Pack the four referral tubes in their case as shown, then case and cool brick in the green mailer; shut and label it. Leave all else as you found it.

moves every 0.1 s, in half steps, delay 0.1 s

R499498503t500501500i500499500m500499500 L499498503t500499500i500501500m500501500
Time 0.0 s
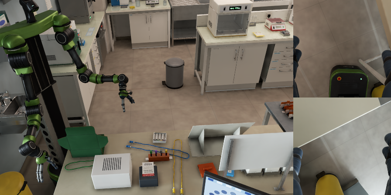C535 R327821505522591464467472410126t500425646i512574647m488574647e290758593 L449810666528593478457491410126t500575645i512426647m488426647e357758714

R500484504498502496500t500509500i500491500m500491500 L487500501498504496500t500491500i500509500m500509500
R505462509493504492500t500512500i500488500m500488500 L465500499494508494500t500488500i500512500m500512500
R510430515490506485500t500511500i500489500m500489500 L436502496491514487500t500489500i500511500m500511500
R520402523484508479500t500510499i500490499m500490499 L409502493488520482500t500489500i500511500m500511500
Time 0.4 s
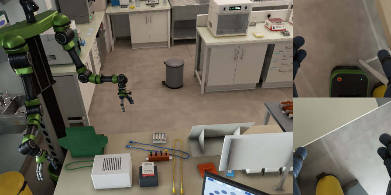C535 R328818505523589462466471411112t500435646i512564647m488564647e289758594 L447810665529592476455491411113t500566646i512436647m488436647e355759715

R525384529482510476500t500511500i500489500m500489500 L390504492483526477500t500489500i500511500m500511500
R534374534481510474500t500511500i500489500m500489500 L378504489481528474500t500489500i500511500m500511500
R543370536482508476500t500512500i500488500m500488500 L375504489481530474500t500489500i500511500m500511500
R549370539483506477500t500511500i500489500m500489500 L372504488480532472500t500489500i500511500m500511500
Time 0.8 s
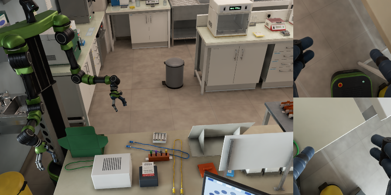C535 R333798510533581451456467416084t500449646i512550647m488550647e287761605 L427811663537585462440490420085t500552646i512450647m488450647e334762720

R555374543486504478500t500511500i500489500m500489500 L371504486480532472500t500489500i500511500m500511500
R558376548486502478500t500511500i500488500m500488500 L371506486480532472500t500489500i500512500m500512500
R559380550488502479500t500512500i500488500m500488500 L371506486479530475500t500489500i500512500m500512500
R562382555489500481500t500512500i500488500m500488500 L372506488479530475500t500488500i500512500m500512500
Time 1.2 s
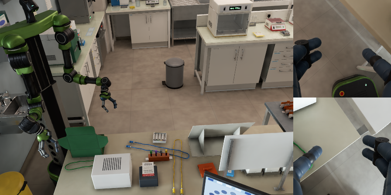C535 R342778517540572444450466420057t500462646i512536647m488536647e287761611 L407811660541574447426493433059t500539646i512463647m488463647e315761725

R566386557490498482500t500512500i500488500m500488500 L375504489481530474500t500488500i500512500m500512500
R569390563490498482500t500506500i500496500m500496500 L382504489482530476500t500488500i500512500m500512500
R570396569493496483500t500507498i500494499m500494499 L401504490484526479500t500493498i500505499m500505499
R569400576494494485500t500504500i500496500m500496500 L421504493487520484500t500496500i500504500m500504500
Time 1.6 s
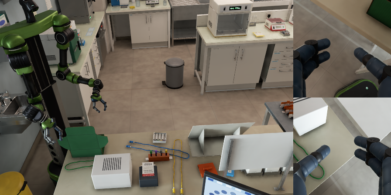C535 R353760526547565441448467422038t500473646i512527647m488527647e287762612 L389812658541562433416498446033t500525646i512476647m488476647e301757730

R570408585497492486500t500507498i500494499m500494499 L448502497492512489500t500494499i500505499m500505499
R571418591497490486500t500513496i500489497m500489497 L470500498t500488497i500510498m500510498
R567432602499488487500t500502500i500498500m500498500 Lt500497499i500503499m500503499
R564448613502488487500t500507499i500494499m500494499 Lt500503501i500498501m500498501
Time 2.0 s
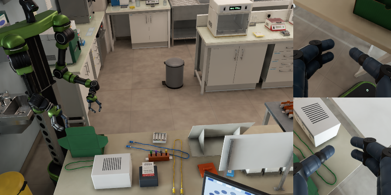C535 R364747538553561441448468420020t500482643i512519645m488519645e289762613 L382812657540558429413500451019t500518644i512481646m488481646e297755732

R556470622506486490500t500494503i500503502m500503502
R548492629507484492500 Li500497501m500497501
R534516632509482495500
R521538630511480496500i500502500m500502500
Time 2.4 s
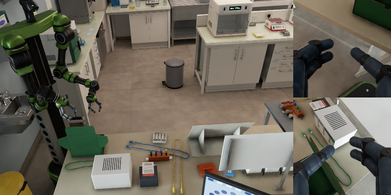C535 R374743559561560448454474415026t500478646i512521647m488521647e285762619 L382812657540558429413500451028t500523646i512478647m488478647e297755732

R508560626512482498500t500499500
R496574618512482498500
R486586612513484499500
R480592605514484501500
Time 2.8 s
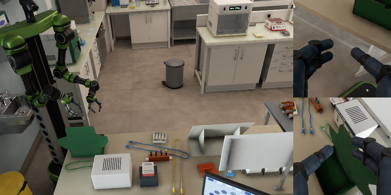C535 R375752577565562457461479410027t500477646i512522646m488522646e276762627 L382812657540558429413500451028t500523646i512478647m488478647e297755732

R476596598513484502500
R474596590513486502500 L500500500
R475586575510488501500
R478568560510490501500
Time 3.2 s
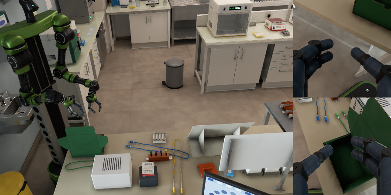C535 R372768592568566467468485406028t500477646i512522646m488522646e260758635 L382812657540558429413500451028t500523646i512478647m488478647e297755732

R484546538
hold
hold
R499502503
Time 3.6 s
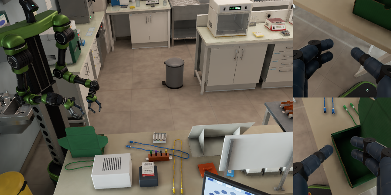C535 R369775599569567471472488405028t500477646i512522646m488522646e252755638 L382812657540558429413500451028t500523646i512478647m488478647e297755732

hold
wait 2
B502503498
B504507496
B508511493
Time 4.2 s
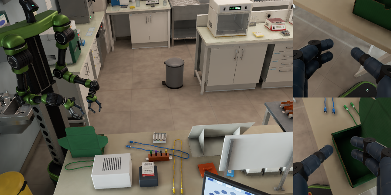C535 R369775599569567471472488405028t500477646i512522646m488522646e252755638 L382812657540558429413500451028t500523646i512478647m488478647e297755732

B511516490
B514521487
B517525484
B520529481
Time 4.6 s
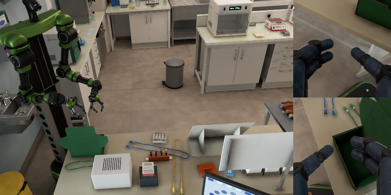C535 R374775601568567469469488406028t500477646i512522646m488522646e260755645 L389812659538558428411500454028t500523646i512478647m488478647e309755737

B523533479
B525537476
B528541474
B530545471
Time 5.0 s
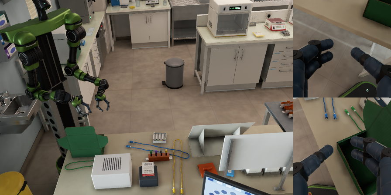C535 R383775604566567465464488408028t500477646i512522646m488522646e270755653 L400812661534558426409500459028t500523646i512478647m488478647e323755743

B533548470
B535550468
B537553466
B539555464
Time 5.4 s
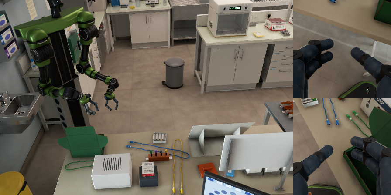C535 R399775608562567459455488412028t500477646i512522646m488522646e294755670 L422812663526557423405500468028t500523646i512478647m488478647e357755753

B541557463
B542559462
B543561460
B544562459
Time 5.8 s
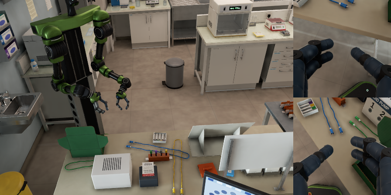C535 R416775610557567452445488417028t500477646i512522646m488522646e319755683 L445812662518558420402500478028t500523646i512478647m488478647e391755759

B544563459
B544563459
B545564459
B545563459
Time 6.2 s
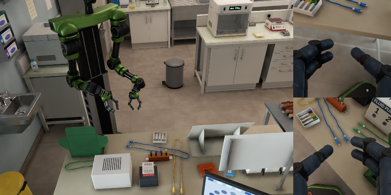C535 R433775611552567447437488423028t500477646i512522646m488522646e341755692 L468812660509558419401500489028t500523646i512478647m488478647e419755762

L500500500500502500500 B545563460
B544562460
B543561460
L499500498500500500500 B542559461
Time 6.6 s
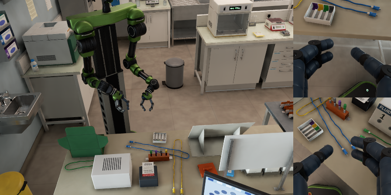C535 R453775609545567441428488431028t500477646i512522646m488522646e370755701 L493812654499557418400500501028t500523646i512478647m488478647e456755761

B541558463
B539556464
B537554465
B536551467
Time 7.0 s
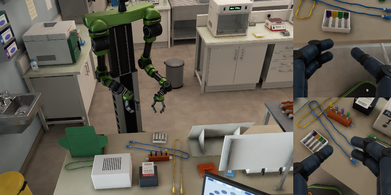C535 R470775606538567436421488440028t500477646i512522646m488522646e398755706 L515812646490557419401500512028t500523646i512478647m488478647e490755756

B534548469
B531545472
B528541474
B526538476
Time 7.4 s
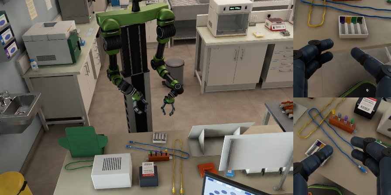C535 R485775601532567433416488447028t500477646i512522646m488522646e422755708 L533812637483557420402500521028t500523646i512478647m488478647e518755749

B523534478
B520530481
B517526483
B515522486
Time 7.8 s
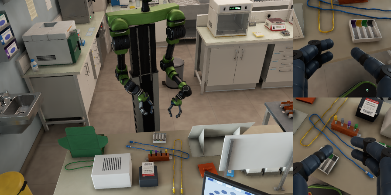C535 R495775598528567431413488453028t500477646i512522646m488522646e439755708 L545812630477557421404500527028t500523646i512478647m488478647e538755743

B512517489
B508512492
B505508495
hold
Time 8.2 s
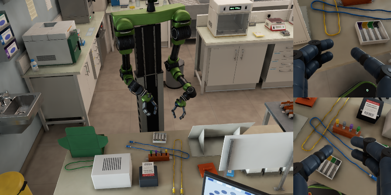C535 R500775595525567430411488456028t500477646i512522646m488522646e449755708 L552812625475557422405500531028t500523646i512478647m488478647e548755739

hold
hold
R491514487497500495500 Lt500501500i500499500m500499500
R488534470495498491500
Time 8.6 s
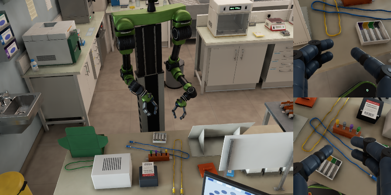C535 R500775595525567430411488456028t500477646i512522646m488522646e449755707 L551812625475557422405500531028t500523646i512478647m488478647e549755738

R483558448490496485500
R478578435485494481500
R471592427482492476500
R466598421479492475500
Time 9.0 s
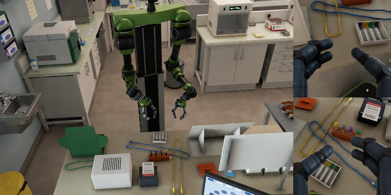C535 R498784587533561427411493454028t500477646i512522646m488522646e455757704 L552812625475557422405500531029t500524646i512477647m488477647e549755739

R463602420475492475500
R463604420472492474500
R463608424470490475500
R464608426470488478500
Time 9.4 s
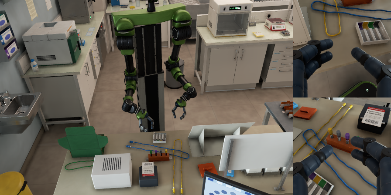C535 R493798576543547423413499451028t500477646i512522646m488522646e459759695 L551812625475557422405500531030t500524646i512477647m488477647e549755739

R469602428472490481500
R479594432475492484500
R493572442483494489500
R505552456
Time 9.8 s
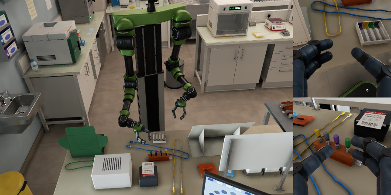C535 R488815563552529420416501446028t500477646i512522646m488522646e458762675 L551812625475558422405500531030t500524646i512477647m488477647e549755739

R508530473
hold
hold
hold
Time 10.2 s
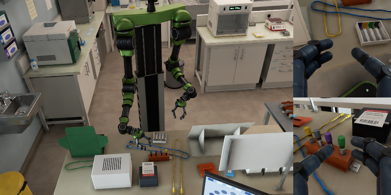C535 R489821557554524419417500444028t500477646i512522646m488522646e456762664 L551812625475558422405500531030t500524646i512477647m488477647e549755739

hold
hold
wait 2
R502498504
hold
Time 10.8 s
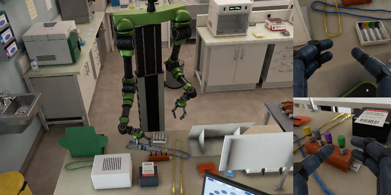C535 R489822557554524419417500444028t500477646i512522646m488522646e456762664 L551812625475558422405500531030t500524646i512477647m488477647e549755739

hold
R499498503
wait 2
R507506492
R514512481
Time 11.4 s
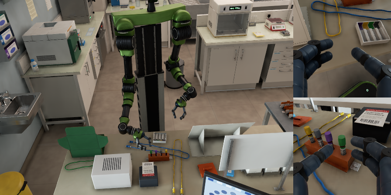C535 R489821557554524420417500444028t500477646i512522646m488522646e456762664 L551812625475558422405500531030t500524646i512477647m488477647e549755739

R522518470
R524522464
R525522466
R520518471
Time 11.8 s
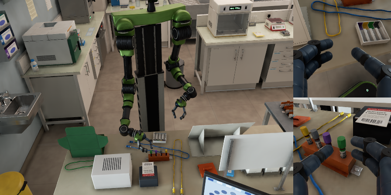C535 R492824554554524419417500444028t500477646i512522646m488522646e456761659 L551812625475558422405500531030t500524646i512477647m488477647e549755739

R514512483
hold
R502500499
hold
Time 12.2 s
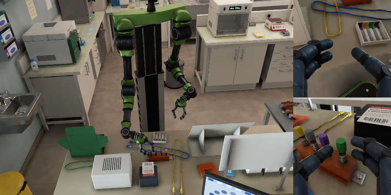C535 R495827550554524420417500444028t500477646i512522646m488522646e456760652 L551812625475558422405500531030t500524646i512477647m488477647e549755739

Rt500504500i500496500m500496500
Rt500505500i500495500m500495500
Rt500505500
Rt500505500i500495500m500495500
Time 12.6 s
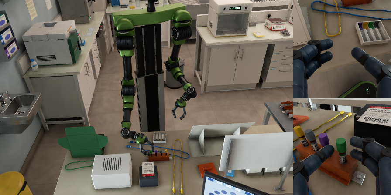C535 R495827549554524420417500444023t500480646i512519646m488519646e456760652 L551812625475558422405500531030t500524646i512477647m488477647e549755739

Rt500505500i500495500m500495500
Rt500505500i500495500m500495500
Rt500505500i500495500m500495500
Rt500500499i500500499m500495500
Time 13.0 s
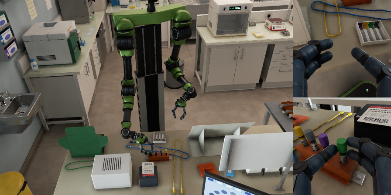C535 R495827549554524420417500444012t500485646i512515647m488514647e456760652 L551812625475558422405500531030t500524646i512477647m488477647e549755739

Rt500503498i500498499m500498499
Rt500507497i500495498m500496498
Rt500512496i500491497m500494497
Rt500512496m500493497
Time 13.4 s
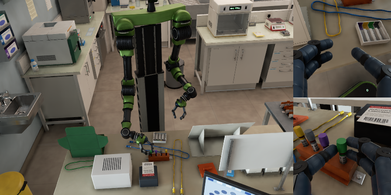C535 R494827549554524420417500444010t500486645i512514647m488513647e456760652 L551812625475558422405500531030t500524646i512477647m488477647e549755739

R501494502i500491497m500492497
R501476502t500510496
R499452503
R500424504503502501500i500490496
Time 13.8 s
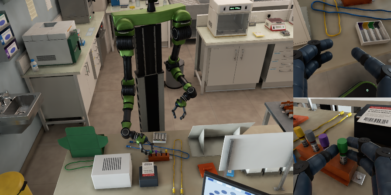C535 R495826549554524419417500444009t500487645i512514647m488513647e456760653 L551812625475558422405500531030t500524646i512477647m488477647e549755739

R500408509505504502500
R506426519516510505500
R509458529527516508500
R513484536535520510500
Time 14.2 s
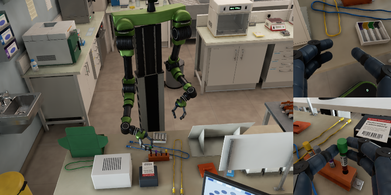C535 R495814550552528419416501446009t500487645i512514646m488513647e457762663 L551812625475557422405500531030t500524646i512477647m488477647e549755739

R514498542540522510500
R515502549540524510500
R516506555540524510500
R521506564540524510500
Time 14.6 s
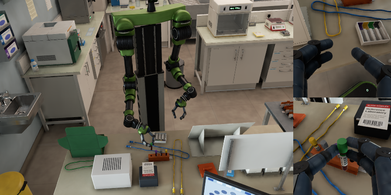C535 R497813557539550423409507459009t500487645i512514646m488513647e458762677 L551812625475558422405500531030t500524646i512477647m488477647e549755739

R523510572541524512500
R529514582541524512500
R533516589541524512500
R533518589541522512500
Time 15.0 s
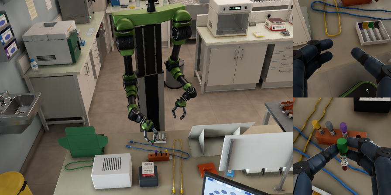C535 R500815567527567430405508471009t500487645i512514646m488513647e456761684 L551812625475557422405500531030t500524646i512477647m488477647e549755739

R533518585542522511500
R530518575542522511500
R528516567542524511500
R525514557542524511500
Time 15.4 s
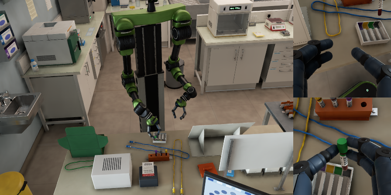C535 R505819582513584447401507487009t500487645i512514646m488513647e452760689 L551812625475557422405500531030t500524646i512477647m488477647e549755739

R521512550542524511500
R518514540542522511500
R513520532543520508500
R509530520544514505500
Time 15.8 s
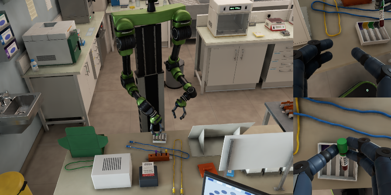C535 R508821590503593464400503499009t500487645i512514646m488513647e451761687 L551812625475557422405500531030t500524646i512477647m488477647e549755739

R503538510544508501500
R502538504536502499500
R500530500529500498500
R500518500t500509497i500491497m500491496
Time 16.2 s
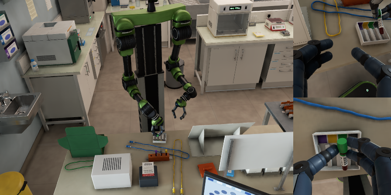C535 R509827593499599487400500505009t500487645i512514646m488513647e455762678 L551812625475557422405500531030t500524646i512477647m488477647e549755739

R498508501509500500500
hold
R499500503
hold
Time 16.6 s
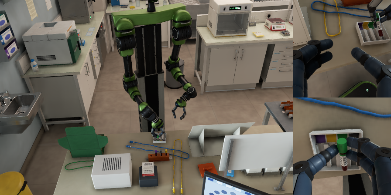C535 R509830593500600494400500505009t500487645i512514646m488512646e457762675 L551812625475558422405500531030t500524646i512477647m488477647e549755739

hold
R500512504498502501500
R501524506497506499500
R501532511
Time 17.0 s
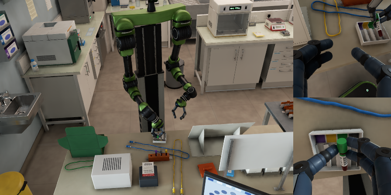C535 R509831593500600494400500506009t500486645i512514646m488512646e457762675 L551812625475558422405500531030t500524646i512477647m488477647e549755739

R501528513t500507498i500493498m500494498
R500518512t500502499i500498499m500498499
R499510507t500499500i500501500m500501500
Rt500498500i500502500m500502500
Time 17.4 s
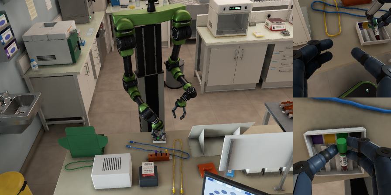C535 R510835594500600493400501508010t500486646i512514647m488513646e456762676 L551812625475557422405500531030t500524646i512477647m488477647e549755739

Rt500497500i500503500m500503500
Rt500496500i500504500m500504500
Rm500504500
Rt500497500i500502500
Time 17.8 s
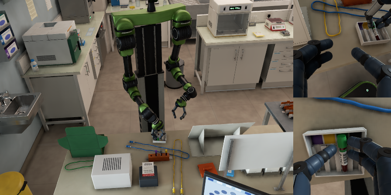C535 R510835594500600493400501508017t500482646i512518647m488516646e456762676 L551812625475557422405500531030t500524646i512477647m488477647e549755739

Rm500502500
hold
Rm500501500
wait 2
R499476498496500502500t500497500i500503500m500503500
R500452496492500502500
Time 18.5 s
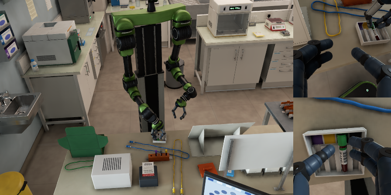C535 R510835594500600493400500508022t500479646i512519647m488519646e456762676 L551812625475557422405500531030t500524646i512477647m488477647e549755739

R499436494479500503500i500503500m500503500
R499436494467500502500
R494446489459496500500
R489458481454490495500
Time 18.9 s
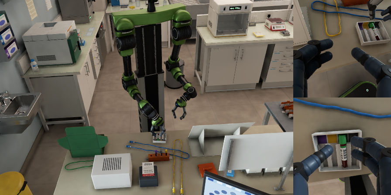C535 R509825593499598479400500507028t500477646i512522647m488522646e453761682 L551812625475557422405500531030t500524646i512477647m488477647e549755739

R483472473453484494500
R479484466454478491500
R479490461456476490500
R478494460455476488500
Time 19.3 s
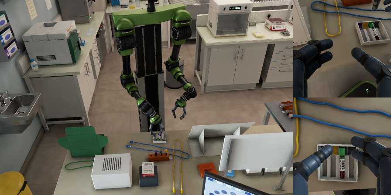C535 R507821588505591458400505498028t500477646i512522647m488522646e451761688 L551812625475557422405500531030t500524646i512477647m488477647e549755739

R478494460457476487500
R477494458455476488500
R477494458456474490500
R477494458456474490500
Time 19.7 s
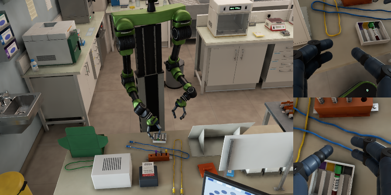C535 R504820581518578439402509483028t500477646i512522647m488522646e452760692 L551812625475557422405500531030t500524646i512477647m488477647e549755739

R477494458456474490500
R479496457457476487500
R479496457457476487500
R478496455455476488500
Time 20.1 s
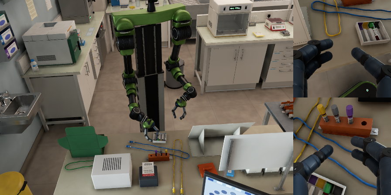C535 R501819573533558425407509465028t500477646i512522647m488522646e456761689 L551812625475557422405500531030t500524646i512477647m488477647e549755739

R478494455456474490500
R478494455456474490500
R481498453458476489500
R486504453460478490500
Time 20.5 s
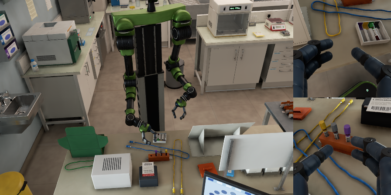C535 R498818566546539420412505452028t500477646i512522647m488522646e458762682 L551812625475557422405500531030t500524646i512477647m488477647e549755739

R497512454471484493500
R508518457
R510516469493496499500
hold
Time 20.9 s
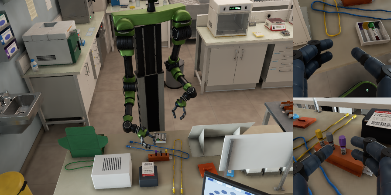C535 R498820559554525419417500445028t500477646i512522647m488522646e458762669 L551812625475558422405500531030t500524646i512477647m488477647e549755739

hold
R501500502500500500500
hold
hold
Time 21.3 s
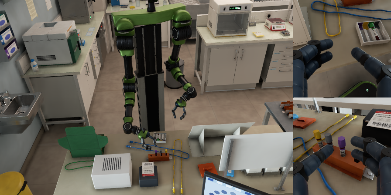C535 R498821557554524419417500444028t500477646i512522647m488522646e457762665 L551812625475558422405500531030t500524646i512477647m488477647e549755739

R507506492
R514514481
R521522472
R524524469
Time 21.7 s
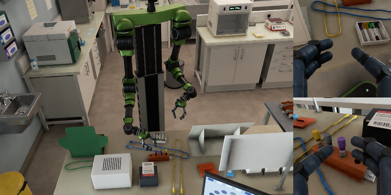C535 R500822555554524419417500444028t500477646i512522647m488522646e457762664 L551812625475557422405500531030t500524646i512477647m488477647e549755739

R522522470
R521520475
R514512483
hold
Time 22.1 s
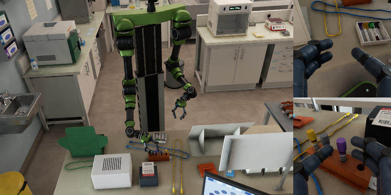C535 R503826550554524419417500444028t500477646i512522647m488522646e458760655 L551812625475558422405500531030t500524646i512477647m488477647e549755739

hold
hold
Rt500505500i500495500m500496500
Rt500506500m500495500
Ri500495500
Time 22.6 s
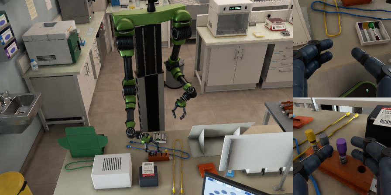C535 R504826550554524419417500444027t500478646i512521647m488522646e458760653 L551812625475557422405500531030t500524646i512477647m488477647e549755739

Rt500506500i500494500m500495500
Rt500506500i500495500m500495500
Rt500506500i500494500m500495500
Rt500501500i500499500m500495500
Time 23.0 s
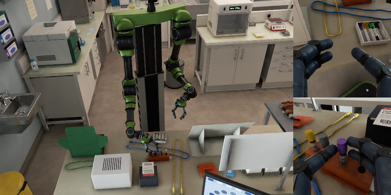C535 R504827550554524419417500444013t500485646i512515647m488516647e458760653 L551812625475558422405500531030t500524646i512477647m488477647e549755739

Rt500500499m500495500
Rt500506498i500495498m500498499
Rt500511496i500492497m500496498
R499496503t500514494i500490496m500494496
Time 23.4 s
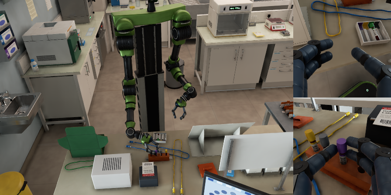C535 R504827550554524419417500444011t500485646i512514647m488513647e458760653 L551812625475558422405500531030t500524646i512477647m488477647e549755739

R499478503t500512495m500492497
R499452503i500489496m500492497
R500422504503500501500
R502408508505504502500
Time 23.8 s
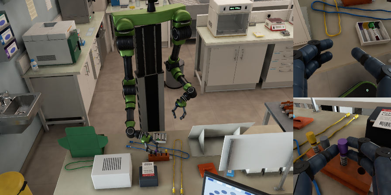C535 R504824550554524419417500444009t500488645i512514647m488513646e458760655 L551812625475558422405500531030t500524646i512477647m488477647e549755739

R505426518516508505500
R509458529527516508500
R513484536535520510500
R514496542538522511500
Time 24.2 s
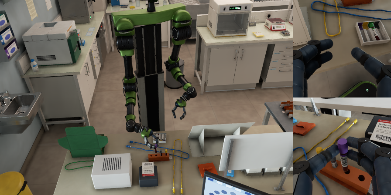C535 R504813552550532420415502447009t500488645i512514647m488513646e458762667 L551812625475557422405500531030t500524646i512477647m488477647e549755739

R517502548538522511500
R520504553538524511500
R525506562538524511500
R527508570538524511500
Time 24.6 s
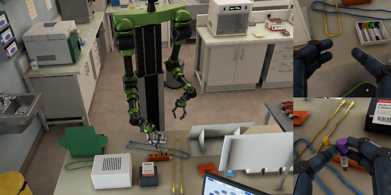C535 R507814560536554424408507461009t500488645i512514647m488513646e457762679 L551812625475558422405500531030t500524646i512477647m488477647e549755739

R533512577538524511500
R536514583540524510500
R539516584540524510500
R538516582540524510500
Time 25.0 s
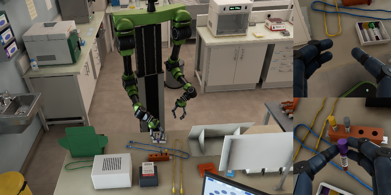C535 R511816570524569432404507473009t500488645i512514647m488513646e454761684 L551812625475557422405500531030t500524646i512477647m488477647e549755739

R536516574541524512500
R534514566541526512500
R530512559540526510500
R526512552540526510500
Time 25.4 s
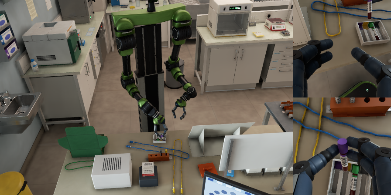C535 R517819584509585449401505490009t500488645i512514647m488513646e451761684 L551812625475557422405500531030t500524646i512477647m488477647e549755739

R521514543542524509500
R518520533543520508500
R513532523543514504500
R507538512541508500500
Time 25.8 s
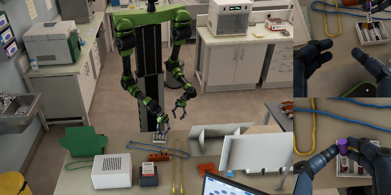C535 R520822590500594466400501502009t500488645i512514647m488513646e453762680 L551812625475557422405500531030t500524646i512477647m488477647e549755739

R502536504536502499500
R500530500527500499500
R498518501517500498500
hold
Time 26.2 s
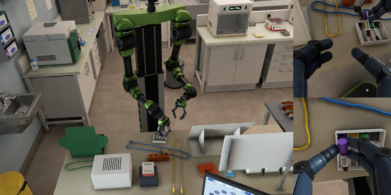C535 R521828592499599486400500505009t500488645i512514647m488513646e458762673 L552812625475558422405500531030t500524646i512477647m488477647e549755739

hold
R499498503500500500500
hold
R500498500t500510497m500491497
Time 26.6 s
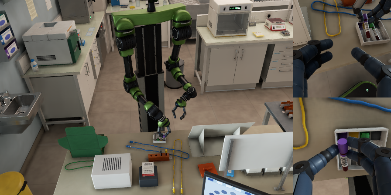C535 R521829592500599490400501506009t500488645i512514647m488513646e459762672 L551812625475557422405500531030t500524646i512477647m488477647e549755739

R500506500498502501500
R501520502498506501500
R501528506496508500500
R501530511
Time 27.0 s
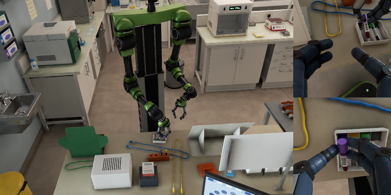C535 R521830592499599489400500506009t500487646i512514647m488513646e459762672 L551812625475558422405500531030t500524646i512477647m488477647e549755739

R501524511t500505498i500495498m500496498
Rt500500499i500500501m500500501
Rt500498500i500502500m500502500
Rt500497500i500503500m500503500
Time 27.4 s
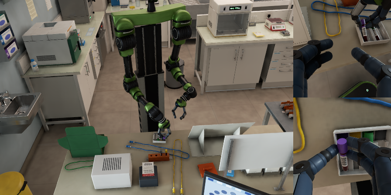C535 R522834593499599487400500509011t500486646i512515648m488514647e458762673 L551812625475557422405500531030t500524646i512477647m488477647e549755739

Rt500497500i500504499m500504499
Rt500494500i500505500m500506500
Ri500503500m500503500
Rt500497499
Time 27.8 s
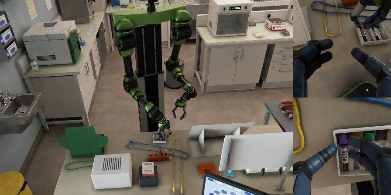C535 R522834593499599487400500509018t500483646i512518647m488517646e458762673 L551812625475557422405500531030t500524646i512477647m488477647e549755739

Ri500500499
hold
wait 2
R497476499498502501500t500497500i500503500m500503500
R498454496494502501500
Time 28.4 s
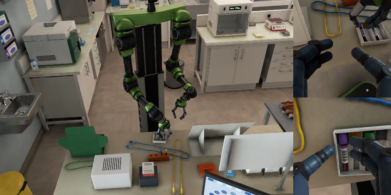C535 R522834593499599487400500509022t500480645i512519646m488519647e458762673 L551812625475557422405500531030t500524646i512477647m488477647e549755739

R497438495480500502500
R499438494469500501500
R493446488459494500500
R488458482455490497500
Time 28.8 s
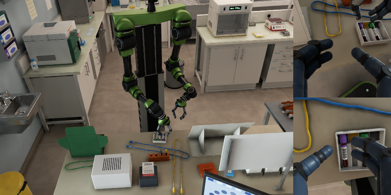C535 R521825592498597477400501509028t500477645i512522646m488522647e456762676 L552812625475557422405500531030t500524646i512477647m488477647e549755739

R481472474454482495500
R477484467457478492500
R475492463458476491500
R473494460458476489500
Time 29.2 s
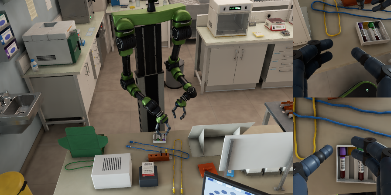C535 R519821587505589454400505499028t500477645i512522646m488522647e451761683 L551812625475557422405500531030t500524646i512477647m488477647e549755739

R473494460458474489500
R472496461458474489500
R472496461458474489500
R471496459458474489500
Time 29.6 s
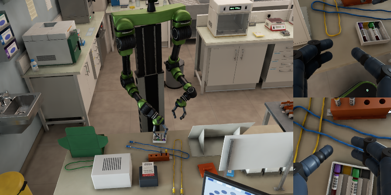C535 R515820580517576437402509483028t500477645i512522646m488522647e450761687 L551812625475557422405500531030t500524646i512477647m488477647e549755739

R472496458456474490500
R472496458456474490500
R472496458456474490500
R472494458458474489500
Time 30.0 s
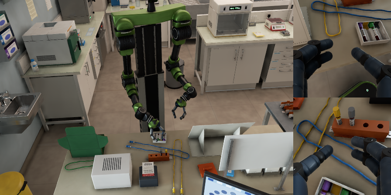C535 R511819573533556424407508465028t500477645i512522646m488522647e454761687 L551812625475557422405500531030t500524646i512477647m488477647e549755739

R474494457458474489500
R474496457458474489500
R477500453458476491500
R481502453463478491500
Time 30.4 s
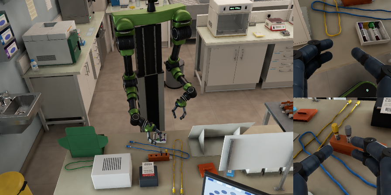C535 R507818566546538420412505452028t500477645i512522646m488522647e457762682 L551812625475557422405500531030t500524646i512477647m488477647e549755739

R495510453474484494500
R506518458484490495500
R511516471
hold
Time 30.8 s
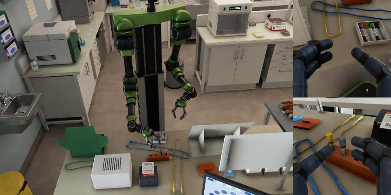C535 R507820559554524419417501444028t500477645i512522646m488522647e458762669 L551812625475558422405500531030t500524646i512477647m488477647e549755739

hold
R501500502
hold
hold
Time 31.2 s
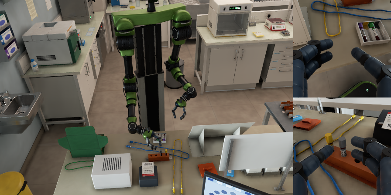C535 R507821558554524419417500444028t500477645i512522646m488522647e458762666 L551812625475558422405500531030t500524646i512477647m488477647e549755739

R506506490
R512514480
R520522471
R524526469
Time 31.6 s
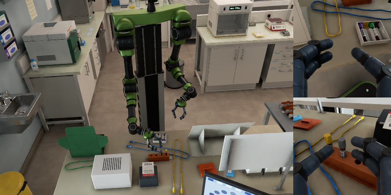C535 R509823555554524419417500444028t500477645i512522646m488522647e459761661 L551812625475557422405500531030t500524646i512477647m488477647e549755739

R524524469
R520520473
R512512484
hold
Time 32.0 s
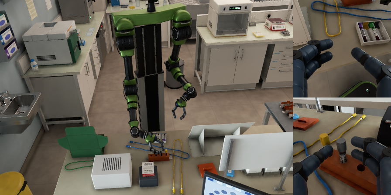C535 R512826551554524419417501444028t500477645i512522646m488522647e460760654 L551812625475558422405500531030t500524646i512477647m488477647e549755739

hold
hold
Rt500503500i500496500m500496500
Rt500504500m500495500
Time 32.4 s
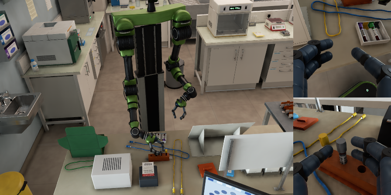C535 R513827550554524419417501444028t500477645i512522646m488522647e460760652 L551812625475557422405500531030t500524646i512477647m488477647e549755739

Ri500496500m500495500
Rt500504500i500495500m500495500
Rt500504500m500495500
Rt500504500i500496500m500495500
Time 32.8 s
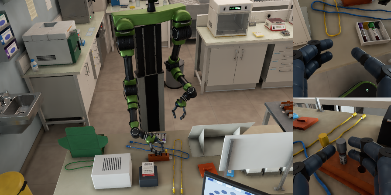C535 R513827550554524420417501444018t500481645i512517646m488516647e460760652 L551812625475558422405500531030t500524646i512477647m488477647e549755739

Rt500504500i500495500m500495500
Rt500504500m500495500
Rt500499500i500495500m500499500
Rt500502499i500498499m500498499
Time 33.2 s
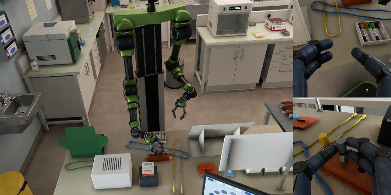C535 R513827550554524419417500444011t500484646i512513647m488512647e460760652 L551812625475558422405500531030t500524646i512477647m488477647e549755739

Rt500507497i500496498m500495497
Rt500512496i500494497m500492497
R499494503t500511496
R498474501i500493497m500492497
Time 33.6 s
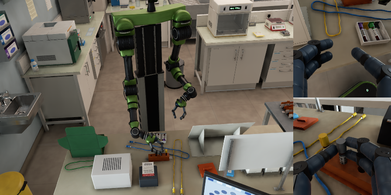C535 R513827550554524420417501444009t500486645i512513646m488512646e460760652 L551812625475558422405500531030t500524646i512477647m488477647e549755739

R499450503i500492497
R498422505504502503500
R500410512508504502500
R497428524519512506500
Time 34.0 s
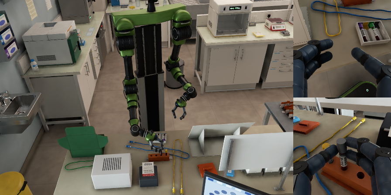C535 R512817550553526420417501445009t500486645i512513646m488512647e459761661 L551812625475558422405500531030t500524646i512477647m488477647e549755739

R494458535529518507500
R491486546535524510500
R489498554538526511500
R487504564541526512500
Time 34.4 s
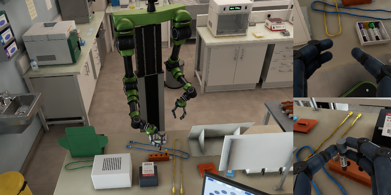C535 R511813555545540420412505453009t500486645i512513646m488512647e458762670 L551812625475557422405500531030t500524646i512477647m488477647e549755739

R487506571541526512500
R484508579541526512500
R482510588541528512500
R481514590541528512500
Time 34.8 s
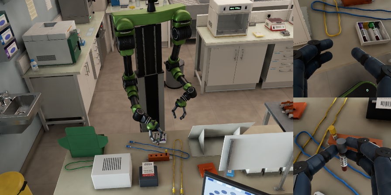C535 R509815569528563427405507470009t500486645i512513646m488512647e455761685 L551812625475557422405500531030t500524646i512477647m488477647e549755739

R482516592541528512500
R484516587541528512500
R486514578541528512500
R487514569542528511500
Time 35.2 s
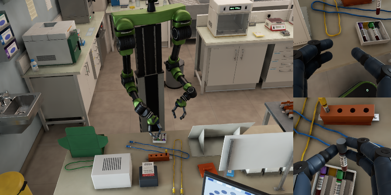C535 R506817581515577438401506484009t500486645i512513646m488512647e451760692 L551812625475557422405500531030t500524646i512477647m488477647e549755739

R491514562542526511500
R492516552544526510500
R494520542544522510500
R495530528544516505500
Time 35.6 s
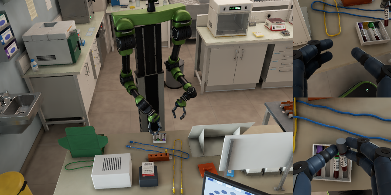C535 R504820591502590457400502499009t500486645i512513646m488512647e449759693 L551812625475557422405500531030t500524646i512477647m488477647e549755739

R497538515542510502500
R498540505538504499500
R500532500530502500500
R500520500520500498500
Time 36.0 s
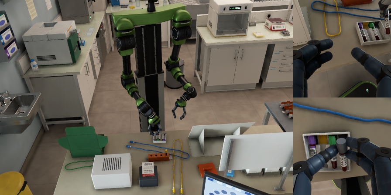C535 R504827594499598480400500505009t500486645i512513646m488512647e453761685 L551812625475557422405500531030t500524646i512477647m488477647e549755739

hold
hold
hold
hold
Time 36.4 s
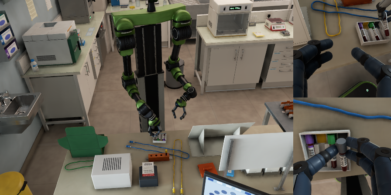C535 R503828594500599484400500505009t500486645i512513646m488512647e454761683 L551812625475558422405500531030t500524646i512477647m488477647e549755739

hold
R499512503498504501500
R497524504496508500500
R499530510
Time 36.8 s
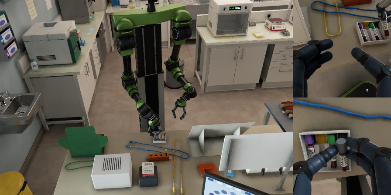C535 R503829594499599484400500506009t500486645i512513646m488512647e454761683 L551812625475557422405500531030t500524646i512477647m488477647e549755739

R500528512496504500500t500507498i500494498m500494498
R500518509t500502499i500498499m500498499
Rt500499500i500501500m500501500
Rt500498500i500502500m500502500
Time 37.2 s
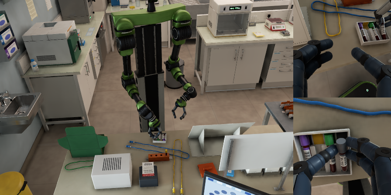C535 R503833596499598482400500509011t500485645i512514647m488512647e453761685 L551812625475557422405500531030t500524646i512477647m488477647e549755739

Rt500497500i500503500m500503500
R499500503t500496500i500504500m500504500
Rt500497500m500504500
Rm500504500
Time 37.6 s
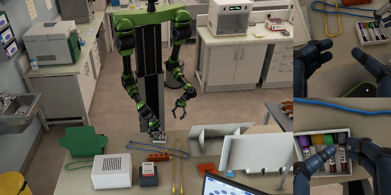C535 R503833596499598482400500509017t500481645i512517647m488515647e453761685 L551812625475557422405500531030t500524646i512477647m488477647e549755739

Rm500503500
Ri500501500
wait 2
R499478498498502501500t500496500i500503500m500503500
R500456496494502501500
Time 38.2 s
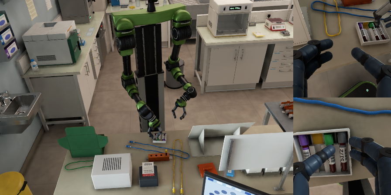C535 R503833596499598482400500509021t500480645i512519647m488519647e453761685 L551812625475557422405500531030t500524646i512477647m488477647e549755739

R499440494480500502500
R499438494470498503500
R501446490460496502500i500501500
R504456482456490499500
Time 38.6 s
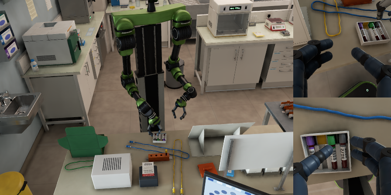C535 R503826595498597474400500509028t500477645i512521647m488521647e451761688 L551812625475557422405500531030t500524646i512477647m488477647e549755739

R508472473456484495500
R510484465458478491500
R514492458460476490500
R513496457460474490500
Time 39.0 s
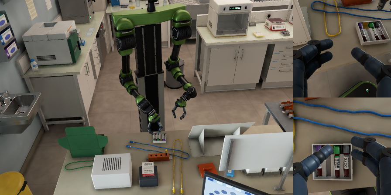C535 R505820589504587450400504499028t500476645i512522647m488522647e448759694 L551812625475557422405500531030t500524646i512477647m488477647e549755739

R513498457460474490500
R512496455460474490500
R513496457460474490500
R513496457460472490500
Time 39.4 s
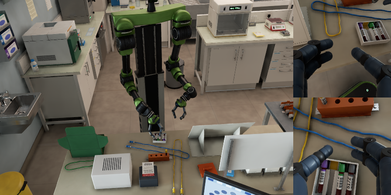C535 R507820583515576436401508486028t500476645i512522647m488522647e449759694 L551812625475557422405500531030t500524646i512477647m488477647e549755739

R512496455460472490500
R512496455458472489500
R512498455459474488500
R513496454459474488500
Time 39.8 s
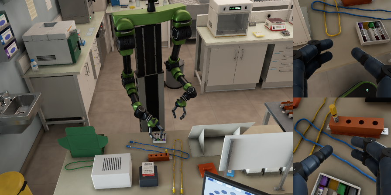C535 R510819574531557424406508467028t500476645i512522647m488522647e454761689 L551812625475557422405500531030t500524646i512477647m488477647e549755739

R513498454460474490500
R512496452460474490500
R514500451461474492500
R518504449466476491500
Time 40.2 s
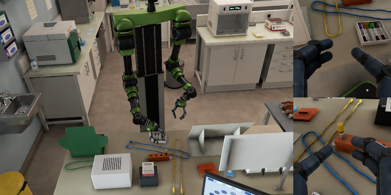C535 R512818567546537419412505453028t500476645i512522647m488522647e457762679 L551812625475557422405500531030t500524646i512477647m488477647e549755739

R521512452474484494500
R523518458485490497500
R517516472
R508510486
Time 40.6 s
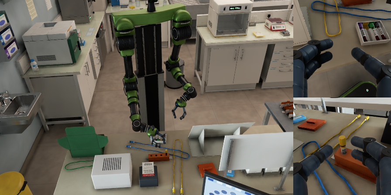C535 R515820560554525419417501445028t500476645i512522647m488522647e459762668 L551812625475558422405500531030t500524646i512477647m488477647e549755739

hold
hold
hold
hold
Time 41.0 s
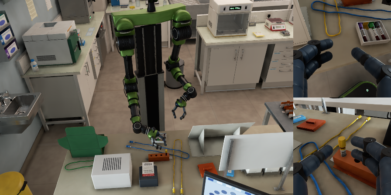C535 R516821558554524420417500444028t500476645i512522647m488522647e459762665 L551812625475558422405500531030t500524646i512477647m488477647e549755739

R507506492
R514514481
R521520472
R524524469
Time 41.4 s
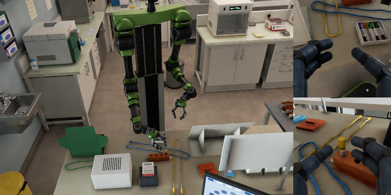C535 R518822556554524419417500444028t500476645i512522647m488522647e460761661 L551812625475557422405500531030t500524646i512477647m488477647e549755739

R522522470
R518520474
R512512484
hold
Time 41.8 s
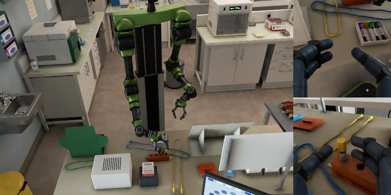C535 R521826551554524419417500444028t500476645i512522647m488522647e462760654 L551812625475558422405500531030t500524646i512477647m488477647e549755739

R502500499
hold
Rt500503500i500495500m500495500
Rt500504500
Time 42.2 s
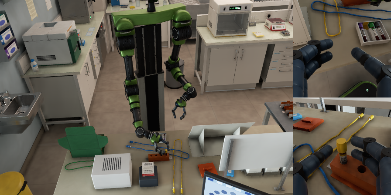C535 R522826550554524420417500444028t500476645i512522647m488522647e462760652 L551812625475557422405500531030t500524646i512477647m488477647e549755739

Rt500504500i500495500m500494500
Rt500504501i500494500m500494500
Rt500504501i500494500m500494500
Rt500505500i500494500m500494500
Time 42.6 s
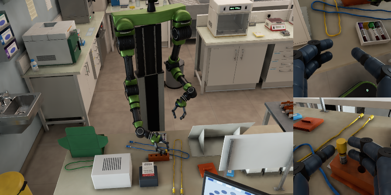C535 R522827550554524420417500444018t500481645i512517647m488516647e462759652 L551812625475558422405500531030t500524646i512477647m488477647e549755739

Rt500506500i500494500m500494500
Rt500501500i500497500m500494500
Rt500504498i500497498m500497498
Rt500508496i500494497m500495497
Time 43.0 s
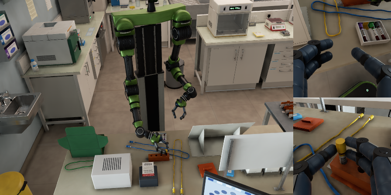C535 R522826550554524420417500444011t500484647i512512648m488511648e462760652 L551812625475557422405500531030t500524646i512477647m488477647e549755739

Rt500513494i500492496m500492496
Rt500512495
R501494502t500511496
R501476502m500491496
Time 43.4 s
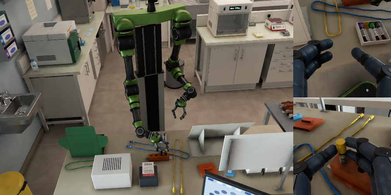C535 R522826550554524420417500444009t500485645i512512647m488511647e462759652 L551812625475558422405500531030t500524646i512477647m488477647e549755739

R499452503i500491496
R498424505503502501500
R498410513507504501500
R495430528518508504500
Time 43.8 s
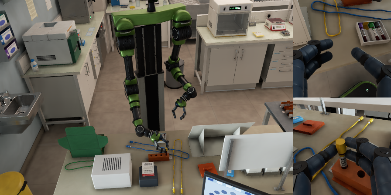C535 R522821550554525420417500444009t500485645i512512646m488511647e461761657 L551812625475558422405500531030t500524646i512477647m488477647e549755739

R495462544531514506500
R491490555538518507500
R491502562542520509500
R491508567542522509500
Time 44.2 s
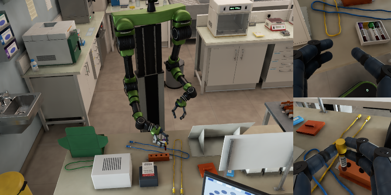C535 R521813556548537421414505450009t500485645i512512646m488511647e459762669 L551812625475557422405500531030t500524646i512477647m488477647e549755739

R491510571542522511500
R489512572541522512500
R489514572541522512500
R491514571541522512500
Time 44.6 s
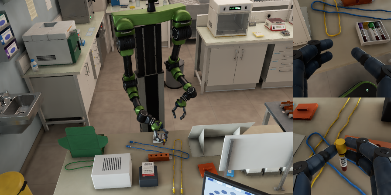C535 R519815566536558427408510462009t500485645i512512646m488511646e456762679 L551812625475557422405500531030t500524646i512477647m488477647e549755739

R492514568541524512500
R493512563542524514500
R493514558542524514500
R495512553542524514500
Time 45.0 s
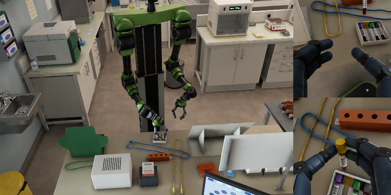C535 R517818579521577440403510478009t500485645i512512646m488511646e452761685 L551812625475557422405500531030t500524646i512477647m488477647e549755739

R493512550542526514500
R494510547542526514500
R494510542542526514500
R495512537542524514500
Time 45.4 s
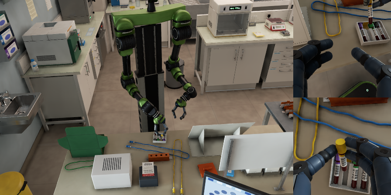C535 R516820586510589455401506491009t500485645i512512646m488511646e451761684 L551812625475557422405500531030t500524646i512477647m488477647e549755739

R497518531542520511500
R498530522542514506500
R499538510542508502500
R499538503537504500500
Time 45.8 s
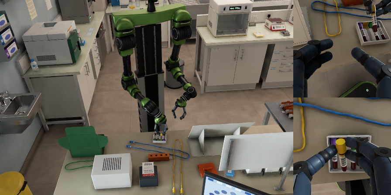C535 R515824592499598479400500505009t500485645i512512646m488511646e455762678 L551812625475557422405500531030t500524646i512477647m488477647e549755739

R500530500529500498500
R500518500518500499500
hold
R499502503
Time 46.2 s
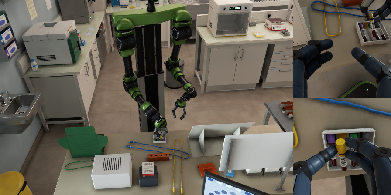C535 R515829592500600493400500505009t500485645i512512646m488511646e458762673 L551812625475558422405500531030t500524646i512477647m488477647e549755739

hold
hold
hold
R496512502499504498500
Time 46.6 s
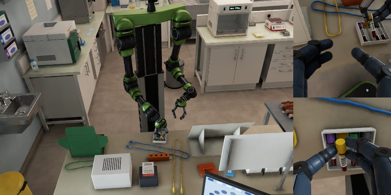C535 R515829592500600495400500506009t500485645i512512646m488511646e458762672 L551812625475557422405500531030t500524646i512477647m488477647e549755739

R497526504497508499500
R498532508
R498530513498506501500t500508497i500494498m500493497
R499518510t500503499i500498499m500498499
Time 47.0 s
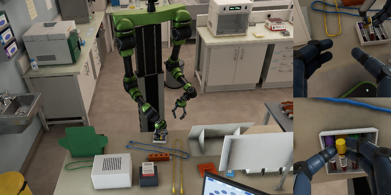C535 R515833593500600494400500509009t500485645i512512646m488511646e458762673 L551812625475558422405500531030t500524646i512477647m488477647e549755739

Rt500499500i500501500m500501500
Rt500498500i500502500m500502500
Rt500497500i500503500m500503500
Rt500496500i500504500m500504500
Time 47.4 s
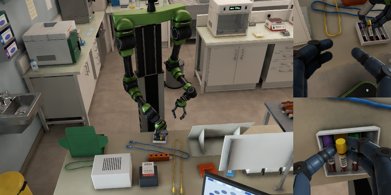C535 R515835594499600494400500510014t500483645i512514647m488513647e458762673 L551812625475557422405500531030t500524646i512477647m488477647e549755739

hold
Rt500499500i500504500m500505500
hold
hold
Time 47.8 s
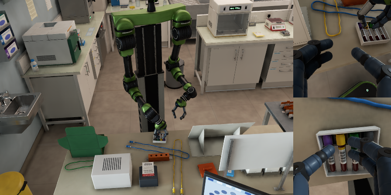C535 R515835594499600494400500510020t500480645i512518647m488517647e458762673 L551812625475557422405500531030t500524646i512477647m488477647e549755739

hold
hold
R499478498497500499500t500497500i500503500m500503500 L499480503
R498458496493500499500 L499458503
R500442496482500501500t500497500 L499430503
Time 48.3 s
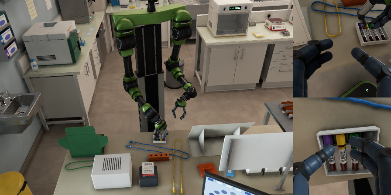C535 R515834593499600493400500510024t500479645i512520647m488520647e458762674 L551811625475558422405500531030t500524646i512477647m488477647e549755739

R498438492471500502500t500496500i500504500m500504500 L498410501
R485442469470500503500t500489500i500511500m500512500 L498402501500498500500
R472446440476500502500t500481500i500519500m500519500 L498402501
R458456411489500501500t500475500i500525500m500525500 L498418501
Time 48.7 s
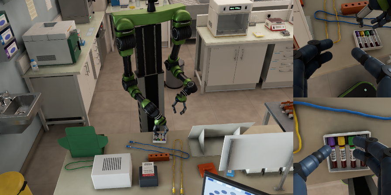C535 R514824590499598480400501510038t500472645i512527647m488527647e455762678 L551797625475558422405500531030t500524646i512477647m488477647e548754741

R451468390503500501500t500473500i500528500m500528500 L498436501
R448476385509500500500t500473500i500529500m500526500 L500460500
R449480391512500500500t500480500i500520500m500523499
R458484411509502500500t500486499i500514499
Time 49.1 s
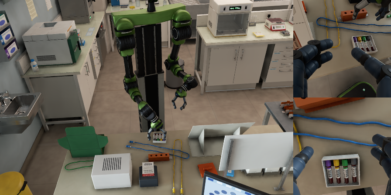C535 R506819571499598480400501510108t500437646i512563648m488562647e460762666 L551787625475558422405500530030t500524646i512477647m488477647e547753742

R468486433507502501500
R479490461t500497500
hold
R495498496
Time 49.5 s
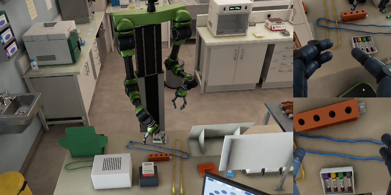C535 R501817563498599484401500511121t500430646i512569647m488569647e462761657 L551787625475558422405500530030t500524646i512477647m488477647e547753742

hold
hold
hold
B503501502
B511503507
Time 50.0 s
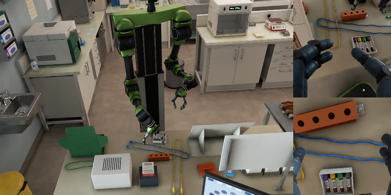C535 R502817562498599484401500510121t500430646i512569647m488569647e463761656 L552787625475558422405500530030t500524646i512477647m488477647e547753742

B523505515
L504502495500500500500 B535507523
B544509530
B551511534
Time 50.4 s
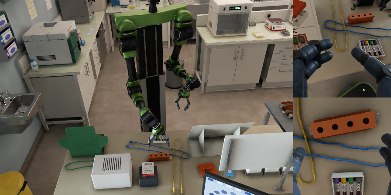C535 R513817554499599483400500506121t500430646i512569647m488569647e469761648 L560787619480557421403500525030t500524646i512477647m488477647e550753737

L504502495 B556512537
B558513539
B556512538
B551511535
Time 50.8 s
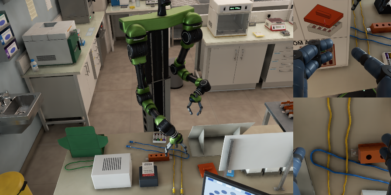C535 R547818532501599484400500493121t500430646i512569647m488569647e492761619 L585787602489558419401500513030t500524646i512477647m488477647e561753717

B544510530
B535508524
B524505517
B512502509
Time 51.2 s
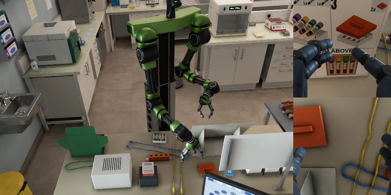C535 R566818523502599484401500487121t500430646i512569647m488569647e504761607 L600787595494558419400500507030t500524646i512477647m488477647e567753710

hold
hold
hold
hold
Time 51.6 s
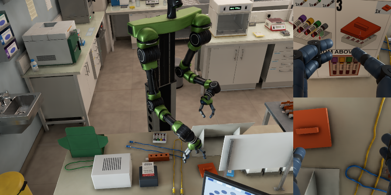C535 R568817523502599484401500486121t500430646i512569647m488569647e507761604 L601787596495557418400500506030t500524646i512477647m488477647e568753708

hold
hold
hold
hold
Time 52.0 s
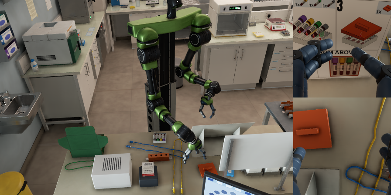C535 R569818522502599484401500486121t500430646i512569647m488569647e507761604 L602787595495558418400500506030t500524646i512477647m488477647e568753708

hold
hold
hold
hold
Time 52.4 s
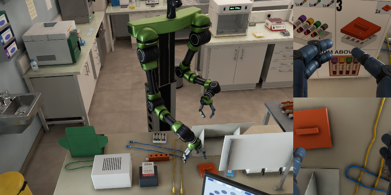C535 R568817522502599484401500486121t500430646i512569647m488569647e507761604 L601787595495558418400500506030t500524646i512477647m488477647e568753708

R517508498503500501500
R537520496505500502500
R564534492507500501500
R583544489510500501500
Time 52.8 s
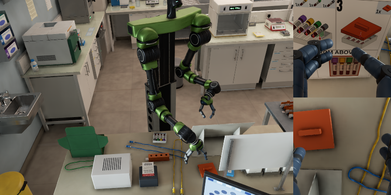C535 R573820521502599486401500486121t500430646i512569647m488569647e510760600 L601787595495558418400500506030t500524646i512477647m488477647e568753708

R594548485512500500500
R593548486513500502500
R578540489512500500500
R560530492
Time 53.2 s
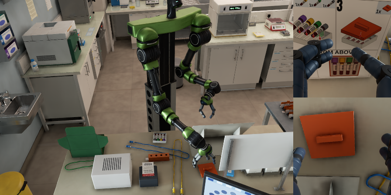C535 R587828519500600493401499486122t500430646i512569647m488569647e520755589 L602787595495558418400500506030t500524646i512477647m488477647e568753708

R535518497504500500500 L497498504
R516508500
hold
hold
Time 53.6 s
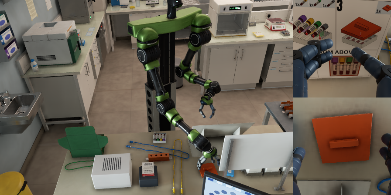C535 R592830518500600495401499486122t500430646i512569647m488569647e524753585 L601787595495558418400500506030t500524646i512477647m488477647e568753708

hold
R496514502
R493528504
R491540505
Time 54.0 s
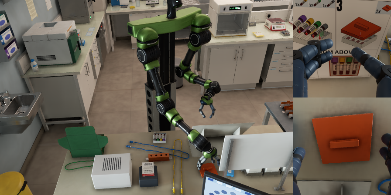C535 R592831518500600495401500486122t500430646i512569647m488569647e524752585 L601787595495558418400500506030t500524646i512477647m488477647e568753708

R493540504
R495538503
R497532504
R497522504
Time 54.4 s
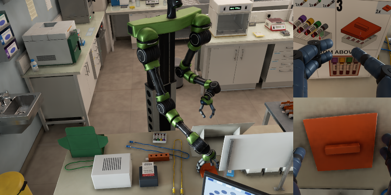C535 R591838519500600495401500486122t500430646i512569647m488569647e525752584 L601787595495558418400500506030t500524646i512477647m488477647e568753708

hold
hold
hold
Rt500504500i500496500m500496500
Ri500495500m500495500
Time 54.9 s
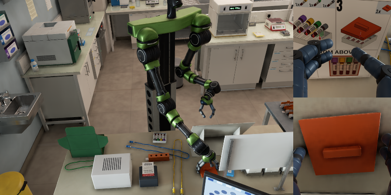C535 R591840519500600495401500486121t500430646i512569647m488569647e525751583 L601787595495558418400500506030t500524646i512477647m488477647e568753708

Rt500504500m500495500
Rt500504500i500496500m500495500
Rt500504500i500496500m500495500
Rt500504500i500496500m500495500
Rt500501500i500496500m500499500
Ri500499500m500499500
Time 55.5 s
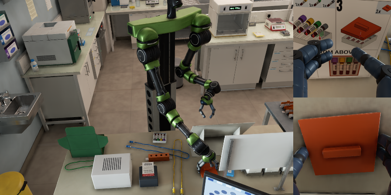C535 R591840519500600495401500486107t500437646i512561647m488561647e525751583 L601787595495558418400500506030t500524646i512477647m488477647e568753708

Rt500511502i500493502m500491502
Rt500523502i500484502m500483502
R498496501t500531501i500477502m500477502 L496502502
R498478501m500477501 L490516499500504500500
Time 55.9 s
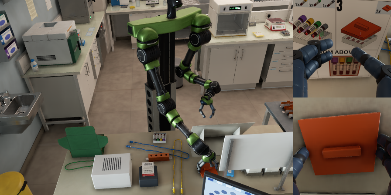C535 R591840519500600495401500486104t500438646i512560647m488560647e525751583 L601787595495558418400500506030t500524646i512477647m488477647e568753708

R496456502t500529500i500476501m500475501 L480534497500510500500
R481434506499504498500 L469552494500514500500
R457424512496510497500 L461562492500518500500
R422432520496516497500 L462560493500518500500
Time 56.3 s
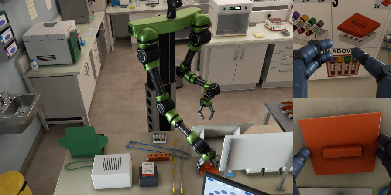C535 R590835519501600495401500486103t500440646i512560647m488560647e523753585 L599791594492558419400500510030t500524646i512477647m488477647e570753708

R396446527494518497500 L468550495500514500500
R378460535495518498500 L480532497
R374468540495516498500 L488516500500504500500
R375472546497512499500
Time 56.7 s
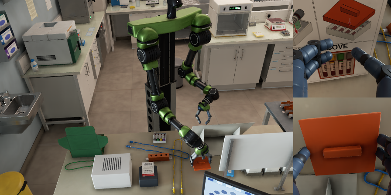C535 R577826522502600492400501495103t500440646i512560647m488560647e512759598 L594800593486557419402500518030t500524646i512477647m488477647e573755707

R377474554
R383476562500502500500
R390476574501496502500
R399478585504490503500
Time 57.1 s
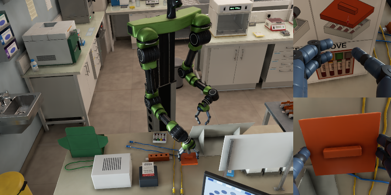C535 R555821531502599490400502500103t500440646i512560647m488560647e499762617 L593801593485557420402500518030t500524646i512477647m488477647e574755707

R409478596505486504500
R425480600505482504500
R439482602506480503500
R456486586506482503500
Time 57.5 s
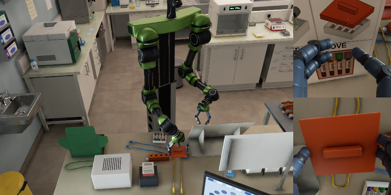C535 R542818544502600492400501493103t500440646i512560647m488560647e495761629 L593801593485557420402500518030t500524646i512477647m488477647e574755707

R469488567504486503500
R482494542504492503500
hold
hold
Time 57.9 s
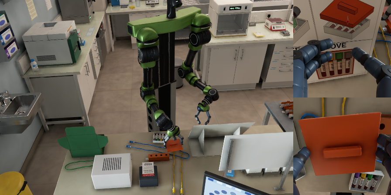C535 R536816556501600494401500485103t500440646i512560647m488560647e493760639 L593801593485557420402500518030t500524646i512477647m488477647e574755707

hold
hold
R500498500 B496500496
B485501483
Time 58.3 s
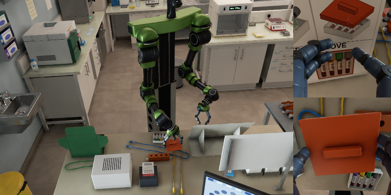C535 R535816557501600495401500484103t500440646i512560647m488560647e493759639 L593801593485558420402500518030t500524646i512477647m488477647e574755707

B469504466
B455506451
B447507443
B444507440
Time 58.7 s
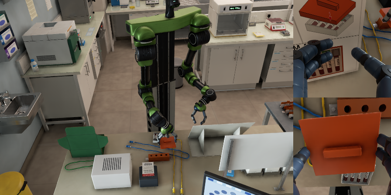C535 R522816566500600496400500493103t500440646i512560647m488560647e486759654 L583801597478558422404500527030t500524646i512477647m488477647e572754714

B448507444
B458505454
B473503469
hold
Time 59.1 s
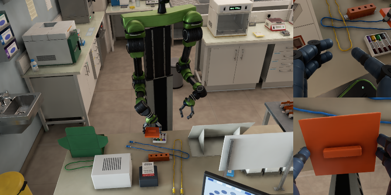C535 R497815592500600494400500509103t500440646i512560647m488560647e477759681 L562800614466557425409501542030t500524646i512477647m488477647e572755727

hold
hold
hold
hold
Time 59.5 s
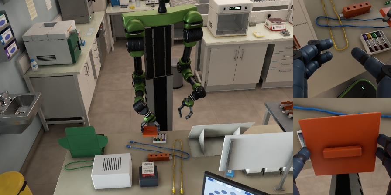C535 R496816593499600495401500511103t500440646i512560647m488560647e476760684 L561801613464558427410500544030t500524646i512477647m488477647e572755728

hold
hold
hold
hold
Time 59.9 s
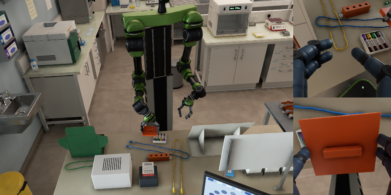C535 R495816594499600495401500511103t500440646i512560647m488560647e476759685 L560800614464557426410500544030t500524646i512477647m488477647e572755729

R504502498 L500504496
R514510504 L492516498500504500500
R528520510 L482532501500510500500
R545534516500498500500 L471552502500516500500
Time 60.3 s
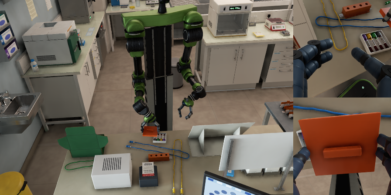C535 R496816594499600495401500511103t500440646i512560647m488560647e476759685 L560801613464558427410500544030t500524646i512477647m488477647e572755728

R561544519 L466564500500520500500
R568548520 L469562497500518500500
R568548520499498498500 L473552497500516500500
R557540517499498498500 L483532498
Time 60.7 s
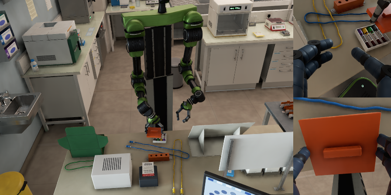C535 R504822596499600495401499510103t500440646i512560647m488560647e473759685 L555810613457557430415500552030t500524646i512477647m488477647e575757724

R544532514
R526518511
hold
hold
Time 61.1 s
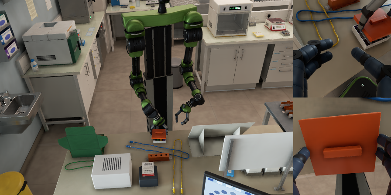C535 R512828598499600495400500509103t500440646i512560647m488560647e470759684 L553814613454557432417500556030t500524646i512477647m488477647e577757722

R501500502
hold
hold
R497504506494500497500
R492508511489500492500
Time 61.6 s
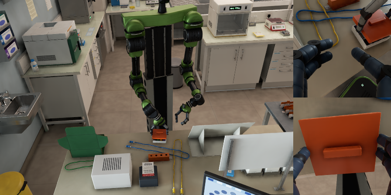C535 R513829599500600495400500509103t500440646i512560647m488560647e470759684 L553814613454557432417500556030t500524646i512477647m488477647e577757722

R491514516484500491500
R489518517483500489500 L499500503
R492524514486500492500
R493528508
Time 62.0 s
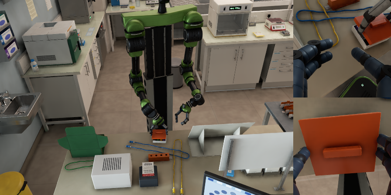C535 R512831601505599487401506509103t500440646i512560647m488560647e469757691 L553814613454557432417500556030t500524646i512477647m488477647e577757722

R497522504
R500512500
R506504494
R511500487
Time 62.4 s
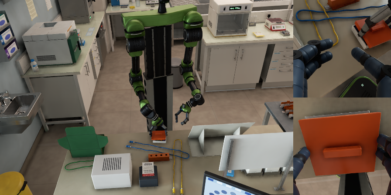C535 R511834601506599485401507509103t500440646i512560647m488560647e469757691 L553814613454557432417500556030t500524646i512477647m488477647e577757722

R513500486501500502500
R511502487502500504500
R509504491505500504500
R506504494506500506500
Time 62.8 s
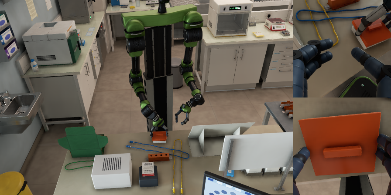C535 R513834599505599485401507509103t500440646i512560647m488560647e469758689 L553814613454557432417500556030t500524646i512477647m488477647e577757722

R503504496507500505500
R502504499507500505500
R502504499507500505500
R502504499508500507500
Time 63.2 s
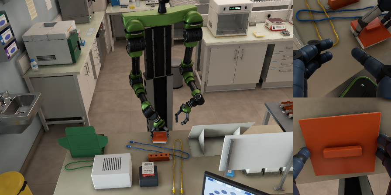C535 R513835598502599489400504509103t500440646i512560647m488560647e469759686 L553814613454557432417500556030t500524646i512477647m488477647e577757722

R502504499508500507500
R502504499507500505500
R502504499505500504500
hold
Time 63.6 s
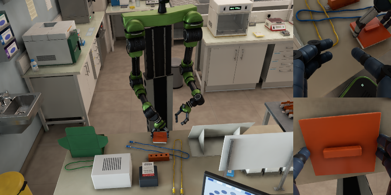C535 R514836598499600493400500509103t500440646i512560647m488560647e470760683 L553814613454557432417500556030t500524646i512477647m488477647e577757722

hold
hold
hold
hold
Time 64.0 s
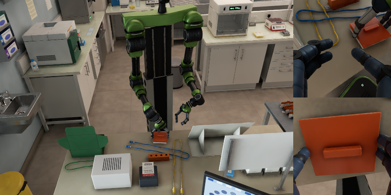C535 R514837598498600494400498509103t500440646i512560647m488560647e470760682 L553814613454557432417500556030t500524646i512477647m488477647e577757722

R498504501
R499512503
R497516504
R497520504
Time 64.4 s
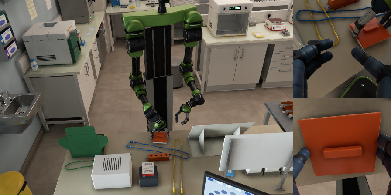C535 R514837598498600494400499509103t500440646i512560647m488560647e470760682 L553814613454557432417500556030t500524646i512477647m488477647e577757722

hold
hold
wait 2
R497508504
R497502504t500521501i500482501m500482501
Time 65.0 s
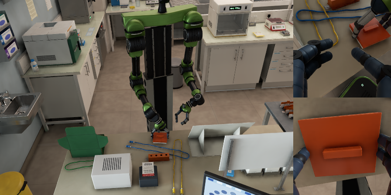C535 R514838598498600494400498509103t500440645i512560647m488560647e470760682 L553814613454557432417500556030t500524646i512477647m488477647e577757722

R497500504t500507501i500494501m500494501
Rt500499500i500501500m500501500
Rt500498500i500502500m500502500
Rt500498500i500504500m500504500
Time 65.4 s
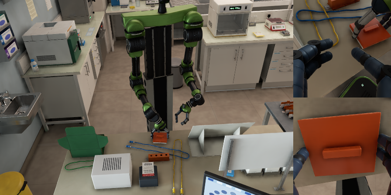C535 R514838598498600494400498509107t500437645i512562647m488561646e470760682 L553814613454558432417500556030t500524646i512477647m488477647e577758722

Rt500497500i500504500m500504500
Rt500493500i500505500m500505500
Rt500494501
Rt500497501
hold
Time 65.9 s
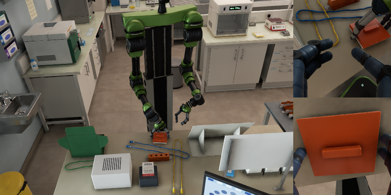C535 R513838598498600494400498509119t500431645i512567647m488567646e470760682 L553814613454557432417500556030t500524646i512477647m488477647e577757722

R500496500t500501500 L504500500t500501500i500499500m500499500
R500480500 L524502498504498500500
R499462498t500504500i500496500m500495500 L551506497511496499500
R490440490t500512500i500488500m500488500 L584510495517492498500t500501500
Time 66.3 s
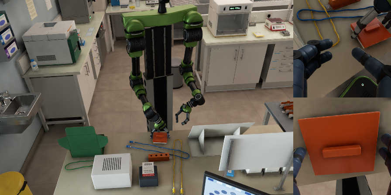C535 R514836598498600494400498509119t500431646i512567647m488567646e470760682 L555815613455558432417499555031t500524646i512477647m488477647e576758722

R479428478t500512500m500488500 L611512494521488497500
R466426464t500511500i500489500m500488500 L630512495523484496500
R461432458t500511500i500489500m500488500 L640512498524480494500
R462444459t500502500i500498500m500498500 L645510502521478493500
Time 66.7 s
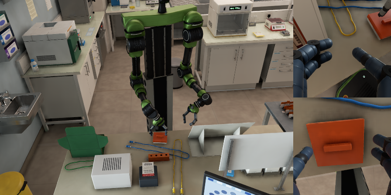C535 R510826594498600494400499509092t500444646i512555647m488553646e471760682 L572817612460566436413495550032t500525646i512476647m488476647e573759714

R469458469t500511500i500491500m500491500 L646510509518474492500
R480474481t500504500i500495500m500497500 L644508517514472492500
Ri500496500 L643504524510468490500
Rt500507500i500494500m500494500 L643502531506466490500
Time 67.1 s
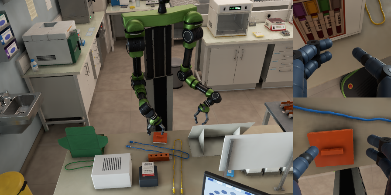C535 R506819589498600494400499509076t500453646i512547647m488546647e473761679 L596818613470573438407493537032t500525646i512476647m488476647e573761705

R498498501t500500499i500499500m500499500 L639500538503464489500
Rt500499500m500501500 L637498546499462489500
Ri500502500 L635496551497460490500
Rm500502500 L631494560492458490500
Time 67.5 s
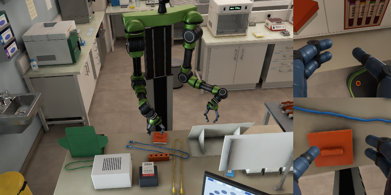C535 R505819589498600494400498509075t500453646i512545647m488545647e474761679 L621818620489574434401499515032t500525646i512476647m488476647e573761699

L629492568491456491500
L624490576488454491500
L620490582486454492500
L615488590483454494500
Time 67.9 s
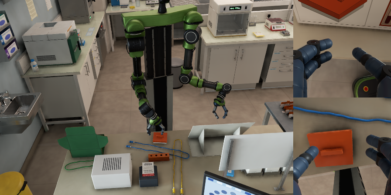C535 R505819589498600494400498509076t500453646i512546647m488546647e474761679 L642817631508570429400503491032t500525646i512476647m488476647e574762696

L611488594481454494500
L602486595480456497500
L594486592480458497500
L576488579483464498500
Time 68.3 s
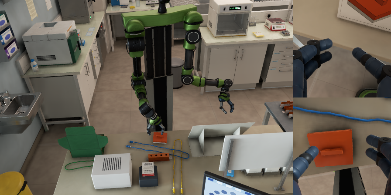C535 R505819589498600494400498509076t500453646i512546647m488546647e474761679 L657815643524563426404502470032t500525646i512476647m488476647e576762694

L557490562487472498500
L534494541493482499500
hold
hold
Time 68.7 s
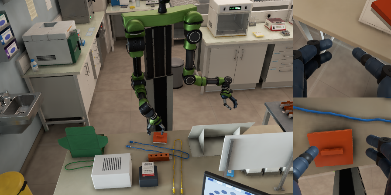C535 R505819589498600494400498509076t500453646i512546647m488546647e474761679 L667814653535558426410500457032t500525646i512476647m488476647e579762693

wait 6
L496498502
hold
hold
hold
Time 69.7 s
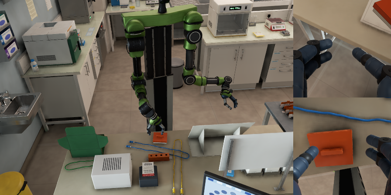C535 R505819589498600494400498509076t500453646i512546647m488546647e474761679 L667814653536558427410500456032t500525646i512476647m488476647e579762693

R496498502
R496488502e500490500 L500488500e503490501
R498474501e500474500 L500474500e503476501
R498462501e500460500 L498460501e503460501
R498460501e500458500 L499460503e502458499
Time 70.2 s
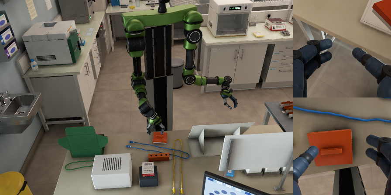C535 R505817589498600494400498509076t500453646i512546647m488546647e474759679 L667812653536558427410500456032t500525646i512476647m488476647e579761693

R498472501e500470500 L499470503e502470499
hold
L498494501
hold
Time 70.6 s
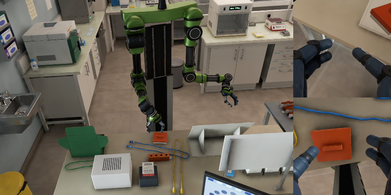C535 R505812589498600494400498509076t500453646i512546647m488546647e474754679 L667807653536558427410500456032t500525646i512476647m488476647e579755693

hold
B501500501
B508500503
B518501507
B529502512
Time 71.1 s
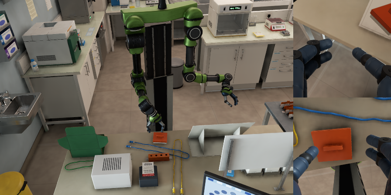C535 R506812588498600494400499509076t500453646i512546647m488546647e475754675 L667807653537557427411500455032t500525646i512476647m488476647e580755691

B539503517
B548503521
R503502494 B555503523
B559504525
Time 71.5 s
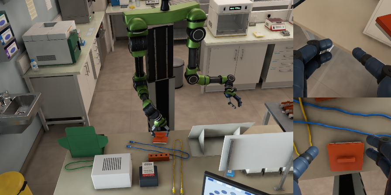C535 R516812574498600494400499504076t500453646i512546647m488546647e480754661 L674807646540558429413500451032t500525646i512476647m488476647e585755681

B561504526
B560504526
B559504525
B555504524
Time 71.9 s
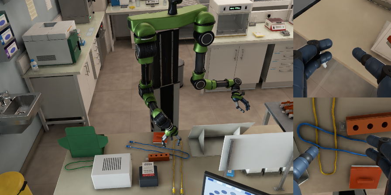C535 R534812549499600494400498497076t500453646i512546647m488546647e492754635 L687807633545558432416500445032t500525646i512476647m488476647e595755662

B550503522
B542503518
B533502514
B522501509
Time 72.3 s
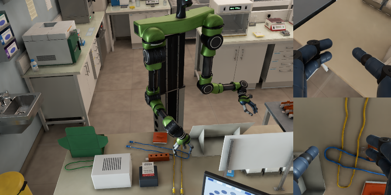C535 R551812530499600494400498491076t500453646i512546647m488546647e503754613 L698807623549558435420500440032t500525646i512476647m488476647e604755647

B511500505
hold
hold
hold
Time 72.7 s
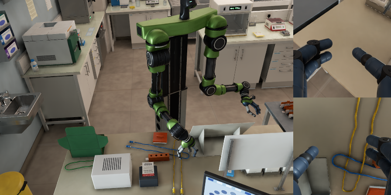C535 R556812525499600494401498489076t500453646i512546647m488546647e507754607 L701807621550558436421500439032t500525646i512476647m488476647e607755642

hold
hold
R523506496505498497500
R546510497512496493500
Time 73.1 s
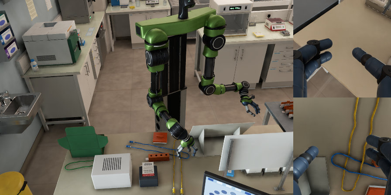C535 R556812526499600494401498489076t500453646i512546647m488546647e507754607 L701807621550558436421500439032t500525646i512476647m488476647e607755642

R578516496519496489500
R603520496527498487500
R621522493530502488500
R633524489531506490500
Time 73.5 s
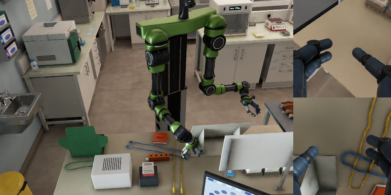C535 R566815525503600503401504487076t500453646i512546647m488546647e509755599 L701807621550558436421500439032t500525646i512476647m488476647e607755642

R637524488528510494500
R638524490528516496500
R638524493523520501500
R639524495520524503500
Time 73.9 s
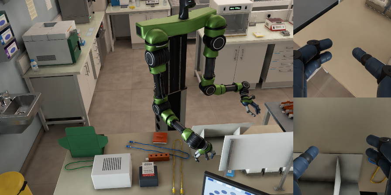C535 R590819523507598521401509494076t500453646i512546647m488546647e521754580 L701807621550558436421500439032t500525646i512476647m488476647e607755642

R638526497514528504500
R636528498508532507500
R631528501502532508500
R623528503497532511500
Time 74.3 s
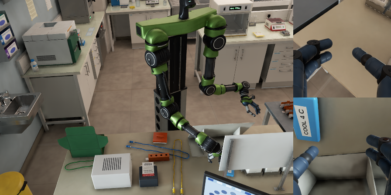C535 R613824523507596528401505510076t500453646i512546647m488546647e535750569 L701807621550558436421500439032t500525646i512476647m488476647e607755642

R602524503493526508500
R577518503494522506500
R545510503495514503500 L496498502
hold
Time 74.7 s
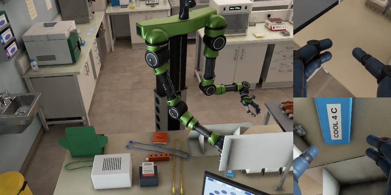C535 R629828523506597525403500524076t500453646i512546647m488546647e545745565 L701807621550558436421500439032t500525646i512476647m488476647e607755642

hold
hold
R498498501
hold
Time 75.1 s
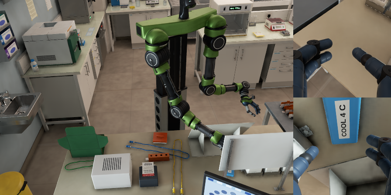C535 R631828523506597524403500526076t500453646i512546647m488546647e546745565 L701807621550558436421500439032t500525646i512476647m488476647e607755642

R496508502
R494524501500502500500
R490540503
R490548503500504500500
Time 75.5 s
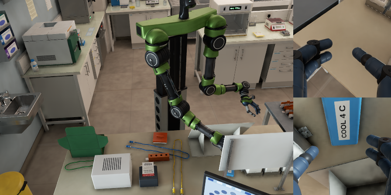C535 R630830523506597524403500526076t500453646i512546647m488546647e546745565 L701807621550558436421500439032t500525646i512476647m488476647e607755642

R492548502
R494544501
R497532499
R496520502
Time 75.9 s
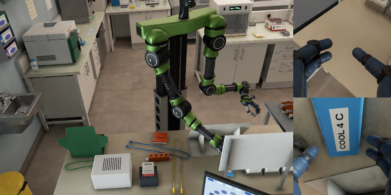C535 R630838524507597524404500528076t500453646i512546647m488546647e549743563 L701807621550558436421500439032t500525646i512476647m488476647e607755642

hold
hold
hold
hold
Rt500504500i500495500m500495500
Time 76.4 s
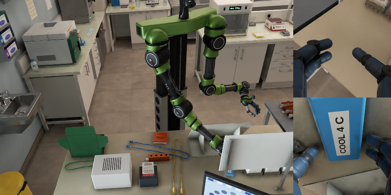C535 R630840523506597523404500528076t500453646i512546647m488546647e550742562 L701807621550558436421500439032t500525646i512476647m488476647e607755642

hold
Rt500504500m500495500
Rt500504500i500495500m500495500
Rt500505500i500495500m500495500
Ri500499500m500495500
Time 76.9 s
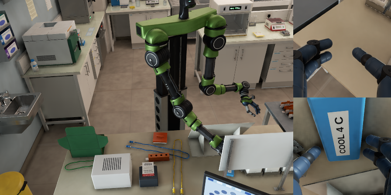C535 R629840524506597523404499528069t500457646i512545646m488541647e550742562 L701807621550558436421500439032t500525646i512476647m488476647e607755642

Rt500505499m500495500
Rt500505499m500495500
Rt500505500m500495500
Rt500500501m500499500
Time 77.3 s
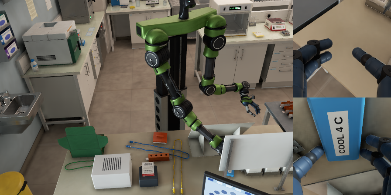C535 R630840524506597523404499528060t500463645i512545646m488536647e550742562 L701807621550558436421500439032t500525646i512476647m488476647e607755642

Rt500509499i500491500m500493499
Rt500519495i500483499m500485497
Rt500527492i500477498m500479495
Ri500482498m500477494
R498488501t500525492i500484498m500472493
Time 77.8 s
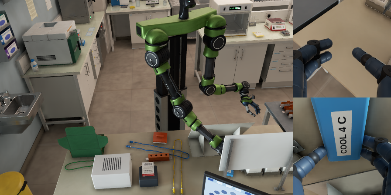C535 R629840524506597523404499528052t500468644i512538646m488536647e550742562 L701807621550558436421500439032t500525646i512476647m488476647e607755642

R498466501
R496434502499498498500
R492402502497496499500
R487378505495492498500
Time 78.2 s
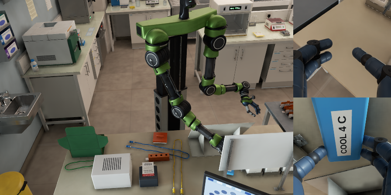C535 R630832524507597523404500527052t500468644i512537646m488536647e546745566 L701807621550558436421500439032t500525646i512476647m488476647e607755642

R481366506490486499500
R477360508488482500500
R477360508488480500500
R477358508488480500500
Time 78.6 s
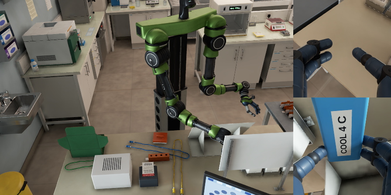C535 R627813524506598518402502520052t500468644i512537646m488536647e540749570 L701807621550558436421500439032t500525646i512476647m488476647e607755642

R477358508488480500500
R475358509488480500500
R475358509488480500500
R474358507487478501500
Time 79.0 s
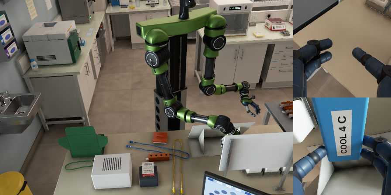C535 R624791525505599512401504509052t500468644i512537646m488536647e536750573 L701807621550558436421500439032t500525646i512476647m488476647e607755642

R476360506487478501500
R476362506487480501500
R479368507488480500500
R481384506490482499500
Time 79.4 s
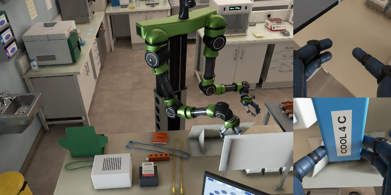C535 R620769526504600505400505498052t500468644i512537646m488536647e538750572 L701807621550558436421500439032t500525646i512476647m488476647e607755642

R485406506493486499500
R489434504496490500500
R492462502
hold
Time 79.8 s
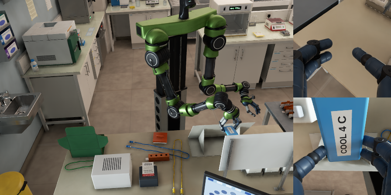C535 R618755527505600501401505490052t500468644i512537646m488536647e541748569 L701807621550558436421500439032t500525646i512476647m488476647e607755642

hold
hold
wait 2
B498498499
B495494497
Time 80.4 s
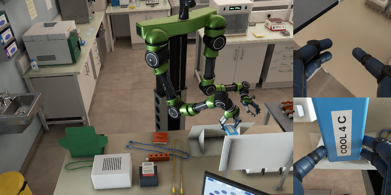C535 R618754527504600501401504489052t500468644i512537646m488536647e542748569 L701807621550558436421500439032t500525646i512476647m488476647e607755642

B491488495
R492496502499500498500 B487483494
R489496501 B483479492
B479474489
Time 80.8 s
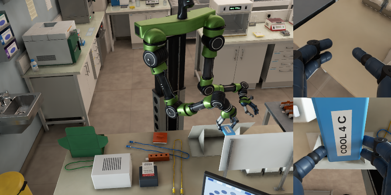C535 R610754527504600501401504491052t500468644i512537646m488536647e532748570 L695807620549558435420500440032t500525646i512476647m488476647e599755643

B476470487
B472466486
B469462485
B466458483
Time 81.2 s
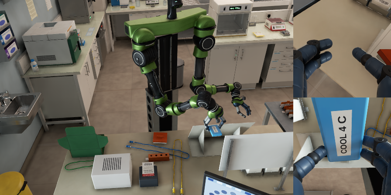C535 R589754528505600501400505495052t500468644i512537646m488536647e512748575 L677807618547558433418500443032t500525646i512476647m488476647e581755645

B464455481
B461453480
B459450479
B457447478
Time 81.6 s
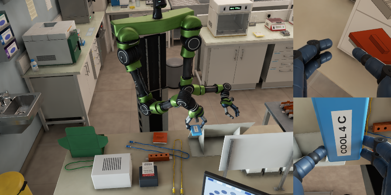C535 R563754531505600501400505499052t500468644i512537646m488536647e492748580 L656807616543558431415500447032t500525646i512476647m488476647e564755647

B455445477
B453443476
Rt500524493i500484497 B452442476
B452441475
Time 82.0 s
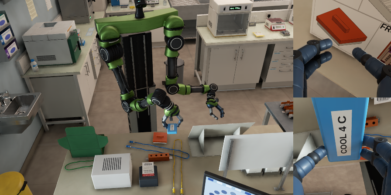C535 R528754536505600500400505506052t500468644i512537646m488536647e460748591 L626807616539558428412500453032t500525646i512476647m488476647e536755652

B451441475
B451440475
B451441476
B452442476
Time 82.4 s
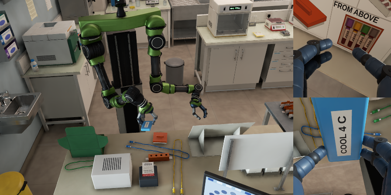C535 R484754547505600500401505514052t500468644i512537646m488536647e417748608 L588807618533558425408500460032t500525646i512476647m488476647e498755663

B453443476
B454444476
B455445477
B457448478
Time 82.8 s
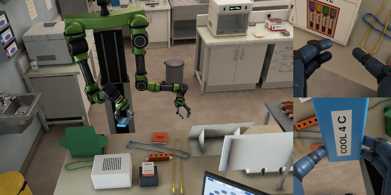C535 R453754557505600500402505520052t500468644i512537646m488536647e393748620 L561807621528558423406500465032t500525646i512476647m488476647e477755670

B460450479
B462454481
B465456482
B467460483
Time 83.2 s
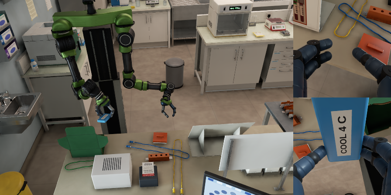C535 R418754570505600499404505527052t500468644i512537646m488536647e360748639 L530807627523558422404500472032t500525646i512476647m488476647e448755683

B471464485
B474468487
B478472488
B481476490
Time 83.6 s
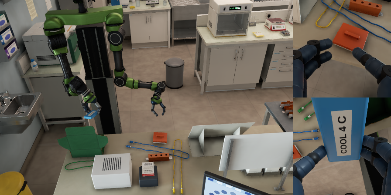C535 R399753579505600499405505530052t500468644i512537646m488536647e347748647 L513807631520558421403500476032t500525646i512476647m488476647e436755689

B485481492
B488485494
B492490496
hold
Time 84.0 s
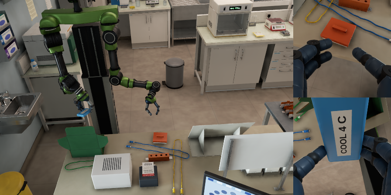C535 R387753585505600499406505533052t500468644i512537646m488536647e336748654 L502807634518558420402500478032t500525646i512476647m488476647e426755694

hold
hold
hold
hold
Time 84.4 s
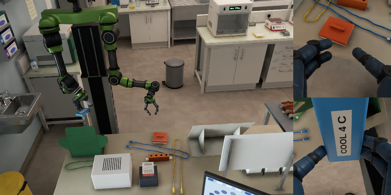C535 R386754585505600499406505533052t500468644i512537646m488536647e335748655 L501807635518558420402500478032t500525646i512476647m488476647e425755694

hold
hold
hold
hold
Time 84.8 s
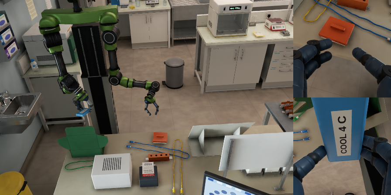C535 R385754585505600499406505533052t500468644i512537646m488536647e335748656 L501807635518558420402500478032t500525646i512476647m488476647e425755694

hold
R492518502498496501500 L502502495505494504500
R486542503494492501500 L504506486508486510500
R476572506490486503500 L505508477513476516500
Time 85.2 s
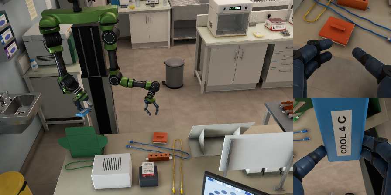C535 R386754585505600499406505533052t500468644i512537646m488536647e335748656 L502807635518558421402500478032t500525646i512476647m488476647e425755694

R470594507489482504500 L508512468515470519500
R465610508487480505500 L511514462519466522500
R463620507485478506500 L514516458521462522500
R463624507484476504500 L514516458522462524500
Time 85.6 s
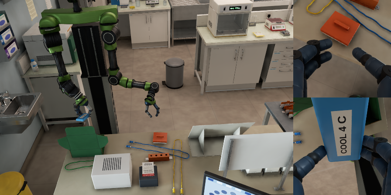C535 R382767586503600494403504524052t500468644i512537646m488536647e330751663 L503809630523566429407493464032t500525646i512476647m488476647e425755695

R461626508484476504500 L514516458522462524500
R462626510484476504500 L515516457521462525500
R461624508482476505500 L514516456521460525500
R464618509484478504500 L514518456521460525500
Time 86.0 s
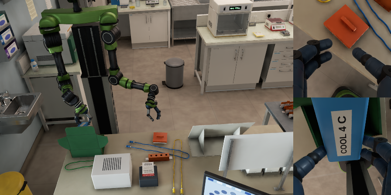C535 R376788586502599486401503511052t500468644i512537646m488536647e325754673 L506813623526578443418487444032t500525646i512476647m488476647e426755695

R467608507485480506500 L513518457521460525500
R472588506489484504500 L515516457521462525500
R478566505490488503500t500523494m500471492 L515518457521462525500
R486540503494492501500 L517518456522462524500
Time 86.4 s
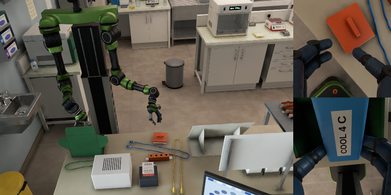C535 R370807587501597478400500498052t500468644i512537646m488536647e322755680 L509817616525589461437484424032t500525646i512476647m488476647e433755692

L517518456522462524500
L517516456522462524500
L517516456521462525500
R499498503 L517516456521460525500
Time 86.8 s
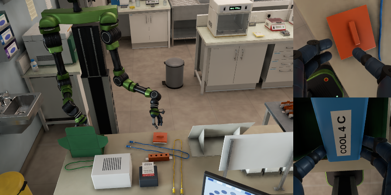C535 R369811587501597476400500495052t500467645i512537646m488536646e321755681 L512820609518596478457488411032t500525646i512476647m488476647e441754685

L515518457521460525500
L515518457521462525500
L515516460520466523500
L512512468517472518500
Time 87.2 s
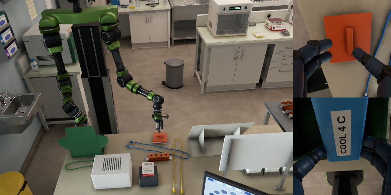C535 R369811587501597476400500495052t500467645i512537646m488536646e321755681 L514824602507599492478494403032t500525646i512476647m488476647e450751676

L508508477512478514500
L504502486508486507500
hold
hold
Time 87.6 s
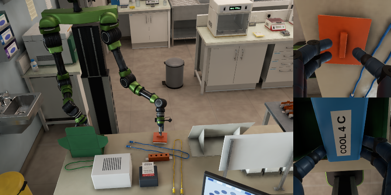C535 R369811587501597476400500495052t500467645i512537646m488536646e321755681 L516825598501600499490499401032t500525646i512476647m488476647e454749672

hold
L498498501
hold
L494506501
L488516502
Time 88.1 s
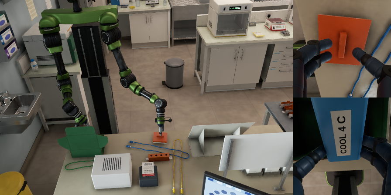C535 R369811587501597476400500495052t500467645i512537646m488536646e321755681 L516825598500600500491500400032t500525646i512476647m488476647e454749671

L481528503
L480534504
L481536503
L488534502
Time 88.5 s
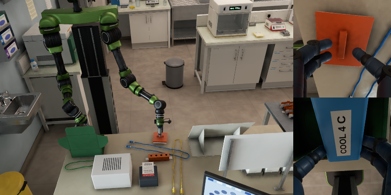C535 R369811587501597476400500495052t500467645i512537646m488536646e321755681 L513830598500600500491500400032t500525646i512476647m488476647e453749671

L492528502
hold
hold
hold
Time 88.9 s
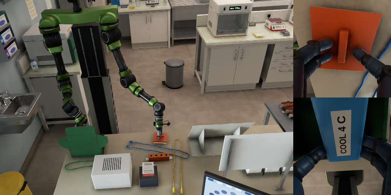C535 R369811587501597476400500495052t500467645i512537646m488536646e321755681 L512834598500600500491500400032t500525646i512476647m488476647e454749671

L499502503
Lt500496500i500505500m500504500
Lt500495500m500505500
Li500505500
Lt500495500i500505500m500505500
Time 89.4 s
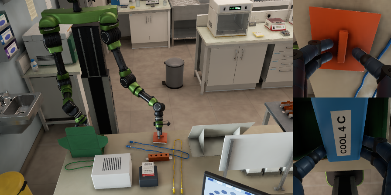C535 R369811587501597476400500495052t500467645i512537646m488536646e321755681 L513834598500600500490500400026t500523646i512480647m488479647e454749671

Lt500495500i500505500m500505500
Lt500494500i500505500m500505500
Lt500494500i500506500m500505500
Lt500494500i500506500m500505500
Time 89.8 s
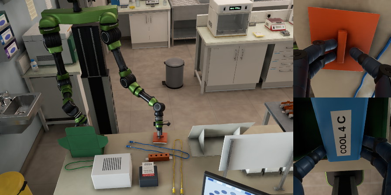C535 R369811587501597476400500495052t500467645i512537646m488536646e321755681 L513834598500600500491500400019t500520646i512484647m488484647e454749671

Lt500494500i500500499m500501500
L497502504t500494499
Lt500494499
Lt500493499
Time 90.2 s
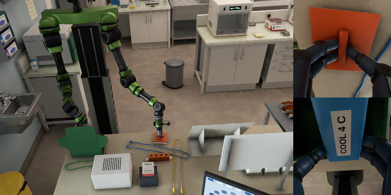C535 R369811587501597476400500495052t500467645i512537646m488536646e321755681 L513834598501600500491500400012t500515646i512485647m488486647e454749671

Lt500496498i500503499m500505498
Lt500489495i500510497m500512496
Lt500482491i500516494m500518493
Lt500480489i500516493m500518492
L497502504i500515494m500517493
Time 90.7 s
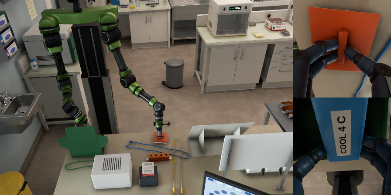C535 R369811587501597476400500495052t500467645i512537646m488536646e321755681 L513834598500600500491500400008t500512645i512487646m488487646e454749671

L497506504
L497512504t500481490
L497518504
L497522504
hold
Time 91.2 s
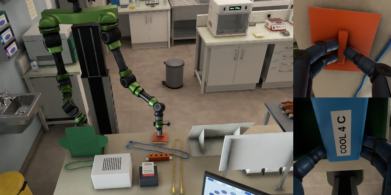C535 R369811587501597476400500495052t500467645i512537646m488536646e321755681 L513834598501600500491500400007t500511644i512487646m488487646e455748670

L497520504
L497502504
L497480504
L495448503
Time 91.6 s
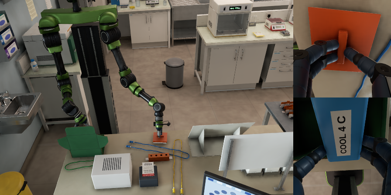C535 R369811587501597476400500495052t500467645i512537646m488536646e321755681 L513834598501600500491500400007t500511644i512487646m488487646e455748670

L490416503498502501500
L465408503497516499500
L434422504496530497500
L410446502495542496500
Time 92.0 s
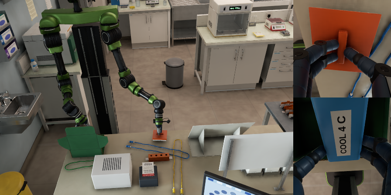C535 R369811587501597476400500495052t500467645i512537646m488536646e321755681 L510823598500600500487500401007t500511644i512487646m488487646e449751675

L400464500495548496500
L396476498495550496500
L396480498495550496500
L397482499495550496500
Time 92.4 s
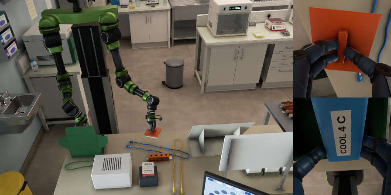C535 R369811587501597476400500495052t500467645i512537646m488536646e321755681 L497818598503600497465498406007t500511644i512487646m488487646e443753679

L395480500496550497500
L395480500496550497500
L395480500496550497500
L395480500494550497500
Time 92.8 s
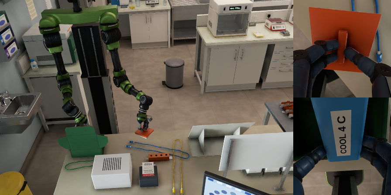C535 R369811587501597476400500495052t500467645i512537646m488536646e321755681 L480815597504600494441498420007t500511644i512487646m488487646e436755684

L395482500494550497500
L395482500494550497500
L395482500495550496500
L395480500496552497500
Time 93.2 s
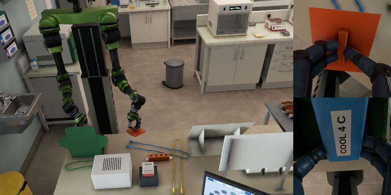C535 R369811587501597476400500495052t500467645i512537646m488536646e321755681 L464813597504599490421497439007t500511644i512487646m488487646e432755688

L397480499496552497500
L397482499496550497500
L397482499495550496500
L400482500495548496500
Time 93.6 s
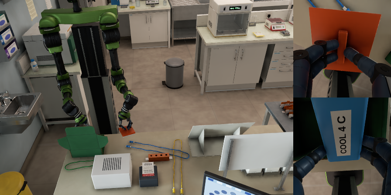C535 R369811587501597476400500495052t500467645i512537646m488536646e321755681 L447810596503599487407498464007t500511644i512487646m488487646e430755690

L407482501494546497500
L423484501496538497500
L439488501497530499500
hold
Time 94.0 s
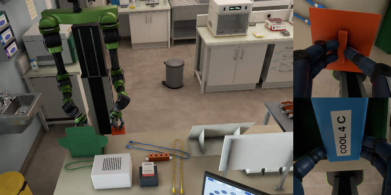C535 R369811587501597476400500495052t500467645i512537646m488536646e321755681 L432807596502599483401500489007t500511644i512487646m488487646e429755692

L482496501
hold
L496498502
hold
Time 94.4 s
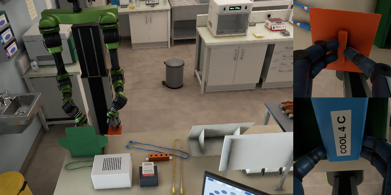C535 R369811587501597476400500495052t500467645i512537646m488536646e321755681 L428807596501599483400500496007t500511644i512487646m488487646e429755691

hold
hold
R485502515500500504500
R477506524502498508500
R477514520511498508500
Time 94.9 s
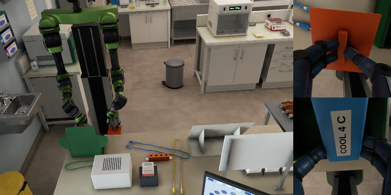C535 R368811588500597476400499495052t500467645i512537646m488536646e321755681 L428807596501599483400500496007t500511644i512487646m488487646e429755691

R486518503521500505500
R493524488530500502500
R498526480533500502500
R500538479535500501500
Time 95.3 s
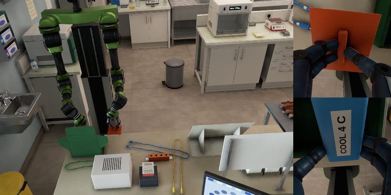C535 R366814588498599487400497495052t500467645i512537646m488536646e322755678 L428807596501599483400500496007t500511644i512487646m488487646e429755691

R500550484533500502500
R499568489530500502500
R500582496526500502500
R501584497521500500500 Lt500482491m500518492
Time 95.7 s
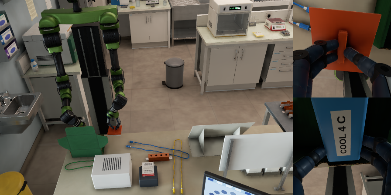C535 R366823586497600506400497494052t500467645i512537646m488536646e326752665 L428807596501599483400500496007t500511644i512487646m488487646e429755691

R499580498518500499500
R499564498
R498550501507500501500t500518496i500488497m500479495
R499530503t500506499i500496499m500493499
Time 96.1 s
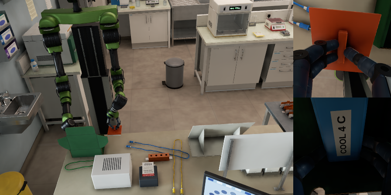C535 R366837585497599516400498494052t500467645i512537646m488536646e329747652 L428807596501599483400500496007t500511644i512487646m488487646e429755691

Rt500499500i500501500m500501500
R499504503t500498500i500502500m500502500
Rt500497500i500503500m500503500
Rt500496500i500504500m500504500
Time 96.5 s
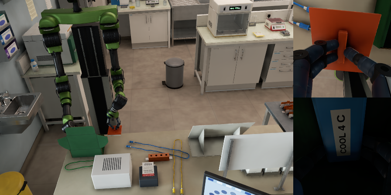C535 R366839586496599516400497494057t500464645i512539646m488538646e329747651 L428807596501599483400500496007t500511644i512487646m488487646e429755691

Rt500493500i500504500m500504500
Rt500495500i500501500m500502500
hold
hold
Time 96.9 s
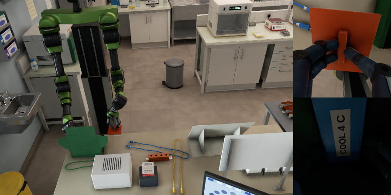C535 R366839585496599516400497494065t500459645i512542646m488541646e329747651 L428807596501599483400500496007t500511644i512487646m488487646e429755691

Rt500499501i500499501
Ri500500501
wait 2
R499478503
R499456503499500498500
R499430503492500498500
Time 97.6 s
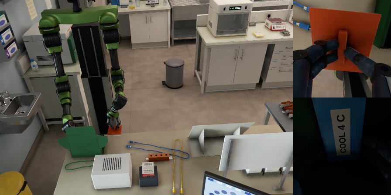C535 R366838586496599516400497494066t500458646i512541647m488541646e329747651 L428807596501599483400500496007t500511644i512487646m488487646e429755691

R498412505484500500500 L496496502
R499398510472500499500 L477494496
R498394517463500500500 L451492490499500498500
R498410526456500499500 L419490481
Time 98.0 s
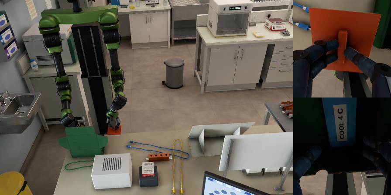C535 R366824586497600506400497494066t500458646i512541647m488541646e327751661 L426806595501599483400500496007t500511644i512487646m488487646e429755691

R497430531453500498500t500504500i500496500m500496500 L394490474498500496500
R490450531451498495500t500505500i500495500m500495500 L376488470497500495500
R476464527452494492500m500495500 L367488470494500494500
R456474520453486489500t500505500i500495500m500495500 L368488472493500495500
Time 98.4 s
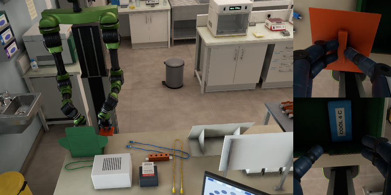C535 R365812590499597478400498494059t500462646i512538647m488537646e320755683 L407805590504598482400503496007t500511644i512487646m488487646e428755687

R438484511457480487500t500502500i500498500m500499500 L375490475491500496500
R426488506458476486500t500509498i500493499m500493499 L395490480489500497500
R421492502460474485500t500503499i500497499m500498500 L419492485
R420494503460474485500t500510498i500492499m500492499 L452494492
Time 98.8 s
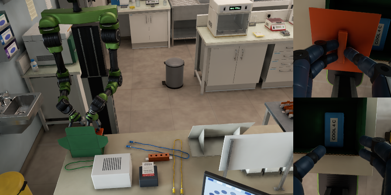C535 R356810590509591459401502484049t500467645i512533646m488533646e317755694 L391804587507597478400506496007t500511644i512487646m488487646e426755684

R419494501459472484500t500498501i500501501m500501501
R421494502459472484500
R420494500460472485500 L499498503498500501500
R420494500460474485500i500501500
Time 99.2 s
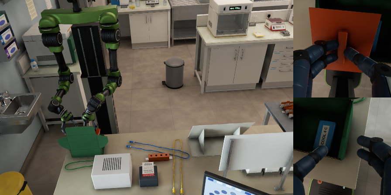C535 R342809590526576441406506466048t500467646i512533647m488532647e320754702 L387803585506597477400506496007t500511644i512487646m488487646e425755682

R420496500460474485500
R418494500460474485500
R419494499462474484500
R422494499462474484500
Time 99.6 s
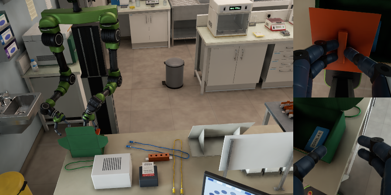C535 R331808590540562432412505453049t500466646i512533647m488533647e322755699 L387803586506597476400505496007t500511644i512487646m488487646e425755682

R427496499465476485500
R441496500471480489500
R455496502477484492500
R473496501
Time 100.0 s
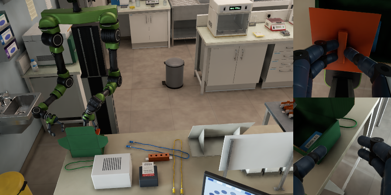C535 R320807589553545428419502441049t500466646i512533647m488533647e319755690 L386803585506597476400505496007t500511644i512487646m488487646e425755682

hold
hold
hold
hold
hold
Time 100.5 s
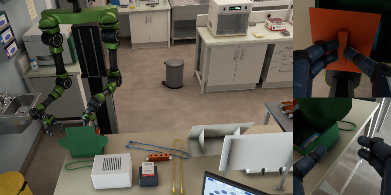C535 R317807589556541428421500439049t500466646i512533647m488533647e317755687 L386803586506597476400505496007t500511644i512487646m488487646e425755682

hold
R502498504 L503498501
hold
hold
Lt500482492m500519491
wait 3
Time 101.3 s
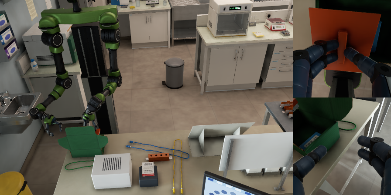C535 R317807589556541428421500439049t500466646i512533647m488533647e317755687 L387803585506597476400505496007t500511644i512487646m488487646e425755682

L502514495507500501500
L503532485515500503500
L503556476523500504500
L503574473523502504500
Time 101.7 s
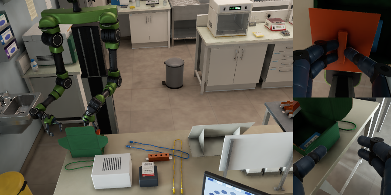C535 R317807589556541428421500439049t500466646i512533647m488533647e317755687 L387806584506598481400505496007t500511644i512487646m488487646e425754680

L503588480519502501500
L501592490513502502500
L502590499507500501500
R502498504 L502582504
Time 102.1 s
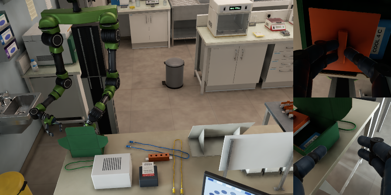C535 R317807589556541428421500439049t500466646i512533647m488533647e317755687 L387821581505599491400504497007t500511644i512487646m488487646e423752670

L502566504503500501500
L501550502t500486494i500511496m500514494
L501532502t500495498i500504499m500505498
Lt500501500i500499500m500499500
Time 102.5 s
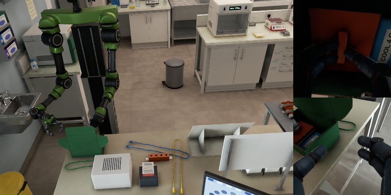C535 R317807589556541428421500439049t500466646i512533647m488533647e317755687 L387832581504600493400504497008t500511645i512487646m488487646e422751667

L501504502t500502500i500498500m500498500
Lt500503500i500497500m500497500
Lt500504500i500496500m500496500
Lt500508500i500495500m500494500
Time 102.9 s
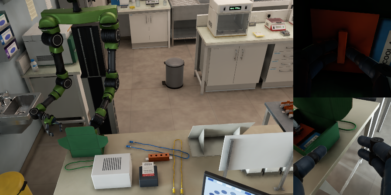C535 R317807589556541428421500439049t500466646i512533647m488533647e317755687 L387833581504600493400504497015t500515645i512483647m488484646e422751666

hold
hold
hold
R501498502 Li500499500
hold
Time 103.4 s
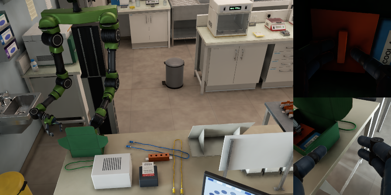C535 R317807589556541428421500439049t500466646i512533647m488533647e317755687 L387833581504600493400504497026t500522645i512480647m488479647e422751666

hold
R513490499498498508500 L501478502
R528482494495496516500 L501456502
R548470487493494529500 L501430502497500499500
R561460482492492536500 L501412506496500500500
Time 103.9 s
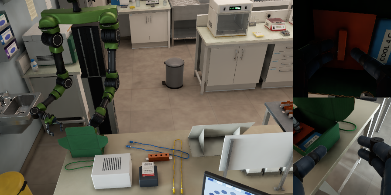C535 R321805588554544428422494438049t500466646i512533647m488533647e319755689 L387828581504600492400504497026t500522645i512479647m488479647e422751667

R570454482491490542500 L502394512490500499500
R574450480488490545500 L503382521482500501500t500505500i500495500m500495500
R576450481489490547500 L511388533471504502500
R577450478489490547500 L525406541462508502500
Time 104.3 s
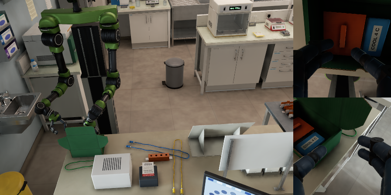C535 R332798584546553428430472435049t500466646i512533647m488533647e320755695 L387810583504599484400503497032t500525645i512476647m488476647e424754676

R578450480489490547500 L547434540460516506500
R577450478489488547500 L566458532461522508500
R579450477489488547500 L581476524463528511500
R579450477489488547500 L588484520463530511500
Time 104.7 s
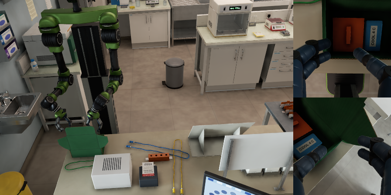C535 R344791581535559428444452433049t500466646i512533647m488533647e319755695 L396801588497593463400500508036t500527645i512474647m488474647e428755692

R579450477489490547500 L588486520463532511500
R577450478489490547500 L588484520461532512500
R577450478489490547500 L588482523461532512500
R577450478489490547500 L588484523463530511500
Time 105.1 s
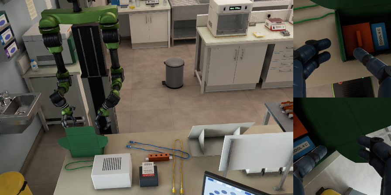C535 R354784577525563426460437433049t500466646i512533647m488533647e318755691 L408799590485584448403496523036t500527645i512474647m488474647e429755700

R578452480489490547500 L587484521463530511500
R577452478489488547500 L588484518463530511500
R575454479491490546500 L585486517465530510500
R569456480492490543500 L579486516466528509500
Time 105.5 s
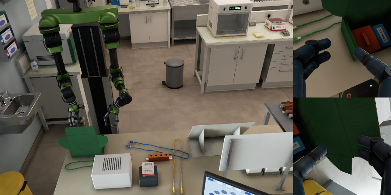C535 R368776573511563423485425436049t500466646i512533647m488533647e324755678 L424796593467569435409497542036t500527645i512474647m488474647e426755702

R558464484492492536500 L565488515473524508500
R544472489494494526500 L550490512479518507500
R525482495497496515500 L529492507486512503500
R512490500
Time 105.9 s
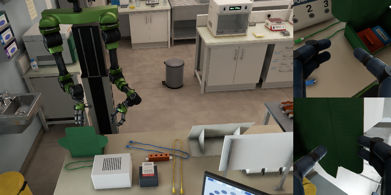C535 R376771570503562421501421438049t500466646i512533647m488533647e330753671 L433794594457558431415499553036t500527645i512474647m488474647e427755697

hold
L499498503
hold
R498498501
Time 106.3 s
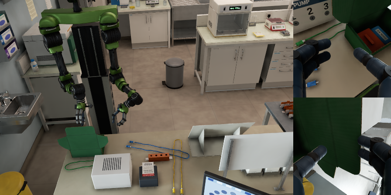C535 R376771570503562422502422438049t500466646i512533647m488533647e331753671 L433794595456557431416500554036t500527645i512474647m488474647e427755697

hold
hold
R496498502 L496498502
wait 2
R496498502
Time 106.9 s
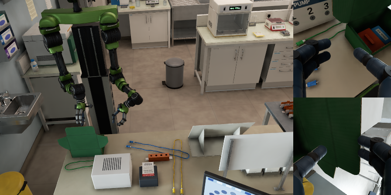C535 R376771570503562422502422438049t500466646i512533647m488533647e331753671 L433794595456557431416500554036t500527645i512474647m488474647e427755697

hold
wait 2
R498498480501500502500
R498498460503502501500t500504500i500495500m500495500
R499504448504502500500t500505500
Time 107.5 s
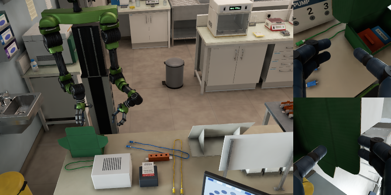C535 R376771570503562422502422438049t500466646i512533647m488533647e331753670 L433794595456557431416500554036t500527645i512474647m488474647e427755697

R498512451506502499500t500509500i500491500m500491500
R499522464t500512500i500487500m500487500
R499526482i500491500m500491500
R499518498498500501500t500504499i500496499m500496499
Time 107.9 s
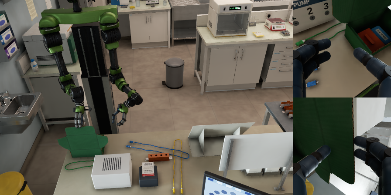C535 R376772562502564423501423436033t500475646i512525647m488525647e334751664 L433794594456557431416500553036t500527645i512474647m488474647e427755697

R498506508493500499500t500508497i500493498m500493498
R497500515484500500500t500502499i500498499m500498499
R498504517477500499500t500505499i500495499m500495499
R497508520472500499500t500506498i500494498m500494498
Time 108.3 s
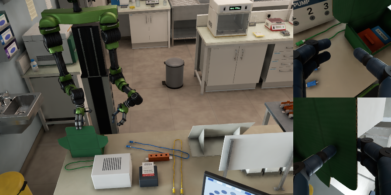C535 R376774562502561421501421439017t500483644i512517646m488517646e332752667 L433794595456557431416500554036t500527645i512474647m488474647e427755697

R497510520470500500500t500508497i500493498m500493498
R497510520470500498500t500507498
R499510519468500499500i500496499m500495499
R498510517468500499500
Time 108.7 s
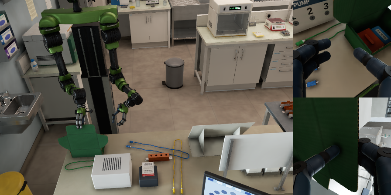C535 R376776564502550413501413450009t500488643i512513645m488514645e329754674 L433794595456557431416500554036t500527645i512474647m488474647e427755697

R499510514468500499500i500495499
R499512514468498499500t500502500
R498512513468498499500t500501500i500496499m500496499
R498514513468500499500t500500501i500497499m500497499
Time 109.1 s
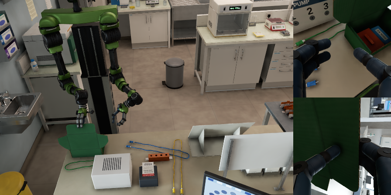C535 R376777566502534406501406466009t500488643i512514646m488515646e324755681 L433794595456557431416500554036t500527645i512474647m488474647e427755697

R498516513467500498500t500498501
R498516513467500498500i500498499m500498499
R500516512468500499500i500495499m500495499
R497516511470500500500t500502500i500492498m500492498
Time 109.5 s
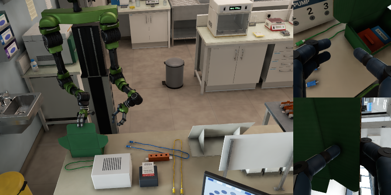C535 R376778568502517401500401483011t500488643i512516646m488516646e320755687 L433794595456557431416500554036t500527645i512474647m488474647e427755697

R499516510472500499500t500504499i500490497m500490497
R499516514479500500500
R498516517484500500500i500492497m500492497
R498520522487500501500
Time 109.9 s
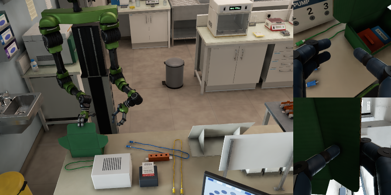C535 R376779570502501400500400499008t500488643i512514645m488514645e317755690 L433794595456557431416500554036t500527645i512474647m488474647e427755697

R498528522487500501500
R497534520484500500500
R496538518482500501500i500493498m500493498
R496538514481500499500t500501500i500493498m500493498
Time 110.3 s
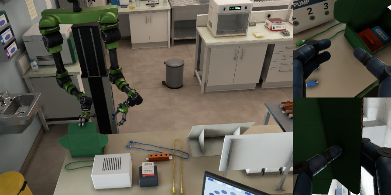C535 R376782572502494400500400506005t500491642i512513645m488513645e316755691 L433794595456557431416500554036t500527645i512474647m488474647e427755697

R499538510481500499500i500493498
R498536505481500499500t500501500
R499538503482500501500m500494498
R497542499482500501500i500493498m500493498
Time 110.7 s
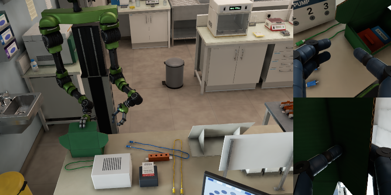C535 R376787574502482402499402518002t500492642i512512645m488512645e317755691 L433794595456557431416500554036t500527645i512474647m488474647e427755697

R496546497484500500500t500502499i500495499m500495499
R496550493488500500500i500493498m500493498
R499548489493500499500
R497536490t500501500
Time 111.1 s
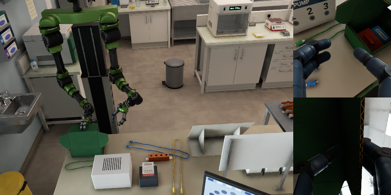C535 R376793574503473404499404527004t500494641i512515647m488515646e320755688 L433794595456557431416500553036t500527645i512474647m488474647e427755697

hold
hold
hold
hold
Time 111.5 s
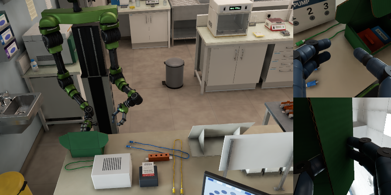C535 R376796573503472404499404528005t500493642i512516647m488516647e321755687 L433794595456557431416500554036t500527645i512474647m488474647e427755697

R497500499i500495499m500495499 L497502481500502500500
R497494499t500501500i500499500m500499500 L491504459500504500500
R497484499t500498500i500502500m500502500 L487506430500508500500
R497476499t500496500i500502499m500502499 L483510411500510500500
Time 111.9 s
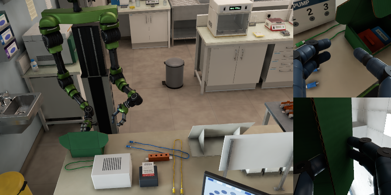C535 R376795573503472404499404528006t500494642i512517647m488517647e321755687 L433794593456557431416500554036t500527645i512474647m488474647e428755695

R496466502t500495500i500502499m500502499 L482510396500512500500
R496462509t500489502i500506499m500506499 L480510388500514500500
R497468531t500480503i500515499m500515499 L481508390500514500500
R495476557t500490502i500506499m500506499 L482508400500512500500
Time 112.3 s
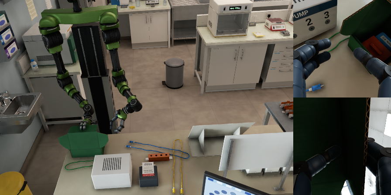C535 R376790573503473404499404527020t500486643i512523647m488523647e318755690 L429797574451557434420500560036t500527645i512474647m488474647e436753676

R493486591502500499500t500491502i500503500m500503500 L483506420500510500500
R484492609504500495500i500498500m500498500 L486504441
R469496597516500487500t500497501i500498500m500498500 L490502465
R452500567524498478500i500498500m500497500 L494500485499502498500
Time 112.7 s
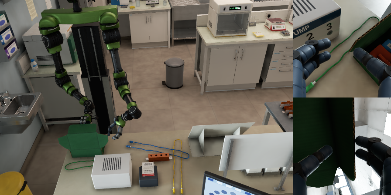C535 R375788587502475403498403525037t500474645i512528647m488528647e308755697 L427798561447557437424500564036t500527645i512474647m488474647e440750664

R440502535533498473500t500499500i500498500m500498500 L497498495
R433504516537496468500
R430504506539496467500
R428504501539496467500
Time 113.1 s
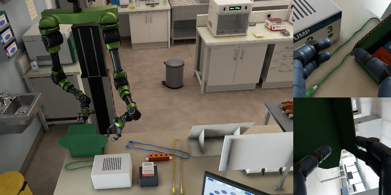C535 R367789593501490400486401510036t500473645i512527647m488526646e301753704 L427798560447557438424500565036t500527645i512474647m488474647e440749663

R424504494536498466500
R420506487536498466500
R416508475536498466500
R415508465535498465500
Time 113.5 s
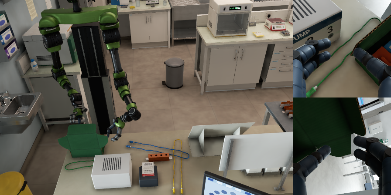C535 R355791592503512401468406488036t500473645i512526647m488526646e301750715 L427798560447557438424500565036t500527645i512474647m488474647e440749663

R419506453534496463500
R425506443533494461500
R434506438533494461500
R441506434533492461500
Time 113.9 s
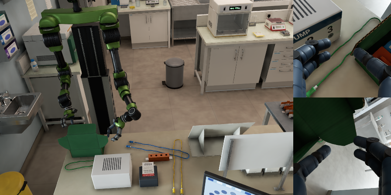C535 R341793585508530405451418470036t500473645i512526647m488526646e314751717 L427798560447557438424500565036t500527645i512474647m488474647e440749663

R449504437532492462500
R456506440532492462500
R463506445532492462500
R468506447533492461500
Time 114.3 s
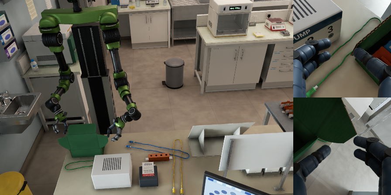C535 R332795573522545413436440452036t500473645i512526647m488526646e320755697 L427798560447557438424500565036t500527645i512474647m488474647e440749663

R473504451533492461500
R477504453533492461500
R479504457532492462500
R481504458532492462500
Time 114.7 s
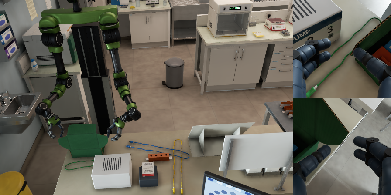C535 R329796566534553422429461442036t500473645i512526647m488526646e317755684 L427798560447557438424500565036t500527645i512474647m488474647e440750663

R483504461531492465500
R486502467530490468500
R488502474526492472500
R492500482520494478500
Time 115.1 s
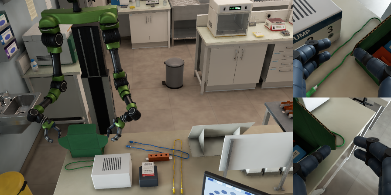C535 R327798560549557434426487434036t500473645i512526647m488526646e312753667 L427798560447557438424500565036t500527645i512474647m488474647e440750663

R494500489
hold
hold
hold
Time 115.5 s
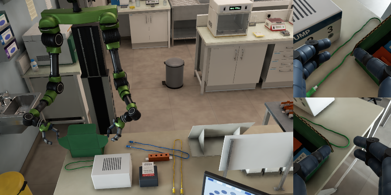C535 R326798557556557440427500431036t500473645i512526647m488526646e309750660 L426798560447557438424500565036t500527645i512474647m488474647e440750663

hold
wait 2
R501500502
hold
hold
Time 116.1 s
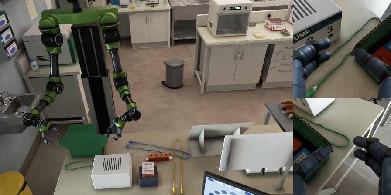C535 R326798557556558440427500431036t500473645i512526647m488526646e309750660 L426798560447557438424500565036t500527645i512474647m488474647e440750663

R521498500500498500500 L481498503500498500500
R540498498 L462498505
R556498499 L443500504
R564498499500498500500t500504500i500496500m500496500 L436498501500498500500t500497500i500504500m500504500
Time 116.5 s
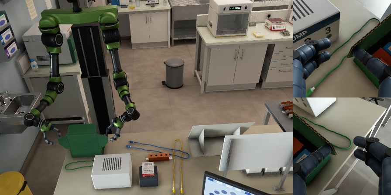C535 R330798557556558441428500431036t500473645i512526647m488526646e310750660 L422798560447557437423500564036t500527645i512474647m488474647e438750665

R563498502t500505500i500490500m500490500 L436498501t500490500i500505500m500505500
R557498503i500495500 L441498500i500505500m500505500
R537498505499502498500t500499500i500495500m500495500 L462498501500498500500t500496500i500505500m500505500
R516498505499506498500t500501500i500499500m500500499 L483498502500494500500t500497500i500505500m500505500
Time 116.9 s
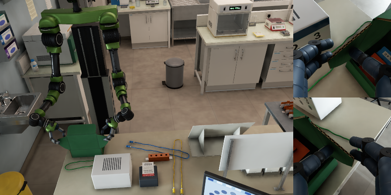C535 R339798557557558441428500430024t500478645i512520647m488518647e312751661 L413798560448558437423500564023t500519645i512479647m488479647e436751667

R502498508499510498500t500505499i500496499m500498499 L498498508500490500500t500501500i500502500m500502500
R497498511500514500500t500509498i500495499m500496499 L503498510498486501500t500497499i500501499m500501499
R498498513500520500500t500504500i500497500m500498501 L502498512498480501500t500493498i500504498m500504498
R500500516500526500500t500501500i500499500m500500501 L500498516498474501500t500492497i500505498m500505498
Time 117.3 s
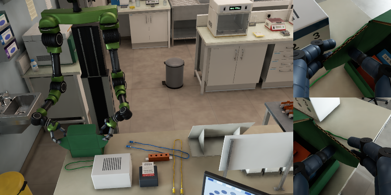C535 R340798558554558438424500435017t500482645i512516646m488516646e313752664 L413798560452558434420500559019t500518645i512482646m488482646e434752670

R502498517500530500500t500503499i500498499m500497499 L496498518500470500500t500495499i500503499m500504499
R503498519500532500500t500506497i500495498m500495497 L496498518500468500500
R505498518500532500500t500504498i500497499m500496498 L495498516500468500500t500496499i500501500m500505499
R504498516500532500500t500505498i500497499m500496498 L494498515500468500500t500495499i500502500m500506498
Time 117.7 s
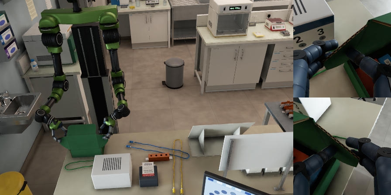C535 R340798560543558431415500447014t500483644i512513645m488516646e315754672 L412798562463558427411500546014t500514644i512485645m488482646e432754678

R506498515497532499500i500498499m500495498 L494498515498468501500t500495498m500507498
R506498515497532499500t500505499i500498499m500494498 L493498516498468501500t500494498i500502499
R507498517499532498500t500506498i500497499m500492497 L492498518498468501500i500502499m500508497
R508498518500532500500m500492498 L492498518500468500500t500496499i500501500m500507498
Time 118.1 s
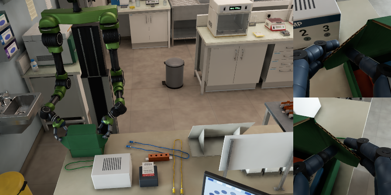C535 R340798562531557424407500463012t500484644i512511644m488517646e317755682 L411798564476557422405500530012t500513644i512487644m488482646e430755687

R511498519500532500500 L489498517500468500500
R511498519500532500500 L489498517500468500500t500496499m500508498
R510498518500526500500t500505499i500499500m500491497 L489498517498474501500t500494498i500502500m500509497
R506498515499520498500 L493498516498478501500i500502499
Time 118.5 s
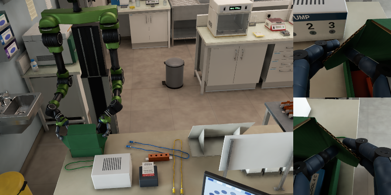C535 R342798564517558420402500479009t500486643i512509644m488516646e318755690 L410798567490558419401500513010t500512644i512488645m488482647e429755694

R503498514499516498500i500499500 L493500513498484501500t500494498i500503499m500511496
R502498512498512501500i500499500m500490497 L497500511500488500500
R502498512500510500500t500505499i500498500 L497498511500490500500
R504498511500510500500 L496498514500490500500
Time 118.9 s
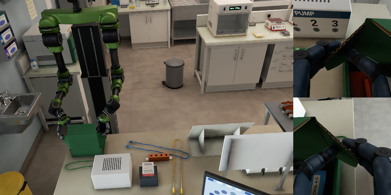C535 R342798566510558419401500488008t500486644i512508644m488515646e318755695 L409798568497557418400500504007t500511644i512491644m488484646e429755699

R508500514500512500500 L492500514500488500500i500501500
R513500516500516500500t500506498i500499500m500490497 L485500515500486500500
R519500517500518500500t500506498i500499500 L481498515500484500500
R523498517500518500500m500490496 L477498517500482500500m500510497
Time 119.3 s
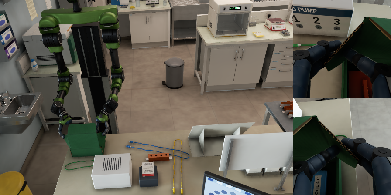C535 R343798568504558418400500495005t500488643i512506644m488514646e318755697 L408798570502557418400500498005t500510643i512491644m488484646e429755701

R526498518500516500500i500498500m500490496 L474498514500482500500i500501500
R529498516499516498500t500504499m500490496 L469498515498484501500
R535498515497512499500i500497499m500491497 L464498513498488501500t500497499m500508497
R539500517495508498500i500496499 L459500513496492500500t500498500
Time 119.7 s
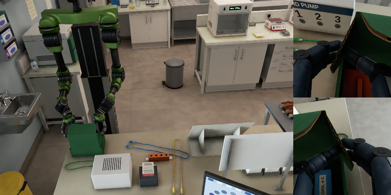C535 R347798570497558418400500504001t500490643i512506644m488511645e317755700 L404798572510557419401500488001t500508643i512491644m488488645e430755704

R531504519488502500500t500503499 L467504518488498500500t500499501m500504499
R518510524479498500500m500496499 L479510523479502500500t500499500i500503499m500504499
R506516528474496498500t500504499i500493497 L490516528474504498500t500498499i500505498m500503499
R501520531470494498500m500498500 L496520530470506500500t500497498i500506497
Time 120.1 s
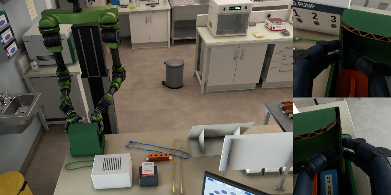C535 R351799572496552415400501505000t500490643i512507645m488507644e315754703 L400799574511552415401500487001t500508643i512489645m488491645e432755706

R498522530470494498500i500492497 L498522530470506498500t500496499i500508497m500503499
R498524530469494501500i500491496m500497499 L500524530470506498500
R498526529469494501500t500505498m500497499 L502526529469504497500
R497530527469494501500i500490496 L502530529469506497500i500509497
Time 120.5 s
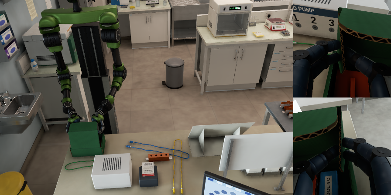C535 R352802577499537407400502502000t500491644i512507645m488507645e314753707 L399802579508537408401498490000t500507644i512489645m488491644e433754710

R497532527469494501500 L501532527469506497500
R497534524469496501500m500498500 L502534524469506497500
R498536522469496501500 L503534521468504495500t500496498
R497538520467494502500 L503538519468504495500i500510496
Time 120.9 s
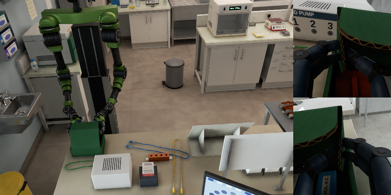C535 R351807582502519402400501498000t500491644i512507645m488507645e313753708 L399807584505519402400499494000t500507644i512490645m488491644e433754711

R497542520468494504500i500489495 L503542519468506495500m500502500
R496546518468494504500 L503546519469506494500
R498546517472494504500 L502544517472506495500
R499540514477494504500 L501540515477504495500
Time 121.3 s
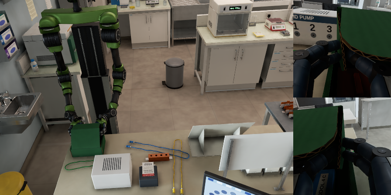C535 R351813585505504400400499495000t500490644i512507644m488506645e315754704 L399813587503504400400501497000t500508644i512490644m488492645e432754707

R499526510485496501500i500491496m500500499 L500526509
L500514504492502498500
Ri500489495 Lm500501500
R500500500498500501500i500490496m500496499 L500500500
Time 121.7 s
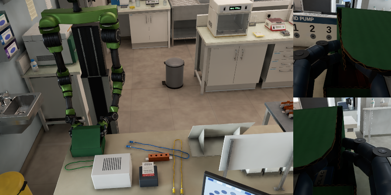C535 R351817586507495400400498493000t500490644i512507644m488507645e317755697 L399817588501495400400502498000t500508644i512490644m488492645e430755700

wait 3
Rt500503499i500495498m500499499 Lt500497499i500505498m500501500
Rt500501500i500499500m500501500 Lt500501500i500501500m500499500
Rt500498500i500501500m500502500 Lt500502500i500499500m500498500
Rt500497500i500503500m500503500 Lt500503500i500497500m500497500
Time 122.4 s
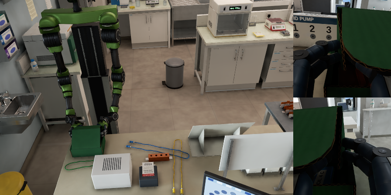C535 R350817586506495400400498494001t500489644i512508645m488506645e317755697 L399817588501495400400502499002t500509644i512489645m488491645e430755700

Rt500496500i500504500m500504500 Lt500504500i500496500m500496500
Rt500495500i500506500m500508500 Lt500507500i500495500m500494500
Rt500495501i500508501m500510501 Lt500507501i500493501m500493501
Rt500496501i500508502m500510501 Lm500493501
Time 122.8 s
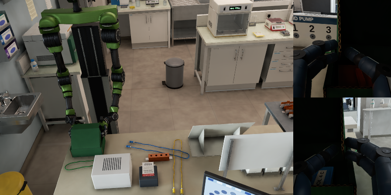C535 R351817586507495400400498494011t500485644i512513645m488513645e317755697 L399817588501495400400502499012t500514644i512484645m488486646e430755700

Rt500497501i500507502m500508501 Lt500503501m500495501
Ri500502501m500502501 Lt500502501i500498501
R499498507502500499500t500493500i500505500m500504500 L499498507501500502500t500507501i500493501m500492500
R499498519506500499500m500503500 L500496516505500502500m500492500
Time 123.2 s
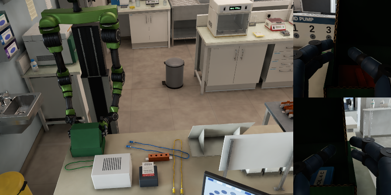C535 R351817586507495400400498493023t500480645i512520647m488521647e317755697 L399817588501495400400502499024t500519645i512478646m488478647e430755700

R499496528511498499500 L498496526508500502500t500506500i500495500m500495500
R498494533512498498500 L500494534513502502500i500501500m500501500
R487484530515496499500 L509488534514504504500i500502500
R467474523515494499500 L526478527515506503500
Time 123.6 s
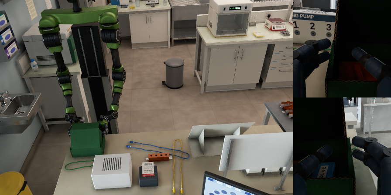C535 R350817590507501400400499493031t500475645i512524647m488524646e315754702 L399817591501500400400501499034t500525646i512474647m488474647e432755705

R439456513516490500500 L551462518514508501500
R412440505519486501500 L575446511518512499500
R402428492521484509500t500491500i500509500m500509500 L588440506521516497500t500497499i500502499m500502499
R410422477522480520500 L589448499528522496500t500499500i500501500m500501500
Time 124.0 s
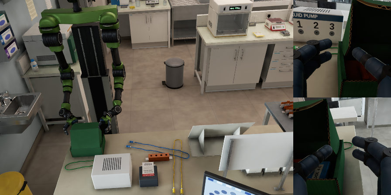C535 R341809592514509401401501486032t500475645i512524647m488524646e318753712 L407810594495508400400500505032t500525646i512476647m488476647e431753715

R429418459520480532500 L571468493531528494500
R452416446515478540500i500503500 L545492482532532492500
R473414438511478544500 L522510470533536489500
R491408439509478545500 L505522456533536489500
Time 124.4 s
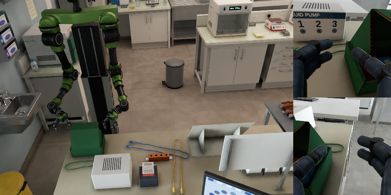C535 R330795584523523406405484473049t500466645i512532647m488532647e325753710 L417806592478526406403501523031t500524645i512477646m488477647e422753714

R512406448507478546500 L499526448533536489500
R536406462504480545500 L493528447532536487500
R558420482503480546500 L493524449532534487500
R577438499503482546500 L491520455530532488500
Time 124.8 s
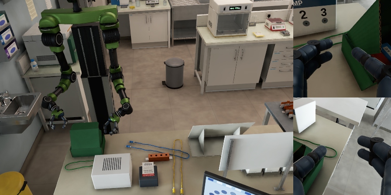C535 R333782577527532409415464462049t500466645i512532647m488533647e323754706 L417810585465542416408502539031t500524646i512477647m488477647e426755703

R585456513502484549500 L491514464528528489500
R586472519502484549500 L493508474522524490500
R581484524499486548500 L494504485515516494500
R577494524501486547500 L496502493509510495500
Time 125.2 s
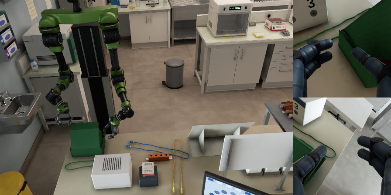C535 R346776578525541412431444454049t500466645i512532647m488533647e319754705 L415813579456555429415500553031t500524646i512477647m488477647e430755689

R573500521501486547500 L497500499504504498500
R570502519502486549500
R566506516502486549500
R563508515502488549500
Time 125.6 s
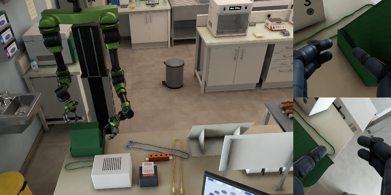C535 R359776582519548414455427449049t500466645i512532647m488533647e315755701 L415813579455557432417500555031t500524646i512477647m488477647e431755686

R561508515502488549500
R558508514502488549500
R555508513504488548500
R550510512504488548500
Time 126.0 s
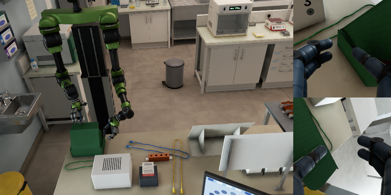C535 R368778584511553416480418446049t500466645i512532647m488533647e316755693 L415813579455557432417500555031t500524646i512477647m488477647e431755686

R544510510503488542500
R534506509502490533500
R524504507501494522500
hold
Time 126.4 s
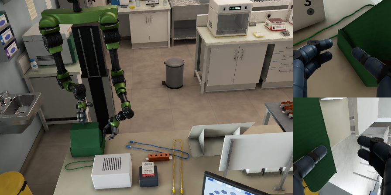C535 R374780585504555417500417444049t500466645i512532647m488533647e320755687 L415813579455557432417500555031t500524646i512477647m488477647e431755686

hold
R501500502501500502500
hold
hold
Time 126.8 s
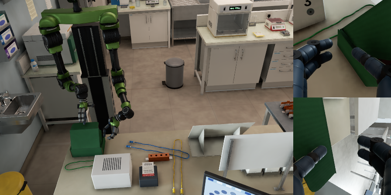C535 R375780585503556417502417444049t500466645i512532647m488533647e321755686 L415813579455557432417500555031t500524646i512477647m488477647e431755686

R500518504509500500500 L491512505
R501538506516500500500 L483524507
R501554506523498501500 L477532508
R500558504526498502500 L479532507
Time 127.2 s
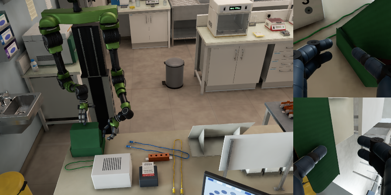C535 R376783585503560420502420440049t500467645i512532647m488533647e321755685 L414816579455557432417500555031t500524646i512477647m488477647e431755686

R500554504528498501500 L485530506
R499550503526500502500 L490526503
R501546502525500500500 L495518503
R501546502521500500500t500502501i500497500m500497500
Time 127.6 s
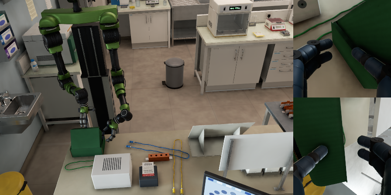C535 R376792586503571430503430429048t500468645i512532647m488533647e324755682 L411820580454557432417500555030t500524645i512477647m488477647e431755685

R499544503512500500500t500504500
R499540503500500500500t500510498i500491499m500492499
R498532505488500500500t500516495i500486497m500486497
R499524507484500500500t500497501i500501500m500499500
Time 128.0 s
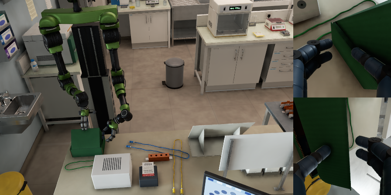C535 R376799587503575434503434425035t500475644i512527646m488528646e325755680 L411820580454557432417500556030t500524645i512477647m488477647e431755685

R498518505481500499500t500491503i500504501m500504501
R498516505481500499500t500488504i500507502m500507502 Lt500501501
R498514505478500498500t500491502i500503501m500503501
R498514505478500498500t500498501i500499500m500499500
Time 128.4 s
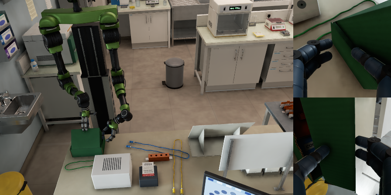C535 R376802588503568427503427432042t500469646i512529647m488529647e322755684 L411820580454557432417500556030t500523645i512477647m488477647e431755685

R499516507479500500500t500507499i500495499m500495499
R499516507481500499500t500515496i500490497m500490497
R499518507481500499500t500521493i500485496m500485496 Lt500502501
R499518507481500499500t500517495m500487497
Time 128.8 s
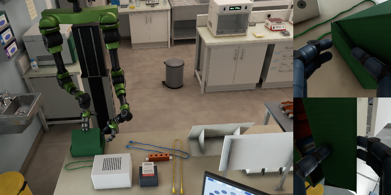C535 R376804589503559419503419441030t500477644i512525646m488525646e319755689 L411820580454557432417499556030t500523645i512477647m488477647e431755685

R498520508481500499500t500509498i500491498m500491498
R499520510483500498500t500503500i500494499m500495499
R500526512t500499501i500497500m500497500
R499530514497500499500t500498501i500499500m500499500
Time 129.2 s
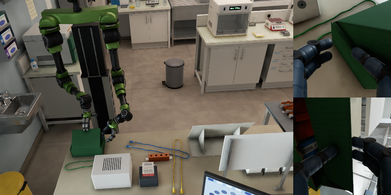C535 R376807590503552415502415448021t500483642i512521645m488521645e316755691 L411820580454557432417500556030t500524646i512477647m488477647e431755685

R500528512504498500500t500497502m500500501
R498522508509500500500i500500501
R498516505512500500500
R499510503513500502500t500498501i500501501m500501500
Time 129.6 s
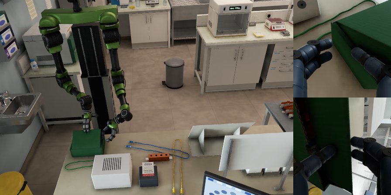C535 R375811592504554416502416446024t500480644i512521646m488522646e315755692 L411820580454557432417500556030t500524646i512477647m488477647e431755685

R500508500513500502500t500498501
R500508500514500501500t500497501i500501500m500501500 Lt500502500
R500506500513500499500
R498506501513500499500
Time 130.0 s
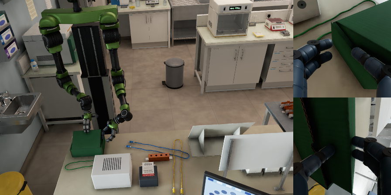C535 R375812593503559420503420441027t500479645i512523646m488523646e317755691 L411820580454557432417500556030t500524645i512477647m488477647e431755685

R499506503512500500500t500501500 L501498502
R499506503512500500500t500501500 L506488503t500502501
R499508503512500500500t500499500i500501500m500502500 L518478504
R498506505512500500500t500497500i500503500m500503500 L529470502
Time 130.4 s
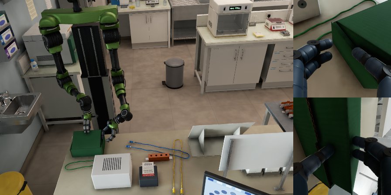C535 R375814594503565424503424435029t500478645i512524647m488524646e318755689 L412819580454557432417500555032t500526646i512477647m488477647e431755685

R498508505512500500500t500496500i500504500m500504500 L540466503t500499500
R499508510512500500500t500494500i500504500m500504500 L546466505
R499514510510500501500t500491500i500508500m500509500 L546468505
R498522513509500500500t500494500i500505500m500507500 L539472504
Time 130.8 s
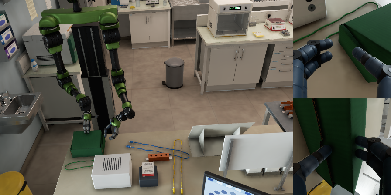C535 R375815595503570428503428431041t500472645i512530647m488530646e319755688 L419814580455557432417500555031t500525646i512477647m488477647e432755686

R498532513504500500500t500493501i500507500m500509500 L526482502
R500538512i500505500m500506500
R499540510497500499500i500503500
R499540510496500500500
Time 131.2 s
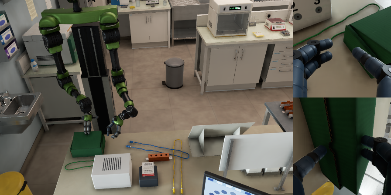C535 R375819596503571429503429429056t500466646i512538646m488539646e319755688 L422812580455557432417500555031t500525646i512477647m488477647e432755686

R498538508493500499500i500498500
R498538508493500499500i500497500m500499501
R498534505i500496500m500498501
R498528505496500500500i500495500m500497501
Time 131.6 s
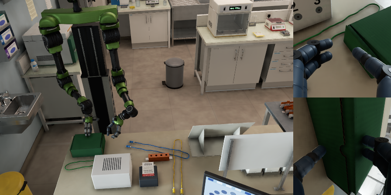C535 R375825597503568427503427432057t500465646i512539646m488540647e318755689 L422812580455557432417500555031t500525646i512477647m488477647e432755685

R497520504i500494500m500496500
Ri500494500m500496500
Ri500494500m500495500
Ri500494500
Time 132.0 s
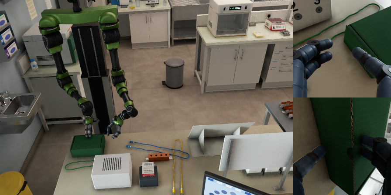C535 R375828597503567426503426433055t500465646i512537647m488538647e318755689 L422812580455557432417500555031t500525646i512477647m488477647e432755686

R499500503i500494500 L499498503
Rm500496499
Ri500494499
Ri500493499m500495499
R499488507 L507494496500500496500t500501500i500498500m500498500
R498468517 L520486487497502490500
R491440521503502496500t500505500i500499500m500499500 L539474472494506481500
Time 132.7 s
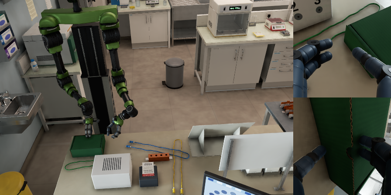C535 R375827598503567426503426433050t500465646i512531646m488533646e318755690 L423811579456558432417502556033t500525646i512476647m488476647e432755685

R479412520502506487500i500503500m500502500 L558462457491508471500
R461402512504512477500t500505499m500503500 L573454446490510462500
R445406503503518469500t500506500i500503500 L581448440489512458500
R433414494504522461500t500503499i500497500m500497500 L583446436489512456500
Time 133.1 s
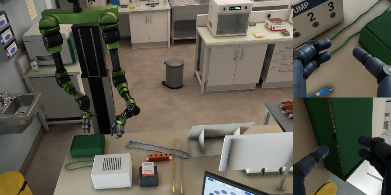C535 R372815600505568427495427432047t500470645i512534646m488535646e314755694 L432806573461561431421516559034t500526646i512475647m488475647e434754681

R427418488505524459500t500505499i500494500m500494500 L585446435488512454500
R426420486504526457500t500502500i500495500m500493500 L585446435488512454500
R426420486504526457500i500495500 L586446437488512454500
R425422489504526457500i500495500m500495500 L588446436489512456500
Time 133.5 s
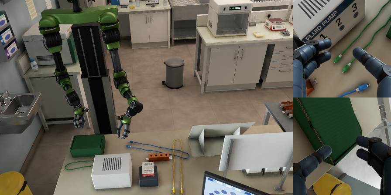C535 R361802598511568428470433432038t500474645i512529647m488530646e311754703 L446798562472565429432539562034t500526646i512475647m488475647e439752671

R425422489506524458500t500501500i500499500m500499500 L588446436488512454500
R425422489506524458500t500506498i500496499m500496499 L588446436488512454500
R424422487506524458500t500501500i500499500m500499500 L586446437488512454500
R424424487504526457500t500498500m500498500 L586444437487512455500
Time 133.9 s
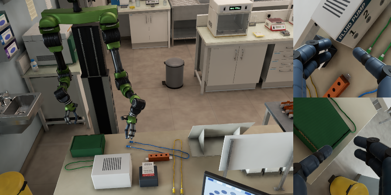C535 R349790596518568429446446435032t500477644i512526646m488526646e314753709 L461790552483566426448558563034t500526646i512475647m488475647e443748661

R426424486504526457500t500496501 L585446435488512457500
R427424488504526457500 L586446437487512455500
R425422489506524458500 L586446437488512454500
R425422489506524458500 L584446438489512456500
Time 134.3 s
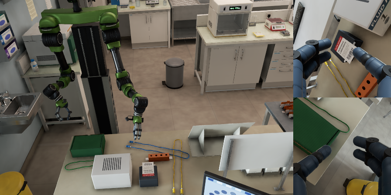C535 R338777594524565428427463443034t500474645i512526646m488525646e320753709 L475781541493563423469572562034t500526646i512475647m488475647e448744652

R424422487506524458500 L579448441490512457500
R427426488505524459500 L570456448491510464500
R430428488505524459500 L556464460493508470500
R438436491503522464500 L538474474493504479500
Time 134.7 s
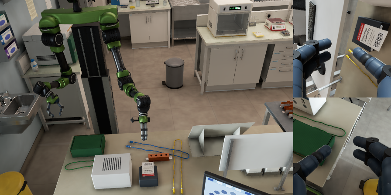C535 R326765591529561426413484453034t500474645i512526646m488525646e323754702 L488774531502559420490580559034t500526646i512475647m488475647e452738644

R449448494502518471500
R464464497503512480500
L503496501499500498500
hold
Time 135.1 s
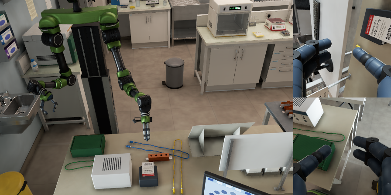C535 R318757590531558425408499461034t500474645i512526646m488525646e323755697 L491772528505557418496582557034t500526646i512475647m488475647e453736642

hold
hold
hold
R499506503e499508498 L497504504e499506498
R499518503e499520498 L497516504e499518498
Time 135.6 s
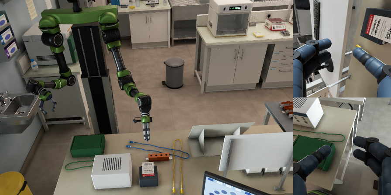C535 R318757590532558425408500461034t500474645i512526646m488525646e322755696 L492772528505557418497582557034t500526646i512475647m488475647e453736642

R499534503e499536498 L497532504e499534498
R498550501e499548498 L498548501e501546497
R498564501e501554502 L498562501e499554498
R498566501e501556502 L498566501e499556498
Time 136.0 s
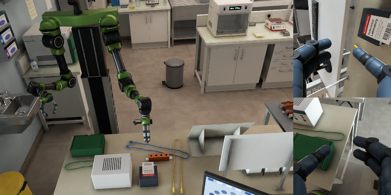C535 R318764590532558425408500461034t500474645i512526646m488525646e323762696 L492779528505557418497582557034t500526646i512475647m488475647e453742642

R499562503e501556502 L499562503e499556498
R499556503e500556500 L499556503e501554497
R499554503e500556500 L499554503e501554497
R499554503e499556498 L499554503e501554497
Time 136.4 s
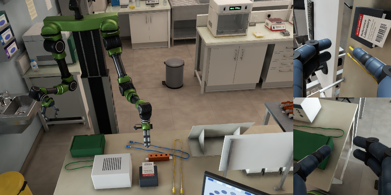C535 R318774590532558425408500461034t500474645i512526646m488525646e323770697 L492789528505557418497582557034t500526646i512475647m488475647e453751642

R499556503e499556498 L499554503e501554497
R499554503e499556498 L499552503e501554497
R498556501e499556498 L499552503e501554497
R498554501e499556498 L499552503e501554497
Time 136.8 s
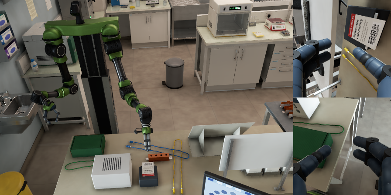C535 R318782590532558425408500461034t500474645i512526646m488525646e323777697 L492797528505557418497582557034t500526646i512475647m488475647e453758642

R498554501e499556498 L499552503e501554497
R499552503e499556498 L498552501e501554497
R499548503e498556496 L498546501e501554497
R499536503e497552495 L498536501e500548496
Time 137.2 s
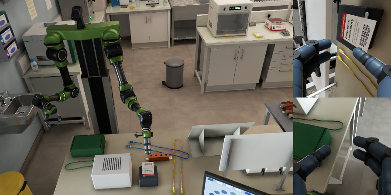C535 R318790590532558425408500461034t500474645i512526646m488525646e323786697 L492805528505557418497582557034t500526646i512475647m488475647e453767642

Re497536495
hold
hold
hold
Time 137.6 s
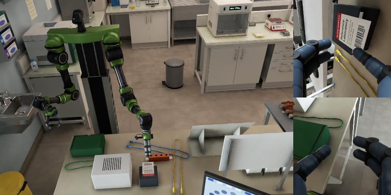C535 R318794590532558425408500461034t500474645i512526646m488525646e322793696 L492809528505557418497582557034t500526646i512475647m488475647e453773642

hold
L496520502
L495542498500502500500
L492564498500504500500
L491570496
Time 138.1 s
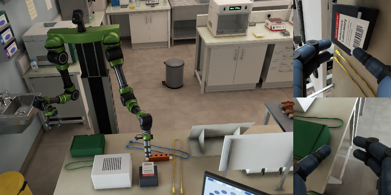C535 R318794590532558425408500461034t500474645i512526646m488525646e322793696 L491811528504557418497582557034t500526646i512475647m488475647e453773642

L492562489
L495546478499502498500
L496526468
L499508464
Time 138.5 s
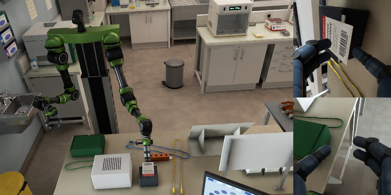C535 R318794590532558425408500461034t500474645i512526646m488525646e322793696 L490822526503557418498582557034t500526646i512475647m488475647e453773641

L498490471
L500480484t500495500i500504500m500504500
L500480496t500494500i500510500m500505500
L498488505t500494500i500507500m500505500
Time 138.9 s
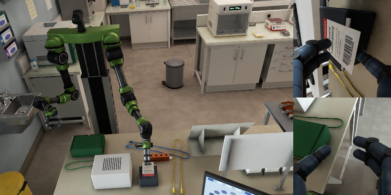C535 R318794590532558425408500461034t500474645i512526646m488525646e322793696 L490822521503557418498582557033t500525646i512475647m488475647e454769636

L499498510t500494500i500505500m500505500
L500506512i500504500m500505500
L500510512t500498499i500501500m500501500
L500510512t500495498i500504499m500504499
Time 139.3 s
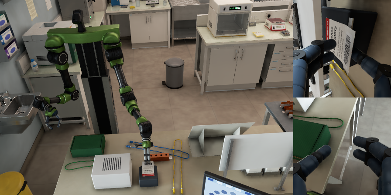C535 R318794590532558425408500461034t500474645i512526646m488525646e322793696 L490821522503557418498582557019t500518646i512483647m488481647e454769637

Lt500499500i500501500m500503500
hold
hold
Lt500496500i500504500m500504500
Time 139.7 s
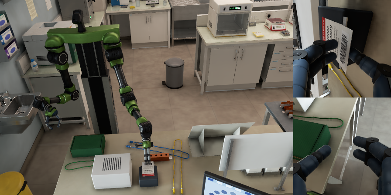C535 R318794590532558425408500461034t500474645i512526646m488525646e322793696 L490823523503557418498582557014t500516645i512485646m488485647e454770638

Lt500494500i500505500m500505500
Li500505500m500505500
Lt500495500i500505500m500505500
Lt500495500i500505500m500505500
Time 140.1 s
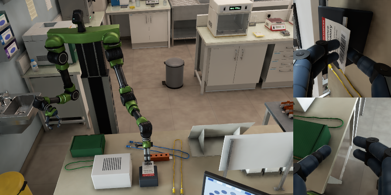C535 R318794590532558425408500461034t500474645i512526646m488525646e322793696 L490823523503557418498582557006t500511646i512489647m488489647e454770638

Lt500495500i500505500m500505500
L498498505t500499499i500501499m500501499
L499498514t500494496i500505497m500505497
L497498524t500488493i500509495m500509495
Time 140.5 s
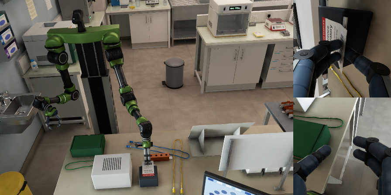C535 R318794590532558425408500461034t500474645i512526646m488525646e322793696 L490823523503557418498582557000t500508646i512492647m488492647e454770638

L499496535t500484492i500512495m500512495
L496494539i500512495m500512495
L497486536t500488494i500513494m500513494
L497476531t500491495i500515493m500515493
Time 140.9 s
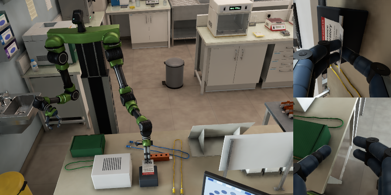C535 R318794590532558425408500461034t500474645i512526646m488525646e322793696 L490822527503557418498582557000t500504643i512491647m488491647e453773642

L498450522t500492496
L501422513t500493497
L500396509
L499386507
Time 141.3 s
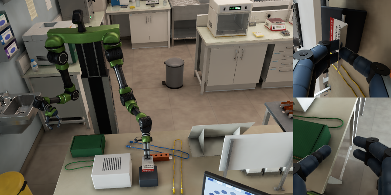C535 R318794590532558425408500461034t500474645i512526646m488525646e322793696 L490816531503557418498582557000t500503642i512492647m488492647e452776645

L498396508
L498418505
L498448505
hold
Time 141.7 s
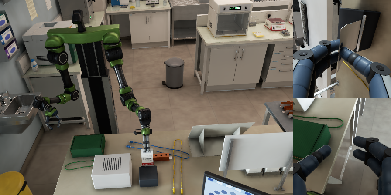C535 R318794590532558425408500461034t500474645i512526646m488525646e322793696 L490800532503557418498582557000t500504643i512492647m488492647e453775643

L499490503
hold
Lt500493498i500514493m500514493
hold
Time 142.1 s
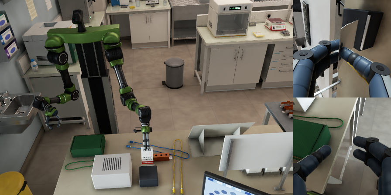C535 R318794590532558425408500461034t500474645i512526646m488525646e322793696 L490797532503557418498582557000t500504643i512492647m488492647e453774643

R497500504 L491494512499498498500
R496502505498500501500 L479490528496492493500
L457482551492486486500
L437474573487478480500
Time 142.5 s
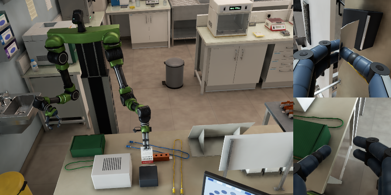C535 R318794590532558425408500461034t500474645i512526646m488525646e322793696 L489796533505557418498582557000t500504643i512492647m488492647e452775644

L419470590483474477500
R496500502499500498500 L407470597482472476500
L401472598482474476500
L394478594482476476500
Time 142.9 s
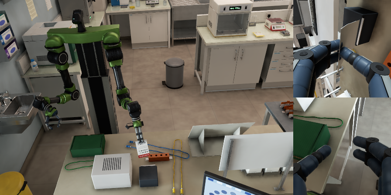C535 R317794590531557424408500461034t500474645i512526646m488525646e323793697 L478792545521549415501586550000t500504643i512492647m488492647e441785658

L390484590483478477500t500493497i500514492m500515492
R499498503 L384490584482482480500
L380494577484486484500
L378500569485490485500
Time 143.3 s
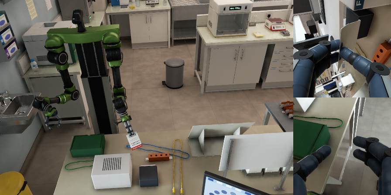C535 R317795590532557424408500461034t500474645i512526646m488525646e323793696 L461789560538537415507590543000t500504643i512492646m488492647e431791676

L374506562487496489500
L372510554487500493500
L369514549490506499500
L369516544492510502500
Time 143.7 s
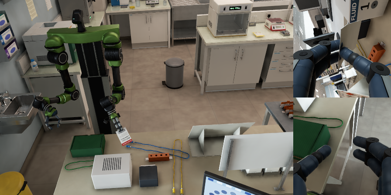C535 R317794590532557424408500461034t500474645i512526646m488525646e323793696 L439790571544527414512593535000t500504643i512492646m488492647e428793691

L369520540494514506500t500494498
L369520535493516508500
L369520531495520512500
L368520529494522515500
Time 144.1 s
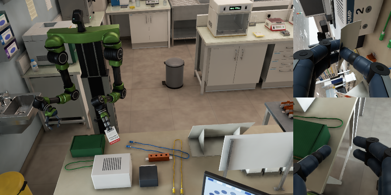C535 R317794590532557424408500461034t500474645i512526646m488525646e323793696 L420792576538525411512594531000t500504644i512492646m488492647e429793694

L367520528495526516500
L366520526496528518500
L369520524497528520500
L376518523498528522500
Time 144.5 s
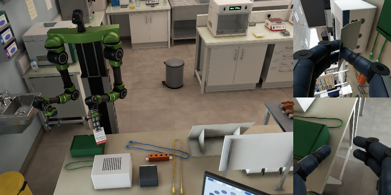C535 R317794590532557424408500461034t500474645i512526646m488525646e323793696 L398796581525525406508596527000t500504644i512492646m488492647e430793695

L392514518500526521500
L413510516500522516500
L440506510500516512500
L467504507
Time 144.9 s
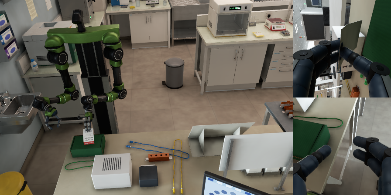C535 R317794590532557424408500461034t500474645i512526646m488525646e323793696 L378798584508526404501597526000t500504644i512492646m488492647e429793694

Li500515492m500516491
hold
hold
L501498502500502500500
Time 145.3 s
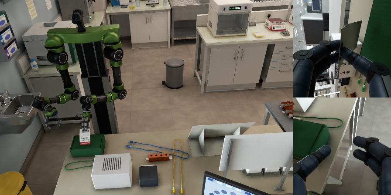C535 R317794590532557424408500461034t500474645i512526646m488525646e323793696 L375799584505526404499597526000t500504644i512493646m488493646e429793694

hold
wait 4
L502498504
hold
hold
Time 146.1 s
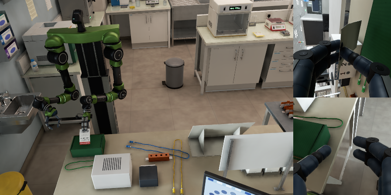C535 R317794590532557424408500461034t500474645i512526646m488525646e323793696 L375799584504526404500597526000t500504644i512493646m488493646e429793694

hold
L504522503
R504500500t500495500i500504500m500505500 L503546505
R521506488497492504500 L505564509505500502500
R543512474496486509500i500504500 L503564514510500501500
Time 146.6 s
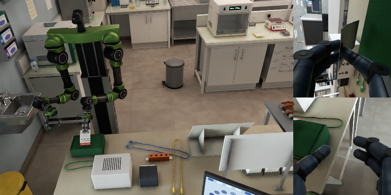C535 R317795590532557424408500461038t500472645i512527646m488527646e323793696 L375803584504526404500597526000t500504644i512493646m488493646e430793695

R570522457492476514500 L502552517517500502500
R592530443489468517500 L501538518523502501500
R607534432486462521500 L501526515526502502500
R615536428485460522500 L501522513528500501500
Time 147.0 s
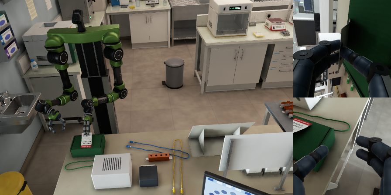C535 R328798583537556426414491450044t500469645i512530646m488530646e320793693 L376811587503535406499594535000t500504644i512493646m488493646e431793696

R619536426485458522500 L500520512526500502500
R621538425485458522500 L500518512525500500500
R619536426486458521500 L500514509522500502500
R615536430486460521500 L502510508519500501500
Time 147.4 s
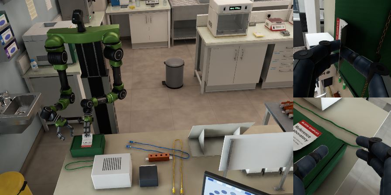C535 R347805571547556431429477433044t500469645i512530646m488530646e317793682 L376815588503548412499588548000t500504644i512493646m488493646e429793694

R601534442489466517500 L501508506516500500500
R582534457492474514500 L500506504516500500500
R557536480494484510500
R539540497
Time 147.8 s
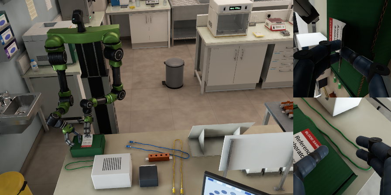C535 R362811561553557437445467423044t500469645i512530646m488530646e319791669 L376817589503556417498583556000t500505644i512493646m488493646e427793691

R528544510499496503500
R521540514
R514530513
hold
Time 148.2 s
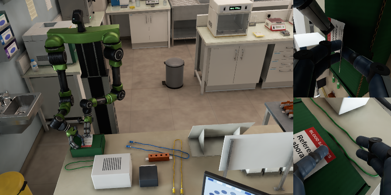C535 R367817562554557438448465422043t500469645i512530646m488530646e320791668 L376817589503557418498582557000t500505644i512493646m488493646e426793690

hold
Rt500497501
Rt500496501
Rt500495501
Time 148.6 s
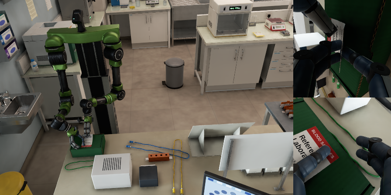C535 R368818563554557438447466422040t500472644i512530646m488530646e320791669 L376817589503557418498582557000t500506644i512493646m488494646e426793690

Rt500494502 L503498501t500496498i500507496m500508496
Rt500493502 L502496499t500499500i500500501m500500501
L501494497t500501500i500498500m500498500
Rt500492502 L501492497t500503500i500497500m500497500
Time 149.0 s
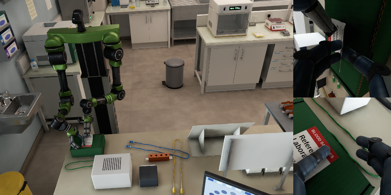C535 R368818563554557438447466422041t500472645i512530646m488530646e320791669 L376817589503557418498582557000t500506645i512493646m488493646e426793690

L501492502t500504500i500496499m500496499
Rt500492502 L500492509t500509500i500494500m500494500
Rt500491501 L501494518t500510501
L500496525t500509501i500496501m500496501
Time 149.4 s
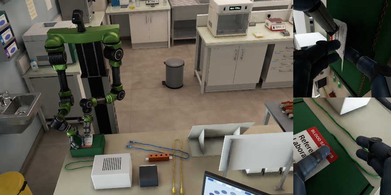C535 R368818563554557438447466422041t500471645i512530646m488530646e320791668 L376816589503557418498582557007t500512645i512488646m488488646e426793690

Rt500491501 L501498531t500506500
L500498537
L501494543i500499500m500499500
Rt500494502 L499488544t500498500
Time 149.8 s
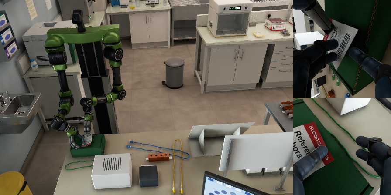C535 R368817563555557438447466422045t500468645i512530646m488530646e320791668 L376816594503557418498582557018t500520645i512485647m488486647e427793692

Rt500494502 L501480543502498504500t500504500i500492500m500492500
R500510500499500503500 L504468545503496510500i500492500m500492500
Rt500495501 L509466536506494519500
L517476518510492531500
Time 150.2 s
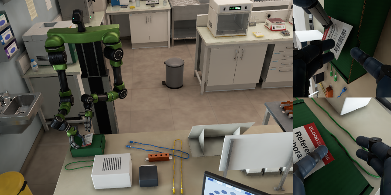C535 R368817563555557438448466422045t500468646i512530646m488530646e320791668 L376811602502558419494581558028t500524645i512478646m488478647e431793697

L524488498512488539500
L527496487512488543500
Rt500496501 L529498482512486546500
L531498478512486546500
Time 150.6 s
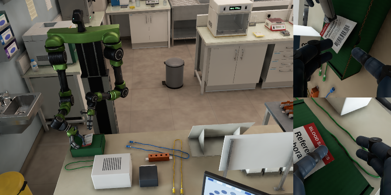C535 R368817563555557438448466422045t500468646i512530646m488530646e320791668 L380810601493563423473573563030t500524645i512477647m488477647e433793700

R500502500 L535498476512486546500
R500486500499502503500 L538500477513486545500
R504478503500508500500 L541500475513486545500
R510480506501514497500t500498500 L545500473513486545500
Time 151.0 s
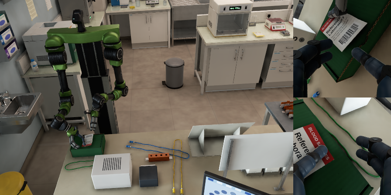C535 R368816562554557438447466422048t500465647i512530646m488530646e320791668 L385810597482566427451558565030t500524645i512477647m488477647e432793702

R516488512503522494500t500502499 L550500470511486544500
R518496513504526491500t500504499 L555502467511486544500
R520500512506528490500 L566504462511486544500
R520504512506530490500 L574506457512486546500
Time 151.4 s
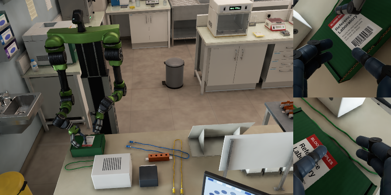C535 R370815564549557434438469428046t500467646i512530646m488530646e321791672 L392811593473565429436542564030t500524645i512477647m488477647e430793703

R522504511506530490500 L581510453512486546500
R522506511506530490500 L583514452512486546500
R522504511506530490500 L579516457512486543500
R520504512506530490500 L573518462510486540500
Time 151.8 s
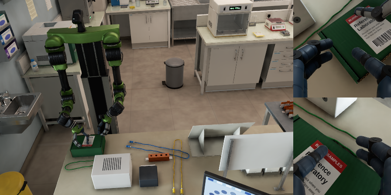C535 R373816565540557428425475439044t500468646i512530646m488530646e321792677 L404812585461562432423519561030t500524645i512477647m488477647e428793697

R517506511506526490500 L553522471509488534500
R513508511502522492500 L526530481506492524500
R508510507502518492500 L503536489505494513500
R504512507502514495500 L494540497
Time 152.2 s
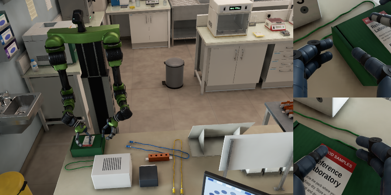C535 R376817566532557425416481449044t500468646i512530646m488530646e320793681 L412816580454558432418502557030t500524645i512477647m488477647e429793691

R501514511502512495500 L493532499
R498514522 L496520502500500500500
R498510538499506498500
R499508556 L499510503
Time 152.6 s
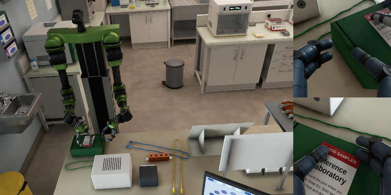C535 R376819568529557423412484455044t500469646i512530646m488530646e320793684 L411820580454557432417500556030t500524645i512477647m488477647e429793691

R497508570
R498508579t500499500 Lt500501501
R495506583
R496506584t500498500
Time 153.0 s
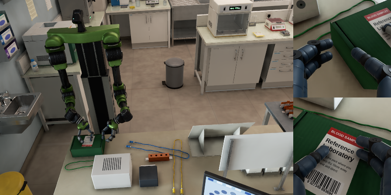C535 R376819578528556422412484456042t500470645i512530646m488530646e317793693 L411820580454557432417500556029t500523645i512477647m488477647e430793691

R497490577 L499500503
R495462566t500497500 L501482502t500502501
R482432558503500496500t500489500i500508500m500508500 L511464508501496497500t500512501i500491500m500491500
R457412558504502491500t500492500 L526446518499492498500t500519500i500485500m500485500
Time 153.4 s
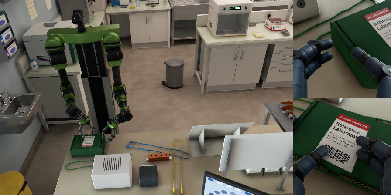C535 R375815591528557423412484456047t500467645i512531647m488531646e312791706 L411818580454558432417500556033t500526646i512476647m488476647e430793691

R432410563507504484500 L548438533499484498500t500514500
R417416566507506480500 L567434548499478498500t500507500
R418428559507506480500 L578434555500474500500t500501500
R431444549506506483500 L581436556500472500500
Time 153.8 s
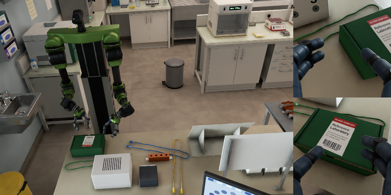C535 R365803599531557424410493457059t500461645i512537646m488537646e312789714 L419810585460558429413500549060t500540646i512463647m488463647e428793695

R452462533 L573444549500474500500
L560456538500480500500
R488492507 L539470526500486500500
R496496502 L522484515
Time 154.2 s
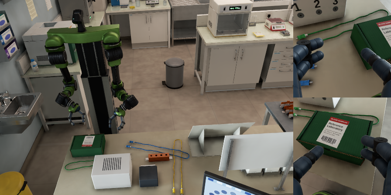C535 R358797605533557425409499459059t500461645i512538646m488538646e315787722 L431801592470558424407500537060t500540646i512463646m488463647e425793701

L508492507
hold
hold
hold
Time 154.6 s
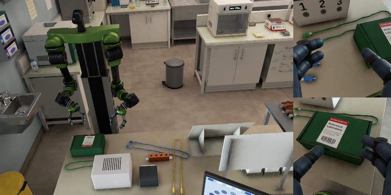C535 R357797604533557425409499459059t500461645i512538646m488538646e316787722 L432800593472558423406500535060t500540646i512463646m488463647e424792702

hold
hold
hold
hold
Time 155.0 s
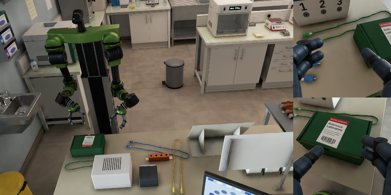C535 R357797604533557425409499459059t500461645i512538646m488538646e316787722 L433800593472558423406500535060t500540646i512463646m488463647e424792702

hold
hold
hold
hold
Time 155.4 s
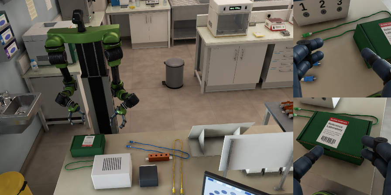C535 R357797604533557425409499459059t500461645i512538646m488538646e316787722 L433800593472558423406500535060t500540646i512463646m488463647e424792702

done
